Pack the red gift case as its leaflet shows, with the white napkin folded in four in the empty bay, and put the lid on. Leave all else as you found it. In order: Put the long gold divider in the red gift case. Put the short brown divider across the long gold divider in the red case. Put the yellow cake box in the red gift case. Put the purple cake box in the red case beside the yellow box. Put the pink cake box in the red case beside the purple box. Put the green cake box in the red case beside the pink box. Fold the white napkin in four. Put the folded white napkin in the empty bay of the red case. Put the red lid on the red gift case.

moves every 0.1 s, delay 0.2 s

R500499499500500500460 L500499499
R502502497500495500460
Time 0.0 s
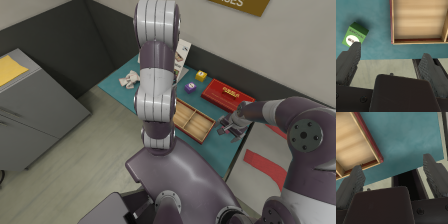C560 R571658311501600500566499425094e562546269 L496647373500600501566501425094e493537326

R506507493500488500460
R508510491500483500486 L500499498
R509511490501482500500
R509511490501482500500
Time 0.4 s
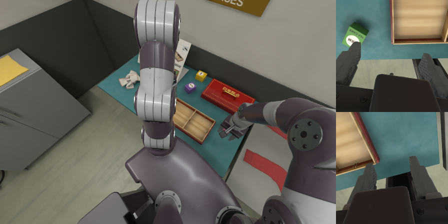C560 R573661309500600499577499436050e563547270 L496647373500600501566501425094e493537326

R508511490500482500500
R508510491500482500500
R509511490500482499500
R509511490500482499500
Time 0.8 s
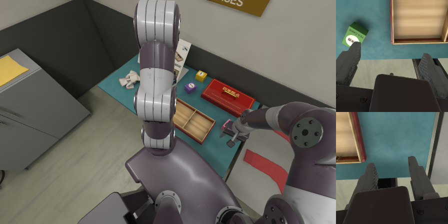C560 R576666306500600500591500459050e566549271 L496647373500600501566501425094e493537327

R508510490500482500500
R508510490500482500500
R509511490501482500500
R509511490501482500500
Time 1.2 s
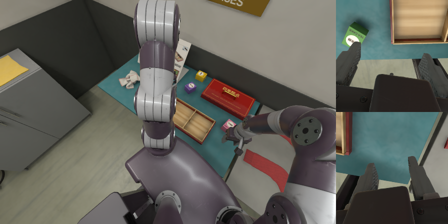C560 R580671302500600500599500485050e569552272 L496647373500600501566501425094e493537327

R509510490500482499500
R508510491500482499500
R509510491500482500500
R509511490500482500500
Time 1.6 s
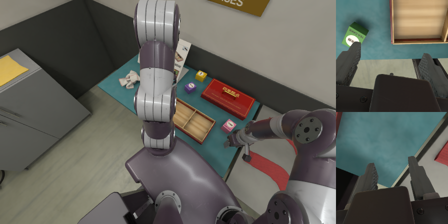C560 R584676299500600500599500513050e573555273 L496647373500600501566501425094e493537327

R509511490500482500500
R508511490500482500500
R508510491501482499500
R506507493501487499500
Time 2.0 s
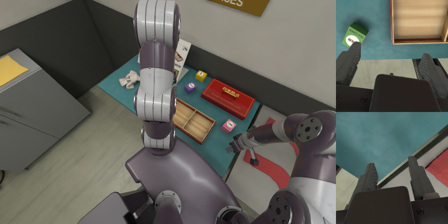C560 R587681295499600500592501539050e577558273 L496647373500600501566501425094e493537327

R503503495500494500500
hold
hold
hold
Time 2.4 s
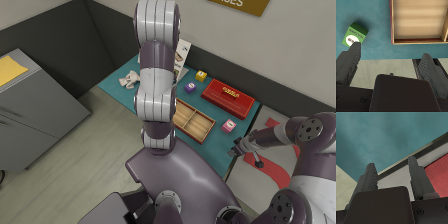C560 R589683293499600500587501550050e579560273 L496647373500600501566501425094e493537327

hold
hold
R499499498
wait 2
R500499499
B501502501
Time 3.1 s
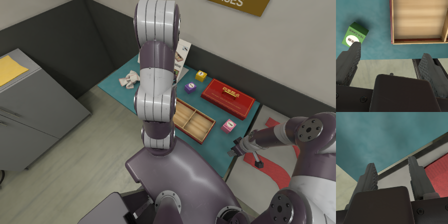C560 R589683293500600500587500550050e579559273 L496647373500600501566501425094e493537327

B502507504
R500499499 B504515508
B507523512
B509531515
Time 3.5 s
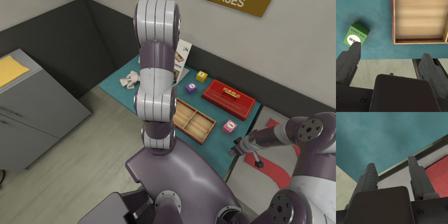C560 R589683294499600500587500550050e578559275 L496646373500600501566501425094e492537328

B511538519
B512544523
B514550526
B515555528
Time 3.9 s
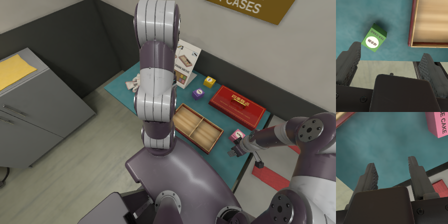C560 R589683293499600500587500550050e578559274 L496647373500600501566501425094e492537327

B516559531
B517564533
B518567534
B519568535
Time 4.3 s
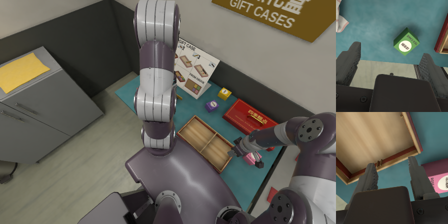C560 R589683293499600500587500550050e578559274 L496647373500600501566501425094e492537327

B519570536
B519569536
B518569535
B518569535
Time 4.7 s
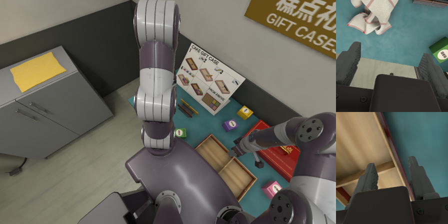C561 R589683293500600500587501550050e579559273 L496647372500600501566500425094e493537326

B518566534
B517561532
B516558530
B515554528
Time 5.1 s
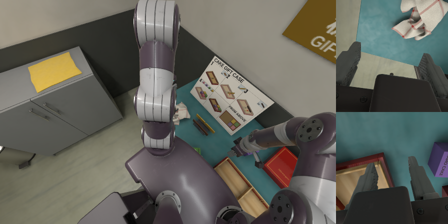C561 R589683293500600500587500550050e579559272 L496647372500600500566500425094e493537325

B514549525
B512542522
B510535518
B508528515
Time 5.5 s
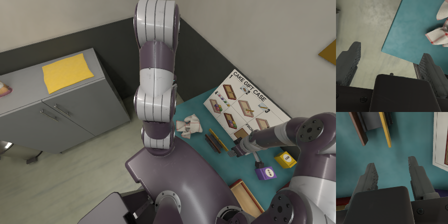C561 R589683292500600500587500550050e579559272 L496647372500600500566500425094e493537325

B506521511
B504514507
hold
hold
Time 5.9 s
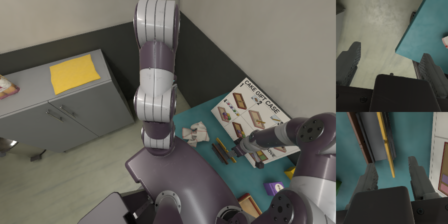C561 R589683292500600500587500550050e580559272 L496647372500600501566500425094e494537325

hold
hold
hold
hold
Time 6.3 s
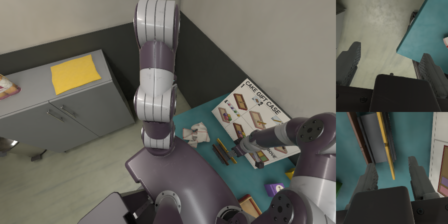C560 R589683293500600500587500550050e579559274 L496647373500600501566501425094e493537327

hold
hold
hold
R501511492500499500486
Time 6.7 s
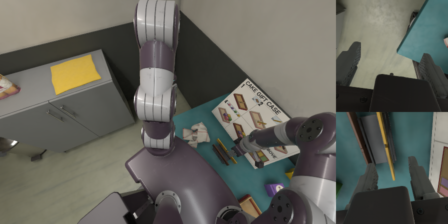C560 R589683293500600500587500550050e579559273 L496647373500600501566500425094e493537327

R502521486
R502522488
R501518492
R500516496501500499500
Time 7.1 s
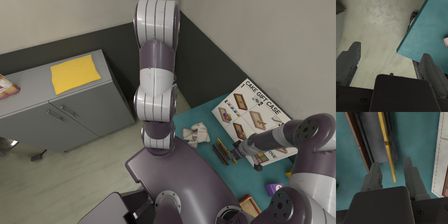C560 R590690289499600499586501551036e582564275 L496647373500600501566501425094e493537327

R499513498
R499508499
hold
hold
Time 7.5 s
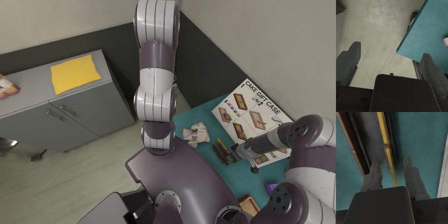C560 R589695289500600500586500551036e583569277 L496647373500600501566501425094e493537327

R500499498500500500464
hold
hold
hold
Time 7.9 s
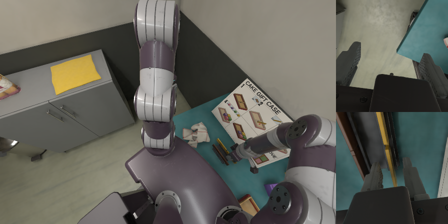C560 R590695289500600500586500551004e583569277 L496647373500600501566501425094e493537327

R500497499
R500485498
R501473495500501500500
R505466483500506500500
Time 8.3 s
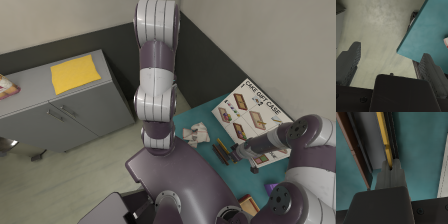C560 R589693289500600500586500551004e582567276 L496647372500600501566501425094e493537326

R510467470500512500500
R514475460500517500500
R516486455499519501500
R517494454499519501500
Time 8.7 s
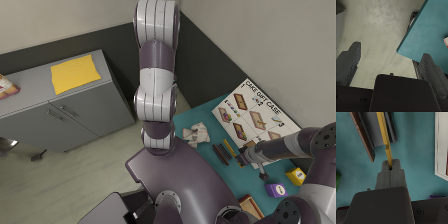C560 R593680278500600501593499537004e584555265 L496647373500600501566500425094e493537327

R517497454499519500500
R516499453499519499500
R515500453499519499500
R515501453499519500500
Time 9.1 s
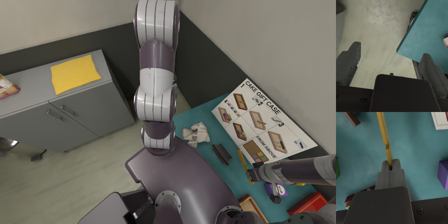C560 R600678260500600501600500510004e590552252 L496647373500600501566500425094e493537327

R515501453500519500500
R516500453500519500500
R515500454500519500500
R515500454500519500500
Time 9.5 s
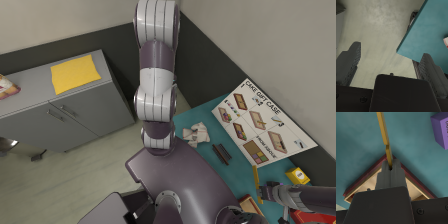C560 R606679243500600500599500485004e596552242 L496647373500600501566500425094e493537327

R514499454500519500500
R511499453500519500500
R507499453500519500500
R503499452500519500500
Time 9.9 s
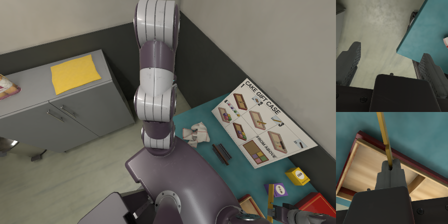C560 R612679225500600500591500459004e601552226 L496647373500600501566500425094e493537327

R497500451500519500500
R490500449499519500500
R484501449499519500500
R481502449499519500500
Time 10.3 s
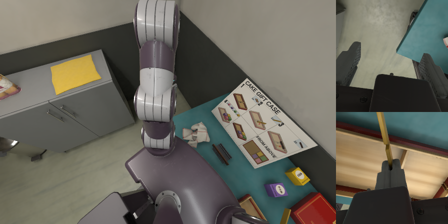C560 R612679202500600501574501433004e599553207 L496647373500600501566501425094e493537327

R480503449499519500500
R479507449499519501500
R480509453499518501500
R487506470499512501500
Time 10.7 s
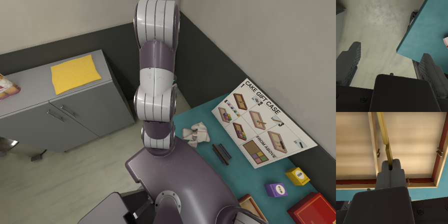C560 R605680181500600501553501415004e593555191 L496647373500600501566500425094e493537327

R495502488
hold
hold
hold
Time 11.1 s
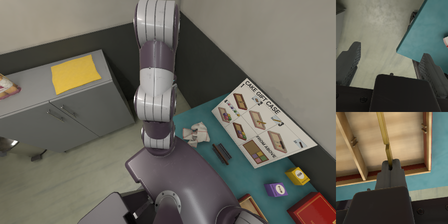C560 R602682174500600500544501410004e591557185 L496647373500600501566501425094e493537327

hold
hold
R500500501
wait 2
R499499500
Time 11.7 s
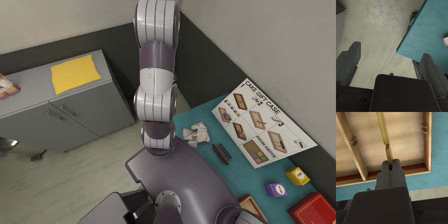C560 R602682174500600500544501410004e591557185 L496647373500600501566501425094e493537327

hold
R498504499
R495512497501499500500
R494514497
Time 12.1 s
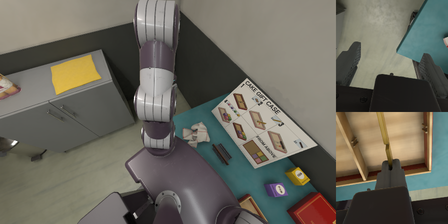C560 R601683174499600501544501410004e591557185 L496647373500600501566501425094e493537327

R496507499500499500500
R499501500
hold
hold
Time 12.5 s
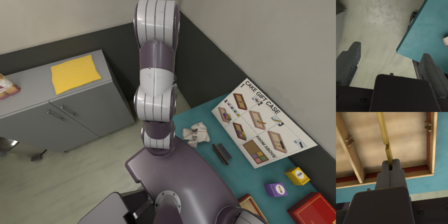C560 R600686173499600501545501411004e591561182 L496647373500600501566501425094e493537327

hold
R500500501499500500500
R501502501
R500503501
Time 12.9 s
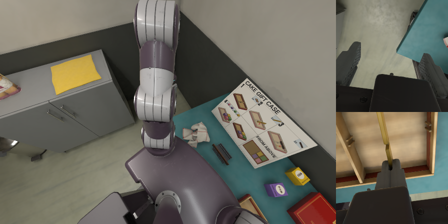C560 R600687173499600501545501411004e592561182 L496647373500600501566501425094e493537327

R500504501
R500505500
R499504500
R499502501
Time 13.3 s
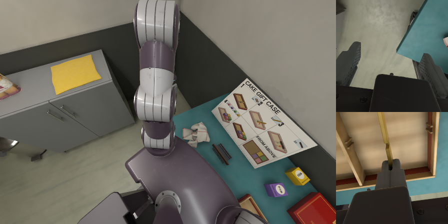C560 R600688173499600500545501411004e593562182 L496647373500600501566501425094e493537327

R500501501
R500501500
R500502499500499500500
R500503500
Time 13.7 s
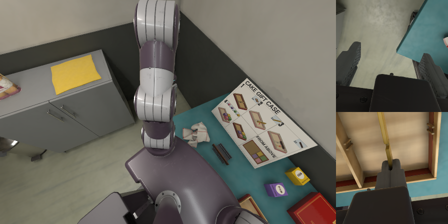C560 R600689173500600500545500411004e593563181 L496647373500600501566501425094e493537327

R499503501
hold
hold
hold
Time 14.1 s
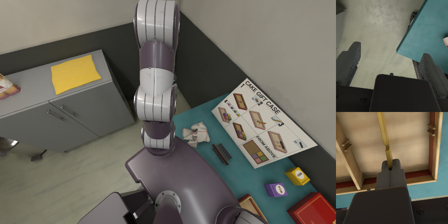C560 R600691173500600500545500411004e594564181 L496647373500600501566501425094e493537327

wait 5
R500499502
R501499502e498500503 Le500499500
Re498500503
R501499501501500499500
hold
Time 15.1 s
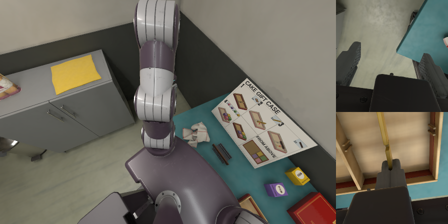C560 R600691174500600500545500411004e593564182 L496647373500600501566501425094e493537327

R500500500
R500501500502499497500
R500502501
R500500501501500498500
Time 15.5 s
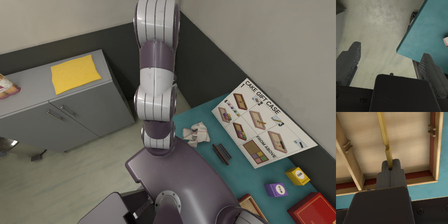C560 R601691174500600501545501411004e592565182 L496647373500600501566501425094e493537327

R499499500500500499500
hold
R500500500
hold
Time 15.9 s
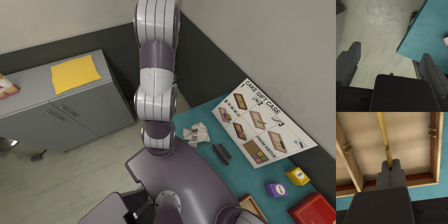C560 R601691174503600502545501411004e588566184 L496647373500600501566501425094e493537327

hold
R500500500
R500501500
R500503500500499499500
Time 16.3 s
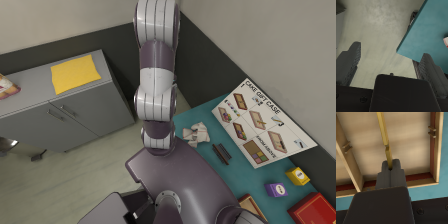C560 R601692174503600502545501411004e588566184 L496647373500600501566501425094e493537327

R500504500501500498500
R499505500501500497500
R499507500501500497500
R500508500501500497500
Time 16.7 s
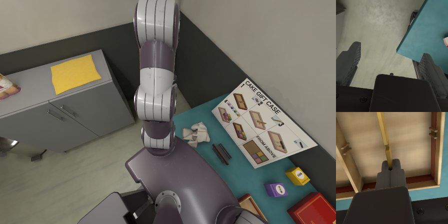C560 R601694174505600503546501411004e586569185 L496647373500600501566501425094e493537327

R500507500501500497500
R499505500501500497500
R499504500
hold
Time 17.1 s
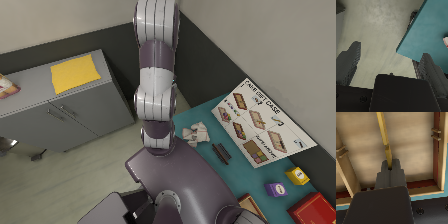C560 R600697174510599505545500411004e582573187 L496647373500600501566501425094e493537327

R500501500
hold
hold
hold
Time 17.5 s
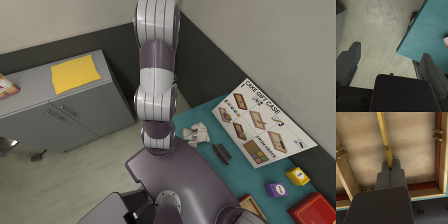C560 R600698174510599505545500411004e582574187 L496647373500600501566501425094e493537327

R500500500500500500515 L511506488500508500460
R500497500500500500514 L523511476500516500460
R501481501 L529513471500520500460
R503465504500500500540 L529513471500520500489
R513464517500500500540 L529514470499520499500
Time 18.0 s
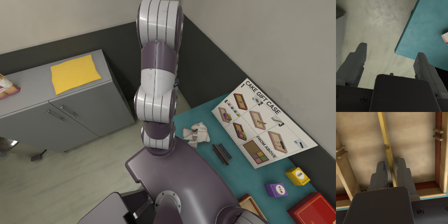C560 R601697174510599505545500411018e582574187 L501649368500600501557501418061e495537326

R524474532500500501540 L528514471499520499500
R531485541500499502536 L528514471499519499500
R533492544 L529514471499519499500
R534496545501500501500 L529513470500520499500
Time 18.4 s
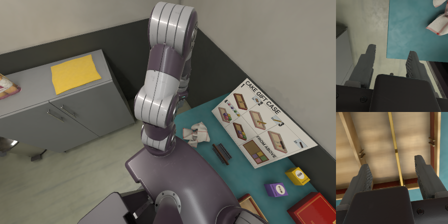C560 R608684183509599504545499411084e587560196 L515656354499600501527501404050e504538323

R535497545501500501500 L528514470500520499500
R534497545501500501500e536496527 L528514470499520499500e512504496
R535497545501500501500e520497515 L529514470499520499500e525509493
R535497546500500501500 L529513470499520500500
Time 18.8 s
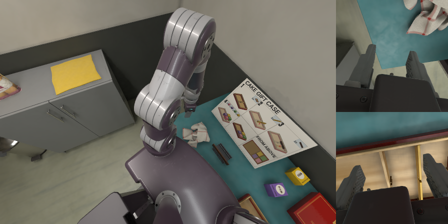C560 R622682201507600503546500411094e601558208 L527662342499600501499501400050e512541320

R534496545499500501500 L528513471499519499500
R534496546500500501500 L528514471499519499500
R535496546501500501500 L528514470499520499500
R534497545501499501500 L528513470499520499500
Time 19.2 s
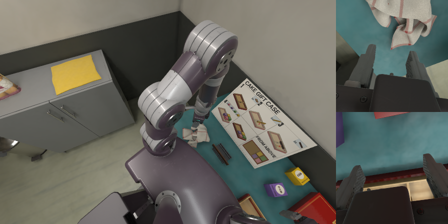C560 R636682220505600502545499411094e610559222 L540668329499600501470501405050e524545316

R533497545500499501500 L528513470499520499500
R533496546500500501500 L528514470499520499500
R533496546 L528514470499520499500
R533497545501500501500 L528514470499520499500
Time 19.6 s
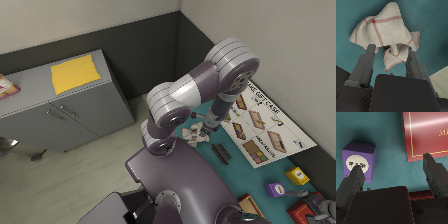C560 R651681239503600501546499411094e614564234 L552674317499600501444500417050e535551309

R533497545 L528513471499520499500
R533497545500499501500 L528513471499519499500
R531496542e514526523 L526513472499518499500e510510489
R518497526500500500500 L515508482499512499500
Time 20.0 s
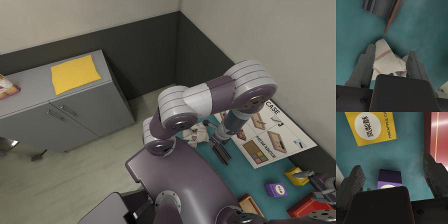C560 R665680258501600501546500411094e619574245 L565680305499600501422500437050e545558300

R505499510 L505502493
hold
hold
hold
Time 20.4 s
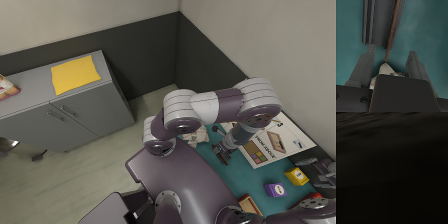C560 R672680267500600500546500411094e621579248 L570684299500600500414500449050e546561297

hold
R500499500
hold
hold
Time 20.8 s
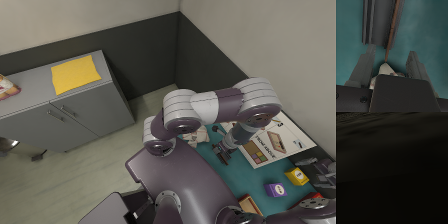C560 R672680267500600500546500411094e621579248 L571684299500600500414500449050e546561297

hold
R498514494500499500500 L501510501500501500486
R497529490 L503520501
R497532492 L503520500500501500500
R498525496500499500469 L501515499
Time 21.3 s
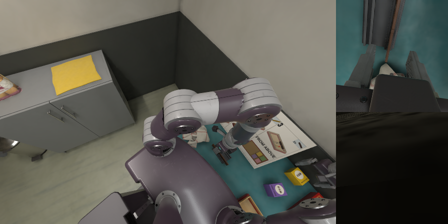C560 R672684265500600500547500411094e623583248 L572687299500600500414500449037e549565297

R498513499 L499512500
R497500500500500499500 L498511500500500499464
R496481500e499497500 L497507500e509506501
R492464500 L499500500
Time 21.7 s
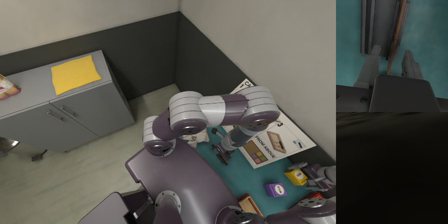C560 R671693263499600500547500412094e624587248 L572694299500600500413500450022e552571297

R481458499 L499488500
R469459498 L501474502
R459465498 L504463510
R454471498 L510460520
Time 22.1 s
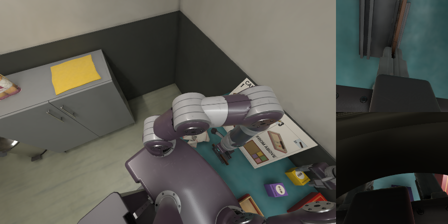C560 R666679263501600500547500412063e616571246 L572690299500600500413500450004e550565297

R452476498 L517462529
R454481498 L519468532
R470489498 L512481521500500501500
L504493508
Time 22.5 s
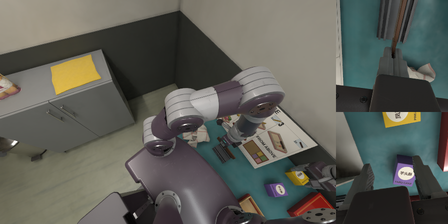C560 R648667262501600501547500412063e604556245 L578674308500600500413500450004e545555304

R497499499
hold
hold
hold
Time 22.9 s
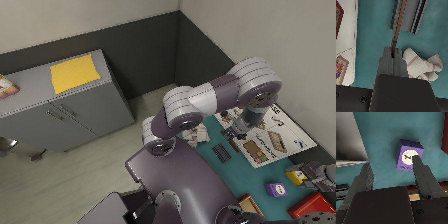C560 R643666262500600500547500412063e602554245 L580671312499600500413499450004e544555305

R497498500 L498499500
R497498500 L498499499
L498499499
hold
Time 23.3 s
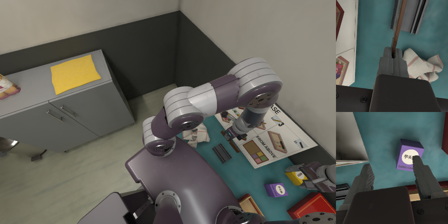C560 R643666262500600500547500412063e602554244 L580671312500600500413500450004e544555304

hold
R517508501500500500531
R535517502
R544522502
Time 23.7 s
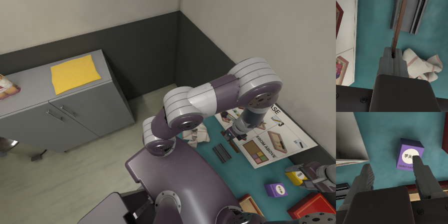C560 R646667262500600500547500412078e605556245 L580671312500600500413500450004e545555305

R545522502
R541523501
R537524502
R526527503
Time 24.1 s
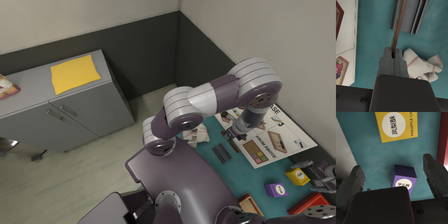C560 R664677263499600500547501412094e616571246 L579671312500600500413500450004e544555304

R514529503
R506527502
R501521501
R499512500
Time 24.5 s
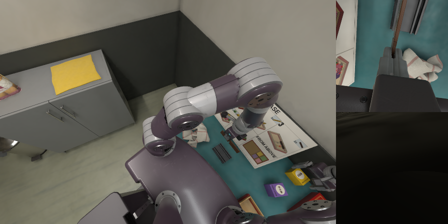C560 R672689264499600500547500412094e622585247 L579671312500600500413500450004e544555304

hold
R499499500
R499499500500500500468
hold
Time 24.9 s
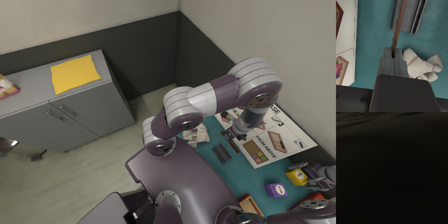C560 R672692264500600500547500412094e623588247 L579671312500600500413500450004e544555304

hold
hold
R498496500
R496479499
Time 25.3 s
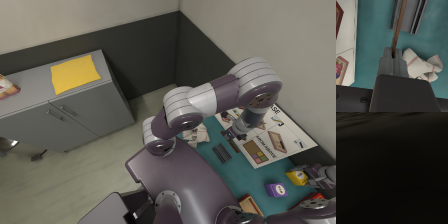C560 R672692264499600500547500412068e623588247 L579671312499600500413499450004e544555304

R493461498
R483453495
R472454493
R461463495
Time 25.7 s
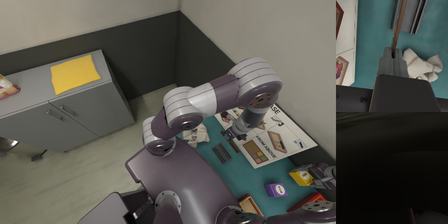C560 R668680262500600500547500412068e619575246 L579671312499600500413499450004e544555304

R454472498
R448480501
R449485502 L499499500500500499500
R467491502
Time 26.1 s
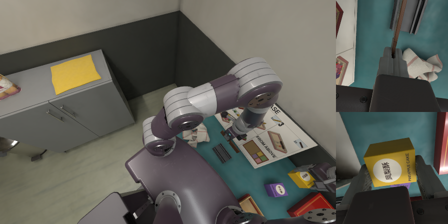C560 R651667261501600500547500412068e607558244 L579671312499600500413499450004e544555305

hold
hold
R500499500500501500500
hold
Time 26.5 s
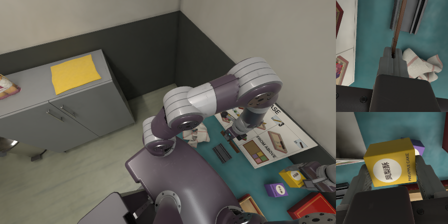C560 R643666262499600500547500412068e602554245 L580671312500600500413500450004e544555304

hold
hold
B497495495
R499499500 B492487487
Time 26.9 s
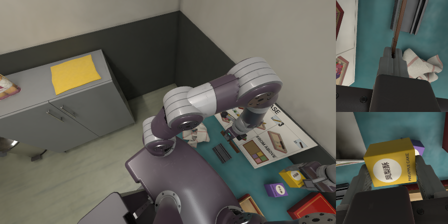C560 R643665262500600500546500411068e602554245 L580671312500600500413500450004e544555304

B486478478
B480470469
B475462461
B471455454
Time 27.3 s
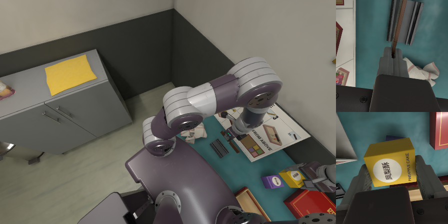C561 R642665261500600500546500411068e602554243 L579671311500600499413500450004e544554303

B467450449
B464447446
B462444442
B462444441
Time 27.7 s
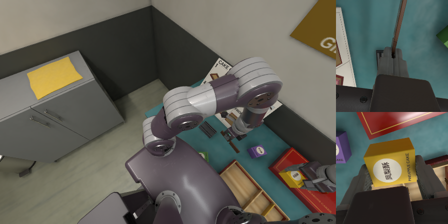C561 R642666261500600500546500411068e601554243 L579671311500600500413500450004e543554303

B462444442
B464446445
B466450448
B470456454
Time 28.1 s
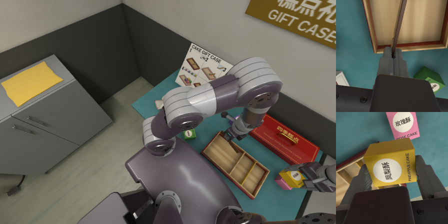C560 R642666262500600500546501411068e602554245 L579671312500600500413500450004e543555305

B475462460
B481470469
B486477477
B491486486
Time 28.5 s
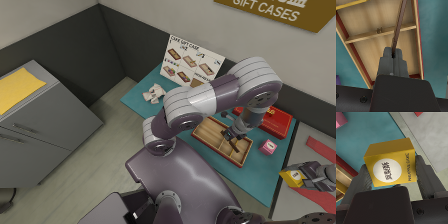C560 R642665263500600501547501411068e602554246 L579671313500600500413500450004e544555306

hold
hold
hold
hold
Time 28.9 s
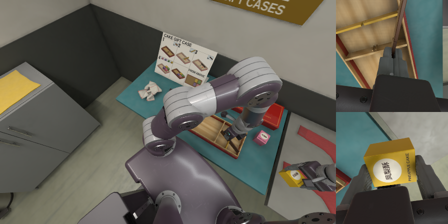C560 R642665262500600500546500411068e602554245 L579671312500600500413500450004e544555305

hold
hold
hold
hold
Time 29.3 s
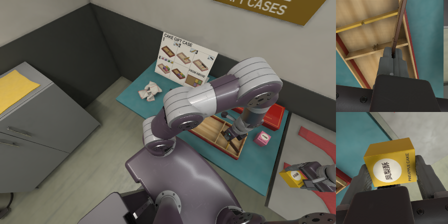C560 R643665262500600500546500411068e602554245 L580671312500600500413500450004e544555305

L503504505500493500500
L508509508500487500500
L509511509500485500500
L509511510500484499500
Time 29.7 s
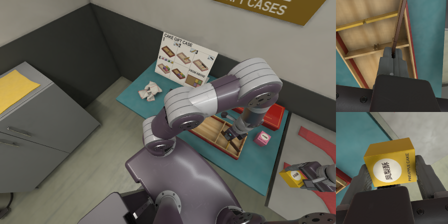C560 R643665262500600500546500411068e602554244 L582673313500600500418500442004e546557306

L509510510500484499500
L509510510501484500500
L510510510501484500500
L509510509500486499500
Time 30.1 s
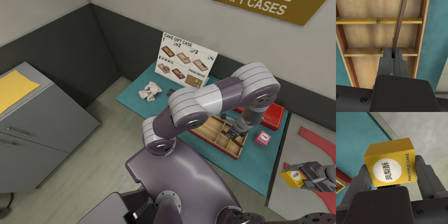C560 R643665262500600500546500411068e602554244 L586678317500600500435499424004e550562308

L505506505500491499500
hold
L499499500
hold
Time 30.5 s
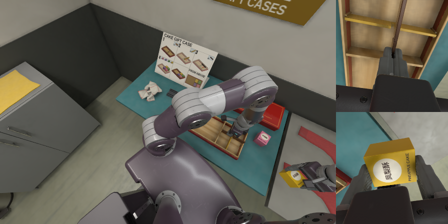C560 R643666262500600500546500411068e602554244 L588681320500600500446500416004e552565310

hold
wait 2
L500499500
hold
hold
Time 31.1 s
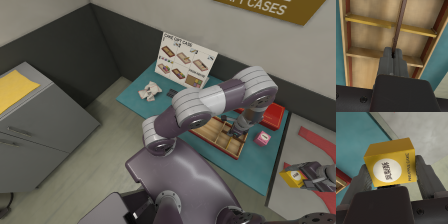C560 R643665262500600500546500411068e602554244 L589681320500600500446500416004e552566310

hold
L501508500
L504515500501501499500
L503511500
hold
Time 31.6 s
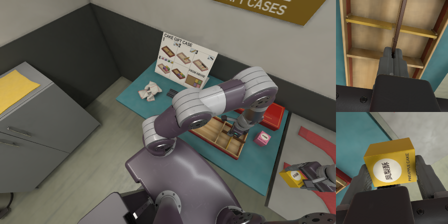C560 R643665262500600500546500411068e602554244 L590684320500600500446500416004e554569310

L499500500500500499500
hold
L499499500
hold
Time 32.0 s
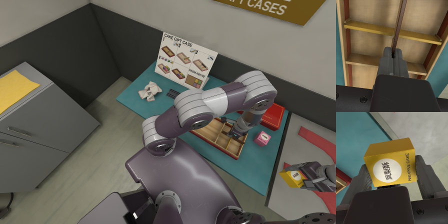C560 R643665262500600500546500411068e602554244 L590686320501600501445501417004e554569310

L499501500
L499503500500500499500
L499504500
L499504500
L499504500
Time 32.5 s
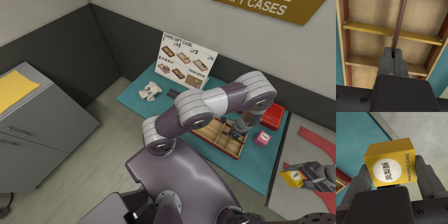C560 R643665262500600500546500411068e602554244 L591687320502600501445502417004e554570310

L499504500
L499505500
L499505500
hold
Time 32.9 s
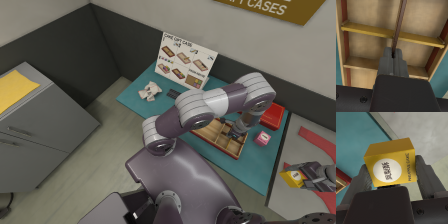C560 R643665262500600500546500411068e602554244 L590689320502600501445501417004e555572311

hold
hold
L499500500
L499503500499501500500
L499505500
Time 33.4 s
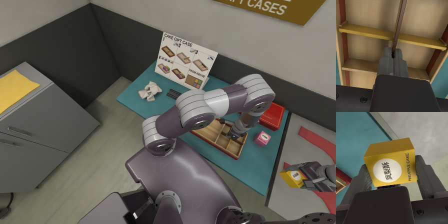C560 R643665262500600500546500411068e602554244 L591690320502600501445502417004e556573311

L499499500500500500500
hold
hold
hold
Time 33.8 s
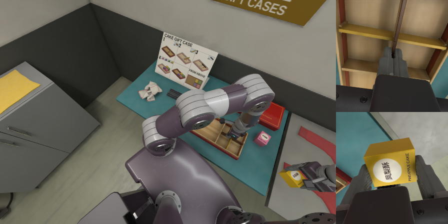C560 R643665262500600500546500411068e602554245 L591690320502600500445501417004e556573311

hold
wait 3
L498500500
hold
hold
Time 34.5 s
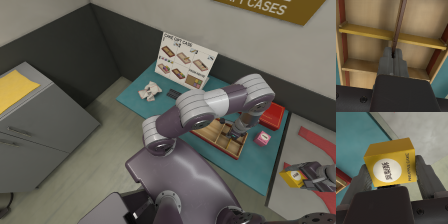C560 R643665262500600500546500411068e602554244 L591690320502600500445501417004e556573311

L499500500
L500501499
hold
L500501499
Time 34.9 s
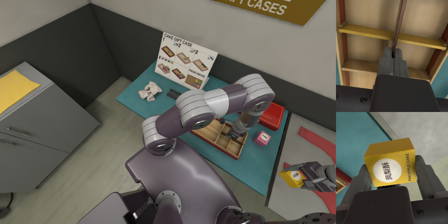C560 R643665262500600500546500411068e602554244 L591690320502600500445501417004e556573311

hold
L500502499
hold
L500500500
L500500499
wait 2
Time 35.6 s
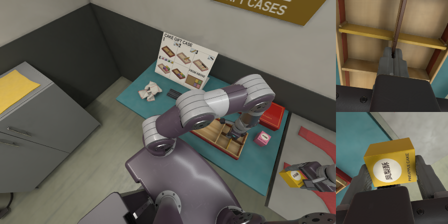C560 R643665262500600500546500411068e602554244 L591690320501600500445501417004e556573311

hold
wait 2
L500498499500501500500
L500497499
hold
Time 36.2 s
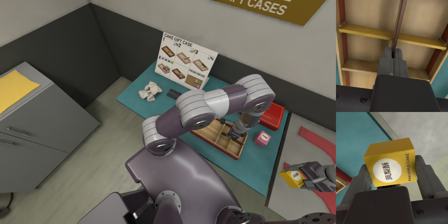C560 R643665262500600500546500411068e602554244 L591690320501600500444501417004e556573310

L500499500
L500501500
L499502500
L499503500
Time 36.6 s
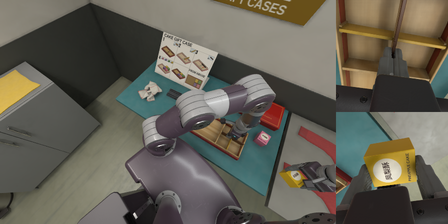C560 R643665262500600500546500411068e602554244 L591690320501600500444501417004e556573311

L499504500
L499499500
hold
hold
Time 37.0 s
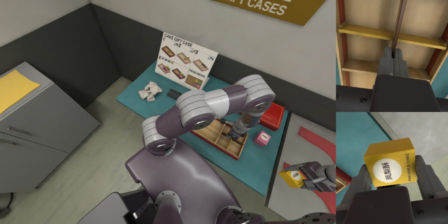C560 R643665262500600500546500411068e602554245 L591690320502600500444501417004e556573311

hold
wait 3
L499498500
L499497500
L498497501
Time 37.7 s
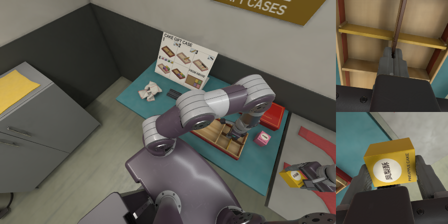C560 R643665262500600500546500411068e602554244 L591690320501600500444501417004e556573311

hold
L498500501
L498501501
L499503500
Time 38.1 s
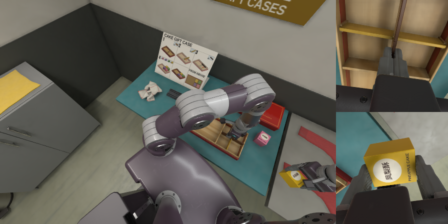C560 R643665262500600500546500411068e602554245 L591690320502600500444501417004e556572311

L499504500
L499505500
L499504500
L499504500
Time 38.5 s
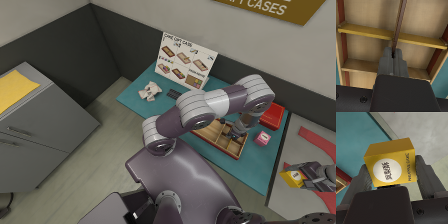C560 R643665262500600500546500411068e602554244 L591691320501600500444501417004e556574311

L499504500
L499503500
L499502500
L499501500
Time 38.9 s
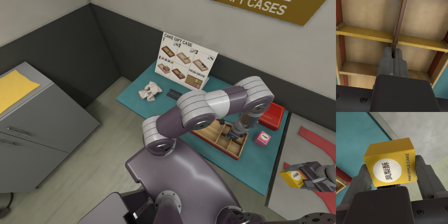C560 R643665262500600500546500411068e602554244 L591693320501600500444501417004e557576311

hold
hold
L498501500
L498502500
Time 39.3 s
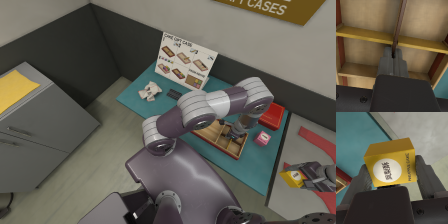C560 R643665262500600500546500411068e602554244 L591694320501600500444501417004e557576311

hold
R497499503500501500500 L499502500500500500514
R487500517500507500500
R476502532500514500500
R470502541500518500500 L498499501
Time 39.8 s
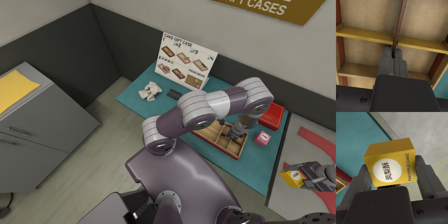C560 R642666263500600500545500411068e601554246 L591694320501600501444501417018e557577311

R468503542500518500500 L498496501500500499540
R469503541501518500500 L498480503500500499540
R470503540501518501500 L498466509500501500540
R470503540501518501500 L496471526500503500536
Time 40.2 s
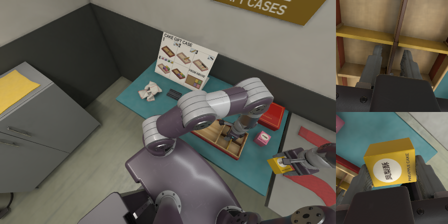C560 R630667279501600499521499402068e595554256 L591693320501600501444501417058e556574311

R470503540501517501500 L494484545500506500500
R471503541501517500500 L494492555499507501500
R470503542500518500500 L494495557500507501500
R470503541501518501500 L493495557501507500500
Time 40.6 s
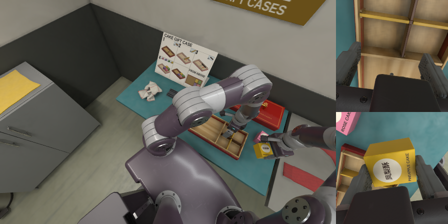C560 R618669297500600500495500400068e589557267 L589683334502600500439501421094e551569321

R469503540501518501500 L492495557501507500500
R470503539501518500500 L493495556501507500500
R470503540500518500500 L493496557501507500500
R471503540501518501500 L493496557501507500500
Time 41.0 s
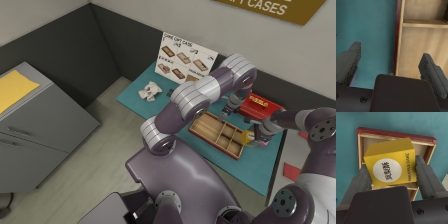C560 R606671314500600499468499405068e581561276 L586681358501600500431500427094e547573333

R472503538501517501500 L493496557501507500500
R482502523501510501500 L494495557501507500500
R493500508501504500500 L494495553501506500500
L496497533501504500500
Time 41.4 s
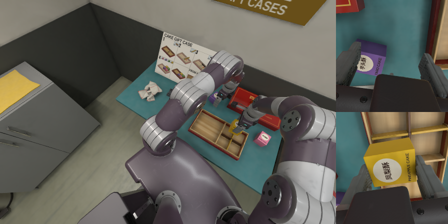C561 R594672329500600499446499416068e576567283 L583680382501600500424500435094e543581345

hold
hold
hold
L499499499
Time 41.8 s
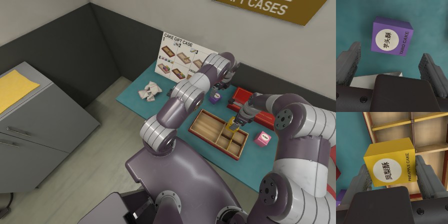C561 R594672330500600500444500417068e575567283 L582679393500600500421500439094e542586349

hold
R501499498
hold
R501499498
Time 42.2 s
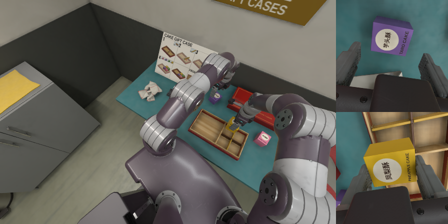C561 R594672330500600500445500417068e576567283 L582679393500600500421500439094e542586349

hold
hold
R500509496
R499519494
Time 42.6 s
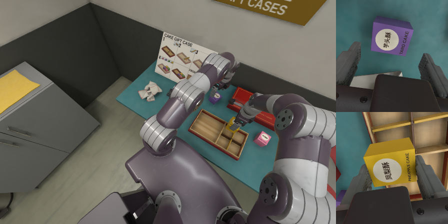C561 R594672330500600500445500417068e576567283 L582679394500600500421501439094e542586349

R499524495501501501500
R500525497 L501501499
R500526498 L504513497
R500524499 L506526495500501501500
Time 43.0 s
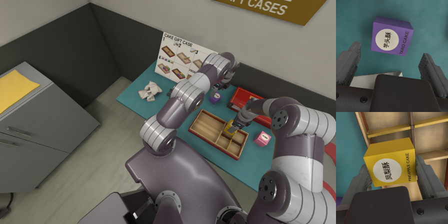C561 R594682329499600500444500417068e577573286 L582679394500600500421501439094e542586349

R500518499 L505528495
R500510499 L502522497
R499503499 L500512498
hold
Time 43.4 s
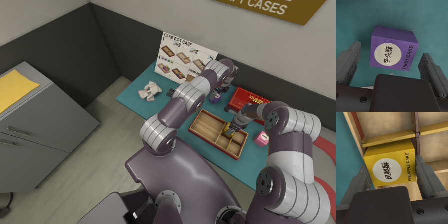C561 R594691329499600500444500417068e578578288 L584690392499600500420499439094e544595349

hold
R500500498 L500499499500500500469
hold
hold
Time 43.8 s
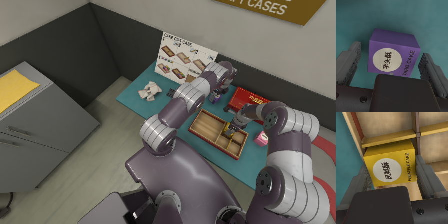C560 R594691329500600501444501417068e578578288 L584692392499600500420500439089e544596350

R500500499499500500500
R500500499499500500514
R500500498500500500509
hold
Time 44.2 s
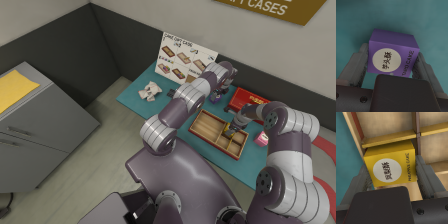C561 R594691329500600500444500417070e578579288 L584692392499600500420500439068e544597350

R500499499
hold
hold
R499497499 L499495498
R499485499 L499479495
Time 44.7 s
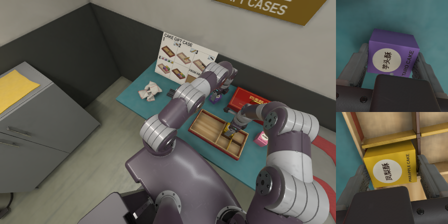C561 R594691329500600500444500417077e578579288 L584692392499600500420500439068e544596350

R501471498500500500517 L500463490500499500500
R506466496 L499458476500497500500
R513469494500501500500 L499462461500495500500
R529481491500503500500 L499475451500494501500
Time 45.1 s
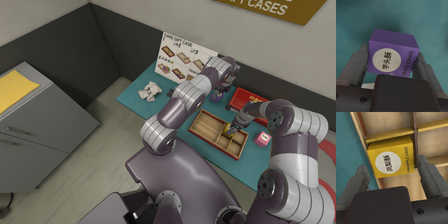C561 R595681328500600500444500417094e577572285 L584680388500600500422500438068e543583346

R544494487500504501500 L499486446499494501500
R551502486500505500500 L499493444499494501500
R551503485500505500500 L499496443499494501500
R550503485500505499500 L498498442499494501500
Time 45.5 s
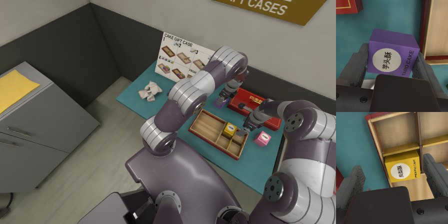C560 R612677324499600501439500420094e586571281 L584673366500600501428501431068e543568334

R551502485500505499500 L498498442499493500500
R551503485500505499500 L498498443499493500500
R547503487500504499500 L498498444499493500500
R530502491 L498498443500493500500
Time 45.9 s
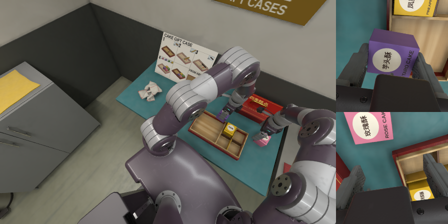C560 R633678319499600500434499425094e598577277 L584672343500600501435500424068e545561322

R511501496500501499500 L498499442500494501500
L497498443499494501500
L497498447499494500500
L498499466499496500500
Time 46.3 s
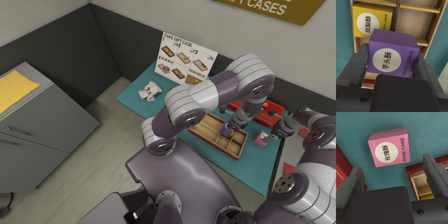C560 R641679316499600500432499427094e602581276 L583672319499600501443501418068e545557308

hold
L499500498
R499499501
hold
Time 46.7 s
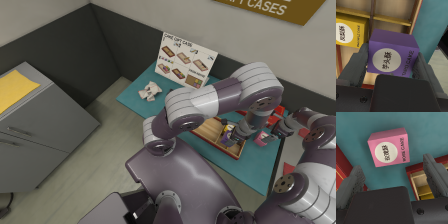C560 R641680317499600500432500427094e602581276 L583672310499600500446500416068e546557303

hold
R498498499
R498498500 L499499499
hold
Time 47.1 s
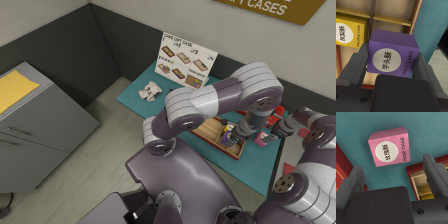C560 R641679317500600500432500427094e602581276 L583672310499600500445500416068e546557303

hold
hold
L498508503499501498500
R500501499 L497518507498501497500
R503515497 L498524506498501498500
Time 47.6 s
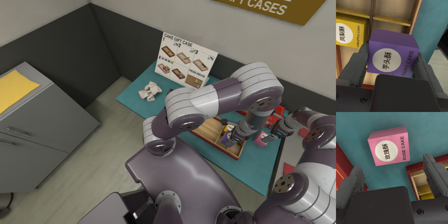C560 R641679317500600500432500427094e602581276 L584672310500600500445500416068e546558304

R506529495 L500525502
R505531495 L500526500
R502524497500500499469 L499524499
R500513499 L499517499
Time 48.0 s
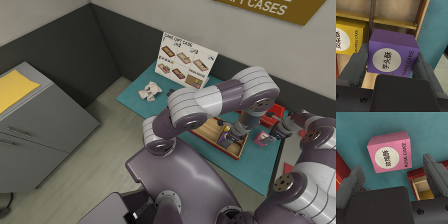C560 R643687315499600500432499427094e605588277 L583683312501600498444499417068e551566306

L499511499
L499504500
L499501500500500500514
L499500500500500500509
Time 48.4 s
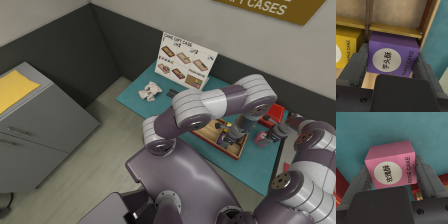C560 R643692315500600500432500427069e605591277 L583690312502600498444499417068e553570307

hold
hold
R498497499
R495480498
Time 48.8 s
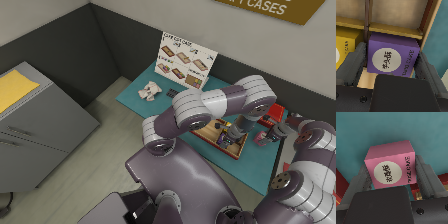C560 R643692315500600500432500427068e605591277 L583690312502600498444499417077e553570307

R491462497 L499497500
R478456494500498500500 L498484500
R465461490500496500500 L497471500500499500509
R454473487500495501500 L492466503500497500500
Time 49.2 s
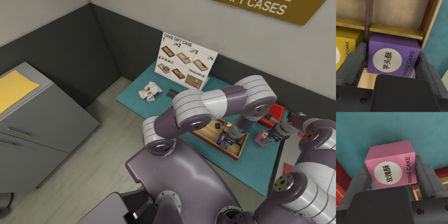C560 R640682314501600500432501426068e601578275 L583690312501600498444499417077e552568306

R448484485499495501500 L484469508500495500500
R445492484499495501500 L470481517500490500500
R445496484499495501500 L458493523500485501500
R444498484499494501500 L451500526500483501500
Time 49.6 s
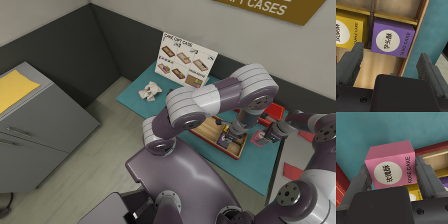C560 R621673309501600501438501422068e590563272 L579676315502600498449500414086e544557308

R448499485500495501500 L450502527500483501500
R467499490500497501500 L450502526501483501500
L450502526501483501500
R498499499 L451502526501482501500
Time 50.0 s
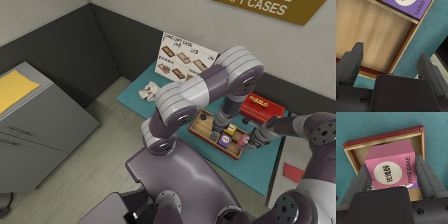C560 R600673302501600501444501417068e580556270 L559677326502600498471499404086e535554317

R500499499500500500500 L451503526501482502500
L451503525501483502500
L449502526501483501500
L450502526501483501500
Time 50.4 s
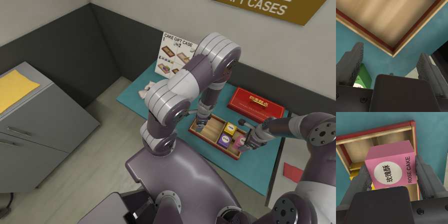C560 R599673302500600500444500417068e580556270 L538678337502600499497499400086e523553327

L450503526501483501500e469501528
L450504525501483502500
L452504524501483502500
L470503513501490501500
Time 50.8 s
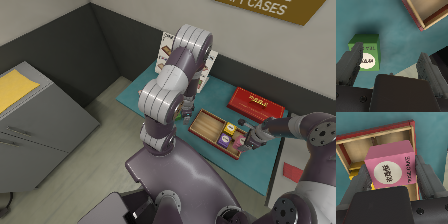C560 R599673302500600500444500417068e580556270 L517679348502600499522499402086e508553337

L487501504501496501500
hold
hold
hold
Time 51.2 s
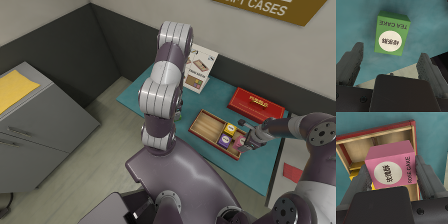C561 R599673302500600500444500417068e581556270 L507680353501600500534500406086e503554340

hold
L500500500
R500500499
L501499499
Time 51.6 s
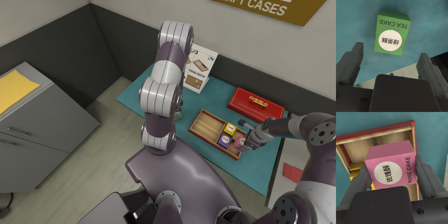C560 R599673302500600500444500417068e580556270 L507680353500600500534500406086e503554341

hold
L500499499
hold
R499504497 L502507501500500500496
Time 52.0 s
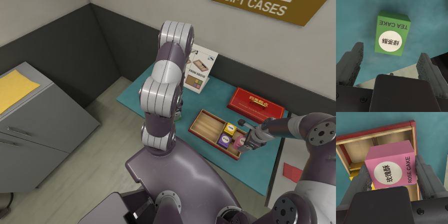C560 R599673302500600500444500417068e580557270 L507680353500600500534500406086e504554341

R497513494501499501500e501503503 L508521505e509521512
R497520494 L509528505e511528515
R499524496 L505526503500500500500e510525518
R499525498 L502518500500500500467e507517515
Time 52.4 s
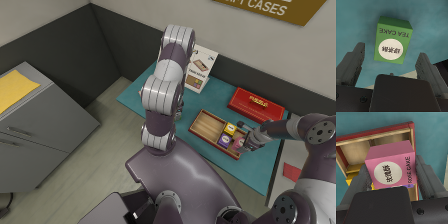C560 R598677300499600501445500416068e582559272 L510686355500600500534500406082e507560346

R499525499
R499521499
R500513499
R500506499
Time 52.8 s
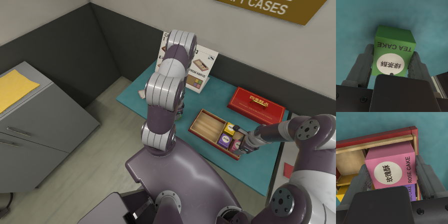C560 R598688300499600500445500416068e584567276 L510691356500600500534500406055e508564349

R500502499
R500500499500500500514 L501490498
R500500499500500500509 L504472497500499500500
L514460494500497500500
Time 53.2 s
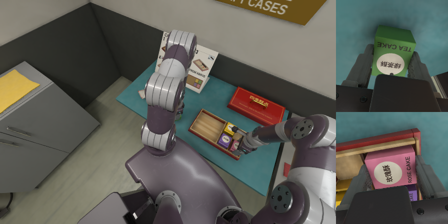C560 R598690300499600500445500416070e585568277 L510690355500600500534500406055e508563348

L527460488500495500500
R500491498 L539469484500493500500
R500477499 L548480481499491500500
R502468497501499500500 L551490479499490500500
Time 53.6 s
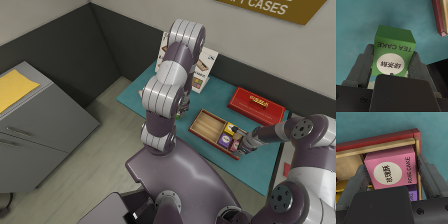C560 R598689300499600500445500416077e585567276 L521675352500600501541501409055e513550335

R504466494500497500503 L552496479500490499500
R511472485500492500500 L553498479500491499500
R519482475500487500494 L552498478499491499500
R525489469500483500500 L553498478499490499500
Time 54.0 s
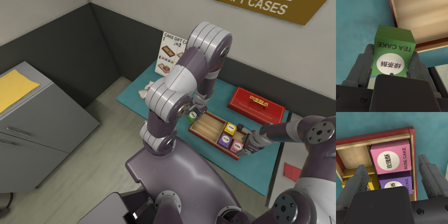C560 R601676297499600501450501413080e583557269 L543672344499600501553501415055e526550326

R527492467499482500500 L553499478500490499500
R527494466499481499500 L553499478500490499500
R527494467499482499500 L552499479499490499500
R527494468499482499500 L551499479499490499500
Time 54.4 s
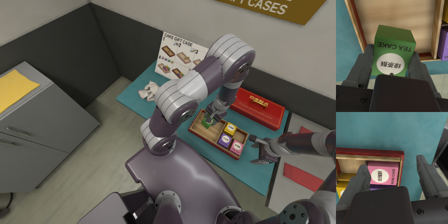C560 R611672284499600501474501403074e588554260 L565672335499600501565501424055e537553319

R527494467499481499500 L552499479500490499500
R527495467499481499500 L552498479500491498500
R527494467499482499500 L552498479500491498500
R526494467500482499500 L552499479500490499500
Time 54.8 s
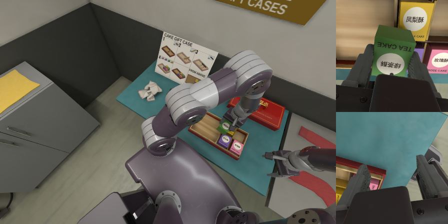C560 R623670271499600501501501400074e594552251 L587672327499600500575501434055e547560313

R526494468500482499500 L552499479499490499500
R520495475499486499500 L540499484499493499500
R510497487499493499500 L520499492
L504499498500499499500
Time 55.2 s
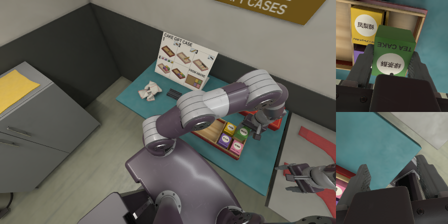C560 R633668259499600501526501403074e598552243 L608672320499600500583501444055e557569308

hold
hold
hold
L501508503498501499500
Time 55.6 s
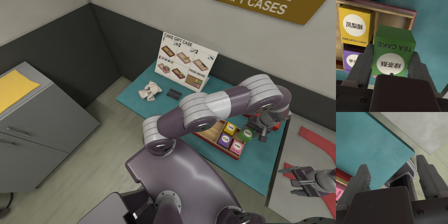C560 R634668258500600501527501404074e599552243 L609672319500600500584500445055e558570308

L501516507496502498500
L500521506
L499523502
L498524499
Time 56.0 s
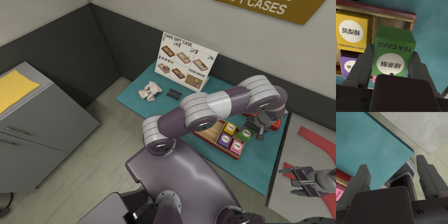C560 R634668258500600501527501404074e599552243 L610678321501600496583497444055e559574310

L498522499
L499516500
L499510500
L499503500
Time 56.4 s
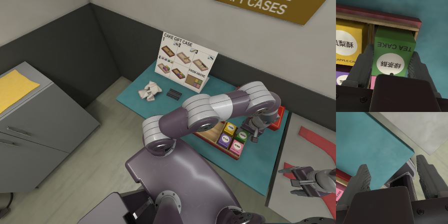C560 R634668258500600501527501404074e599552243 L610687321501600496583497444055e561581311

L498500500500500500514
L498499500500500500509
hold
hold
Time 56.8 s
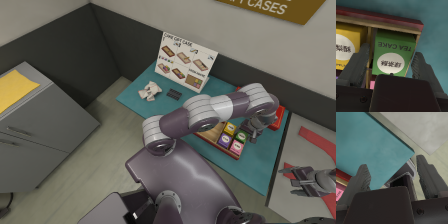C560 R634668258500600501527501404074e599552243 L610689321501600497583497444065e562582311

L499499500
hold
R498499502500498500476 L499496500
R492501512500492500500 L499484500
R486503524500485500500 L498471501500501500487
R483503529500481500500 L495466506500504500500
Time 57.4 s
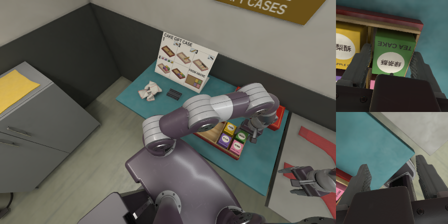C560 R633668260500600501532501405050e598552244 L610686321501600497583497444064e561580311

R483503530500480500500 L491470511500509500500
R483503530500481500500 L488482515500514500500
R483504530500481500500 L486493517500518500500
R484504530501481500500 L485499519500520500500
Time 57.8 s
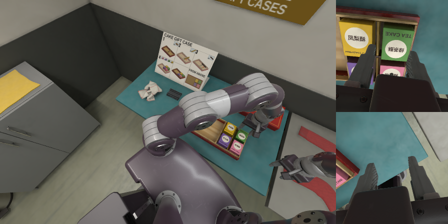C560 R627670272500600500557500418050e596554252 L607675324501600497575497434051e557571312

R484503530501481500500 L485501519500520500500
R483503530501480500500 L484502520500519500500
R483504530501480500500 L484502520500519500500
R484504530501481500500 L485501519501519500500
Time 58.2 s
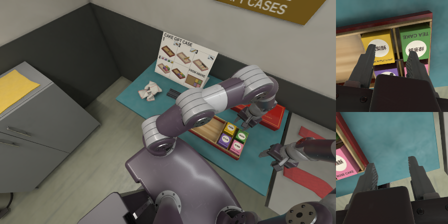C560 R620672285500600500578500438050e592556260 L601675333500600496553497415051e554570317

R483504529500481500500 L485501519501519500500
R483503529501481500500 L484502519500520500500
R483503529501481500500 L485502519500520499500
R484504529501481500500 L485501519501519499500
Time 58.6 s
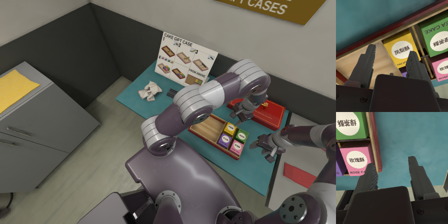C560 R613674297500600499593500462050e588559268 L595676341500600497526497403051e551569322

R484504530501481500500 L485501519501519500500
R484504529501481500500 L485501518501519500500
R484503529500481500500 L485502518500519500500
R484503529500481500500 L485502519500519500500
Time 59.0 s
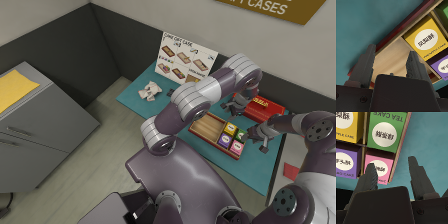C560 R607676310500600500599500490050e584563275 L589677349500600498497498400051e548569327

R484504529501481500500 L486501519501519499500
R484504528501481500500 L486501518501519499500
R484503528501482501500 L485501518501519500500
R484504529501481501500 L485502518501520500500
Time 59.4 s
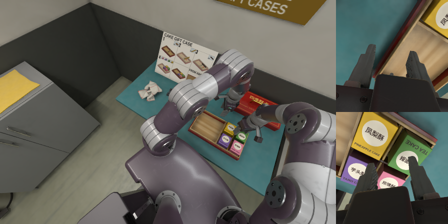C560 R600678323500600499598500519050e580568282 L583678357500600498469498405051e545569332

R485504529501481500500 L486502519500520500500
R485504528501481500500 L486501519500519500500
R485503526501483500500 L485501518501519499500
R490502516501489500500 L485501518501519499500
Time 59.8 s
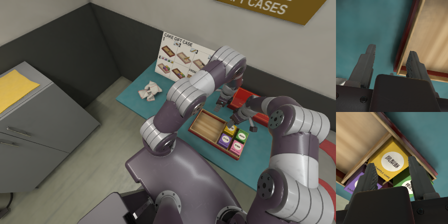C561 R594680335500600499589500545050e576575288 L576679366500600498443498418051e542570337

L486501518501519500500
L486501518501520500500
L487501516501518500500
R500499498500500500500 L492500510501511500500
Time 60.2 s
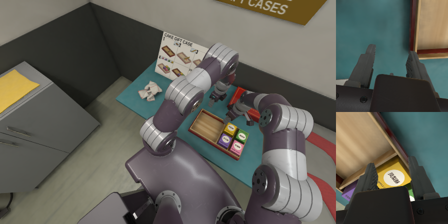C561 R591681340500600500584500554050e575577290 L570680374500600499421499438051e538571341

hold
L500499499
hold
L500499499
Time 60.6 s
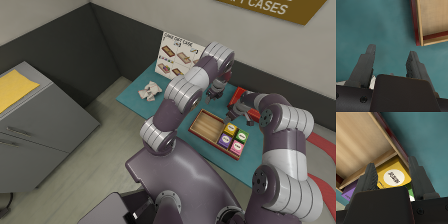C561 R591681339500600499584500554050e575577290 L568681377500600500416500446051e537571343

hold
R500499499
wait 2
B499503503
B497511513
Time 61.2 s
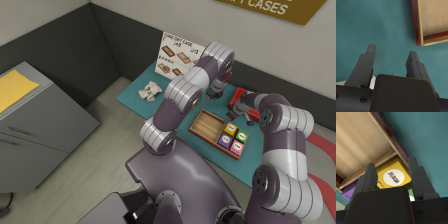C561 R591681339500600500584500554050e575577290 L568681377500600500416500446051e537571343

R499498499 B494522528
B490534542
L495500502499500499500 B486544554
B483552564
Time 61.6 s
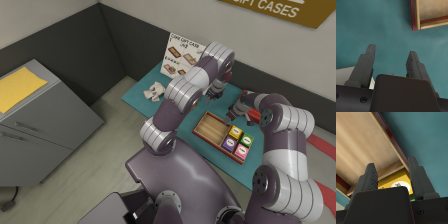C560 R590681340499600500584501554050e572577291 L567681377499600500416500446051e535571344

B481556570
B480558573
B480558573
B481556570
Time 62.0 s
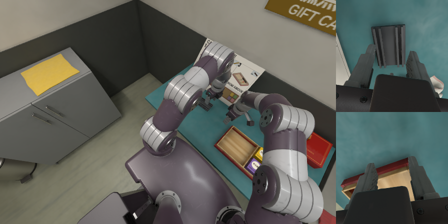C561 R591681339500600499584500554050e574577289 L568681376500600499416500446051e537571342

B484551563
B486544555
B489533542
B493523529
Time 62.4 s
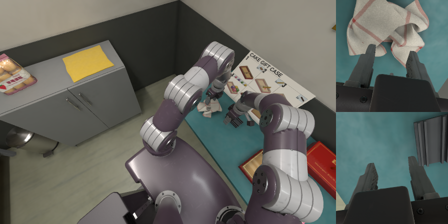C561 R592681339500600499584500554050e576577288 L569681376500600499416500446051e538571341

B497511514
R502500498
hold
hold
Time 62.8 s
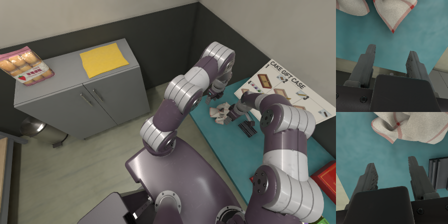C561 R593680339500600499584500554050e577577289 L569681376500600499416500446051e539571342

hold
R495515504500500500460 L502514492500500500460
R495531506500500500460 L508528484501500500460
R497535504501500500460 L508532486501500500460
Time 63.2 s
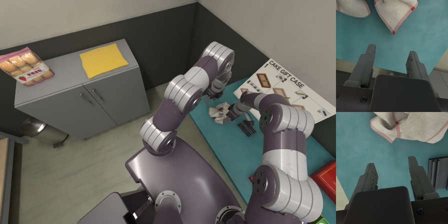C560 R591683340500600499584500554049e575579291 L569683376500600500416500446049e538573343

R499529502501500499482 L504528492500500500482
R499524500 L501525496
R499521499 L499521497
R499514499 L500514499
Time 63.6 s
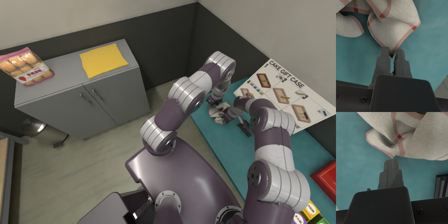C561 R590696342500600499584500554000e574590294 L571696372499600499416499446011e542582343

R500508498 L500508499
L500503499
R500501499
hold
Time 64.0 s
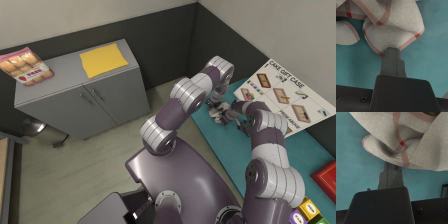C560 R590701342501600500584500554000e575594295 L571700372500600500416500446000e543585344

hold
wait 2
L496502503
R501501499 L493502508
L491502512
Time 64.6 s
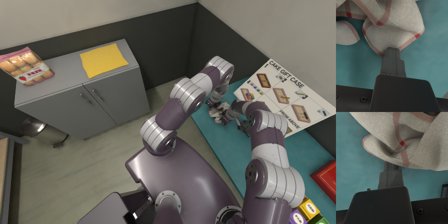C560 R590701342501600500584500554000e575594296 L571700373500600500416500446000e543585345

L489502515500500500500
L488502516
R501501499 L488502516
L488502516
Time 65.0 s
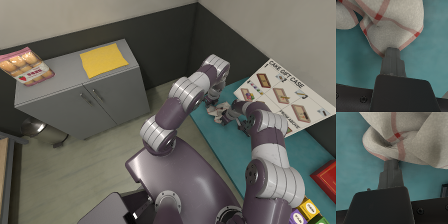C560 R590701342501600500584500554000e575594295 L567700379501600500416500446000e540586349

L488502516
L488502516
R501501498 L489502515
L493502509
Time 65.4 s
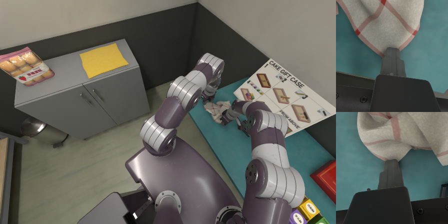C560 R591701342501600500584500554000e575594295 L563700386500600500416500446000e536588352

R500500498500500500540 L497500502500500500540
R500494499500500500540 L498495499500500500540
R500486499500500500540 L499487498500500501540
R499476501500500500513 L501476496500500501516
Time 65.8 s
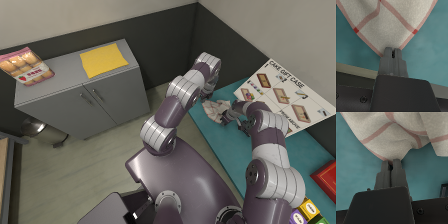C561 R591700341500600500584500554037e575593295 L561699389501600500416500446034e535588353

R497469502 L503468494
R496467504 L503466493
R496469504 L503468493
R497481502 L502481495500500500500
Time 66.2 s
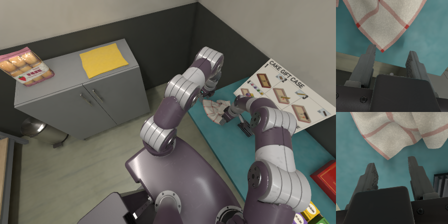C561 R590688343501600500584499554050e574585293 L562687387500600500416500446050e534578350

hold
R500499500
hold
R500500499500499500486 L500499499500502500486
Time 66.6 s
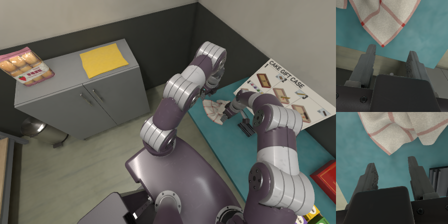C561 R589684344501600500584500554050e573582293 L562683386500600500416500446050e533574348

R499502500500493500500 L502500499500508500500
R498505503500485500500 L505503500500514500500
R498507504501482500500 L506505500500517500500
R498507505501481500500 L506506500500518500500
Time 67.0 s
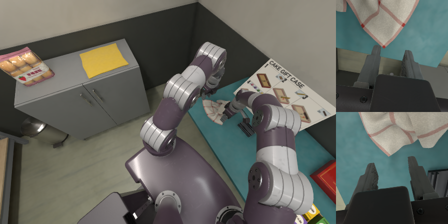C560 R589685345500600499578500563050e573584294 L563684386500600500410500456036e534576349

R498507505501481500500 L506504501501518499500
R498507505501482500500 L505504500500517499500
R498511504500482500500 L506505500500517500500
R498517504500483500500 L506507500500518500500
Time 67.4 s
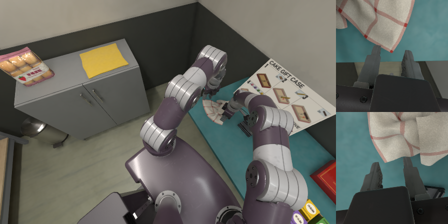C561 R588688347500600500560500580036e573587294 L565686387500600500402500478036e535578349

R499524502501490500500 L506512500500517500500
R500526500501496500500 L505516500501515499500
R500520499 L503522499501509499500
R500511499 L500525498
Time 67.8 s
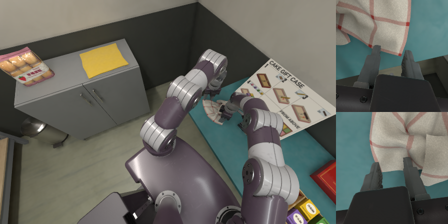C561 R588696349500600500544500590036e573594296 L568691387500600500400500503036e537582350

R499504499 L500518499
L499510499500500500500
L500504499
R500501498
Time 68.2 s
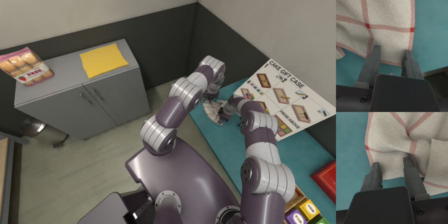C561 R588701349500600500543500590036e573599297 L569699388500600500400500509036e539590351

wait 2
R500502498500501501494 L499501498500500500494
hold
R500502498500500500500 L499501499
hold
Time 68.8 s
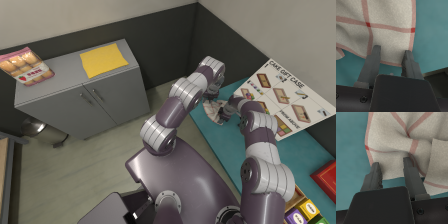C560 R588701350500600500544500590030e573600297 L569700388501600500400501509036e539591352

hold
hold
R500502498500500500494 L500501498500500501494
hold
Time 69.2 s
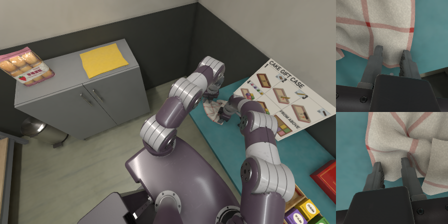C560 R588701350500600500543500590030e573600297 L569700388501600500400501509030e539591352

hold
hold
R500502498500500500494 L499501498500500500494
hold
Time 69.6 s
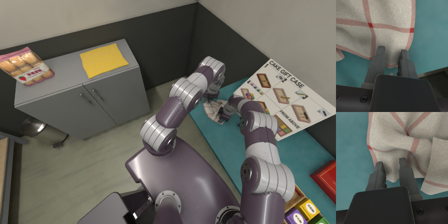C560 R588701350500600500543500590024e573599297 L569700388500600500400500509024e539591352

hold
hold
R500502498500501501494 L499501498500500500494
hold
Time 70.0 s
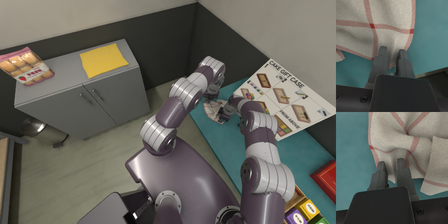C560 R588701350500600500543500590018e573599297 L569700388500600501400500509018e539591351

hold
hold
R499502498500500500496 L499501498499499501496
R500502497
L499501499500500500500
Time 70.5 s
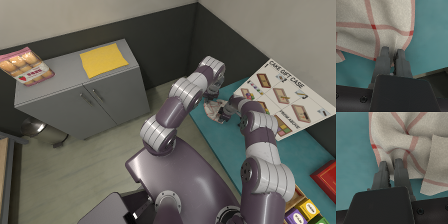C560 R588701350500600500544500590006e573599297 L569700388500600501400500509005e539591352

hold
hold
hold
R499502498499500500495 L499501498500500500495
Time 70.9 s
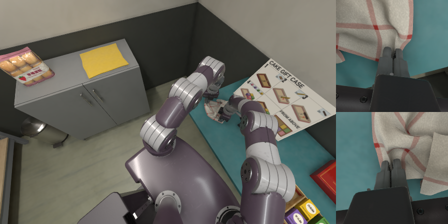C560 R588701350500600501544500590006e573599297 L569700388500600500400500509005e539591352

hold
hold
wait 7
R501486498500506500500 L500485500499494501500
R503470497500512500500 L501469501499489501500
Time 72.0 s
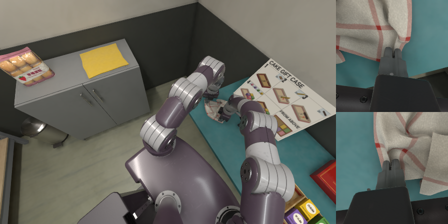C560 R588701350500600500543500590002e573600298 L569700388501600501400501509002e539591352

R504460497500515500500 L502459502500488501500
R504459496500515501500 L502459501500488501500
R503459496499515501500 L502459500500487501500
R502460494499515500500 L500460499500487500500
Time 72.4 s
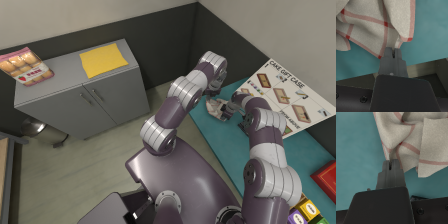C561 R589689349500600501558499582002e573587294 L569687389500600500400500495002e537581349

R500459491499515500500 L498459496500487500500
R498459488499515500500 L496459492499487501500
R495458484499515500500 L494458488500488501500
R494459480499515501500 L492459485500488500500
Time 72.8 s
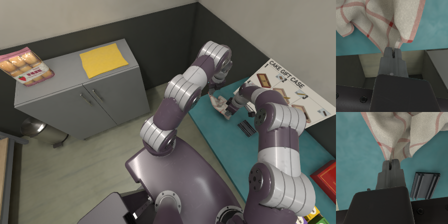C561 R589672346500600501574500567002e572574290 L569670388500600500403500476002e534568345

R493460479499515501500 L491460483500487500500
R492460479499514500500 L490460483499488501500
R491461478499508500500 L490460481499493501500
R490462477 L490462478
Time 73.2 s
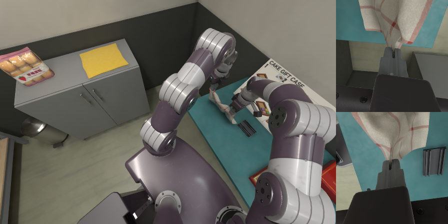C560 R587655339500600501587500549002e569559281 L566654382500600501409500459002e528555337

R489468472500501501500 L489468473
R488476467 L488475469
R487485464 L487485465
R486492463 L487492463
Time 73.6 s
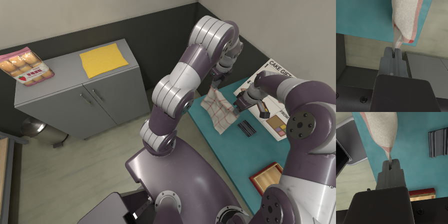C561 R583641329500600501589500545002e566547269 L561639373500600500411500455002e521544327

R485497462499501500500 L486497462
R486499462 L486499463
R486500462 L486500463
R486500462 L486499462
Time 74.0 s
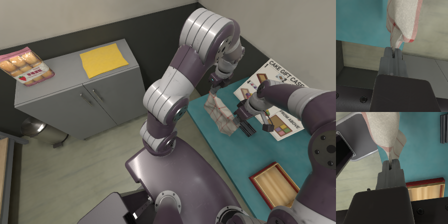C560 R577638314500600501590500544002e562539258 L556637358500600500411500455002e515538317

R486500462 L486499462
R487500464499501500500 L487499465
R491499477 L491500477
R496499491
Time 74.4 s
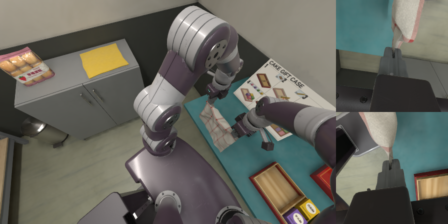C560 R571638299500600501590500544002e558535246 L551637343500600500411500455002e509534309

hold
hold
R500500499
hold
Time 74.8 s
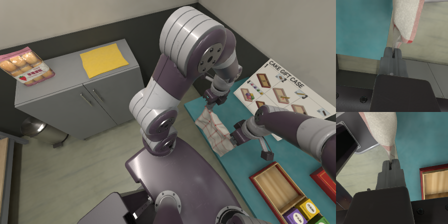C560 R570638295500600500590500543002e558534245 L549637339500600499410499455002e508534308

hold
L500499498
L500499498
hold
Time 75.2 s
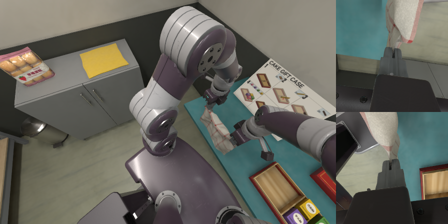C560 R570638295500600500590500543002e558534245 L549637339500600499410499455002e509534308

hold
hold
hold
hold
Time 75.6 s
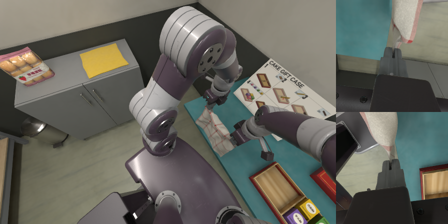C560 R570638295500600500590500543002e558534245 L549637339500600499410499455002e508534307

hold
hold
hold
hold
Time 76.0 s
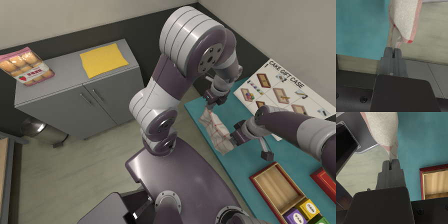C560 R570638295500600500590500543002e558534245 L549637339500600499410499455002e508534307

hold
hold
hold
hold
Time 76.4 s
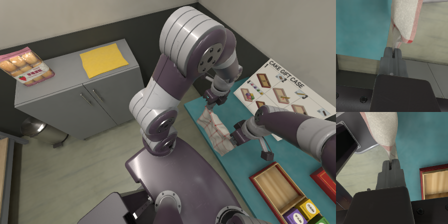C560 R570638295500600500590500543002e558534245 L549637339500600499410499455002e508534307

hold
hold
hold
R501501500 L501500500
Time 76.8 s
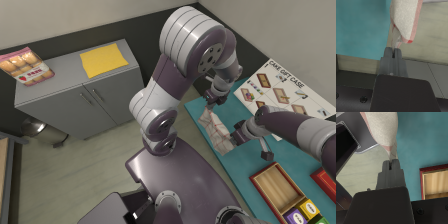C560 R570638295500600500590500543002e558534245 L549637339500600499410499455002e508534307

R509507504 L508506504501500500500
R517513509 L517514508
R522517511 L522518511
R523518512500500499500 L522518511
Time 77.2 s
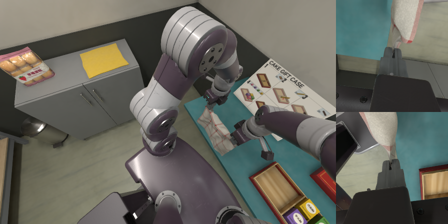C560 R573640296500600500590500544002e560536249 L552639340499600500410499455002e513535311

R522518511 L521517510
R522519510 L521518510
R523521511 L522521510
R525524512 L525524511
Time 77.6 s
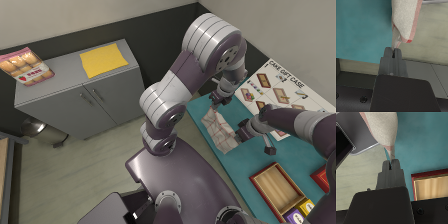C560 R580647300499600499590501544002e564540255 L559646344499600500410499455002e520540315

R526526512 L526526512
R527527512 L526527512
R526526512 L525526511501501499500
R525526511 L525526511
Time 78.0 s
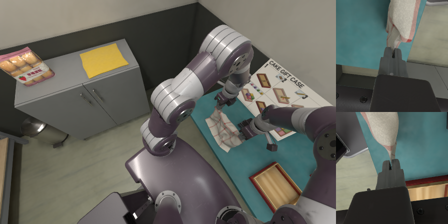C560 R592659306499600499590501544002e574550267 L571658350499600500410499455002e534552323

R525526511 L525526511
R526527512 L525527511
R526526512 L526526512
R525526512 L526526512
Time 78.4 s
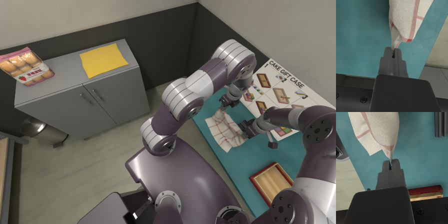C560 R603671312499600499590501544002e582561274 L582669355499600500410499456002e543564328

R525527512 L525526512
R523525511 L523524510
R515515506 L515515506
hold
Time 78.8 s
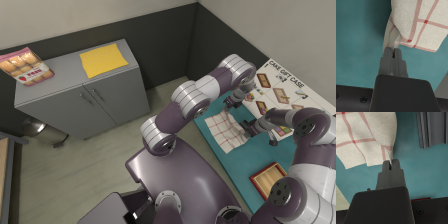C560 R614683317499600499590501544002e590574280 L593681360499600500410499456002e551579332

hold
hold
hold
hold
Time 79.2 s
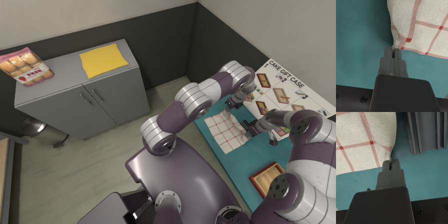C560 R616685318500600500590500544002e590575280 L595683362500600501410500456002e552580333

R500500501 L500500501
R499499501 L500499501
R499499501
hold
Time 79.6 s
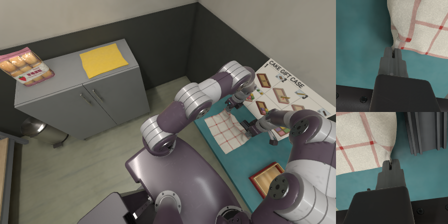C560 R616685318500600500590500544002e590576280 L595684362499600500410500456002e551581333

hold
hold
R487501492500501500500 L489501494500502500500
R475502485500502500500 L478502489500503499500
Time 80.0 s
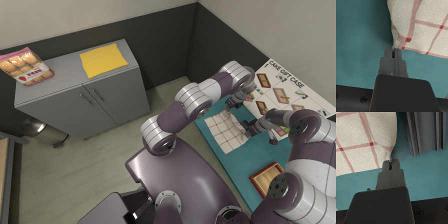C560 R616685319500600500590500544002e590576280 L596684362499600500410500456002e552581333

R469502482500503500500 L472502487500503499500
R469503482 L471502487
R471504485500502501500 L472504488499501501500
R473506486 L473506489
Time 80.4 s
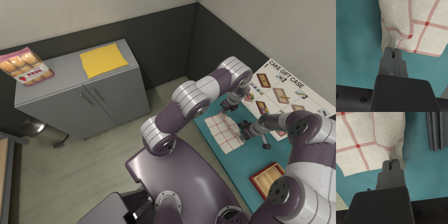C560 R607686313500600500591500541002e587572279 L587685358501600501408501460002e549576332

R475509487 L474509490
R478512488 L476512490
R482515490500500500500 L481515492
R486517492 L486517495
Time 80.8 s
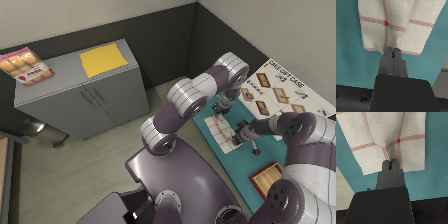C560 R596690307500600500592500540002e581570279 L576688353500600500408500460002e545572332

R491517495 L491517497
R496515497 L494514498
R498508498 L497508499
hold
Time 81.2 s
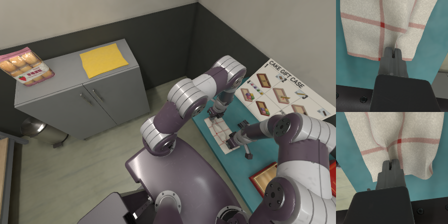C560 R590698305500600500592500540002e580575282 L570697352500600500408500461002e545577333

hold
hold
hold
hold
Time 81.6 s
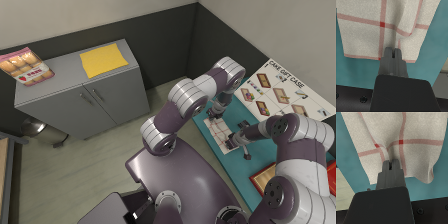C560 R590699304500600500592500540002e580576282 L570697352500600500408500460002e545578333

L499499499
R499499498 L499498498
hold
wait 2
R499501497 L500501498
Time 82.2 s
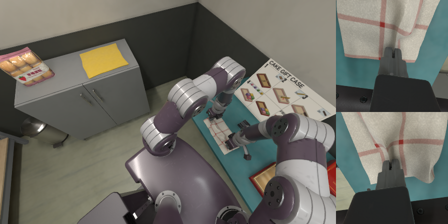C560 R590699304500600500592500540002e580576282 L570697351500600500408500460002e545577333

R499502495500500500518 L500502497
L500502497
R500500498500500500517 L500502497501500500518
hold
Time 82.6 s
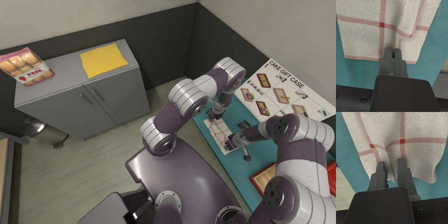C560 R590699303499600500592501540020e580576282 L570698351500600500408500460002e546578333

hold
hold
R499497499 L499499499500500500516
R499485499
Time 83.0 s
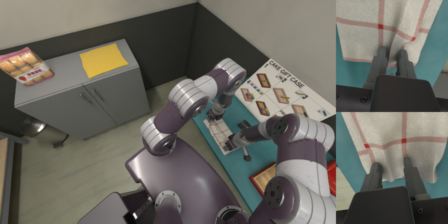C560 R590700303499600500592501540036e580576282 L570698350500600500408500460020e546578333

R501472499500500500524 L499497499
R508466495 L499485499
R518466490 L500473498500499499512
R531471484500499500500 L502471495500494500500
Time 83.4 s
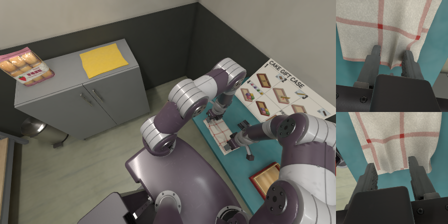C561 R591690302500600500592500540060e579568278 L570696350500600500408500460036e545576332

R542478480 L503475492500488500500
R548483477 L504482491500483500500
R550485476499499499500 L504489489500481500500
R549487476 L504492489500481501500
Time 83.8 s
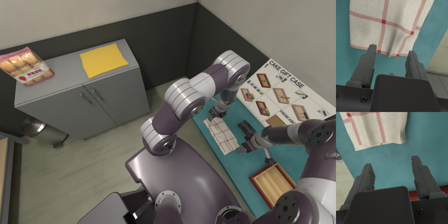C560 R608680295499600501591501541060e587561268 L571686348501600501416501446048e543568329

R549487476499499499500 L504493489500481500500
R550487476 L504493489500481500500
R550487476500499499500 L503493489499481500500
R550488476 L504493489500481500500
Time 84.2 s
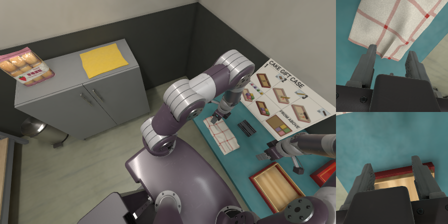C560 R628675286499600500591500542060e597560260 L573683343500600501434501425048e543565325

R548488477500499499500 L504494489500481500500
R549487476499499499500 L503494488500481500500
R546488477499499499500 L503493489500481500500
R528492485 L503493489500481500500
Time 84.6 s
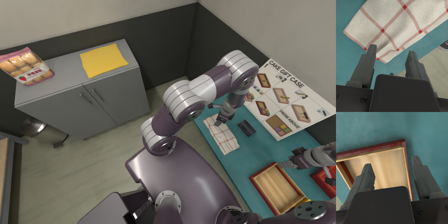C560 R650669276499600500590500543060e606563252 L575680339500600501459501409048e543563321

R510497494 L503493489500480500500
L503493490500480500500
L503494490499481500500
L503494489499481500500
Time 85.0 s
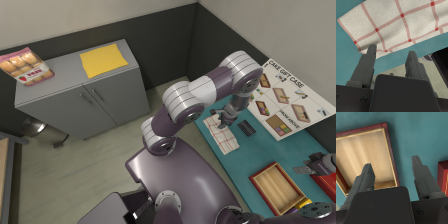C560 R657668272500600500590500544060e609565250 L577678334500600501487501401048e543561318

L503494489500481500500
L503494489500481500500
L503493489500481500500
L504493490500481499500
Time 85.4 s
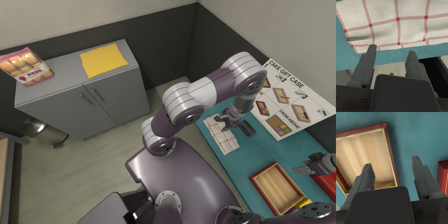C560 R657668272500600500590500544060e609565250 L579675329500600501516501401048e544560315

L503494491500482499500
L501496494500489500500
L500498497
hold
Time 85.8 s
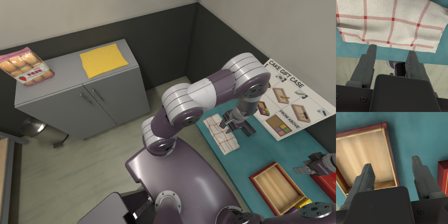C560 R657668272500600500590500544060e609565250 L580673326500600501539501408048e544558312

hold
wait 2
R498498500 L498499501
R498498501
hold
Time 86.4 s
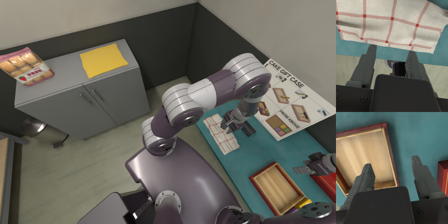C560 R657668272500600500590500544060e609564250 L581673326500600501539501408048e544558312

hold
hold
L504519504
L508538507499499500500
L509544508
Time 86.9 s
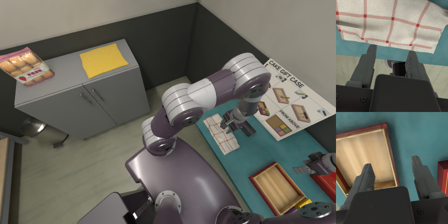C560 R657668273500600500590500544060e609564250 L580673326500600501539501408048e544558312

L507540506
L503536502
L500530500
L498521500
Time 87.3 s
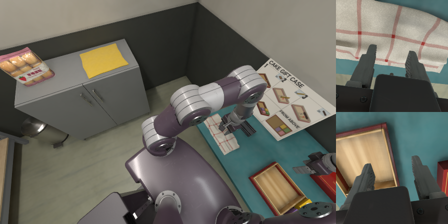C560 R657668272500600500590500544060e609564250 L584692329499600499540500408048e553575317

L499511500
L499505500
hold
hold
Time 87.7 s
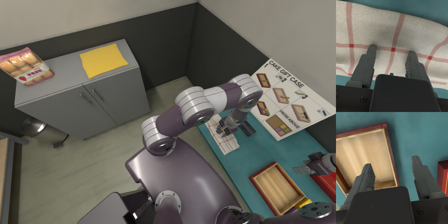C560 R657668273500600500590500544060e609564250 L585700329500600500540500408048e555580318

hold
L499501499500500500494
hold
hold
L498501500
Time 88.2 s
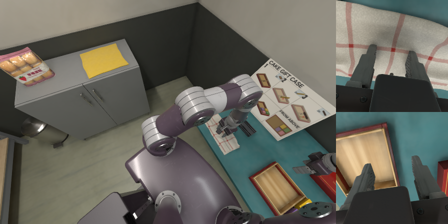C560 R657668273500600500590500544060e609564251 L585700329500600500540500408047e555580318

L498501500500500500494
hold
hold
hold
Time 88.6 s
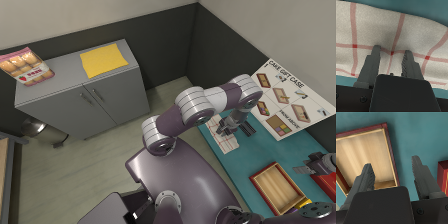C560 R657668273500600500590500544060e609564251 L585700329500600500539500408036e555580318

L498501500500500500493
hold
hold
hold
L498501499500500501494
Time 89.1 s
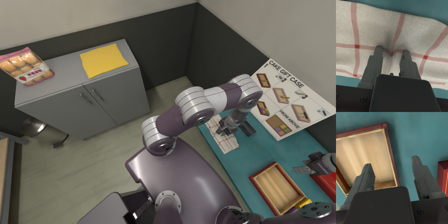C560 R657668273500600500590500544060e609564251 L585700329501600500539500408030e555580318

hold
hold
hold
L498501500499500500494
hold
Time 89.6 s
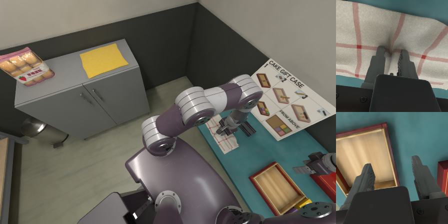C560 R657668273500600500590500544060e609564250 L585700329500600500539500408024e555580318

hold
hold
L498501500500500500494
hold
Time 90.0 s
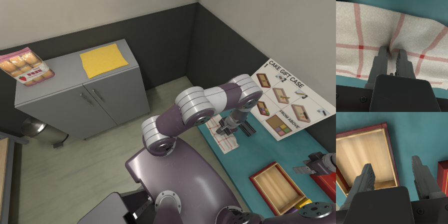C560 R657668273500600500590500544060e609564251 L585700329500600500539500408018e555580318

hold
hold
L498501499500500500496
hold
hold
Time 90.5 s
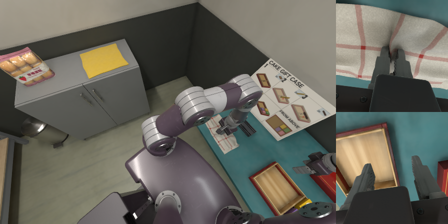C560 R657668273500600500590500544060e609564250 L585700329500600500540500408006e555580318

hold
L498501500500500501495
hold
hold
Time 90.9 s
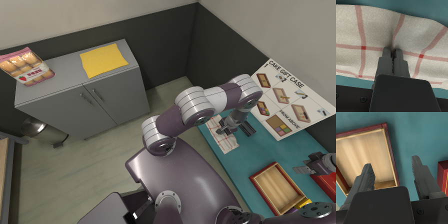C560 R657668273500600500590500544060e609564250 L585700329500600500539500408002e555580318

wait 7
L499499500
hold
hold
hold
L499500500500500499514
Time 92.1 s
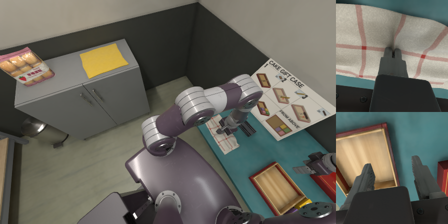C560 R657668273500600500590500544060e609564250 L585700329500600500539500408002e555580318

L499500500500500499509
L498501499
hold
L497501500500500501510
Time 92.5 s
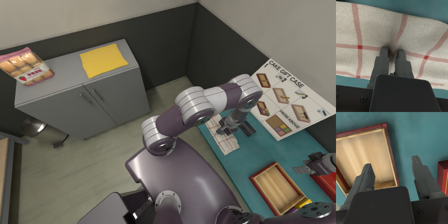C560 R657668273500600500590500544060e609564250 L585700329501600500540500408011e555580318

L498501500
L498501500500500500510
hold
L498501499500500500510
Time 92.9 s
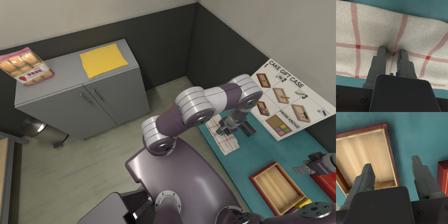C560 R657668273500600500590500544060e609564250 L585700329500600500539500408031e555580318

hold
L498501500500500500510
hold
hold
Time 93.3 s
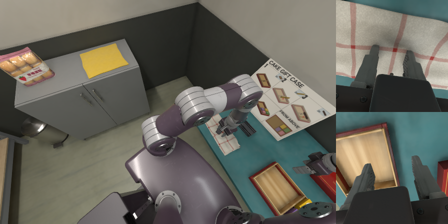C560 R657668273500600500590500544060e609564250 L585700329500600500539500408050e555580318

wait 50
L499502500
hold
L498503500
hold
hold
L499503500500500501495
hold
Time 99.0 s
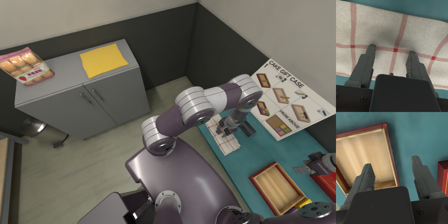C560 R657668273500600500590500544060e610564251 L585700329501600500539500408050e555580318

L498503500
hold
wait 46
L498503500500500500495
hold
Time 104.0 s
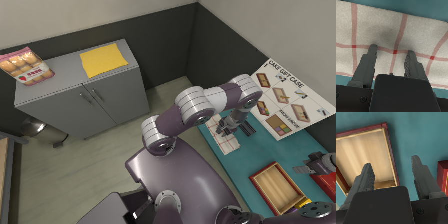C560 R657668273500600500590500544060e610564251 L585700329500600500539500408046e555580318

hold
L498503500500500501497
hold
hold
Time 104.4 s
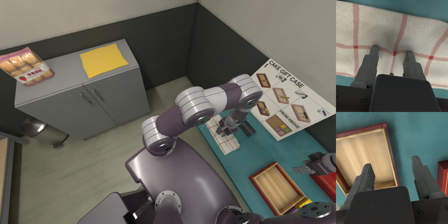C560 R657668273500600500590500544060e609564251 L585700329500600500539500408038e555580318

L498503500500499500497
hold
L498503499500500500494
hold
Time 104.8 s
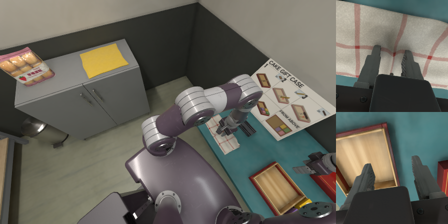C560 R657668273500600500590500544060e610564251 L585700329500600500540500408036e555580318

L498503500500500501495
hold
L497503500500500500495
L498503500
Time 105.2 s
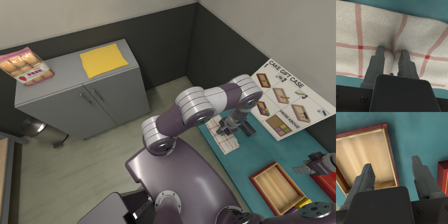C560 R657668273500600500590500544060e610564251 L585700329500600500540500408025e555580318

L498503500499500500495
hold
L497503500500500501497
hold
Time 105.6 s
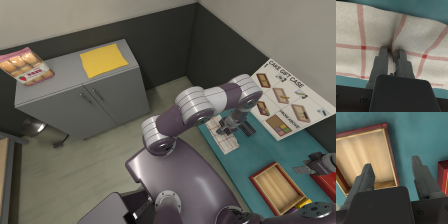C560 R657668273500600500590500544060e609564251 L585700329501600500540499408016e555580318

L497503499500500500497
hold
L498503500500500501497
hold
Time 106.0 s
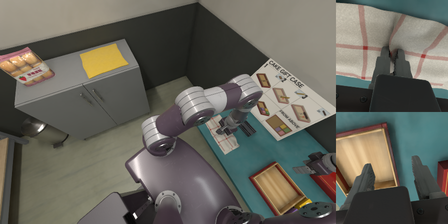C560 R657668273500600500590500544060e609564251 L585700329501600500540500408011e555580318

L497503499500500500497
hold
hold
L498503500499500501500
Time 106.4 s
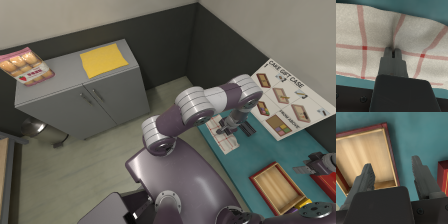C560 R657668273500600500590500544060e609564251 L585700329501600501540500408002e555580318

hold
hold
hold
hold
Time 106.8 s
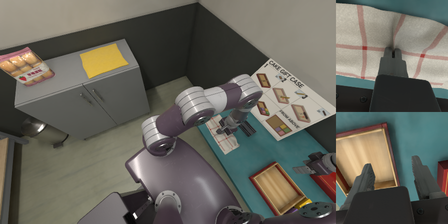C560 R657668273500600500590500544060e609564251 L585700329500600500540500408002e555580318

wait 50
L498501500
L498499500
L498496500
L498492500
L498490500
L499490500
L500491500
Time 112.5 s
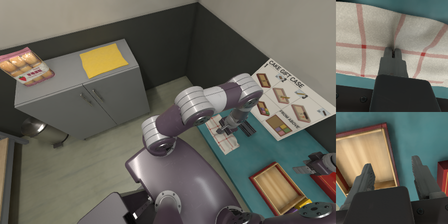C560 R657668273500600500590500544060e609564250 L584698329500600500540500408002e554578318

L499493500
hold
L499498500
hold
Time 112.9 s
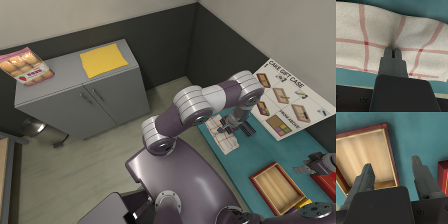C560 R657668273500600500590500544060e609564250 L584694329500600500540500408002e553576317

hold
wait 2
L499504500
L498508500
L498509499
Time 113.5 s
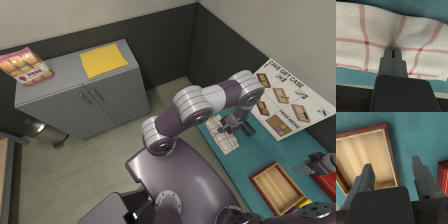C560 R657668273500600500590500544060e609564250 L585694329500600500540500408002e553576317

L499508499
L499506500
L499505500
L499503500
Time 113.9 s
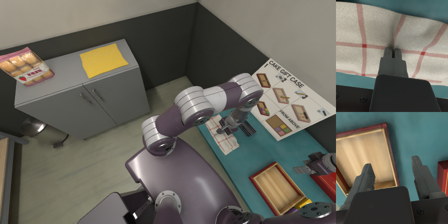C560 R657668273500600500590500544060e609564250 L584698329500600500540500408002e554579318

L499502500500500500509
hold
hold
hold
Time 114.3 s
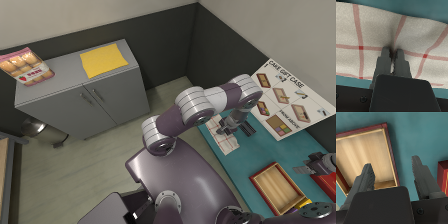C560 R657668273500600500590500544060e609564250 L585700329500600500540500408011e555580318

L498501500500500500510
hold
L498501500500500500510
hold
L498501500500500500510
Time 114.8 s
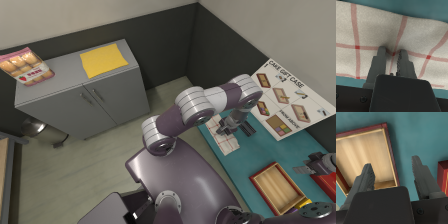C560 R657668273500600500590500544060e609564251 L585700329500600500540500408031e555580318

hold
L499501500500500500510
hold
L498501500
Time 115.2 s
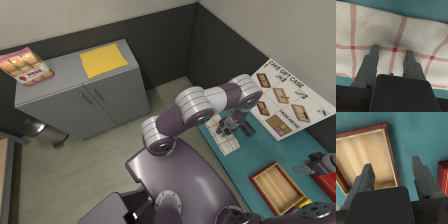C560 R657668273500600500590500544060e609564251 L585700329500600500540500408050e555580318

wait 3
L498500500
L498497500
L499494500500500500508
L503492501
L508492503500500500508
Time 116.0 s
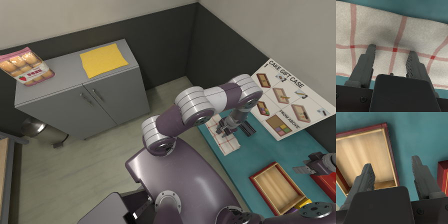C560 R657668273500600500590500544060e609564250 L584699329500600500540500408051e554579318

L516494506
L520498507
L520500507
L516502505
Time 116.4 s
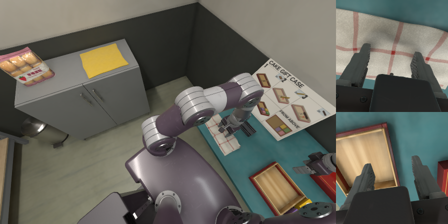C560 R657668273500600500590500544060e609564250 L590696331500600500540500408066e556580318

L508504503
L501505501
L499505500
L499504500
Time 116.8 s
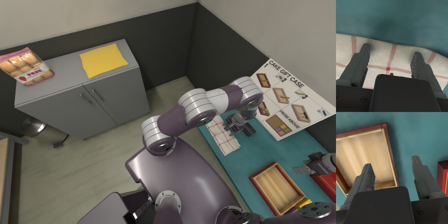C560 R657668272500600500590500544060e609564250 L595698333500600500540500408066e557584319

L499503500
hold
L499501500
hold
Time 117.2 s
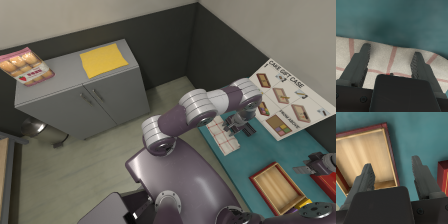C560 R657668273500600500590500544060e609564250 L595700333500600500540500408066e558585319

hold
L499501500500500500494
hold
L498501500
hold
L498501500500500500494
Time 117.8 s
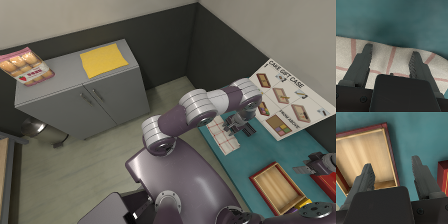C560 R657668273500600500590500544060e609564250 L596700333500600500540500408060e558585319

hold
hold
hold
L499501500500500500494
hold
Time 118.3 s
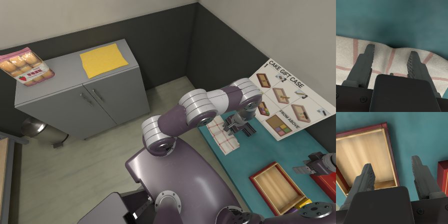C560 R657668273500600500590500544060e609564250 L595700333500600500540500408054e558585319

L498501500
hold
L498501500500500500494
hold
L499501500
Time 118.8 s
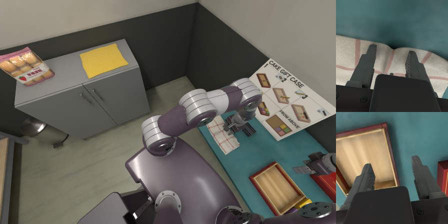C560 R657668273500600500590500544060e609564250 L595700333500600500540500408042e558585319

hold
L498501500500500500494
hold
hold
hold
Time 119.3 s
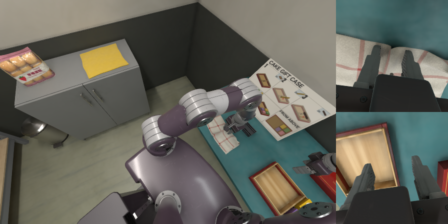C560 R657668273500600500590500544060e609564250 L595700333500600500540500408036e558585319

L498501500500500500494
hold
hold
hold
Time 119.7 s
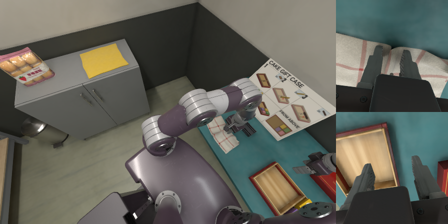C560 R657668273500600500590500544060e609564250 L595700333500600500540500408030e558585319

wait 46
L499501500500500500494
hold
L498501500
hold
hold
hold
hold
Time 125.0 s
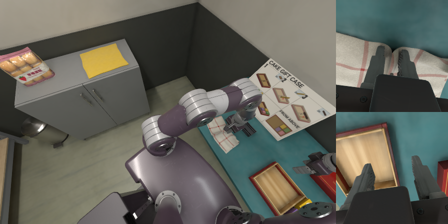C560 R657668273500600500590500544060e609564250 L595700333500600500540500408024e558585319

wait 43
L498501500500500500494
hold
hold
L499501500500500500497
hold
hold
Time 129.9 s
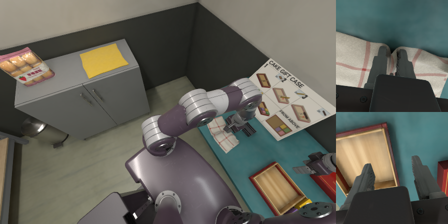C560 R657668273500600500590500544060e609564250 L595700333500600500540500408019e558585319

L499501500500500500496
hold
L498501499
L498501499500500500496
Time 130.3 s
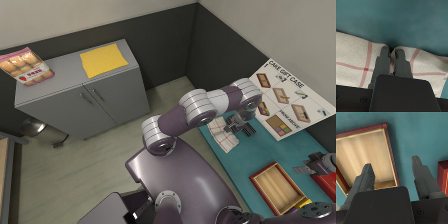C560 R657668273500600500590500544060e609564250 L596700333500600500540500408012e558585319

hold
L499501500500500500495
hold
hold
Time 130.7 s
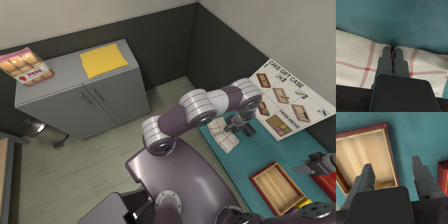C560 R657668273500600500590500544060e609564250 L595700333500600500540500408003e558585319

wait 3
L498501500
hold
hold
L498500500
L498498500500500500516
L499497500
hold
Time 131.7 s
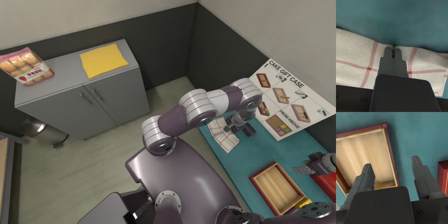C560 R657668273500600500590500544060e609564250 L595699333500600500540500408011e558585319

L499499500500500500497
L499499500500500500491
L499499500500500500505
L499499500500500500509
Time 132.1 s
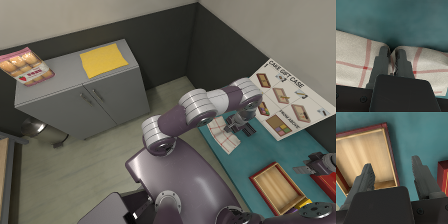C560 R657668273500600500590500544060e609564250 L595699333500600500540500408009e558585319

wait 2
L498500500
hold
L497499499
L495499498
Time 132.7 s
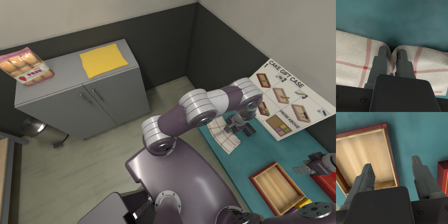C560 R657668273500600500590500544060e609564250 L595699333500600500540500408018e558585319

L491499497
L488499495
L486499494
L485499494
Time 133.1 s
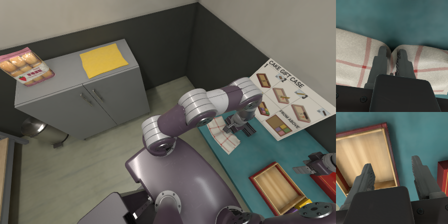C560 R657668273500600500590500544060e609564250 L593699332500600500540500408018e557583318

L486499495
L488500496
L492500497
L496500499
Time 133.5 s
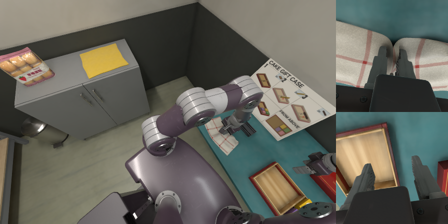C560 R657668273500600500590500544060e609564250 L587699329500600500540500408018e555581317

hold
L499500500500500500493
hold
hold
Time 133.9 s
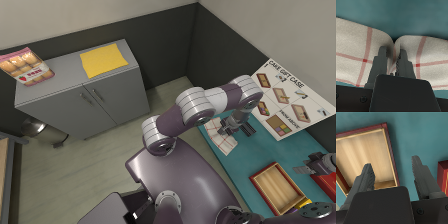C560 R657668273500600500590500544060e609564250 L586699329500600500540500408018e555581317

hold
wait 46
L499500500500500500496
hold
hold
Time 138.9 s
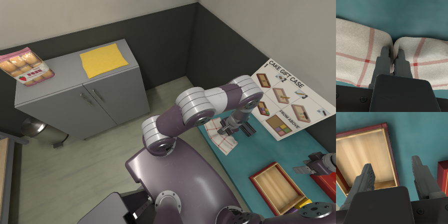C560 R657668273500600500590500544060e609564250 L586699329500600500540500408005e555581317

hold
L499500500500500499495
hold
hold
hold
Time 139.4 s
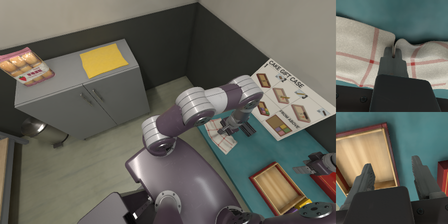C560 R657668273500600500590500544060e609564250 L586699329500600500540500408003e555581317

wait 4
L499496500
L499493500500500500527
L499494500
L499497500
hold
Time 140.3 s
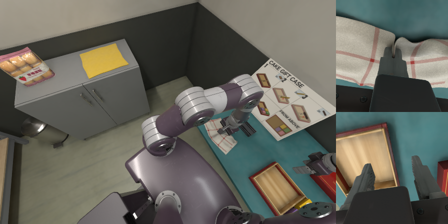C560 R657668273500600500590500544060e609564250 L586698329500600500539500408023e555579317

hold
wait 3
L497499499
L493499498
L489499496
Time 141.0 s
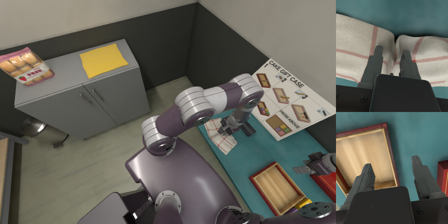C560 R657668273500600500590500544060e609564250 L586697329500600500540500408030e555579317

L487499495
L486499495
L490500496
L494501498500500500494
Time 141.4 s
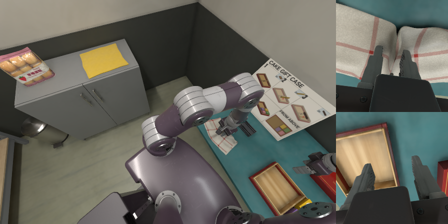C560 R657668273500600500590500544060e609564250 L582697327500600500540500408030e553577316

L498502499
L499502500
hold
hold
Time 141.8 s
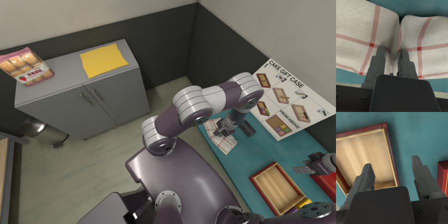C560 R657668273500600500590500544060e609564250 L580698326500600500540500408024e553577316

L498499500500500500492
hold
hold
L499500500500500500492
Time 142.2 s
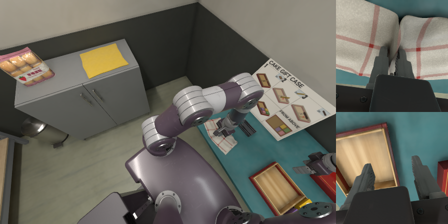C560 R657668273500600500590500544060e609564250 L580698326500600500540500408016e553577316

hold
hold
hold
hold
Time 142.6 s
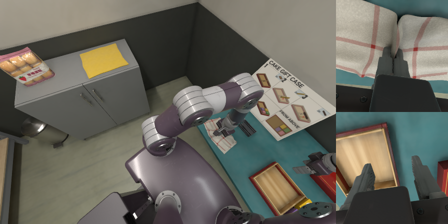C560 R657668273500600500590500544060e609564250 L580698326500600500540500408006e553578316

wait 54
L499499500
hold
hold
L499499500500500500504
hold
L499500500500500500490
hold
hold
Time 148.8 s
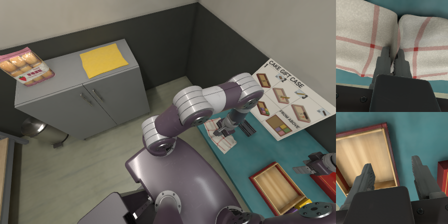C560 R657668273500600500590500544060e609564250 L580698326500600500540500408007e553577316

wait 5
L499495500
L499491500
L499486500
L499482500
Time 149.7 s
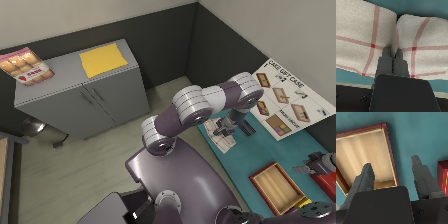C560 R657668273500600500590500544060e609564250 L580697326500600500540500408006e553576316

L499478500
L499477500
L499485500
hold
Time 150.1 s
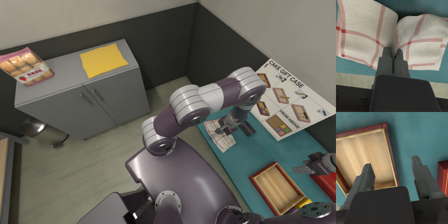C560 R657668273500600500590500544060e609564250 L580688326500600500540500408006e550569315

L499500500
hold
hold
hold
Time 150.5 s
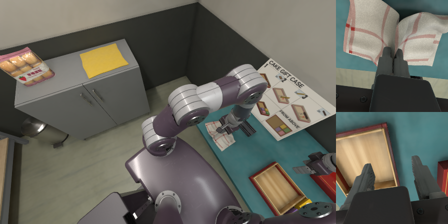C560 R657668273500600500590500544060e609564250 L580687326500600500540500408006e549569315

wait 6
R509499509 L499483500
R520499519 L498466500
R525499523 L497460501
R523499521 L494460503
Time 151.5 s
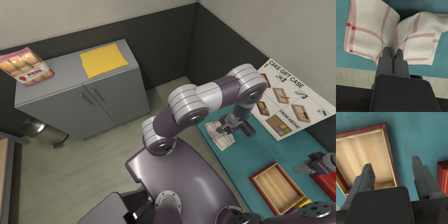C560 R660668275500600500590500544060e612568253 L580683326500600501540500408006e546563314

R514499514 L488455506499499500500
R504499505501500499500 L480453509
L468460514499498501500
L459472519500497501500
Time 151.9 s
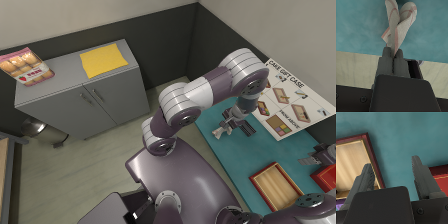C560 R668668282500600499590501544060e614575255 L576665328501600500540500408006e535550312

L454489523500497501500
L454502523500498501500
L470505515
L488502505
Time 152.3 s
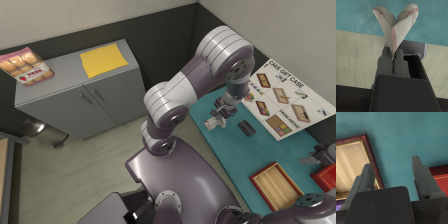C560 R668668282500600500590500544060e615574256 L560656336501600499543499410006e523543315

hold
hold
L499499499500499500500
L499499500
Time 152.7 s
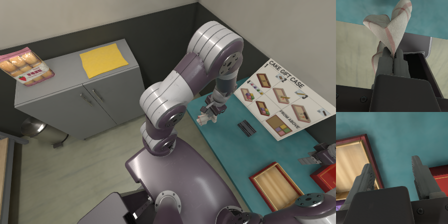C560 R668668282500600500590500544060e615574255 L555657339500600500544500410006e522543316

hold
B501497500
B503489500
B505479500
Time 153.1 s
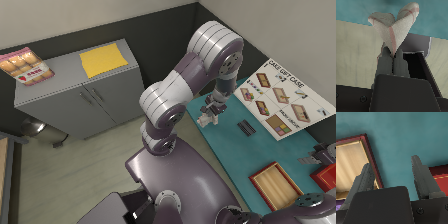C560 R668668282500600500590500544060e615574255 L555657339500600500544500410006e522543316

B507468500
B510459500
B512450500
B513444500
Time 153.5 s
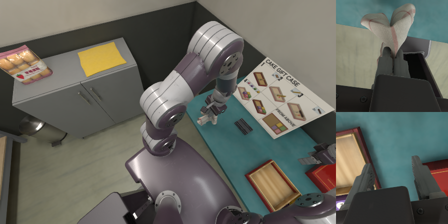C561 R669668282501600500590500544060e618575253 L556657338500600499544499410006e525543313

B514439500
B516435499
B516433499
B515435500
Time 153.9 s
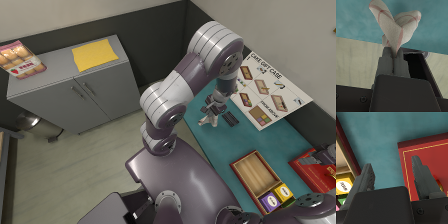C561 R668668282501600500590500544060e619574253 L555657339500600500544499410006e525543313

B515437500
B514441500
B513447500
B511454500
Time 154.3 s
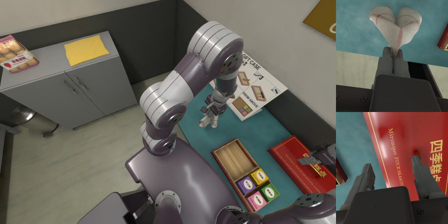C560 R668668282500600500590500544060e617574254 L555657339500600500544500410006e524543314

B509463500
B506474500
B504484500
hold
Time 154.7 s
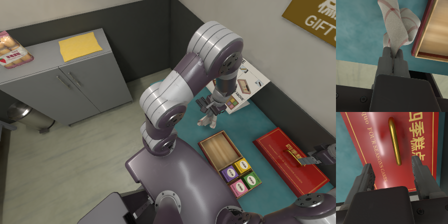C560 R667668283500600500590500544060e614574256 L554657339500600500544500410006e521543316

hold
B500500500
hold
hold
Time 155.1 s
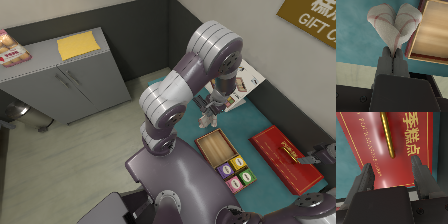C560 R668668282500600500590500544060e615574255 L555657339500600499544499410006e522543316

hold
hold
hold
hold
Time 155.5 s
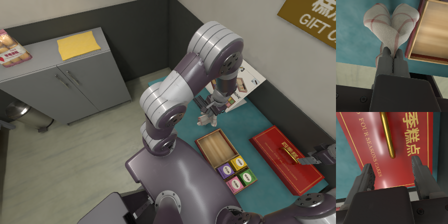C560 R668668282500600500590500544060e615574255 L555657339500600500544500410006e521543316

hold
hold
hold
hold
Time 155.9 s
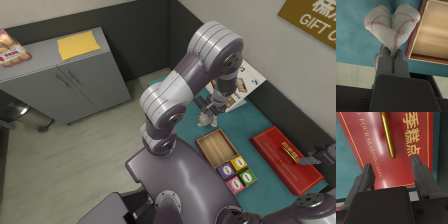C560 R668668282500600500590500544060e615574255 L555657339500600500544500410006e522543316

hold
hold
hold
hold
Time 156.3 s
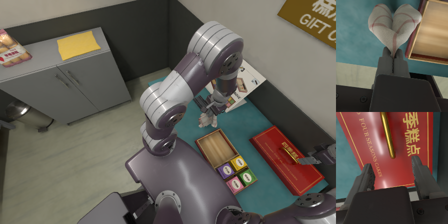C560 R668668282500600500590500544060e615574255 L555657339500600500544500410006e522543316

hold
hold
hold
hold
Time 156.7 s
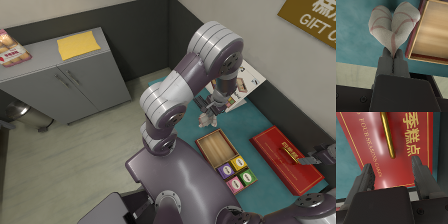C560 R668668282500600500590500544060e615574255 L555657339500600500544500410006e522543316

hold
hold
hold
hold
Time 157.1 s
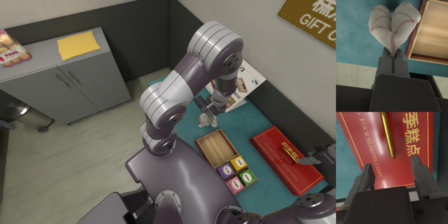C560 R668668282500600500590500544060e615574255 L555657339500600500544500410006e522543316

hold
hold
hold
hold
hold
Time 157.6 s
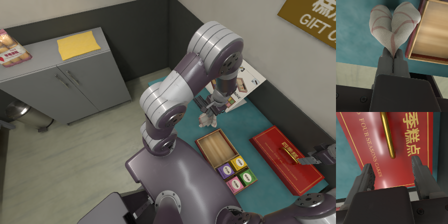C560 R668668282500600500590500544060e615574255 L555657339500600500544500410006e522543316

hold
hold
hold
hold
hold
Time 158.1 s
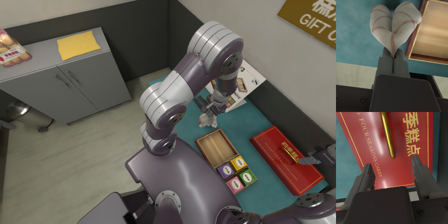C560 R668668282500600500590500544060e615574255 L555657339500600500544500410006e522543316

hold
hold
hold
hold
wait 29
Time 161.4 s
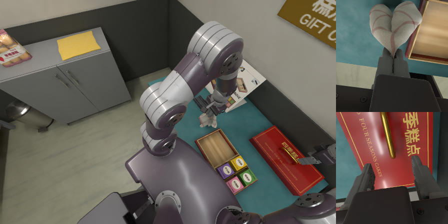C560 R668668282500600500590500544060e615574255 L555657339500600500544500410006e522543316

hold
hold
hold
hold
hold
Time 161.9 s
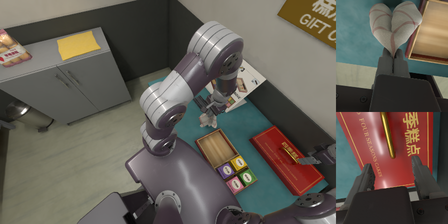C560 R668668282500600500590500544060e615574255 L555657339500600500544500410006e522543316

hold
hold
L502512491
L506524483
L509528478501501500500
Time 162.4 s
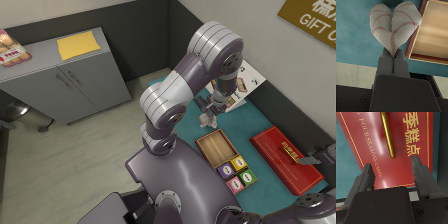C560 R668668282500600500590500544060e615574255 L555657339500600500544500410006e523544316

L509524476
L510518474
L511513473
L512511473
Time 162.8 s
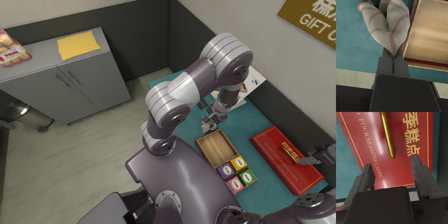C560 R668668282500600500590500544060e615574255 L559669329499600501544501410006e532550314

L511511472
L511511473
L511511474
L511511474
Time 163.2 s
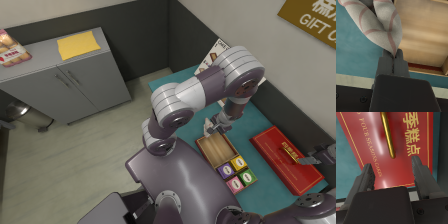C560 R668668282500600500590500544060e615574255 L564674318499600501544501410006e538554308

L511511474
L511512474
L510513476
L509515479
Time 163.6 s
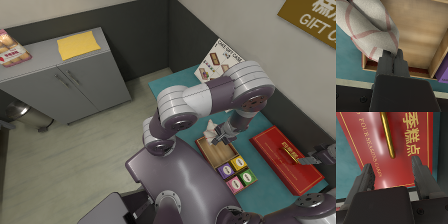C560 R668668282500600500590500544060e615574255 L570679307499600500544501410006e543558301

L508517482
L506518484
L505518486
L504518488
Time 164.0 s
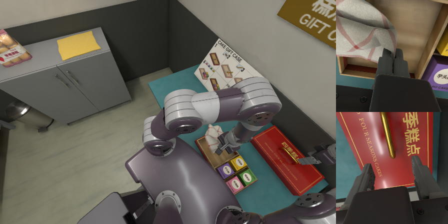C560 R668668282500600500590500544060e615574255 L574685299499600500544500410006e548563297

L503518490
L502515494
L500511497
L499505499
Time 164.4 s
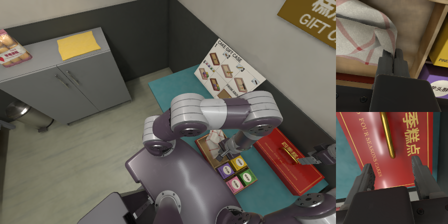C560 R668668282500600500590500544060e615574255 L576693294499600500544500410006e552570294

L499501500
hold
hold
hold
hold
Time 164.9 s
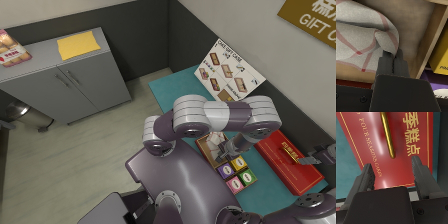C560 R668668282500600500590500544060e615574255 L576696293500600500544500410006e554573293

L500499500
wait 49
R488496484500500500476 L496487505
R478494468 L494475511
R473492461 L492470513
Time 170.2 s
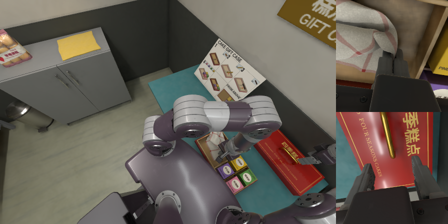C560 R668668282500600500590500544060e614572254 L576696294500600500544500410006e553571294

R472493462 L492470512
R473493463 L495469512
R474493462 L497467511
R474494461 L499463510
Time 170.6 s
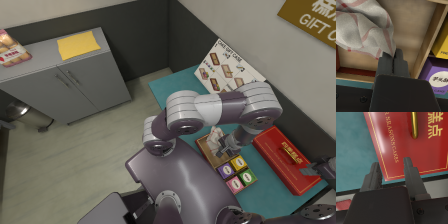C560 R657665266501600501590499544036e608560245 L574683299501600500544499410006e546560298

R474494462 L501459509
R473493462 L503457508
R473493462 L506458508
R473493461 L512461512
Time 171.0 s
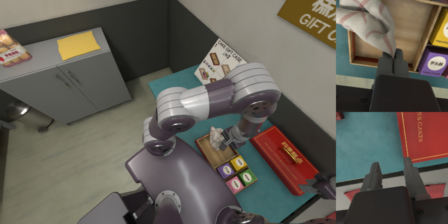C560 R647663250501600501590499544036e601552236 L574667303501600500544500410006e536549299

R475494465 L519466517
R484496478 L528474522
R493498492 L533484526
L537491529
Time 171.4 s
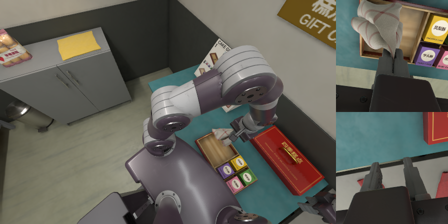C560 R637661236500600501590499544036e596547230 L580653308500600500544500410006e533545301

L538494529
R499499500 L538495528
L535495526
L521496516
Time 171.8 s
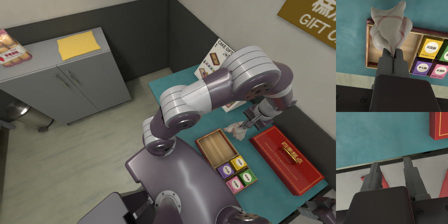C560 R636661234500600500590500544036e595547228 L597647321499600499544500410006e543552308

L507498506
hold
L498499500
hold
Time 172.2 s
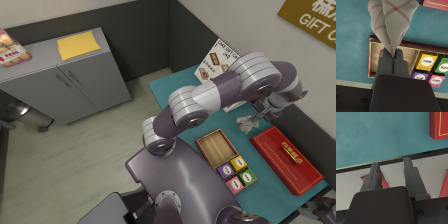C560 R636661234500600500590500544036e595547228 L604646327500600500544500410006e546556310

hold
hold
R500499500
hold
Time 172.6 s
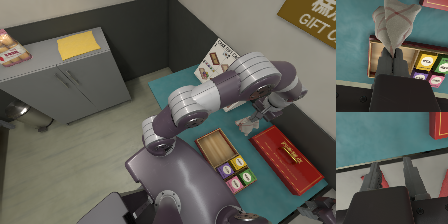C560 R636661234500600500590500544036e595547228 L604646327500600500544500410006e546556310

hold
hold
hold
B499503500
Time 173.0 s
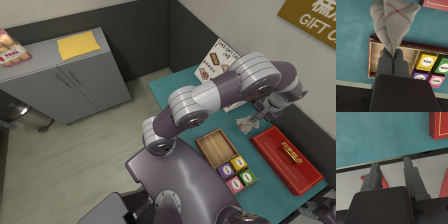C560 R636661234500600500590500544036e595547228 L604646327500600500544500410006e546556310

B498511500
B495521500
B493532500
B490542500
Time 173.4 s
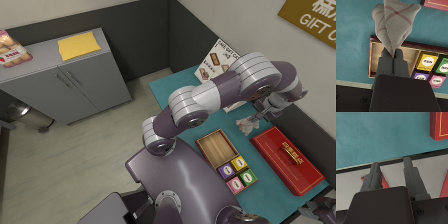C560 R635661234499600501590500544036e592547231 L604647327499600500544501410006e543556312

B488550500
B487556500
B486562500
B485566500
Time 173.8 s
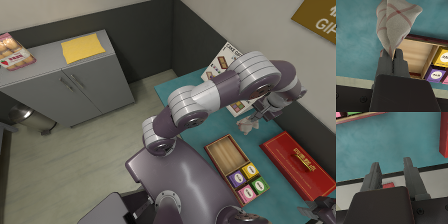C560 R635661234500600500590500544036e594547229 L604646327500600500544500410006e545555310

B485566500
B485566500
B485564500
B487558501
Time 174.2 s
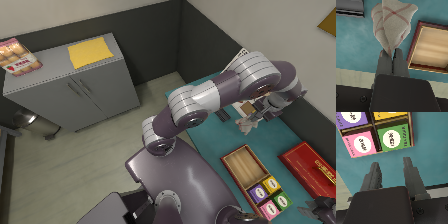C560 R636661234500600500590500544036e592547231 L604646327500600500544500410006e543556312

B488552501
B490545500
B492536500
B494526500
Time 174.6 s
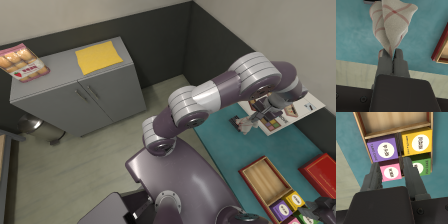C560 R636661233500600500590500544036e594547229 L605646326500600500544500410006e545556311

B496514500
hold
hold
hold
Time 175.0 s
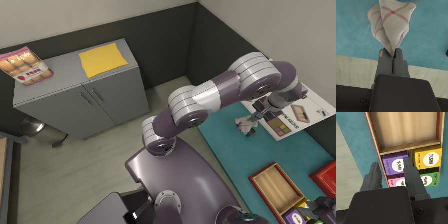C561 R637660233500600500590500544036e597547227 L605646326500600500544500410006e548556309

hold
hold
hold
hold
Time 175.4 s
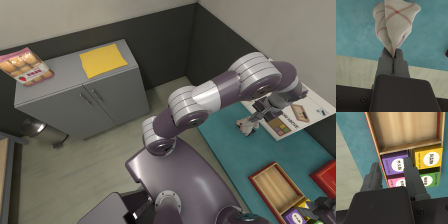C560 R636661234500600500590500544036e595547229 L604647327500600500544500410006e546556310

hold
hold
hold
hold
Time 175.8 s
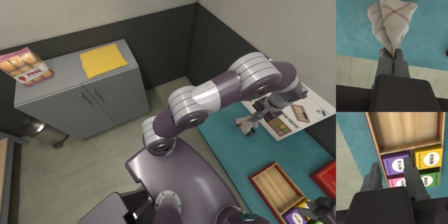C560 R636661234500600500590500544036e595547229 L604646327500600500544500410006e546556310

hold
hold
hold
hold
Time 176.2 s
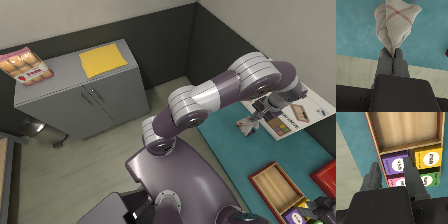C560 R636661234500600500590500544036e595547228 L604646327500600500544500410006e546556310

hold
hold
hold
hold
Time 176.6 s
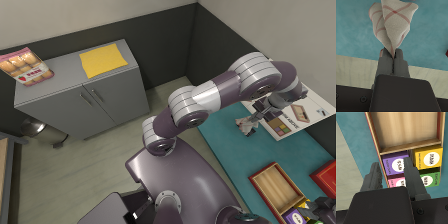C560 R636661234500600500590500544036e595547228 L604646327500600500544500410006e546556310

hold
hold
hold
hold
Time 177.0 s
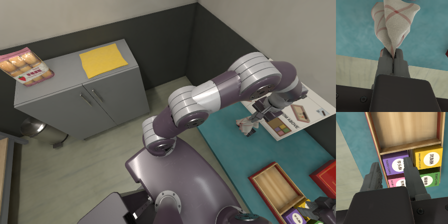C560 R636661234500600500590500544036e595547228 L604646327500600500544500410006e546556310

hold
hold
hold
hold
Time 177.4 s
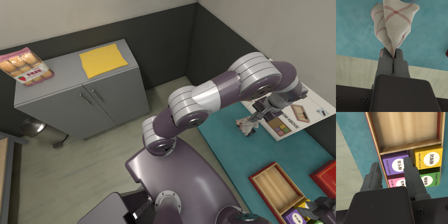C560 R636661234500600500590500544036e595547228 L604646327500600500544500410006e546556310

hold
hold
hold
hold
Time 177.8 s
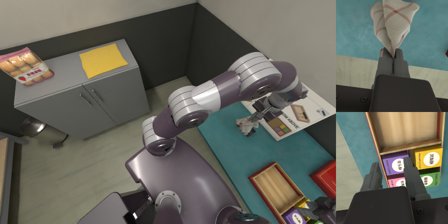C560 R636661234500600500590500544036e595547228 L604646327500600500544500410006e546556310

hold
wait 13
R498499502 L497501501
R492501509 L490509504
R485503517 L483517508
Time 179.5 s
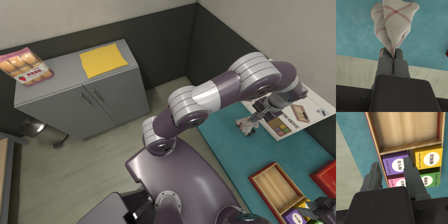C560 R636661234500600500590500544036e595547229 L604647327500600500544500410006e546556310

R481503521 L478521510
R481502521 L478522510
R481503521 L479521509
R482503521 L479521508
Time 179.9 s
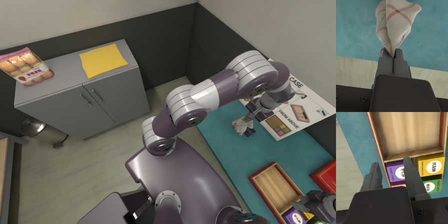C560 R630662241500600500590500544036e593546233 L598654330500600500544500410006e545556313

R482503521 L479521508
R483503521 L479520508
R482504521 L479520509
R481504521 L480520509
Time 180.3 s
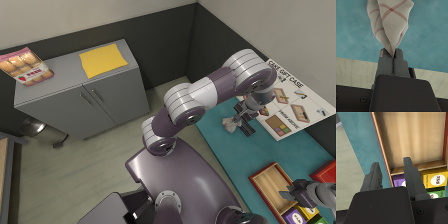C560 R623664250500600500590500544036e590546238 L589664334500600500544500410006e544558316

R482503522 L481520511
R482503522500500500500 L482520513
R482503521 L483519515
R482504521501500500484 L484520516
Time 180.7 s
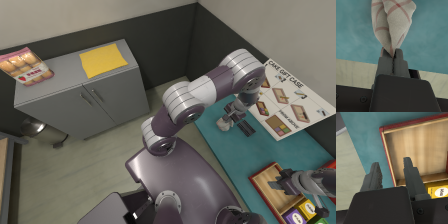C560 R616666259500600500590500544036e587547244 L581673338500600500544500410006e543561320

R482504522 L486520517
R483504522 L487519517500500499500
R484504522 L486519517
R484504522 L487519518
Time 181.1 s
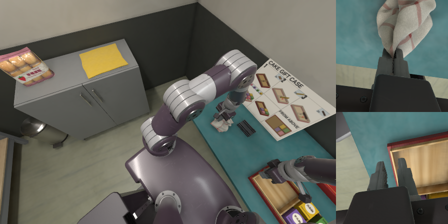C560 R609668268501600500590499544020e584548250 L575682345500600500544500410006e543567327

R484505522 L489517517
R484505522 L489516515
R484505522 L490515515
R485505522 L491514514
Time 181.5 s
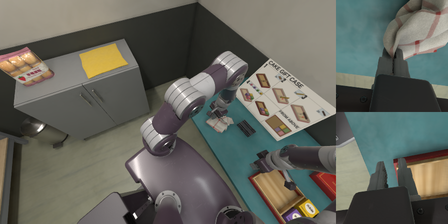C560 R602670277501600500590499544020e581550256 L570690352500600499544499410006e543573333

R485505523 L493513511
R485505523 L495511508501500500520
R485505522 L497506503
R485505522500500501500
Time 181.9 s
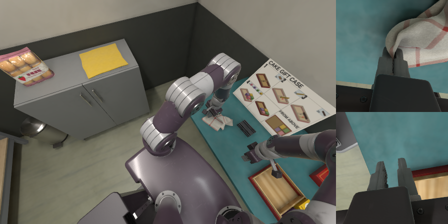C560 R597672285501600500590499544020e579552261 L567696357500600499544499410006e542577337

R485505522 L500499499500500500500
R485505522 L500498500
R485505522 L499490500
R486504521 L499481500
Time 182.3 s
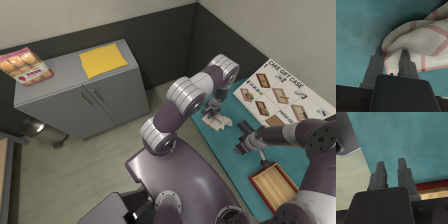C560 R590675296500600499590500544020e575556269 L567697358500600500544500410026e542578338

R491502513 L498476501
L497474502500501500500
L496475505500505500500
L494476507500510500510
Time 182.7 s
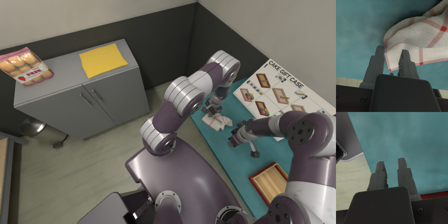C560 R585677303500600499590500544020e572558273 L566690359500600500544500410026e539571336

L494483506500514500500
L495490505500517501500
L495494504500518501500
L496495503500518500500
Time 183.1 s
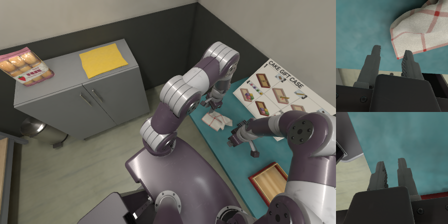C560 R585677303500600500590500544020e573558273 L564681362501600500528500404036e536566336

L496496503500518500500
L495497503500518500500
L495498503500517500500
L496498503500517500500
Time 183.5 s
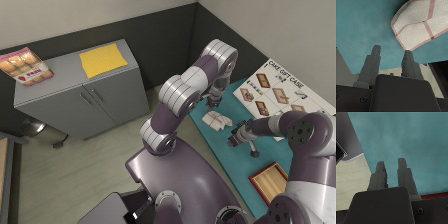C560 R585677303500600500590500544020e573558273 L562680364500600500501500400036e534565336

L496498503500518500500
L496497502500518500500
L496497502500518500500
L496497503500518500500
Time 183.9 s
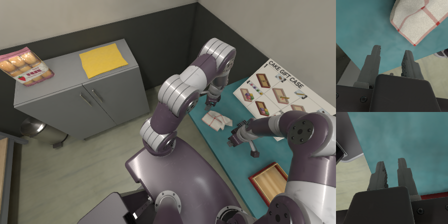C560 R585677303500600500590500544020e573558273 L560679365500600500475500403036e533564337

L496498503500518500500
L496498503500518499500
L496498503500517499500
L496497503500517500500
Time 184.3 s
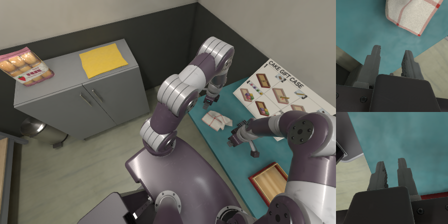C560 R585677303500600500590500544020e573558273 L559679367500600499450500413036e532564338

L496497503501518500500
L496497502501518500500
L496498502500518500500
L496498503500517500500
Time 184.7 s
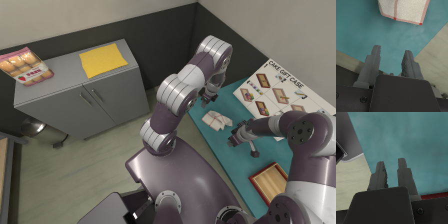C560 R585677303500600500590500544020e573558273 L557678369500600500429500430036e531563339

L496498503500517500500
L496497502500517500500
L497498501500511500500
hold
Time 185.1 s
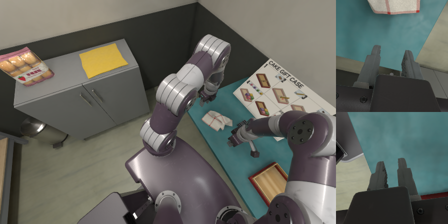C560 R585677303500600500590500544020e573558273 L556677370500600500413500451036e530563339

L500499499
hold
hold
hold
R500500498 L500499498
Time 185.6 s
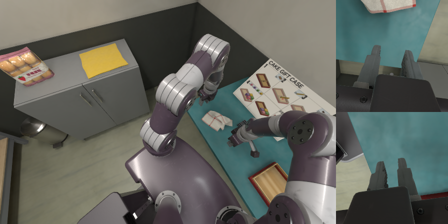C560 R585677303500600500590500544020e573558273 L555677370500600500410500456036e529563340

hold
R500499498
hold
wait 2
R495506516500500500480
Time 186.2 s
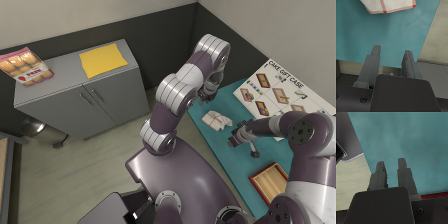C560 R586677303500600500590500544020e573558273 L555677370500600500410500456036e529563339

R491514534
R489517542
R488516543501500500500
R488516542
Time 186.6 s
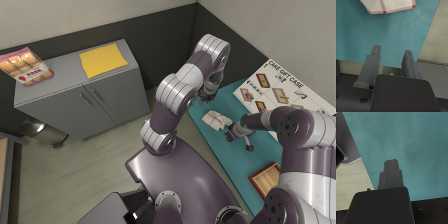C560 R583682314500600499590500544000e571565280 L555677370500600500410500456036e530563339

R489517539
R491520533
R494523525
R496526514
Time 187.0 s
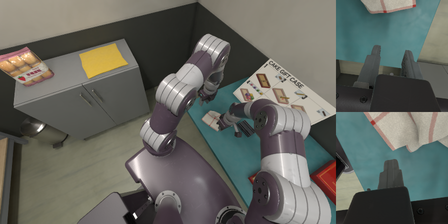C560 R578690331500600499590500544000e568577290 L555677370500600500410500456036e530563339

R499525504
R500518499
R500510498
R500505499
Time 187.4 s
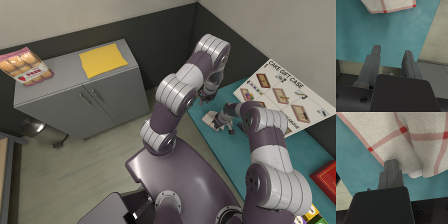C561 R577699335500600499590500544000e568586293 L555677370500600500410500456036e530563339

hold
hold
hold
R502503493
R505503487
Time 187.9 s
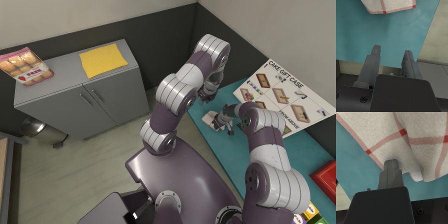C560 R578700335500600500590500544000e568588294 L556677370500600500410500456036e530563340

R508503480
R509503476
R509503474
R510503473
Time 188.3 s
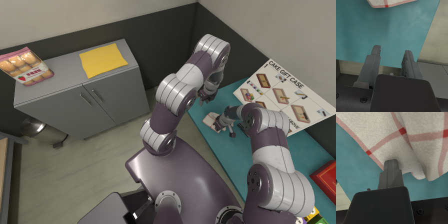C561 R580700331500600501590499544000e570586292 L556677370500600500410500456036e530563339

R510503473
R510503473
R510503473
R510503473
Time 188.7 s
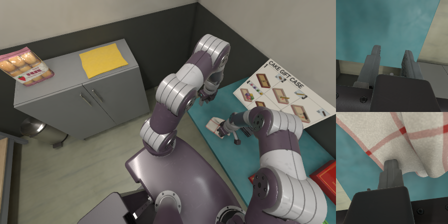C560 R584700321500600501590499544000e574581288 L556677370500600500410500456036e530563339

R509503473
R510503474
R510503474
R510503473
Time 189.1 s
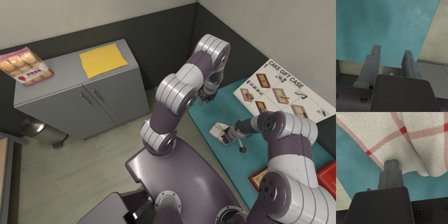C560 R588700311500600501590500544000e578579284 L556677370500600500410500456036e530563340

R510504473
R509504474
R509504473
R509504473
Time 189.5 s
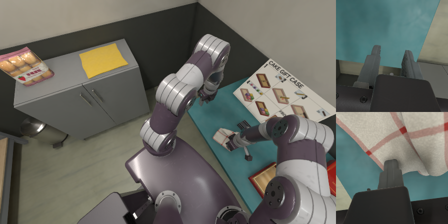C560 R593700301500600501590500544000e583577280 L556677370500600500410500456036e530563340

R510504473
R510504473
R509504473
R509504473
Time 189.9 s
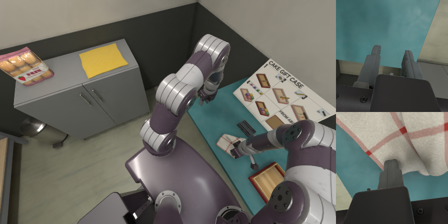C560 R597700291500600501590500544000e588575275 L556677370500600500410500456036e530563340

R509504473
R509504475
R505504482
hold
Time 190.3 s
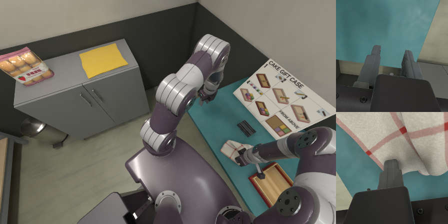C560 R601700282500600501590500544000e592574270 L556677370500600500410500456036e530563340

hold
hold
R499499497500500500532
R499495497500499500500
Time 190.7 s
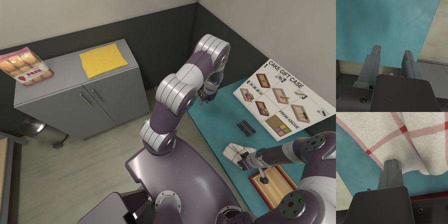C560 R602700279500600501590500544000e593574269 L556677370500600500410500456036e530563340

R501494498500494500500
R501496499499489500500
R501498500499487500500
R501498501500486500500
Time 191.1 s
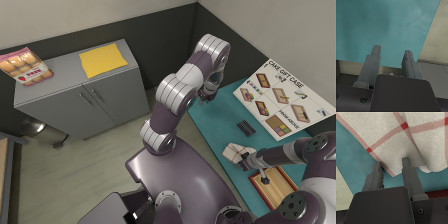C560 R602699279500600500587500549032e592573268 L555677370500600500410500456036e529563340

R502498501500486500500
R502498500500486500500
R501498500500486500500
R501498501500487499500
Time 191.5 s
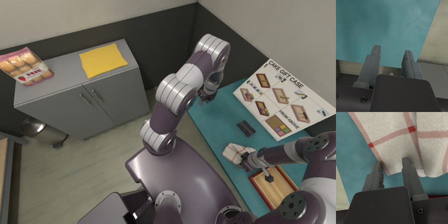C560 R603698279500600500575500566032e592572268 L555677370500600500410500456036e529563339

R501502500500492499500
R500506500500497500500
R500507499
R500505499
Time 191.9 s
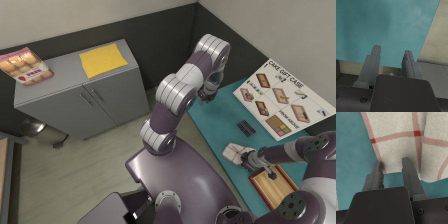C560 R603699280500600499564500577032e593574269 L555677370500600500410500456036e529563340

R499503499
hold
hold
hold
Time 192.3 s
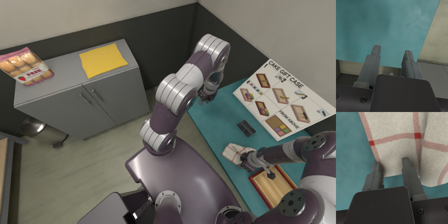C560 R603700280500600500564500577032e593575269 L555677370500600500410500456036e530563340

R499502498500500500494
hold
R500502498
hold
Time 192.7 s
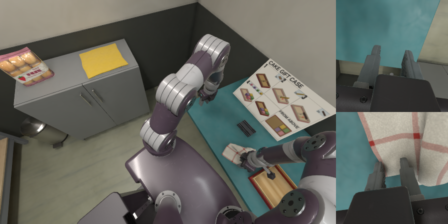C560 R603700280500600500564500577026e593575269 L555677370500600500410500456036e530563340

R499502498500500500493
R499502499
hold
hold
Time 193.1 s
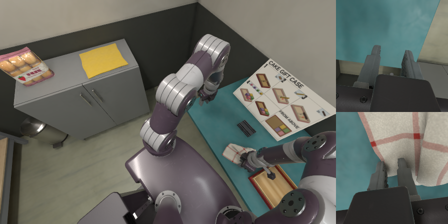C560 R603700280500600500564500577020e593575269 L555677370500600500410500456036e530563340

R499502499500500500493
hold
hold
hold
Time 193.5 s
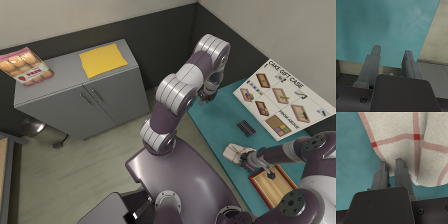C560 R603700280500600500564500577013e593575269 L556677370500600500410500456036e530563340

R499502498500500500495
hold
R499502499
hold
R499502499500501500495
hold
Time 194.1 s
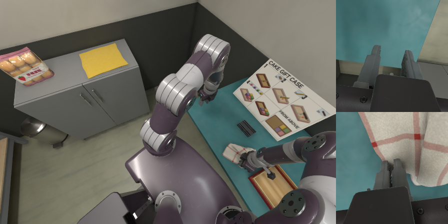C560 R603700280501600500564500577007e593574269 L555677370500600500410500456036e530563340

R500502498
hold
hold
hold
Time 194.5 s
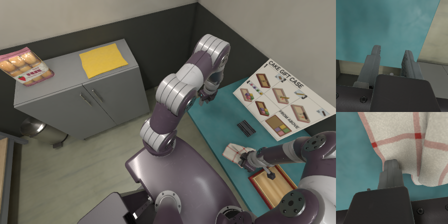C560 R604700280501600500564500577000e594574269 L556677370500600500410500456036e530563340

hold
R499502499
hold
hold
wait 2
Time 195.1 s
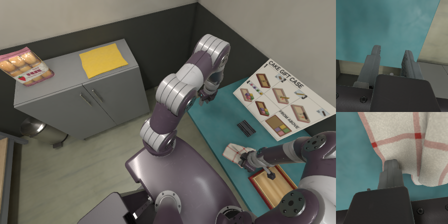C560 R604700280501600500564500577000e593574269 L556677370500600500410500456036e530563340

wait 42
R499495499
R498489499500502500540
R498490500500513500500
R497494501500526500500
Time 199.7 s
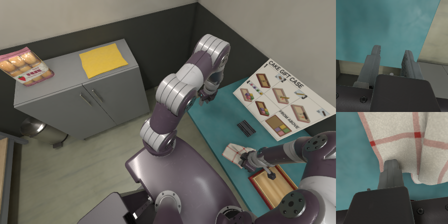C560 R603698280501600500565500576012e592572268 L555677370500600500410500456036e529563339

R497496502500533501500
R497497502500533501500
R497497502500534500500
R497497502500534500500
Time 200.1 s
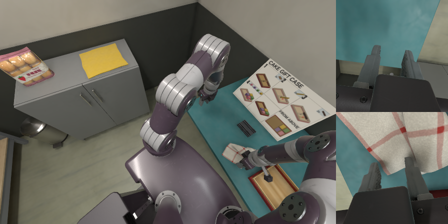C560 R602696281500600500591500541040e591571268 L555677370500600500410500456036e529563340

R497497502500533500500
R497497501500534500500
R497497501500534500500
R497498502500533500500
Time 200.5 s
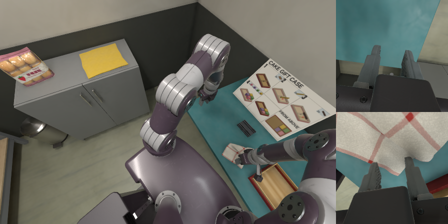C560 R601695282500600500600500492040e590570269 L555677370500600500410500456036e529563339

R497499502500531500500
R498501501500527500500
R499508500501516500500
R499514500
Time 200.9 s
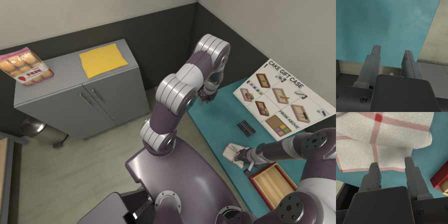C560 R600695283500600499586499449040e589570269 L555677370500600500410500456036e529563339

R499513500500501500500
R500508499
R500504499
hold
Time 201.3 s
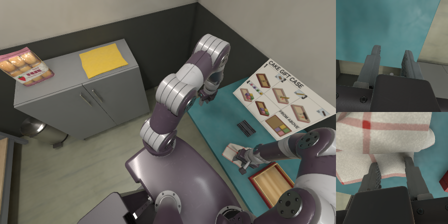C560 R600700283500600499583500444040e590575271 L555677370500600500410500456036e529563339

hold
L500499499
hold
R499501499500499500493
hold
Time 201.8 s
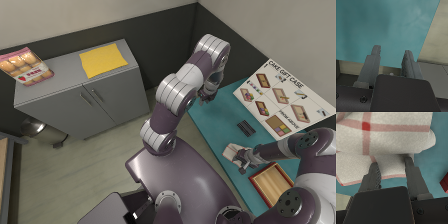C560 R600700283500600500583500444040e591575271 L555677370500600500410500456036e530563340

hold
hold
R500501498500500500493
R500501499
hold
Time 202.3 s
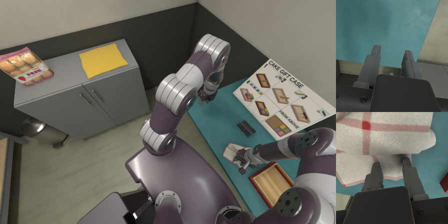C560 R600700283500600500583500445026e591575271 L555677370500600500410500456036e530563340

hold
hold
R500501499500500500493
hold
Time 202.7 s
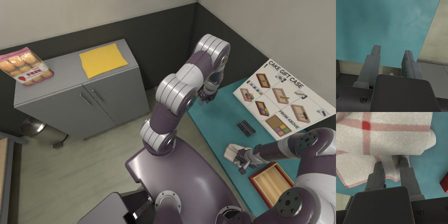C560 R600700283500600499583500444026e591575271 L555677370500600500410500456036e530563340

R499501499500500500493
hold
hold
hold
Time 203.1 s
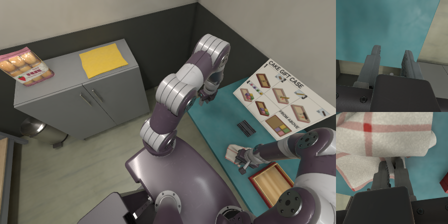C560 R600700283500600499583500444013e591575271 L555677370500600500410500456036e529563340

R500501499500499500496
hold
R499501498500500500497
hold
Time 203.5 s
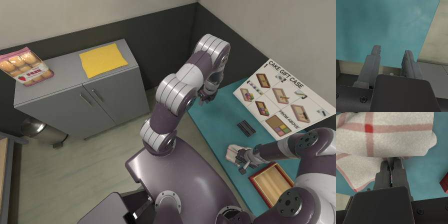C560 R600700283500600499583500445007e591575271 L555677370500600500410500456036e530563340

R499501499500500500506
hold
hold
hold
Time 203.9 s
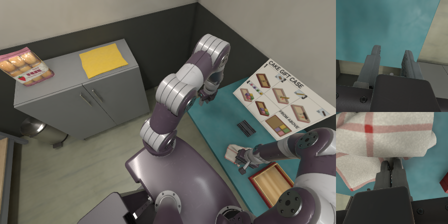C560 R600700283500600499583500444006e590575271 L555677370500600500410500456036e530563340

R500501499500500500495
hold
hold
hold
hold
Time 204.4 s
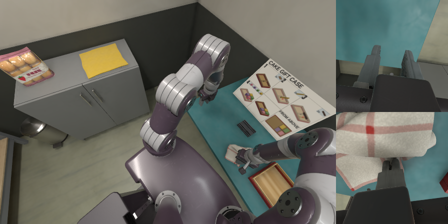C560 R600700283500600499583500444002e591575271 L555677370500600500410500456036e530563340

hold
hold
R499501499
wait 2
R499492499 L492499505
R499482499 L485499511
R499472503501501500500 L482499514
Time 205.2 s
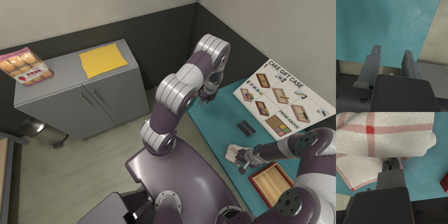C560 R600699283500600499583500444002e590574271 L554677371500600500410500456036e529563340

R499468506502502500500 L482499514
R499466509502502499500 L482499514
R499464510502503499500 L484499513
R499463513503504499500 L490499508
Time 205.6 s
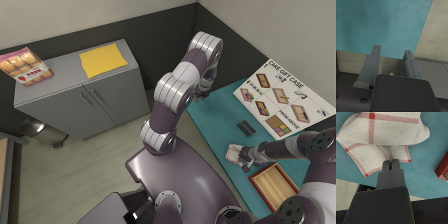C560 R600688285501600502582500443002e587566268 L548677376500600499410500456036e525563343

R499464515504504499500
R498464517504504499500
R498463520505504499500
R497464523506504498500
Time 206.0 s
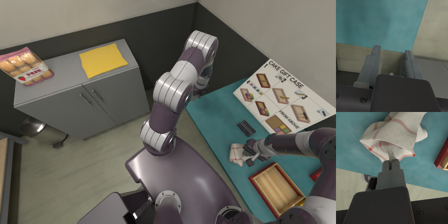C560 R600671292504600507578502437002e579552261 L544677380500600500410500456036e523563345

R497464525506504498500
R497464526507504498500
R497465526507505498500
R498466526507505499500
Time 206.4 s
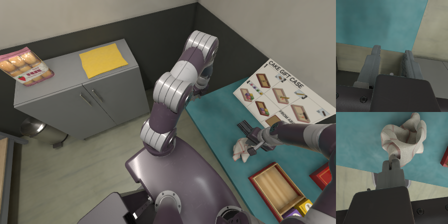C560 R599656303508598516574505433002e572544256 L544677380500600500410500456036e523563345

R498467527508504499500
R498468528509503498500
R498470527509503498500
R499472528509503499500
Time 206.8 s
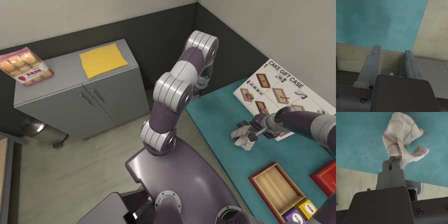C560 R598642315512596526570510429002e568540253 L544677380500600500410500456036e523563345

R499473528509503499500
R500473529509503499500
R500473529509503499500
R499473529510503499500
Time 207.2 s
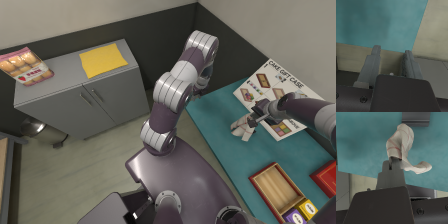C560 R598630327515592537567518428002e566539253 L544677380500600500410500456036e523563345

R499475526509503499500
R499483516506502499500
hold
hold
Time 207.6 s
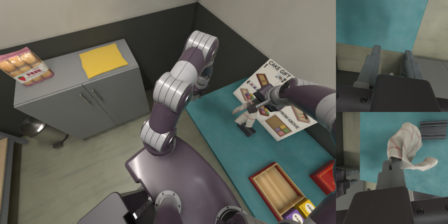C560 R597621338518587546564525428002e565538254 L544677379500600500410500456036e523563345

hold
hold
hold
hold
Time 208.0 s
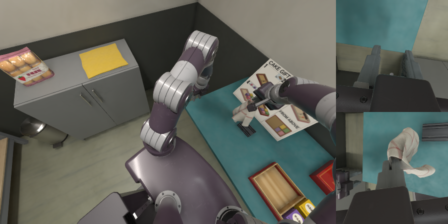C560 R597621338518587547564526428002e564538254 L544677380500600500410500456036e523563345

hold
hold
hold
hold
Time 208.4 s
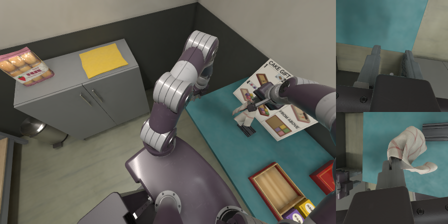C560 R597621338518587547564526428002e565538254 L544677379500600500410500456036e523563345

hold
hold
hold
hold
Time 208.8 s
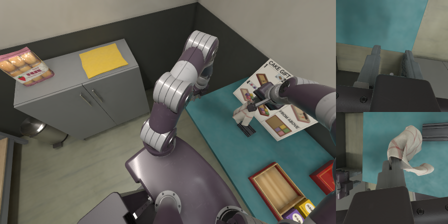C560 R597621338518587547564526428002e565538254 L544677379500600500410500456036e523563345

hold
hold
hold
hold
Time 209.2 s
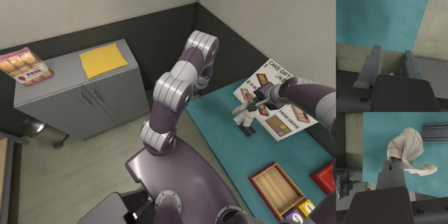C560 R597621338518587547564526428002e565538254 L544677379500600500410500456036e523563345

hold
hold
hold
hold
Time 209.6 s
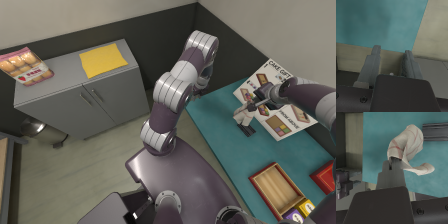C560 R597621338518587547564526428002e565538254 L544677379500600500410500456036e523563345

hold
hold
hold
hold
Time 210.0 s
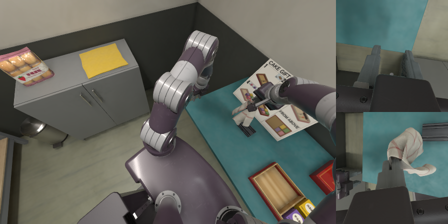C560 R597621338518587547564526428002e565538254 L544677379500600500410500456036e523563345

hold
hold
hold
hold
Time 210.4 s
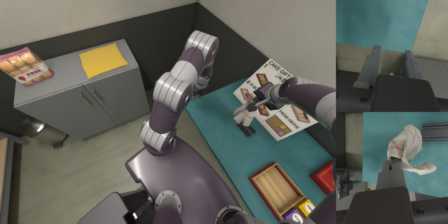C560 R597621338518587547564526428002e565538254 L544677379500600500410500456036e523563345

hold
hold
hold
hold
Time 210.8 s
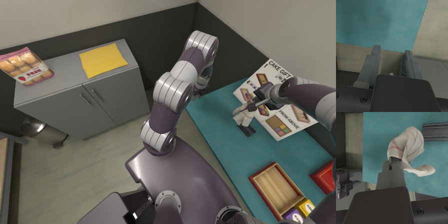C560 R597621338518587547564526428002e565538254 L544677379500600500410500456036e523563345

hold
hold
hold
hold
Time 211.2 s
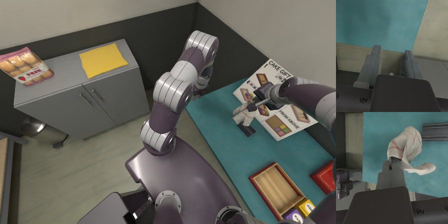C560 R597621338518587547564526428002e565538254 L544677379500600500410500456036e523563345

hold
hold
hold
hold
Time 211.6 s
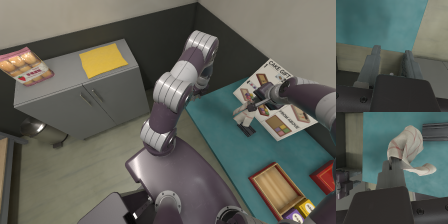C560 R597621338518587547564526428002e565538254 L544677379500600500410500456036e523563345

hold
hold
hold
hold
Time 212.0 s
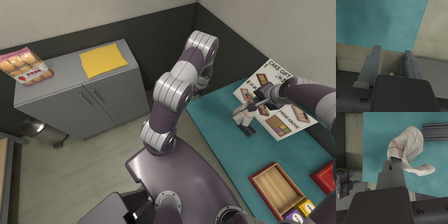C560 R597621338518587547564526428002e565538254 L544677379500600500410500456036e523563345

hold
hold
hold
hold
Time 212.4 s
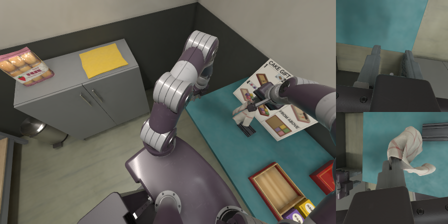C560 R597621338518587547564526428002e565538254 L544677379500600500410500456036e523563345

hold
hold
hold
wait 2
R499501498500500501500
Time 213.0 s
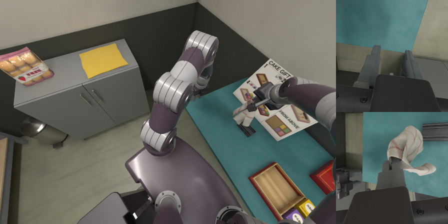C560 R597621338518587547564526428002e565538254 L544677379500600500410500456036e523563345

R490511499497502503500
R479522501494503505500
R474527502493504506500
R473528502493504507500
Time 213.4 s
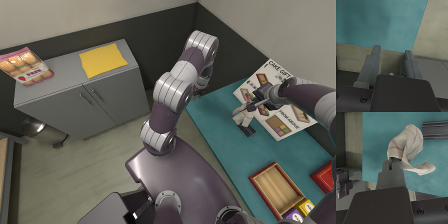C560 R595624338516589544562525426002e564540257 L544677380500600500410500456036e523563345

R473528501492504507500
R474528499492504507500
R478529493492504507500
R484529486492504506500
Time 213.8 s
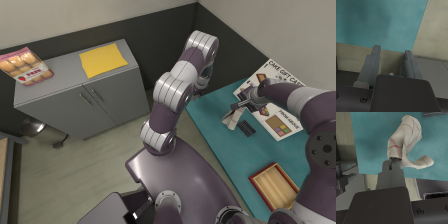C560 R583637339510594532555521419002e563545266 L544677379500600500410500456036e523563345

R492527478492504505500
R500524471493504503500
R506521468494503502500
R508519467494502501500
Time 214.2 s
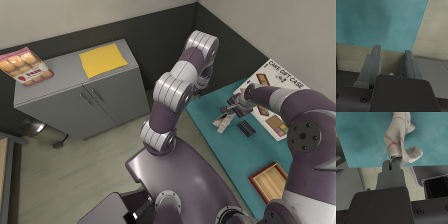C561 R578649333504598520548515414002e564548269 L544677379500600500410500456036e523563345

R509519467494502501500
R509520468495502501500
R510521469495502501500
R510522469495501501500
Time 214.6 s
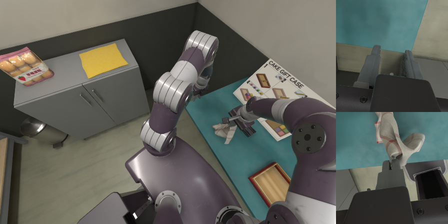C560 R581658319502599512545509411002e567549268 L544677379500600500410500456036e523563345

R509523471496501500500
R509524472497501500500
R509524472497500500500
R510524473497500501500
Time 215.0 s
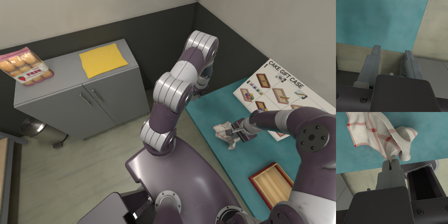C560 R585668307501600505544504410002e571553268 L544677379500600500410500456036e523563345

R510525473
R509525474498500500500
R508524476
R507523479
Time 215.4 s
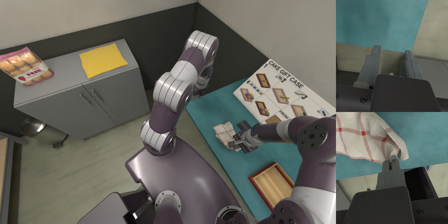C560 R590679296499600502544502410002e577559270 L544677379500600500410500456036e523563345

R507522480
R507523481
R507523481
R507522482
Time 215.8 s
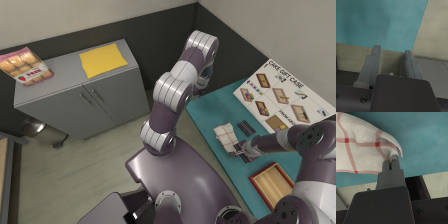C560 R592688288499600501544501410002e582564270 L544677379500600500410500456036e523563345

R506517484
R504512487
R502506492
hold
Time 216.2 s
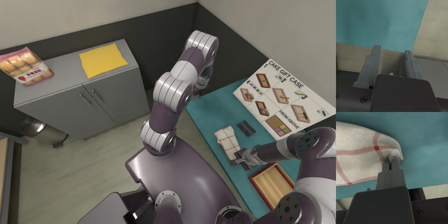C560 R596698281499600501544501410002e588572269 L544677379500600500410500456036e523563345

hold
hold
hold
R498500502499500500500
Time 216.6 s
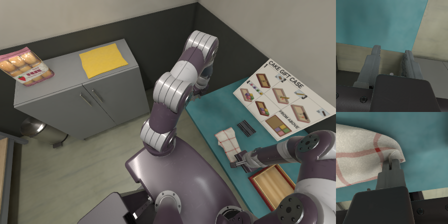C560 R596699280500600501544501410002e588573269 L544677379500600500410500456036e523563345

R497501505
R495502508499500499500e494503508 Le500500501
R495502510e492504506
R496501508e495503505
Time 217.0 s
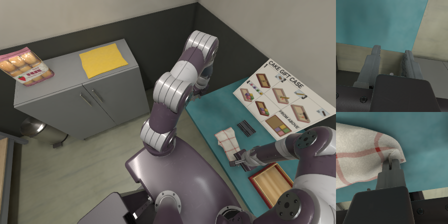C560 R595699282500600499544500410002e587573272 L544677380500600500410500456036e523563345

R497502505e497503503 Le500501501
hold
R499502499500500500514
R499502498500500501508
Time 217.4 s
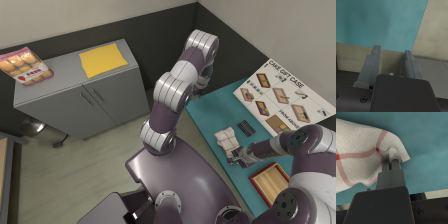C560 R594700285501600500544499410002e586574273 L544676380500600500410500456036e523563345

hold
R500502498
R500502498500500500510
R501502496
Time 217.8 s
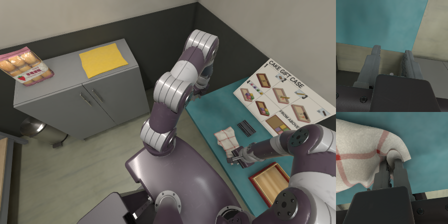C560 R594700285500600500544500410010e586574273 L544677380500600500410500456036e523563345

R501502494500500500512
R502502493
R502502493499501500508
R502502492
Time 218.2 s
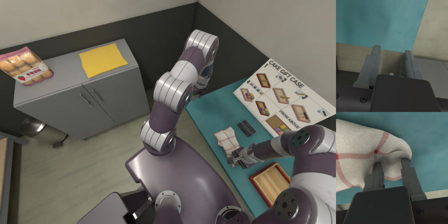C560 R595700283500600500544500410030e587574272 L544677380500600500410500456036e523563345

R502502493
R502502493
R502501494
R501499495
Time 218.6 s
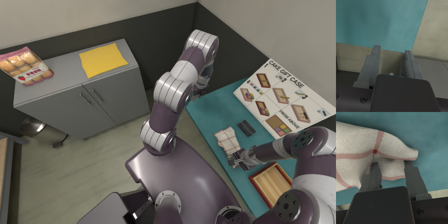C560 R595700281501600500543499410038e588574271 L544677380500600500410500456036e523563345

R500496496
R500496498
hold
hold
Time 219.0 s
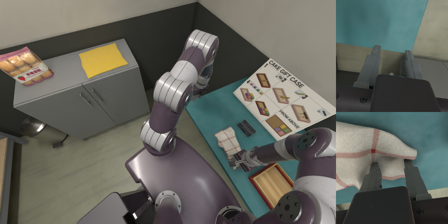C560 R595699280500600499543499410038e587573270 L544676380500600500410500456036e523563345

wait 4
R500499500
hold
hold
hold
R499489498501497500500 L509500484500500500514
R499479498501493500512 L519502468
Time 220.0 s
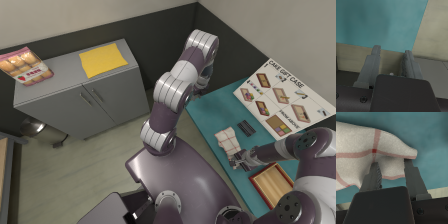C560 R596699280500600499543499410038e587573270 L544676379500600500410500456036e523563345

R501480497500485500500 L523502461
R501486497500478500500 L523502461
R501491498500473501500 L523502462
R501492499500471500500 L524502462
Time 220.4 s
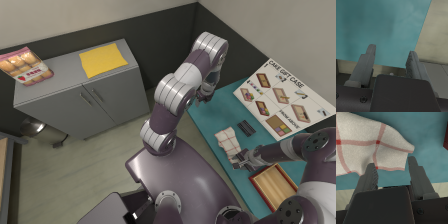C560 R596691280501600500561500421050e586566268 L553678366500600500410500456050e529561338

R501493499500471500500 L523503462
R501493498500471500500 L523502462
R501493498500470500500 L523502461
R501493499500470500500 L523502462
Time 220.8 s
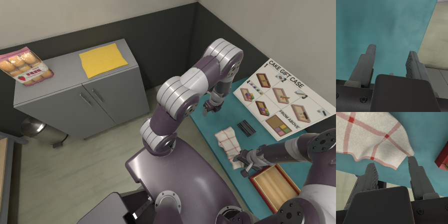C560 R596688280500600500589500454050e586563267 L564679349500600500410500456050e537561329

R501493499500470500500 L523503462
R501493498500470500500 L524503462500500499500
R501493498500470500500 L524503462
R500493499500471500500 L521502465
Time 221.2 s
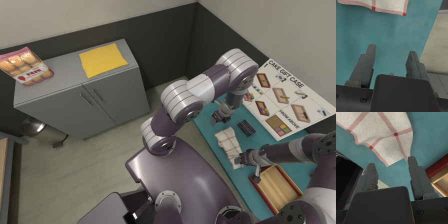C560 R597685279500600500600500497050e586561265 L574681333500600500410500456050e544562319

R500493499500471500500 L513501478
R500493499500472500500 L505500491
R500496500500483500500
hold
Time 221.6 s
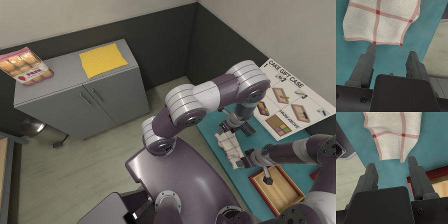C560 R598683279500600500592500539050e585559264 L580681324500600500410500456050e547564313

hold
hold
hold
hold
L499499500
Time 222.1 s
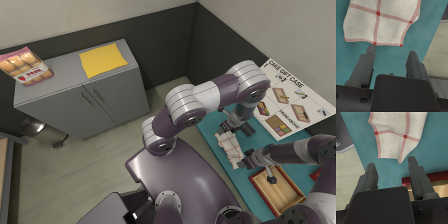C560 R598683279499600500590500544050e585559263 L580681324501600500410500456050e547564313

R498499500
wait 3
R499509499500506499486 L501518500500502501486
R499519498500512499500 L502535499500505501500
R499525499500512500500 L501539499
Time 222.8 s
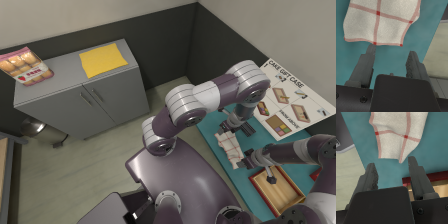C560 R598683279500600500590500543049e585560264 L581682324501600500410501457045e549566313

R499526499500508500500 L500532499
R499525499500504499500 L499522499
R499522499 L499512499
R499515500 L499505500
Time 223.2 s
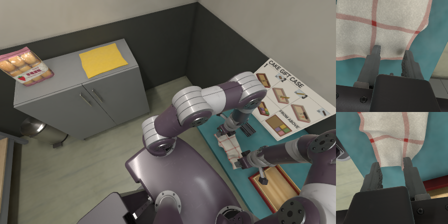C560 R597694279500600500596500529036e588569269 L581697324499600500408499460036e554577315

R499509500 L498502500
Re499505498 Le502503501
hold
hold
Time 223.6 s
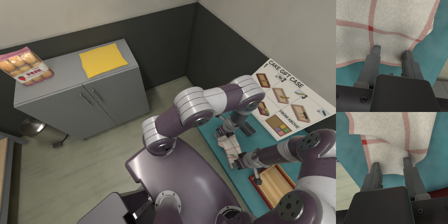C560 R597700279500600500596500529036e589574270 L582699324500600500408500460036e555578315

hold
hold
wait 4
R499501499500500500494 L498502500501501501494
hold
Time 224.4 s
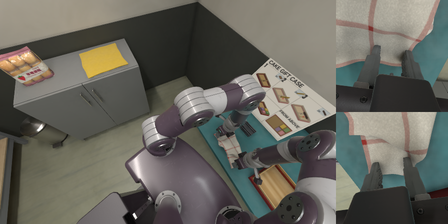C560 R598699279501600500596499529036e589573270 L582699324500600500408500460036e555578315

L498502500500500501500
hold
hold
hold
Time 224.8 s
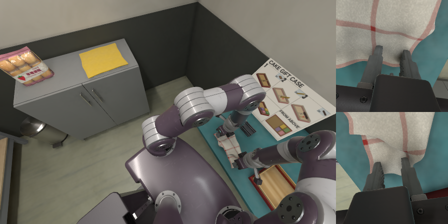C560 R598699279501600500596499529030e589573270 L582699324500600500408500461030e555578315

R499501499500500501494 L498502499500500501494
hold
hold
hold
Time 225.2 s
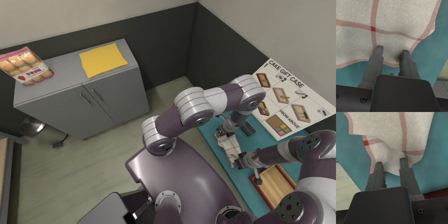C560 R598699279500600500596499529024e590573270 L582698324500600500408500461024e555578315

R499502499500500500494 L498502499500500500494
hold
L497502500
R499501499500500500494 L498502500500500501494
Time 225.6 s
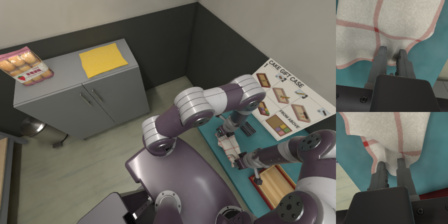C560 R598699279501600501596499529018e590573270 L582699324501600500408500461018e555578315

hold
R498502499 L498502499
hold
R498501499499500501496 L498502499501500500495
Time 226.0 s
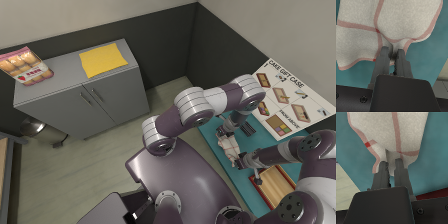C560 R598699279501600501596499529012e590573270 L582698324500600500408500461013e555578315

hold
R499502499500500500497 L499502500
hold
R499502499500500500506
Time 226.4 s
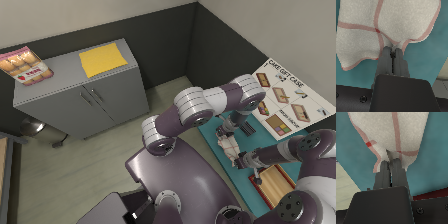C560 R597699279500600500596499529002e590573270 L582698324500600501408501461006e555578315

R500502499500500500495 L499502500500500501495
hold
R499502499 L499502499
hold
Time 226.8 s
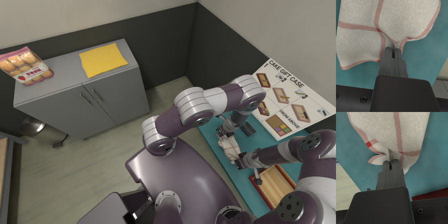C560 R598699279501600501596499529002e590573270 L582698324500600500408500460002e555578315

L499502500
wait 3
R500499500500500500500
hold
hold
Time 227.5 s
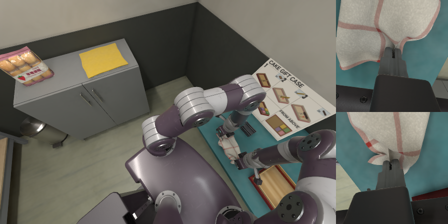C560 R598699279501600501596499529002e590573270 L582698324500600500408500460002e555578315

hold
hold
R499501499500500500514
R499502499499500500508
hold
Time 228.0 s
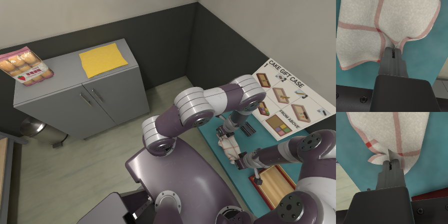C560 R598699279501600501596499529003e590573270 L581698324500600500408500460002e555578315

hold
hold
hold
R498502499500500501510
Re499503498 Le502502500
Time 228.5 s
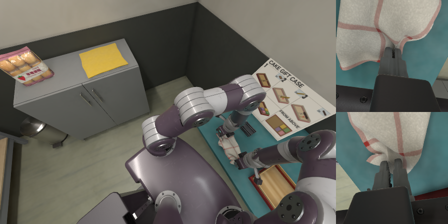C560 R598699279501600500596499529010e590573270 L582698324500600500408500460002e555578315

R499501499500500500500
hold
R499502500500500500510
R499501499
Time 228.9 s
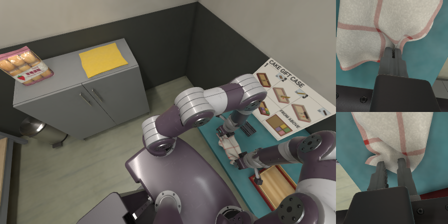C560 R598699279501600501596499529019e589573269 L582698324500600500408500460002e555577315

hold
hold
R499501499499500501509
hold
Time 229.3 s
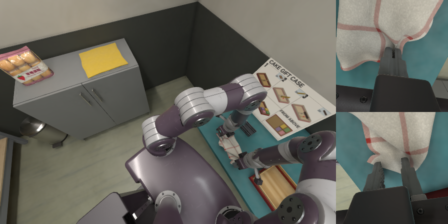C560 R598699279501600501596499529029e589573269 L582698324500600500408500460002e555577315

R499502500500500500500
hold
hold
hold
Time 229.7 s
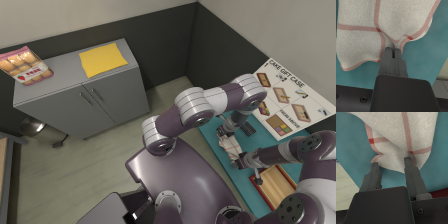C560 R598699279501600501596499529038e589573269 L582698324500600500408500460002e555577315

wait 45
R499501499
hold
hold
R499499500
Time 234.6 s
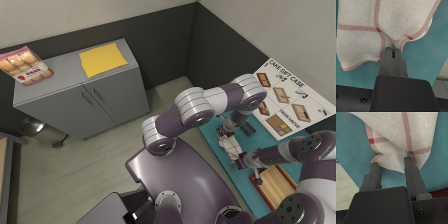C560 R598699279501600501596499529038e589573269 L582698324500600500408500460002e555577315

R499494500
R499487500500500500506
R499480500
R499478500
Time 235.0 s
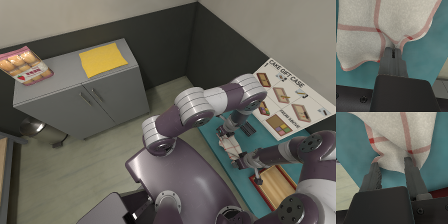C560 R597697279500600500596499529039e588570268 L581698324499600500408500460002e555577315

R499478500
R500483500
hold
hold
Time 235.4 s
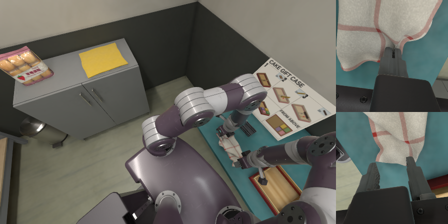C560 R597688279501600501596499529044e585563265 L582698324500600500408500460002e555577315

hold
hold
hold
R499501502500508501492e504501507
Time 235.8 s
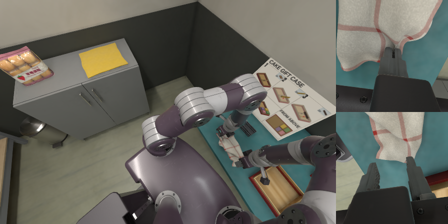C560 R597687279501600500596499529044e585563265 L581698324500600500408500460002e555577315

R499503505499515501500
R500507507499518500500
R499512506500517500500
R499519503500511500500
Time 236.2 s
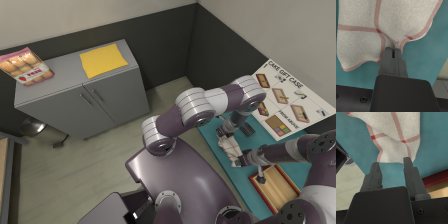C560 R597691281500600499599500511036e587566268 L582700324500600500408500460002e556579315

R500525501500505500500
R499520500
R499511500
R499504500
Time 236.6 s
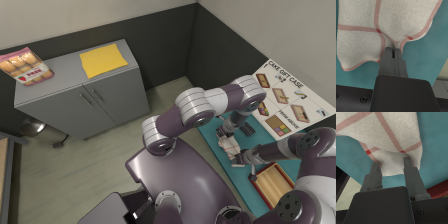C560 R597700282499600499600501501036e589574272 L581700324500600500408500460002e556578315

hold
hold
hold
R500502497500494500500
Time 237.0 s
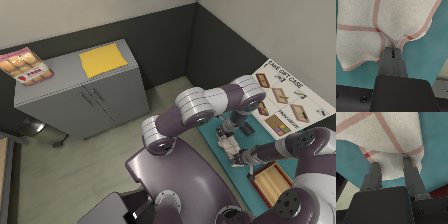C560 R598700282500600500600500501036e589575272 L582700324500600501408500460002e556578315

R501502494500489500500
R502502492500487501500e503502493 Le502502500
R502502491500487501500
R502502491500487500500
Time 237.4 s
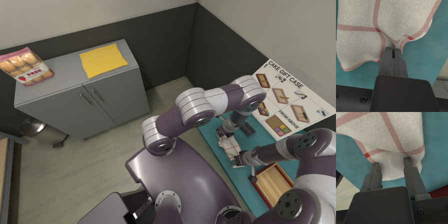C560 R598700281500600500599500513036e590574270 L582699324500600500408500460002e556578315

R501502491500488500500
R500502494500492501500
hold
R499502498
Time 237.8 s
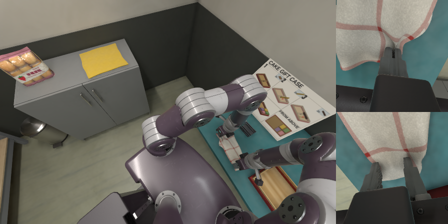C560 R599700278500600501596499529036e591574268 L582699324500600500408500460002e556578315

hold
hold
R499502498499500500494
hold
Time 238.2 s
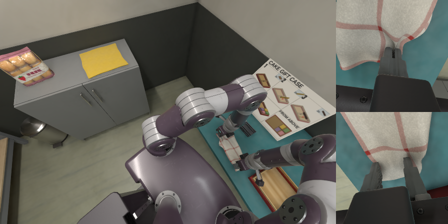C560 R599700278500600501596500529036e591574268 L582699324500600500408500460002e556578315

hold
hold
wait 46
R499501498499500501494
hold
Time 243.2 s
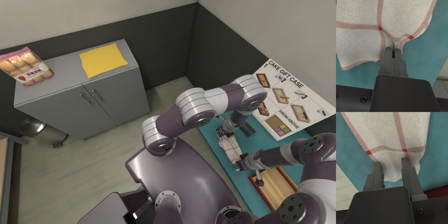C560 R599700278500600501596499529030e591574268 L582699324500600500408500460002e556578315

R498501499
hold
R499502499500500500497
R499502499500500500509
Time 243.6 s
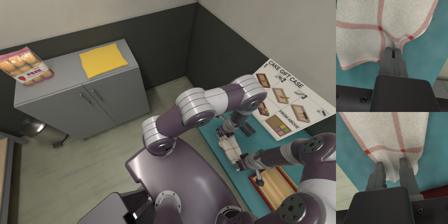C560 R599700278500600500596500529024e591574268 L582699324500600500408500460002e556578315

R498501499500500501497
R499501499
R499502498499500501497
R499502499499500500491
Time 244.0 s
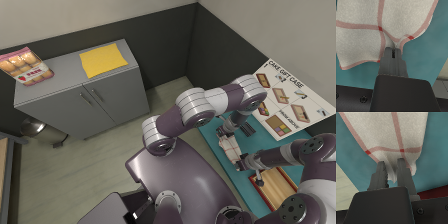C560 R599700278500600501596500529018e591574268 L582699324500600500408500460002e556578315

R498502499500500500497
hold
R499501499500500501495
hold
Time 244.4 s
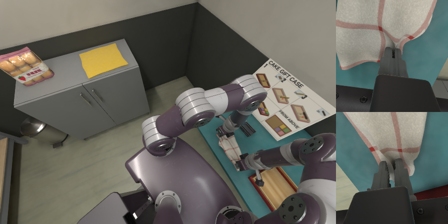C560 R599700278500600501596499529013e591574268 L582699324500600500408500460002e556578315

hold
hold
R499502499499499500495
hold
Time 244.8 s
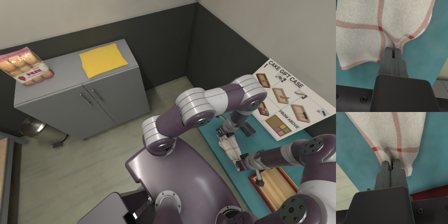C560 R599700278500600501596500529005e591574267 L582699324500600500408500460002e556578315

R499502500500500500500
hold
R499501499
hold
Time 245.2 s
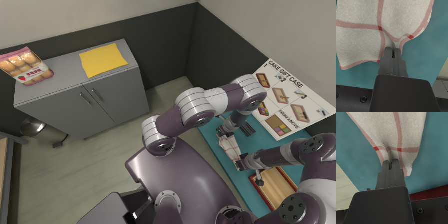C560 R599700278500600500596500529002e591574268 L582699324500600501408500460002e556578315

hold
hold
R500487500 L500487499500501500500
R501472501499499500500 L501472500499501500500
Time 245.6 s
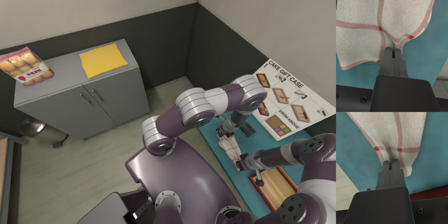C560 R599700278500600500596500529002e591574268 L582699324500600500408500460002e556578315

R502463501499498500500 L502464500499501500500
R501462501 L502463500
R500463502500498501500 L501463501500501500500
R499463503500497501500 L499463502
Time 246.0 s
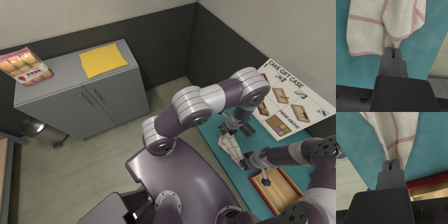C560 R600687278500600500595500530002e587562263 L582686324500600500408500461002e551567314

R495463505500497500500 L495463503
R491463506499497500500 L491464504
R487463508499496500500 L485463506
R483464510500496501500 L480464507500499501500
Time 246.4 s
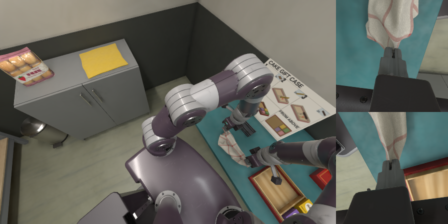C560 R599673280500600500594500534002e581554258 L581672325501600500407501462002e545559313

R481465511500496501500 L478465508
R480466511500496501500 L477467509500498501500
R479466511500496501500 L476467509500498501500
R478466511500496501500 L475467510500497501500
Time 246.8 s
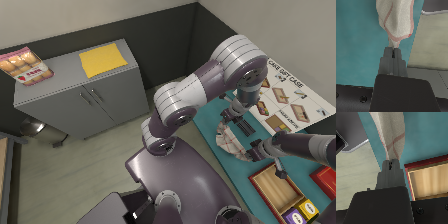C560 R592657285500600500592500539002e570542251 L573656329501600500408501461002e532545311

R477469511 L475469511
R476472512500498501500 L474471512500498501500
R476476514500498501500 L474476513
R476480514 L475481514500499501500
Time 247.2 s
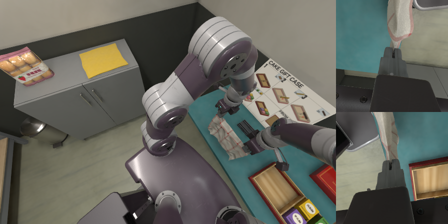C560 R583644290500600500590500543002e563537246 L562643334500600500409500458002e519537310

R475485514e492495501 L475485514
R476488514e493495504 L476488513
R484492509e496497503 L485493509
Re499499501
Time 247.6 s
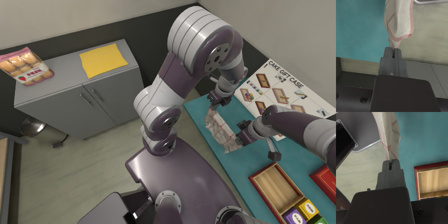C560 R573638296500600500590500543002e559536245 L552637339500600500410500457002e510534309

hold
L501499499500500500500
hold
hold
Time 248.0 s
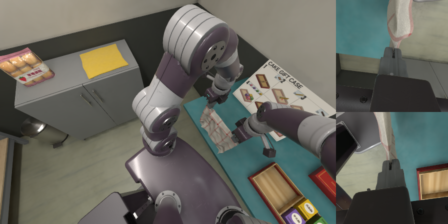C560 R572638297500600500590501544002e558536246 L550637340499600500410499457002e510534309

hold
hold
hold
hold
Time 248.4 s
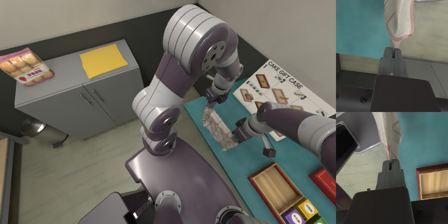C560 R572637297500600500590500544002e558535245 L550637341500600500410500457002e510534309

hold
hold
hold
hold
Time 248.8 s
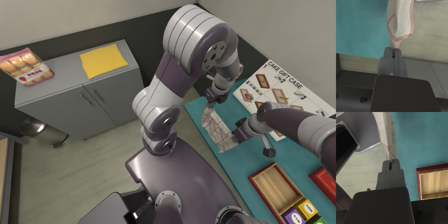C560 R572637297500600500590500544002e558535246 L550637341500600500410500457002e510534309

hold
hold
hold
hold
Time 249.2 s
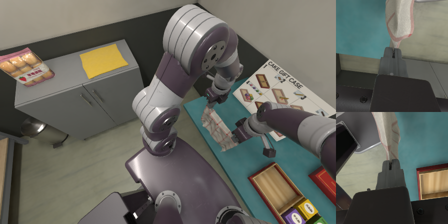C560 R572637297500600500590500544002e558535246 L550637341500600500410500457002e510534309

hold
hold
hold
hold
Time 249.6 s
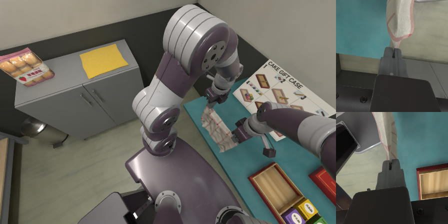C560 R572637297500600500590500544002e558535246 L550637341500600500410500457002e510534309

hold
hold
hold
hold
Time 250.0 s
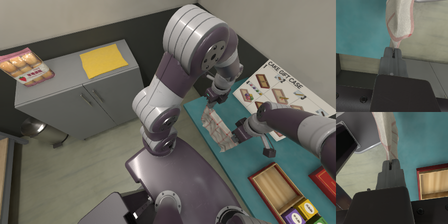C560 R572637297500600500590500544002e558535246 L550637341500600500410500457002e510534309

hold
hold
hold
hold
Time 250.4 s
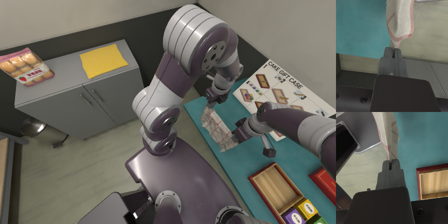C560 R572637297500600500590500544002e558535246 L550637341500600500410500457002e510534309

hold
R501501500 L501500500
R508507503 L507506503
R515513506 L515513506
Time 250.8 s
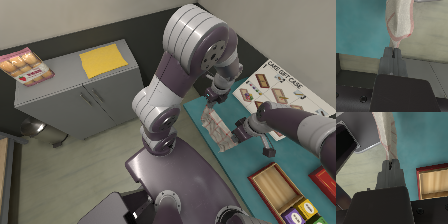C560 R572638297500600500590500544002e559536246 L551637341500600500410500457002e510534309

R519516508 L519517508
R520517509 L520518508
R520517508 L519517508
R519517508 L519516508
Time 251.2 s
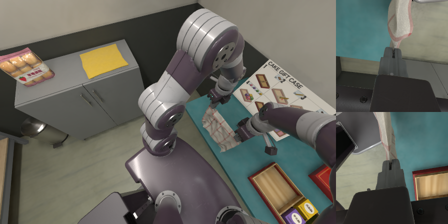C560 R579644300499600499590501544002e563539253 L558644344499600499410499457002e518538314

R520518509 L520517508501500499500
R521519509 L521519509
R523520510 L523520510
R525521511 L525521511
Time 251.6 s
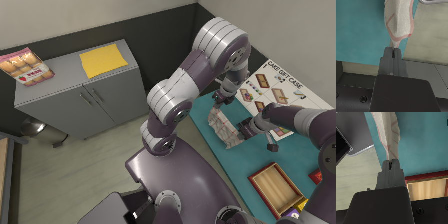C560 R588652304499600499590501544002e569545261 L566652348499600500410499457002e528545320

R525522512 L525521512
R524522512 L525521512
R524521511 L524521511
R525521511 L525522511
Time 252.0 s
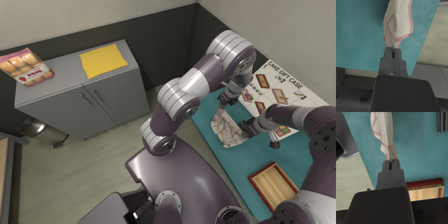C560 R598662309499600499590502544002e576553268 L577661353499600500410499457002e537555325

R525521511 L525522511
R525522512 L525522511501499499500
R524521512 L524521511
R524521512 L524521511
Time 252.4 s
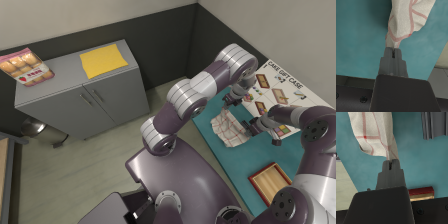C560 R609672315499600499590502544002e584564275 L588671358499600500410499456002e545567330

R525521511501499498500 L525521511
R523520510 L523519511
R514512506501500499500 L514512506500500499500
R504503502 L505504502
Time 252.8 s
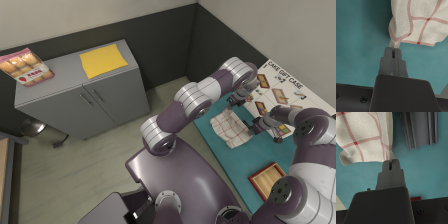C560 R619681319500600499590501544002e591575279 L598680363499600500410499456002e552581333

R499498500
hold
hold
hold
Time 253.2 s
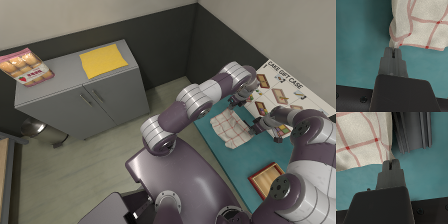C560 R620682320500600500590500544002e591576279 L599681364500600500410500456002e553582334

R500500500
R500499500
hold
L500499499
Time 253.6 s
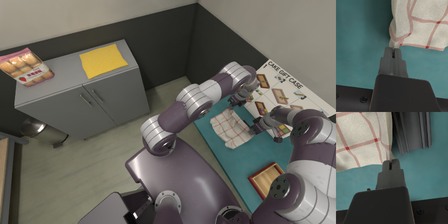C560 R621682320500600500590500544002e591576279 L599681364500600500410500456002e553582333

L500499499
hold
hold
R490485494 L490484494
R481471488 L480470489
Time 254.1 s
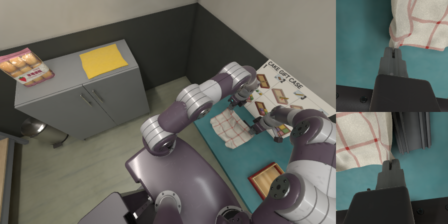C560 R621682321500600500590500544002e591576279 L600681364500600500410500456002e553583333

R476463485 L475463486
R475463485 L475463485
R476465486499500501500 L476465486
R476467486 L475468486
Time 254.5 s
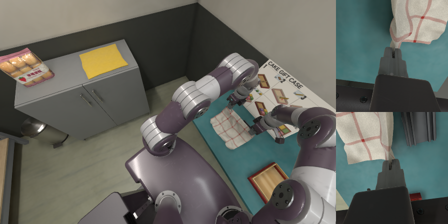C560 R613671316501600501590499544002e584562273 L592670360501600501410501456002e546566329

R473468486 L473468486
R469469484 L470468484
R467470483 L467470483
R466472483 L466472483
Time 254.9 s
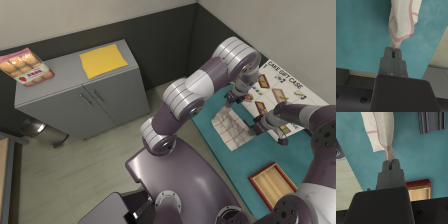C560 R602657310501600500590499544002e575550265 L581656354501600500410501456002e535552323

R465475483 L465475483
R464477482 L464477483
R464481481 L463482482
R463486481 L463487482
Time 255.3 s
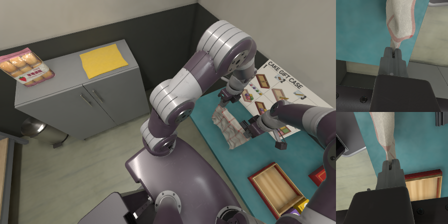C560 R589646304501600500590499544002e566541255 L567645347501600501410501456002e522541316

R463493482 L463492482
R464498483 L464497483
R465502482 L465502483
R467507483 L467507484
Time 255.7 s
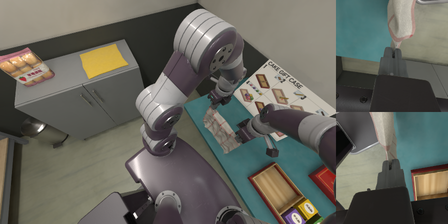C560 R574641296501600500590499544002e558536246 L552640340501600500410501456002e511535309

R475515487 L475515487
R484523492 L485523492
R492528496 L492528496
R498528499 L497528499
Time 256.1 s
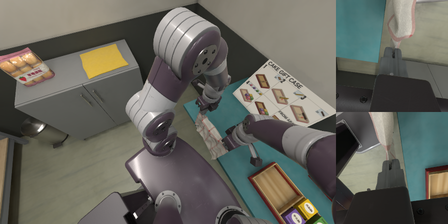C560 R562646291501600500590499544002e556537246 L541645334500600500410500456002e508534308

R505526502 L504525502
R512522505 L511521505
R519514508 L519514508
R524507511 L524507511
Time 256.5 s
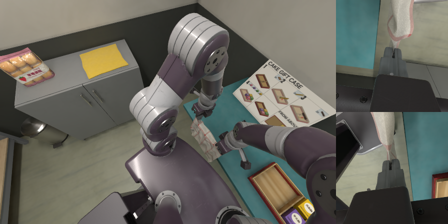C560 R562658290500600499590501544002e557542255 L541657334500600500410499456002e516540314

R527505512 L527505512
R528505512 L528505512
R529506513 L529506513
R531507514 L530507514
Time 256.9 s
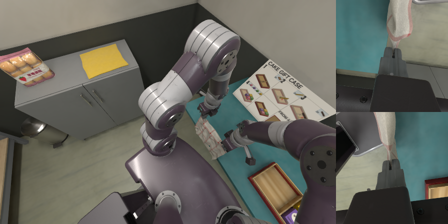C560 R572662295499600500590501544002e563546260 L551661339499600500410499456002e524545318

R532508515 L531508514
R532508515 L531508514
R531509514 L530509514
R531510514 L530510513
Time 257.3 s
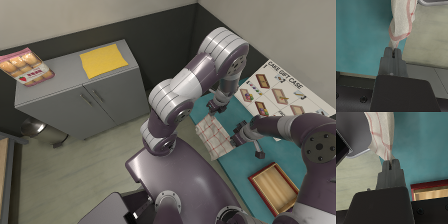C560 R585665302499600499590501544002e571551266 L564665345499600500410499456002e532552323

R531512514 L531512513
R531513514 L531513514
R530513514 L530514514
R530514514 L529514514
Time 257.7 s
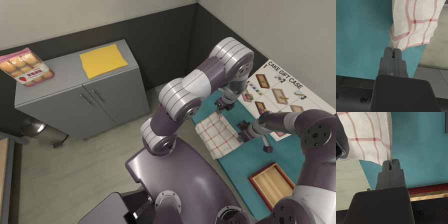C560 R598670308499600499590501544002e579559271 L577670351499600500410499456002e541561327

R529514514 L528515513
R529515513 L528515513
R529515513 L529515513
R527514512 L526514512
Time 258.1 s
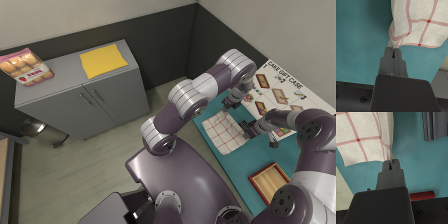C560 R610677314499600499590501544002e587569276 L589676358499600500410499456002e548573331

R517508508 L516508507
hold
hold
hold
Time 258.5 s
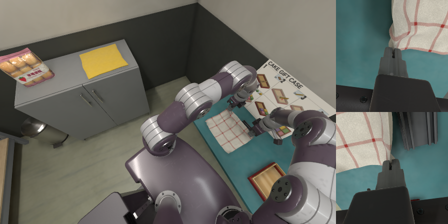C561 R619683318499600499590501544002e590575278 L598682362500600500410500456002e551581332

hold
L500500500
hold
hold
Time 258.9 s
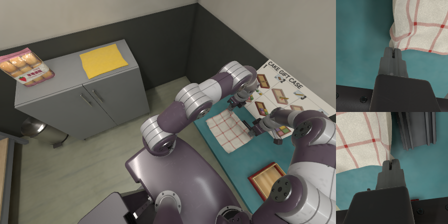C560 R619682318500600500590500544002e591575278 L598681362500600500410500456002e552581333

R498498498 L497498498
R489493495 L487493494
R479489491500499500500 L477489491501499500500
R473490488 L470490488500498501500
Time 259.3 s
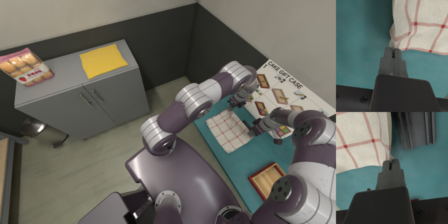C560 R619682318500600500590500544002e590573278 L597681362500600500410500456002e551578332

R473497487500499500500 L469496487
R475507488 L472506487500499501500
R477514488 L475515488
R478519488 L477519489
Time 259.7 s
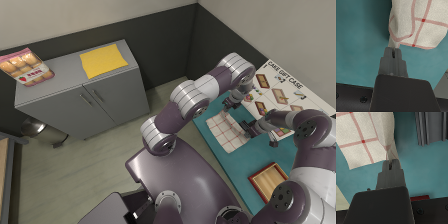C560 R608679313501600500589499545002e585568276 L586678357500600501411500454002e546570330

R479520488 L477519490
R481519489 L480518491
R484517490 L483517492
R487516492 L487516493
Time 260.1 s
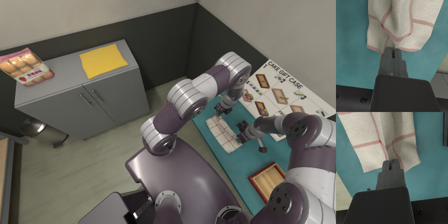C560 R599688308500600500589500545002e581571278 L576687352500600501411500454002e545572330

R490515494 L490515494
R495509496 L494509497
hold
R499499499
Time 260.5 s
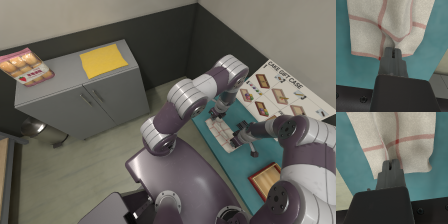C560 R594695306500600500589500545002e581574279 L571694350499600500411500454002e546575331

R499499499
hold
hold
hold
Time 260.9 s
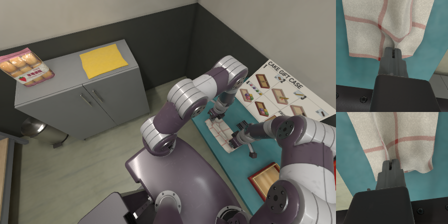C560 R594695306500600500589500545002e581574279 L571694350500600501411500454002e545575331

R501504498 L501504498
R502508497 L502508497
R502510497 L503510497
R502510498 L503509498
R501508499 L502508499
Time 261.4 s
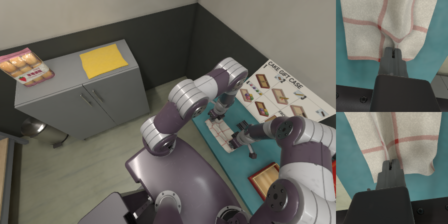C560 R595697305500600500589500546002e581576280 L572697349499600501411500454002e546577331

R500506499 L502506500
R500504499 L501504500
R499503499500500500515 L500503500500500500514
R499501499500500500507 L499502499500500500507
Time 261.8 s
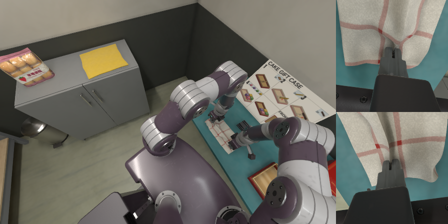C560 R595701305500600500589500545002e583579281 L573700349499600500411500454002e548581332

R499500499
hold
R499500499500500500509 L498501499500500500509
R498501498 L497501498
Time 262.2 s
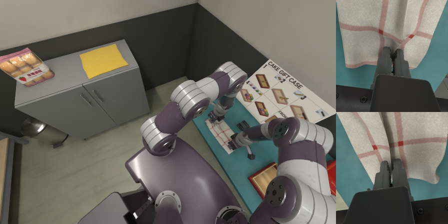C560 R595701305500600500589500545008e583580281 L573701350500600501411500454008e548581332

R496501498500500500508 L496501498500500500508
R495500497 L495501497
R495500497500500500508 L495501497500500500508
R495501497 L494501497
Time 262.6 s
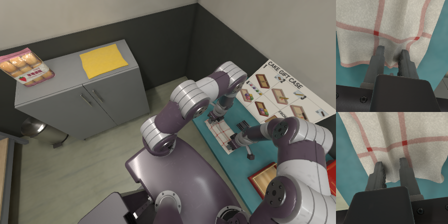C560 R594701304500600500589500545025e582579281 L572701349500600501411500454025e548580332

R495501497 L494501497
R495500497 L494501497
R496500497 L495501497
R497501498
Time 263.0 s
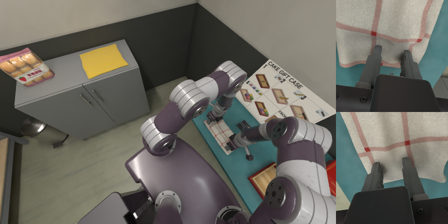C560 R593701304500600500589500546033e581579281 L571701348500600501411501454033e547580332

R498500499 L497500498
R498497499 L497497498
R499493499 L498493498
R499486499 L499485499
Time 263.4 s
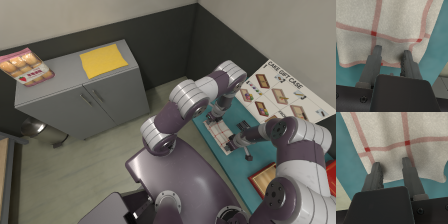C560 R592701303500600500589500546033e580578281 L570700348500600501411500454033e547579332

R499481499 L499481499
R499486499 L499486499
hold
L500499500
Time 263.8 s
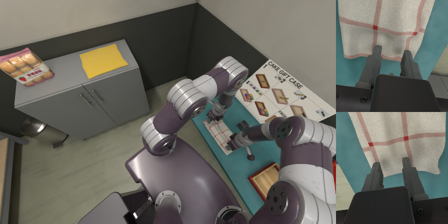C560 R592695303500600500589500545033e580573279 L570695348500600501411500454033e545574331

hold
R501496498 L500497499
R507480494 L505483496500497500500
R515464490500500500527 L511470493500494500525
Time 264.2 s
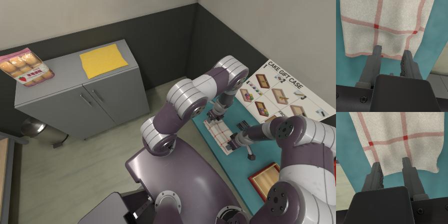C560 R592695303500600500589500545033e579573279 L570694348500600501411500454033e545574330

R525462484 L513471491500487500500
R534469480 L513480490500480500500
R542478478 L514488489500475500500
R548485476 L514492489500472500500
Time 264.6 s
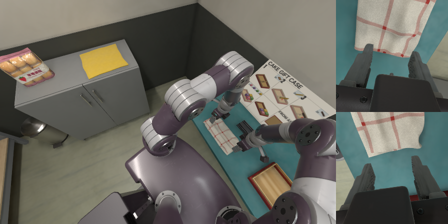C560 R602681298500600501589500545060e584562270 L575684345500600501421500438058e545567326

R550489474 L513495489500470500500
R549490473 L512495488500470500500
R549489474500501499500 L511496488500470500500
R549489474 L511496488500470500500
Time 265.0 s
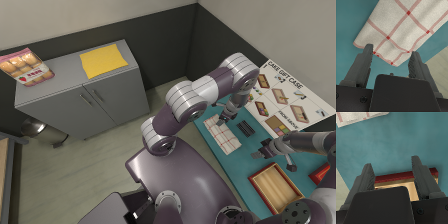C560 R622676287499600500589501546060e593560261 L580681340500600501454500411058e546566322

R549490474 L512496489500471500500
R549490474 L512496489499471500500
R549490475 L512496489500471499500
R545491476 L511496489500471499500
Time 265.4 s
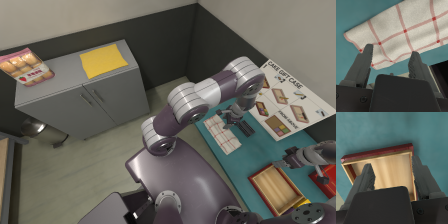C560 R641672278499600501589500545060e601561255 L585680336499600500492500400058e548566319

R528494484499501499500 L511496489500471500500
R510497494 L510496490500473500500
L506497494500482499500
hold
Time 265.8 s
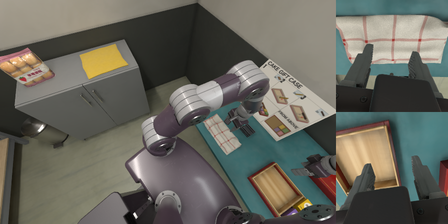C560 R656669271499600500590501544060e608565249 L590679332499600500534500406058e549567317

R498499500500500499500
hold
hold
hold
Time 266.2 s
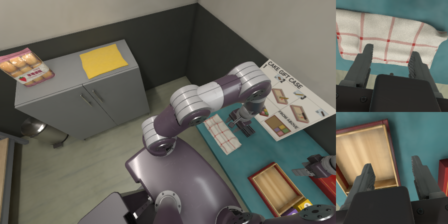C560 R656669270500600500590500544060e609565249 L592678330500600500544500410058e550567315

hold
L498499500
R498498501 L497499500
hold
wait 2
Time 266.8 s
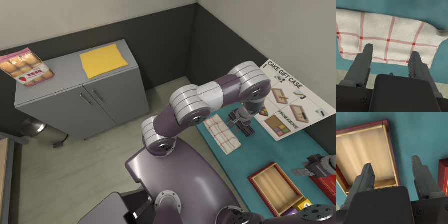C560 R656669271500600500590500544060e609565249 L591678330500600500544500410058e550567315

L499499501
L498499501
L497499501 B500498500
L497499501 B501497500
R499499499 L497499501 B501497500
L496499502 B501497500
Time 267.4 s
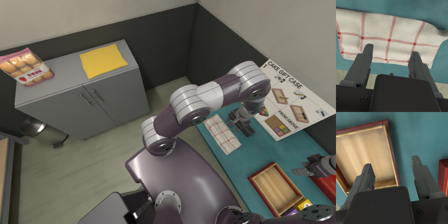C560 R656669270500600500590500544060e609565249 L591678331500600500544500410058e550566315

L495499503 B501495500
L494499504 B501494500
L494500504 B501494500
L493500504 B502494500
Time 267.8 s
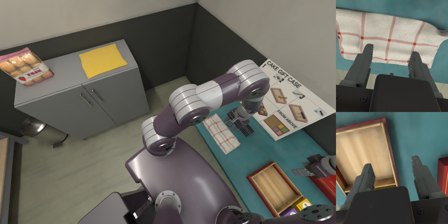C560 R656669270500600500590500544060e609565249 L590678332500600500544500410058e549566316

L492499504 B502493500
L492499505 B502491500
L492499505 B502491500
L491499505 B502490500
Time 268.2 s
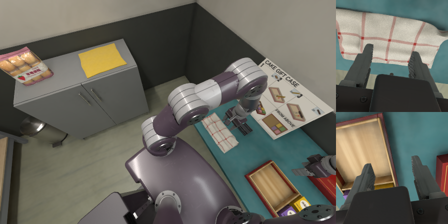C560 R656669270500600500590500544060e609565249 L587678334500600500544500410058e548565317

L490499506 B503490500
L490499507 B503489500
L490499507 B503489499
L489499507 B503488499
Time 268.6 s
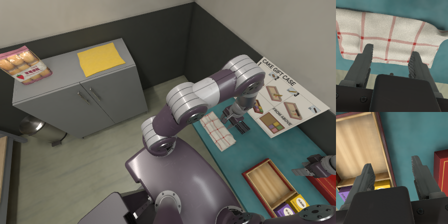C560 R656669271500600500590500544060e609565249 L583678336500600500544500410058e547564319

L488499507 B503487500
L487500508 B503486500
L488499508 B503487500
L488499508 B503486500
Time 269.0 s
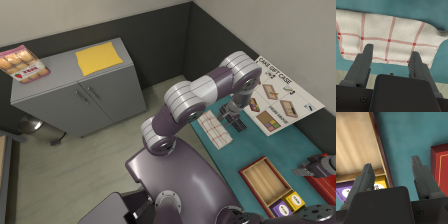C560 R656669270500600500590500544060e609565248 L579678340501600500544500410058e544563321

L487499509 B504485500
L486499509 B504485500
L486499509 B504485500
L486500509 B503485500
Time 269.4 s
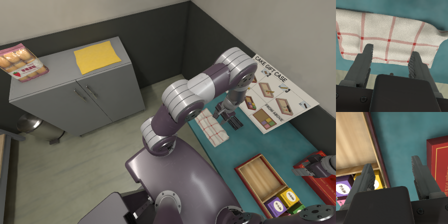C560 R656669271500600500590500544060e609565249 L574678343501600500544500410058e542562324

L486499509 B504484500
L485499509 B504484500
L485499510 B504483500
L486500510 B504483499
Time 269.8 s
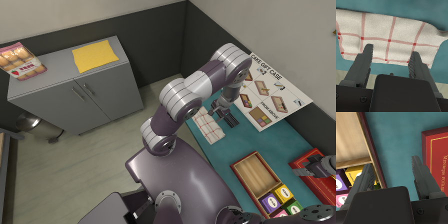C560 R656669270500600500590500544060e610565248 L568678347501600500544500410058e539561327

L485499510 B504483499
L485499510 B504483500
L484499510 B504483500
L484500510 B504483500
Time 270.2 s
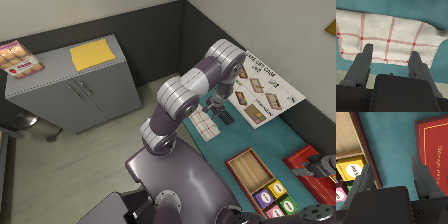C560 R656669271500600500590500544060e609565249 L562678352500600500544500410058e535560330

L485499510 B504483500
L485499510 B504483500
L485499510 B504483500
L485499510 B505482500
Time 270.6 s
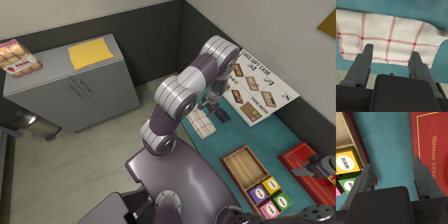C560 R656669270500600500590500544060e609565249 L556678356500600500544500410058e531560333

L485499510 B505483500
L485500510 B504483499
L486500509 B504483499
L485499509 B504483500
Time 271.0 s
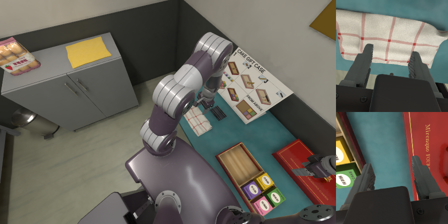C560 R656669271500600500590500544060e609565248 L549678361500600500544500410058e527559336

L485499510500500500500 B504484500
L486499510 B504484500
L487499509 B504484500
L487499509 B503485500
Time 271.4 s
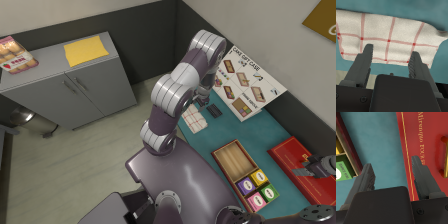C560 R656669271500600500590500544060e609565249 L543678365500600500544500410058e524559339

L487499508 B503485500
L486499508 B504485500
L487500508 B504486500
L489500508 B503487500
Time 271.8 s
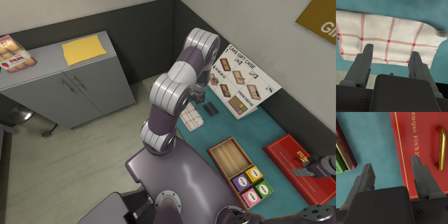C560 R656669270500600500590500544060e610565249 L538678369500600500544500410058e521559341

L489499508 B503487500
L488499507 B503487500
L489499506 B503488499
L490499506 B503489499
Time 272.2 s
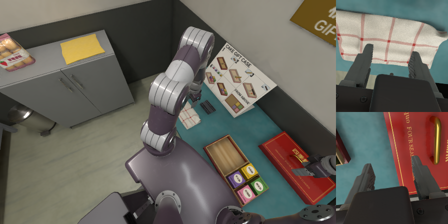C560 R656669270500600500590500544060e609565248 L533678372500600500544500410058e517559343

L490499506 B503489500
L491500506 B502490500
L491499506 B502490500
L492499505 B502491500
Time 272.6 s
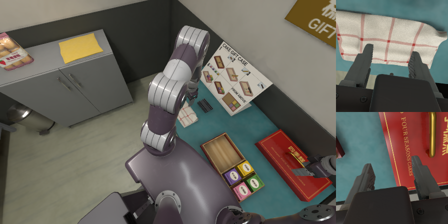C560 R656669270500600500590500544060e609565249 L529678375500600500544500410058e515560345

L492499504 B502492500
L493499504 B502492500
L494499504 B502493500
L495499503 B502494500
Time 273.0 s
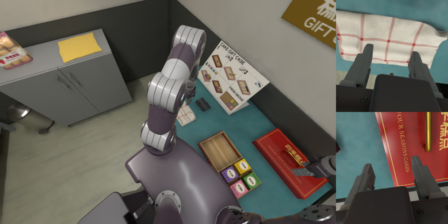C560 R656669271500600500590500544060e609565249 L526678377500600500544500410058e513560346

L495500502 B501495500
L495500502 B501495500
L496499502 B501496500
L497499501 B501497500
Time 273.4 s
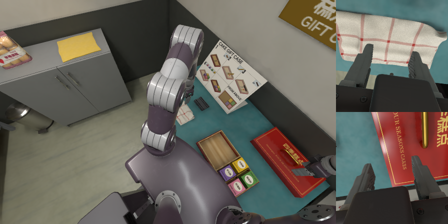C560 R656669270500600500590500544060e609565249 L524678379500600500544500410058e511560347

L497499501 B500498500
hold
hold
hold
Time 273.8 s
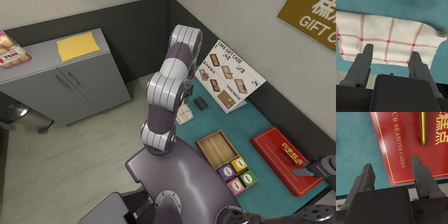C560 R656669270500600500590500544060e609565249 L523678379500600500544500410058e510560347

hold
L504516504500498500497
L508533509500496500500
L508538509500496500500
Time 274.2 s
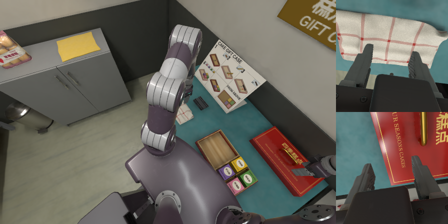C560 R656669271500600500590500544060e609565249 L523679380500600500544500410057e511562349

L505534505
L502529501
L500525499
L499517499
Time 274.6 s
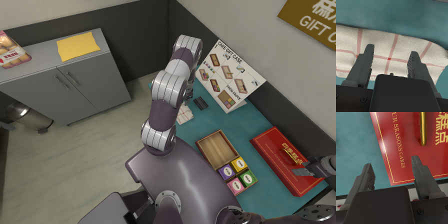C561 R656669270500600500590500544060e609565249 L526694383500600499548500412055e515575355

L499510499
L500504500
hold
hold
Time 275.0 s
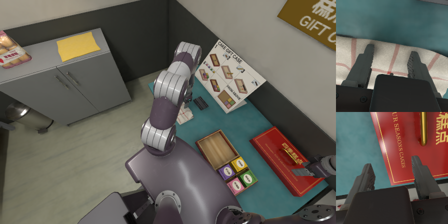C560 R656669270500600500590500544060e609565249 L526701383500600500548500412055e516580357

hold
hold
L499501499
L499501499500500500494
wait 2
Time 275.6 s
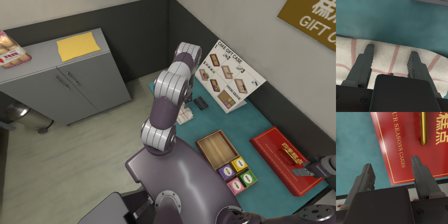C560 R656669271500600500590500544060e609565249 L526701383500600500548500412055e516580357

hold
L499502499500500500494
hold
L499501499499500500494
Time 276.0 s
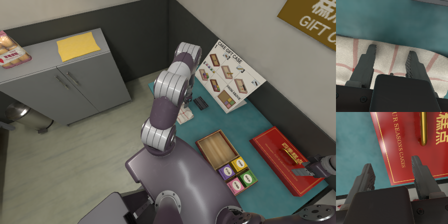C560 R656669271500600500590500544060e609565249 L526701383500600501548501412043e516580357

hold
hold
hold
hold
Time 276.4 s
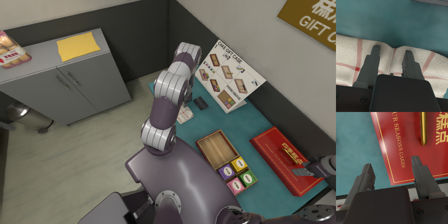C560 R656669271500600500590500544060e609565249 L526701383500600500548500412037e516580357

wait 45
L500502499500500500494
L499502499
hold
hold
hold
hold
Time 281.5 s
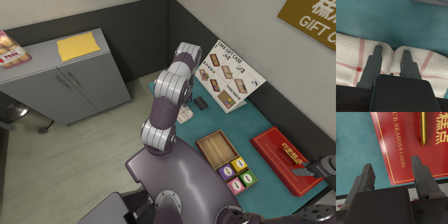C560 R656669271500600500590500544060e609565249 L526701384500600500548500412031e516580357

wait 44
L499502498500500500494
hold
hold
hold
hold
L499502499
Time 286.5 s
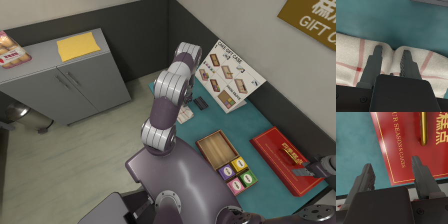C560 R656669271500600500590500544060e609565249 L526701383500600501548501413026e516580357

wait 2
L499501499499500500494
hold
L499502499500500500497
L499502498500501500490
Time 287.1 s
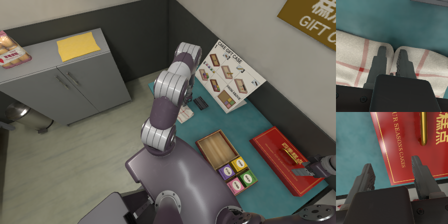C560 R656669271500600500590500544060e609565249 L526701383500600500549500413020e516580357

L499502498500501500496
hold
hold
L499501499499500500496
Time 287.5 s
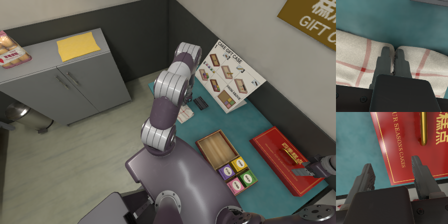C560 R656669271500600500590500544060e609565249 L526701383500600501548501412013e516580357

hold
L499502499500500500497
hold
hold
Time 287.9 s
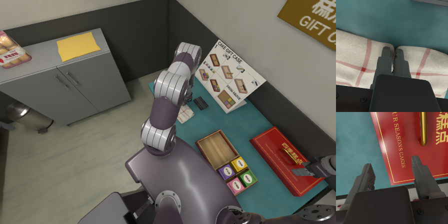C560 R656669271500600500590500544060e609565249 L526701383500600500548500412002e516580357

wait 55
L499499499
L499496499500500500522
L499495499
L499495499
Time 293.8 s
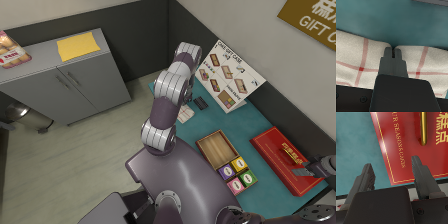C560 R656669270500600500590500544060e609565249 L526701383500600500548500412002e516579357

hold
L499498499
L498500498
L497501498
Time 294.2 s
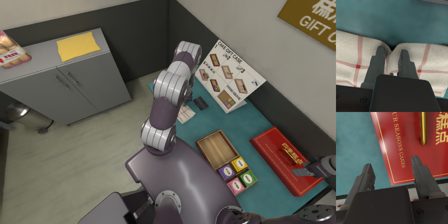C560 R656669270500600500590500544060e609565249 L526699383500600500548500412024e515578357

L497502498
L499503499
L500503499
L500502499
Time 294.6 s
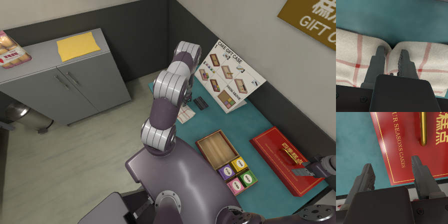C560 R656669270500600500590500544060e609565249 L525700382500600500548500412024e515579357

L499501499
L499501499500500500492
hold
L499501499
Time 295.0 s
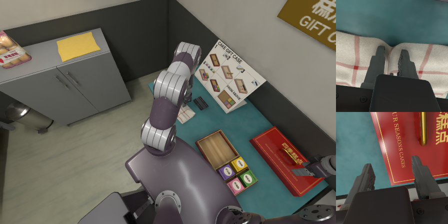C560 R656669270500600500590500544060e609565249 L525701383500600500548500412022e515580357

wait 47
L499501499500500500493
hold
hold
L499501499499500500497
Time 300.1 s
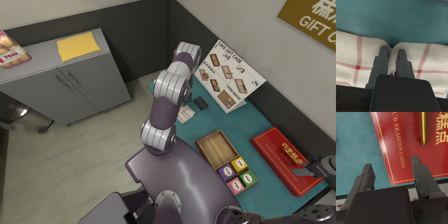C560 R656669271500600500590500544060e609565249 L525701383500600501548501412009e515579357

hold
L500501499500500500507
hold
L499501499
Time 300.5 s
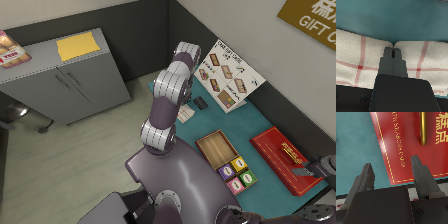C560 R656669270500600500590500544060e609565249 L525701383500600500548500412003e515580357

hold
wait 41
L499501499500500500495
hold
hold
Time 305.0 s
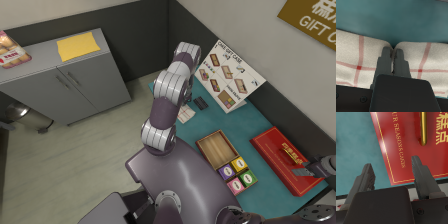C560 R656669271500600500590500544060e609565249 L525701383500600500548500412009e515580357

hold
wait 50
L500501499500500500514
L500501499500500500530
hold
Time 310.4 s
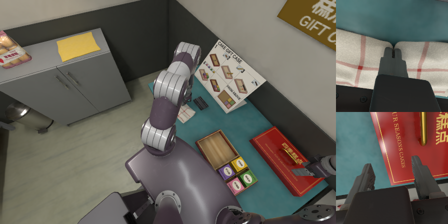C560 R656669271500600500590500544060e609565249 L525701383500600500548500412004e515580357

L499500499
L499498499
L499496499499500500534
L499493500
L500492500
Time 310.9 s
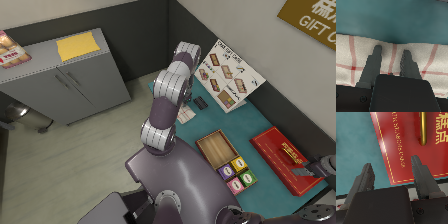C560 R656669270500600500590500544060e609565249 L525701383500600500548500412047e515579357

L502494500
L502497500
L502500501
L501503501
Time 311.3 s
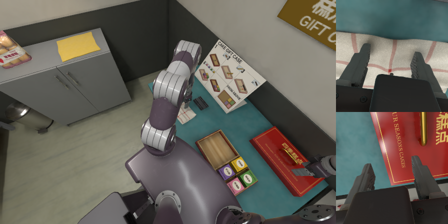C560 R656669270500600500590500544060e609565249 L526698383500600500548500412066e515577356

L500505500
L500505499
L500505499
L500504499
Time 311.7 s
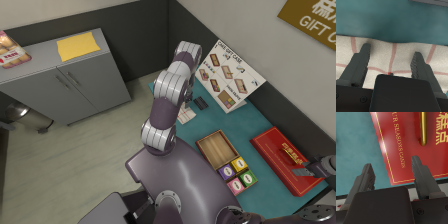C560 R656669270500600500590500544060e609565249 L526700383500600499548500412066e516579357

hold
hold
L499501499500500500500
hold
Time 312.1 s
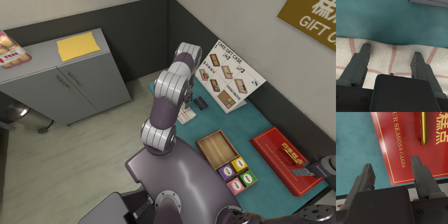C560 R656669271500600500590500544060e609565249 L526701384500600500548500412066e516580357

hold
L499501499500500500493
L498501499500500500490
L499501499500500500490
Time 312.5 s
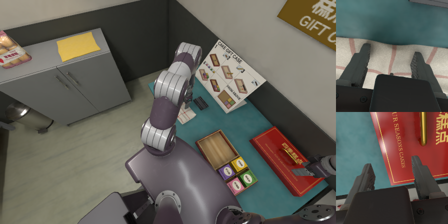C560 R656669271500600500590500544060e609565249 L526701383500600500548500412066e516580357

L499501499500500500490
hold
L498501499500500500492
L499501499
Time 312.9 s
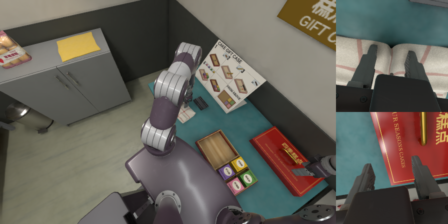C560 R656669271500600500590500544060e609565249 L526701383500600500548501412046e516580357

L499501499500500500493
hold
L499501499500500500493
hold
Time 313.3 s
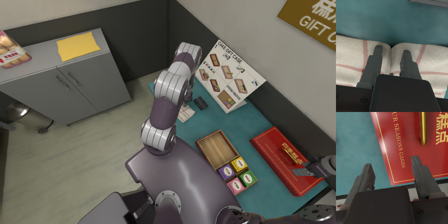C560 R656669271500600500590500544060e609565249 L526701383500600501548501412031e516580357

L499501499499500500492
hold
L499501499500500500493
hold
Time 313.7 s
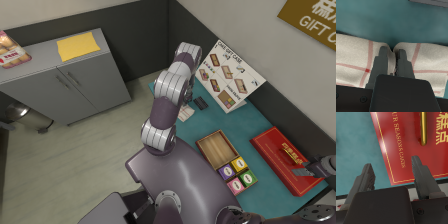C560 R656669271500600500590500544060e609565249 L526701383500600500548500412017e516580357

L499501499500500500495
L499501499500500500495
hold
hold
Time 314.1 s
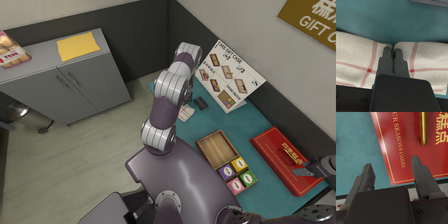C560 R656669271500600500590500544060e609565249 L526701383500600500548500412005e516580357

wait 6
L499499499
L499496499500500500515
L500494500
L500494500
hold
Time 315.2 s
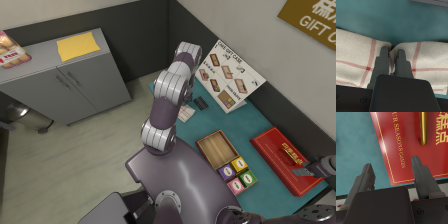C560 R656669270500600500590500544060e609565249 L526700383500600500548500413020e516579356

L498498499
L495498497
L492498495
L488499493
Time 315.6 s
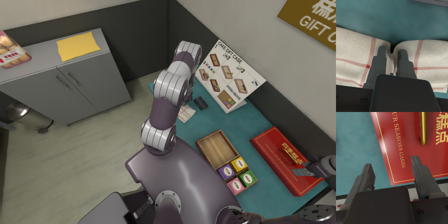C560 R656669270500600500590500544060e609565249 L526699383500600500548500412020e515578356

L485500491
L485499491
L487499493500500500492
L491500495
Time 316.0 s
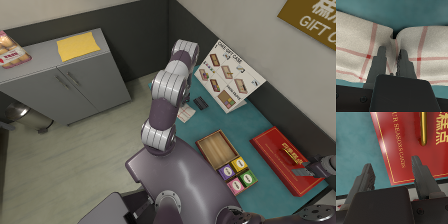C560 R656669270500600500590500544060e609565249 L520699380500600500548500412020e512576356

L496501498500500500494
L499501499500500500494
L499500499500500500495
hold
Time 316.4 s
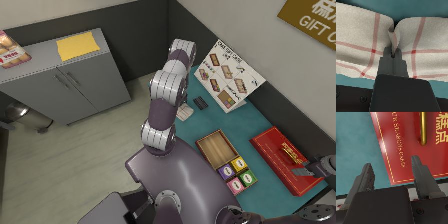C560 R656669270500600500590500544060e609565249 L518699379500600500548500412003e511576356

hold
hold
L500497499
L500493499
L499488499
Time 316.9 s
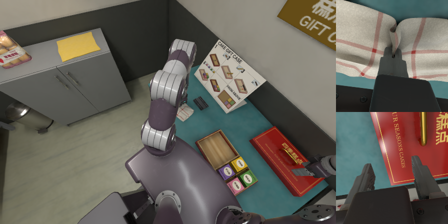C560 R656669270500600500590500544060e609565249 L518699379500600500548500412003e510576356

L499485499
L500481500
L500479499
L500479500
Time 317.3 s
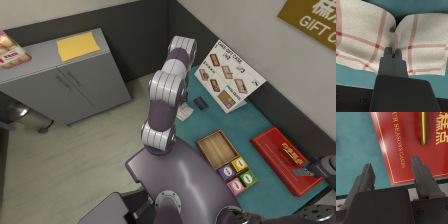C560 R656669270500600500590500544060e609565249 L518693378500600500548500412003e510571354

L499479500
L499481499
L500483499
L500486499
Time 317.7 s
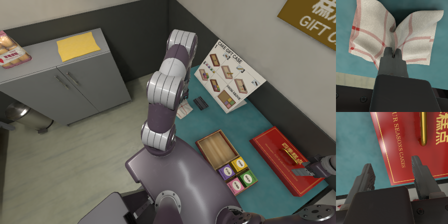C560 R656669270500600500590500544060e609565249 L518684379500600500548500412003e508564350

L500489500
L499494499
hold
hold
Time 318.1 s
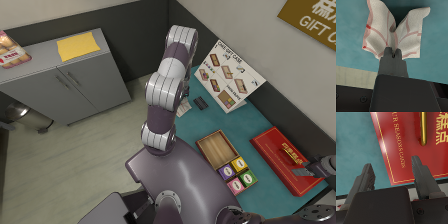C560 R656669270500600500590500544060e609565249 L518680379500600500548500412003e508561348

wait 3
L500499499
hold
L500499499
hold
hold
L500487497
L502475495
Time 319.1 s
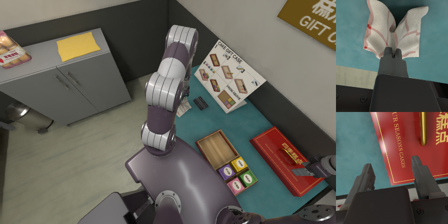C560 R656669270500600500590500544060e609565249 L518680378500600500548500412003e508561348

L505471492
L510473489
L518479483499501500500
L526486478499502500500
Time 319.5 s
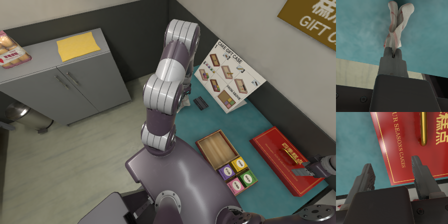C560 R656669270500600500590500544060e609565249 L520670376500600501548501413003e507554343

L530492474
L531495473500501500500
L531496472500502499500
L532497472499502499500
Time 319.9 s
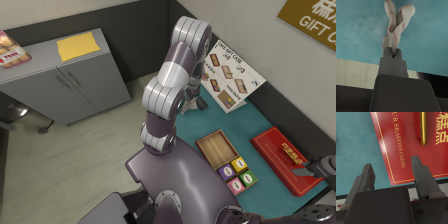C560 R656669271500600500590500544060e609565249 L531665367499600500547501412003e512549335

L531498472
L530499471499501500500
L527502469
L524504468499501499500
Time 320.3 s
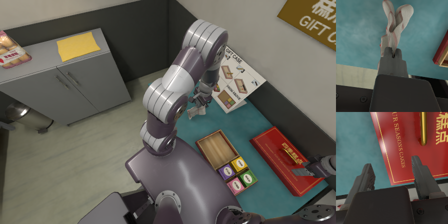C560 R656669271500600500590500544060e609565249 L546664354499600500545501411003e521548326

L521506467
L518508465
L516510465
L516510466
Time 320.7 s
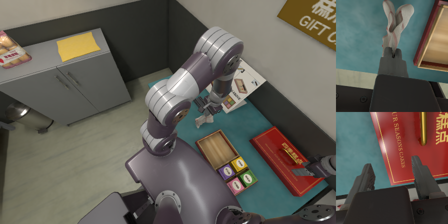C560 R656669271500600500590500544060e609565249 L556667340499600500544500410003e528549320

L515510467
L513511470
L513511471500500499500
L513511471
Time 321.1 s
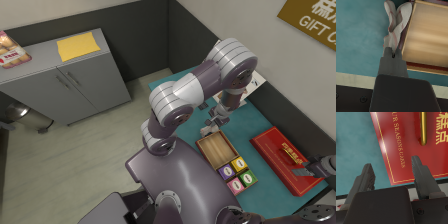C560 R656669271500600500590500544060e609565249 L563671327499600500544500410003e534552314

L512511471
L512512473
L512513474
L511513473
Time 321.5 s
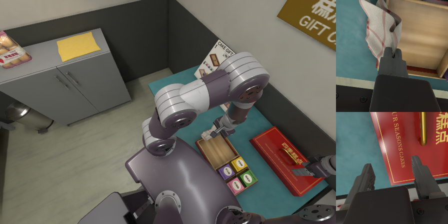C560 R656669271500600500590500544060e609565249 L569676315500600500544500410003e540556307

L511513473
L511513474
L510515477
L509517480
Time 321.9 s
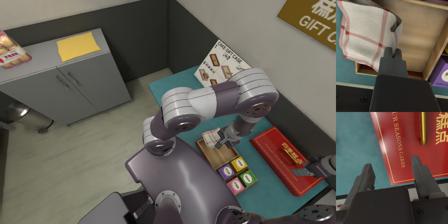C560 R656669271500600500590500544060e609565249 L574682304500600500544500410003e546561300

L507519483500500500500
L505519486
L505520487
L504519489
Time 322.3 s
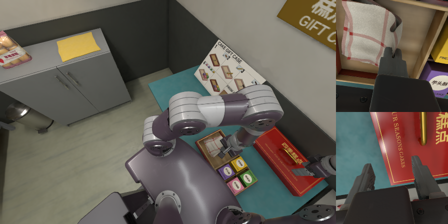C560 R656669271500600500590500544060e609565249 L578690296499600500544501410003e552568295

L502516493
L500512497
hold
L499502500
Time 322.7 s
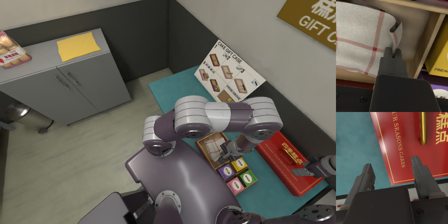C560 R656669271500600500590500544060e609565250 L579697293499600500544500410003e555575293

hold
hold
R507499507 L499498500
R515499515 L499496499
R518500519 L500497498
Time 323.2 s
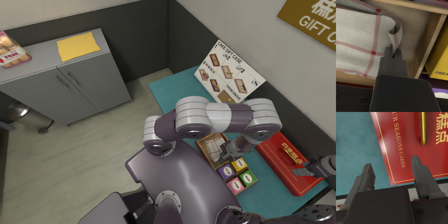C560 R657669272500600500590500544060e609566250 L579697293500600500544500410003e555575293

R517499518 L501498497500500500516
R517499518
R516499517
R510499510
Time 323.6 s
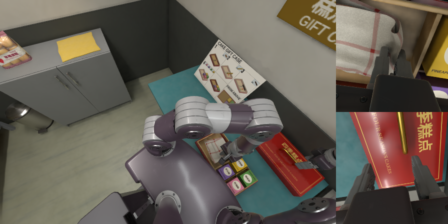C560 R665669280500600499590500544060e613573254 L580697292500600500544500410019e555574292

L499498500
L499492499
L499485499
L499481499
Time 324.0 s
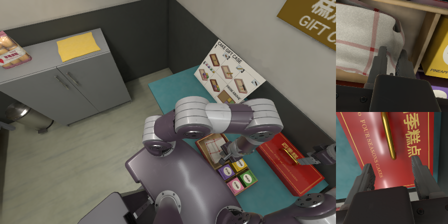C560 R668669282500600500590500544060e615576255 L580695291500600500544500410019e554573292

L499480501500500500511
R499499501 L496473506
L494464511
L492460513
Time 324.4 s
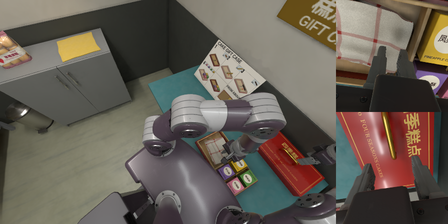C560 R668669282500600500590500544060e615576256 L579686292500600500544500410030e550565293

L492462513
L495476509
L498491504
hold
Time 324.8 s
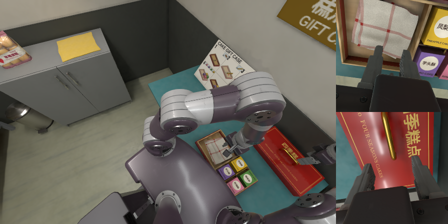C560 R668669282500600500590500544060e615576255 L577672297500600500544500410030e542554296

hold
hold
hold
L498499500
L498499501
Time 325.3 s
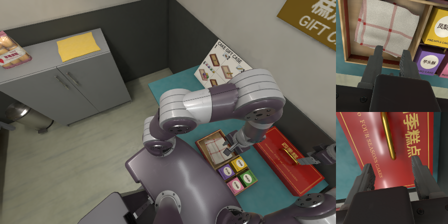C560 R668669282500600500590500544060e615576256 L577672297500600500544500410030e542554296

hold
hold
hold
R496511506501499500484 L495500507499508500490
R493522511501498500500 L491500513499516500500
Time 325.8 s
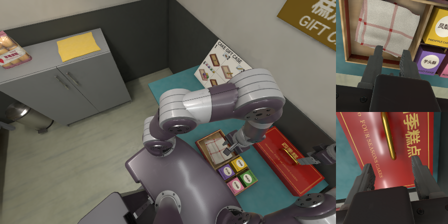C560 R668669282500600500590500544060e615576256 L577671298500600500544501410030e542554296

R493526511 L490500517500519499500
R495524508500499500500 L490500517500519499500
R497521503 L489501516500519500500
R498519501 L489501516500519500500
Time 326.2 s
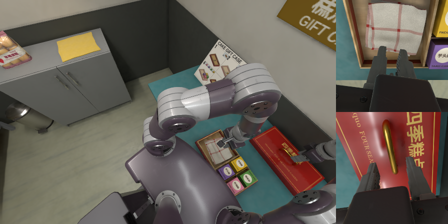C560 R666680286500600500589500546044e616583258 L573672304500600500520499402020e540553300

R498519500 L490500516500519500500
R499518500500500499460 L490500517500519500500
R499511500500500499460 L490501517501519500500
R499503500500500500468 L490501517501519500500
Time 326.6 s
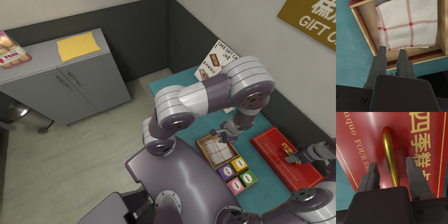C560 R666688287500600500589500546032e617589260 L569672311500600499491499400020e538553304

L490500516500519500500
L490500516500519500500
L490501516500519500500
R499497500 L490501516500519500500
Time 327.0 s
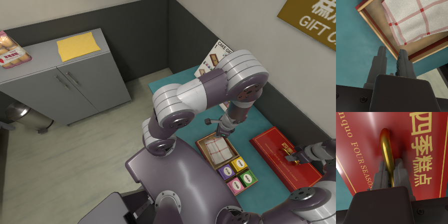C560 R666689287500600500589500546011e618590260 L566673318500600499463499407020e537553309

R498485500 L490500516500519500500
R496472500 L490500517501519500500
R484463500 L490500517501519499500
R470462499 L490500516500519499500
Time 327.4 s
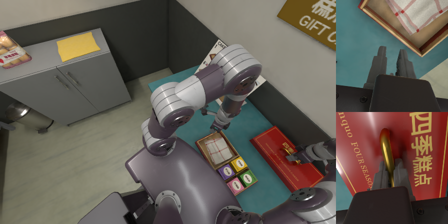C560 R665684286500600500589500546011e616585259 L561674325500600499438499421020e534553313

R459468500 L489500516500519500500
R451479500 L490501516500519500500
R447490500 L491501516500519500500
R446495500 L491501516501517500500
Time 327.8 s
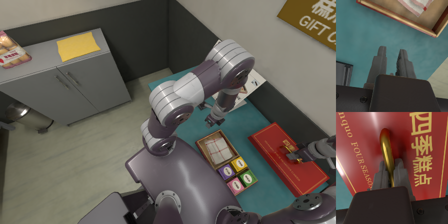C560 R650672286501600501589499546011e606568258 L558674332500600499419500442020e533553318

R446497499499501501500 L494500510501511500500
R446498499
R445499499
R446499499 L499499499
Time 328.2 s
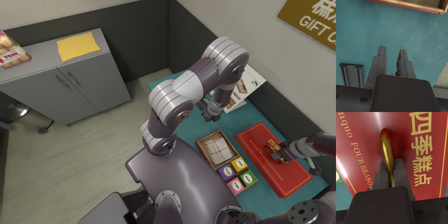C560 R628671286501600500589499545011e594559258 L556674336500600499410500456020e532554321

R446498500
R446498500500500501500
R446499499
R446501499
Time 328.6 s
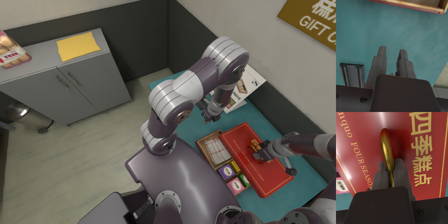C560 R608671286501600500589499545011e586554259 L556674337500600500410500456020e532554321

R445502499500500501500
R450502499
R468501499
R488500500
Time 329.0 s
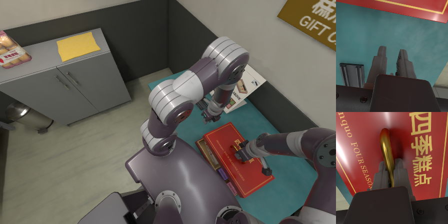C560 R584672286501600500590499544011e571551261 L556674337500600500410500456020e532554321

hold
R500499499
L499499499
hold
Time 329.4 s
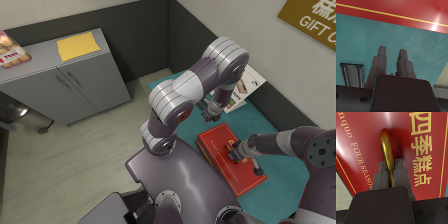C560 R581673286500600500589500545011e569551261 L556674337500600500410500456020e532554321

hold
R499499499 L499499498
hold
hold
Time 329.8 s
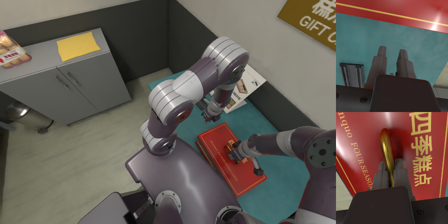C560 R581673286500600500589500545011e570551261 L556674336500600500410500456020e532554321

hold
R501501493
R503505487500499500500
R503510490
R501512496
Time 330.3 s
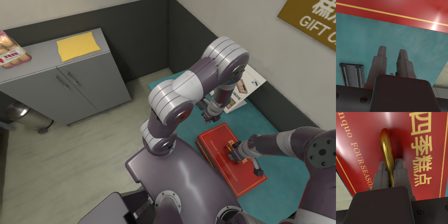C560 R581673284500600500589500545011e571551261 L556674336500600500410500456020e532554320

R499507499
R499501500
hold
hold
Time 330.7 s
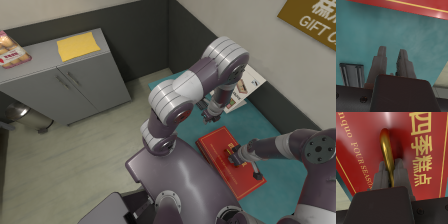C560 R581678282500600500589500545011e572554263 L556674336500600500410500456020e532554320

hold
hold
R500499500
hold
R500498499
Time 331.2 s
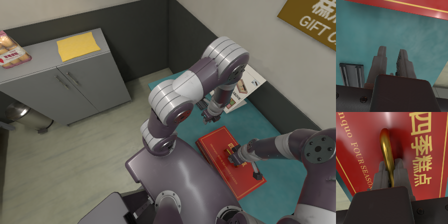C560 R582678283500600500589500546011e572554263 L556674336500600500410500456020e532554321

hold
hold
hold
R498500500
R497501500
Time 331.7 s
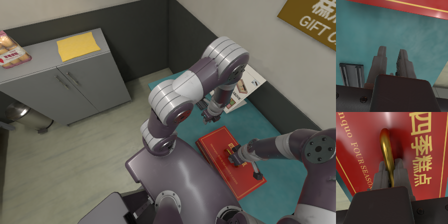C560 R582678283500600500589500546011e572554263 L556674336500600500410500456020e532554321

R497503499
R498504499
R499504499
R500504499
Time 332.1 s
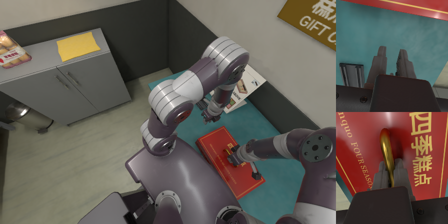C560 R581679283500600500589500546011e572555264 L556674336500600500410500456020e532554321

R500504499
R499504499
R499504499
R499504499
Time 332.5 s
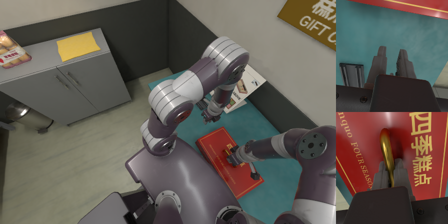C560 R581682283500600500589500546011e573557266 L556674336500600500410500456020e532554320

R500503499
R500503499
R500504499
R500499499
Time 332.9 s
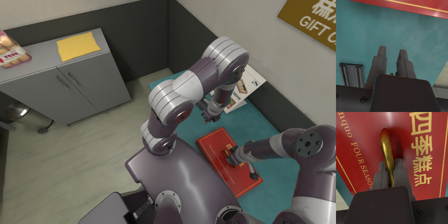C560 R581683283500600500589500546011e574558267 L556674336500600500410500456020e532554321

hold
hold
hold
hold
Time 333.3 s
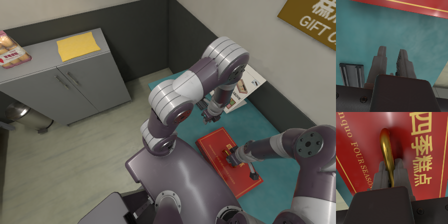C560 R581683283500600500589500546011e573558266 L556674336500600500410500456020e532554321

hold
R499500500500500500539
hold
R499499499
hold
R500499499 L499499499500500500540
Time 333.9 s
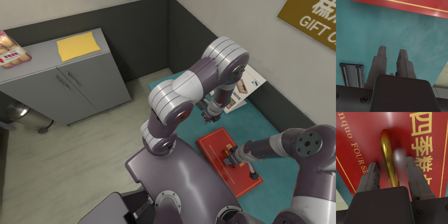C560 R581683283500600500589500546050e573558267 L556674336500600500410500456020e532554321

L499494501500500500540
R500498499 L498488503500500500540
R499484499 L497484504500500500536
R498466499500500500540 L497483505
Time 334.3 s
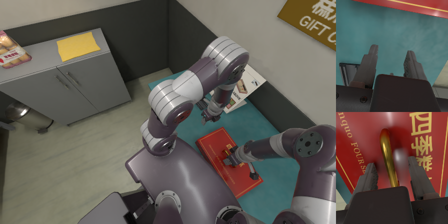C560 R581683283500600500589500546050e573558266 L555673337500600500410500456068e530552320

R494456496500500500540 L496484504
R490455492500500500535 L497485504
R484458486 L498489503
R480460482e478471465 Le497498499
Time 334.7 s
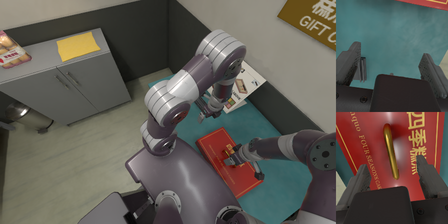C560 R580669282500600501589500546094e567546255 L554666339500600499410500456094e526548319

R484474486
R493490494
hold
hold
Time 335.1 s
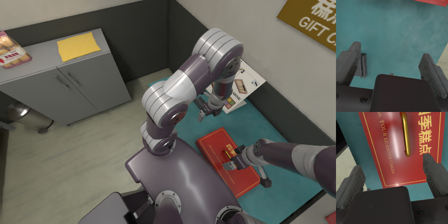C560 R574656276501600501589499545093e561538245 L554665340500600500410499456094e526548319

hold
hold
L500499499
hold
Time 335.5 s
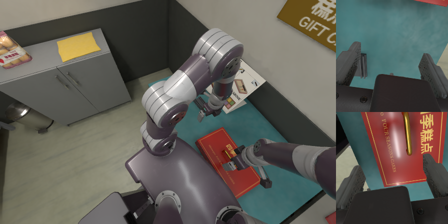C560 R574656276500600500589500546093e561538245 L554665340500600500410499456094e525548319

hold
hold
hold
hold
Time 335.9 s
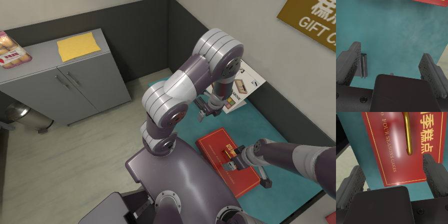C560 R574656276500600500589500546093e561538245 L554665340500600500410500456094e526548319

hold
hold
hold
hold
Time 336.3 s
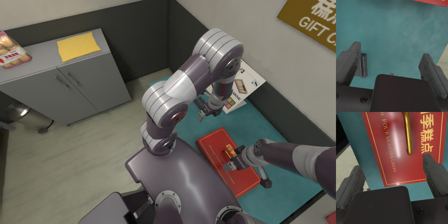C560 R574656276500600500589500546093e561538245 L554665340500600500410500456094e526548319

done
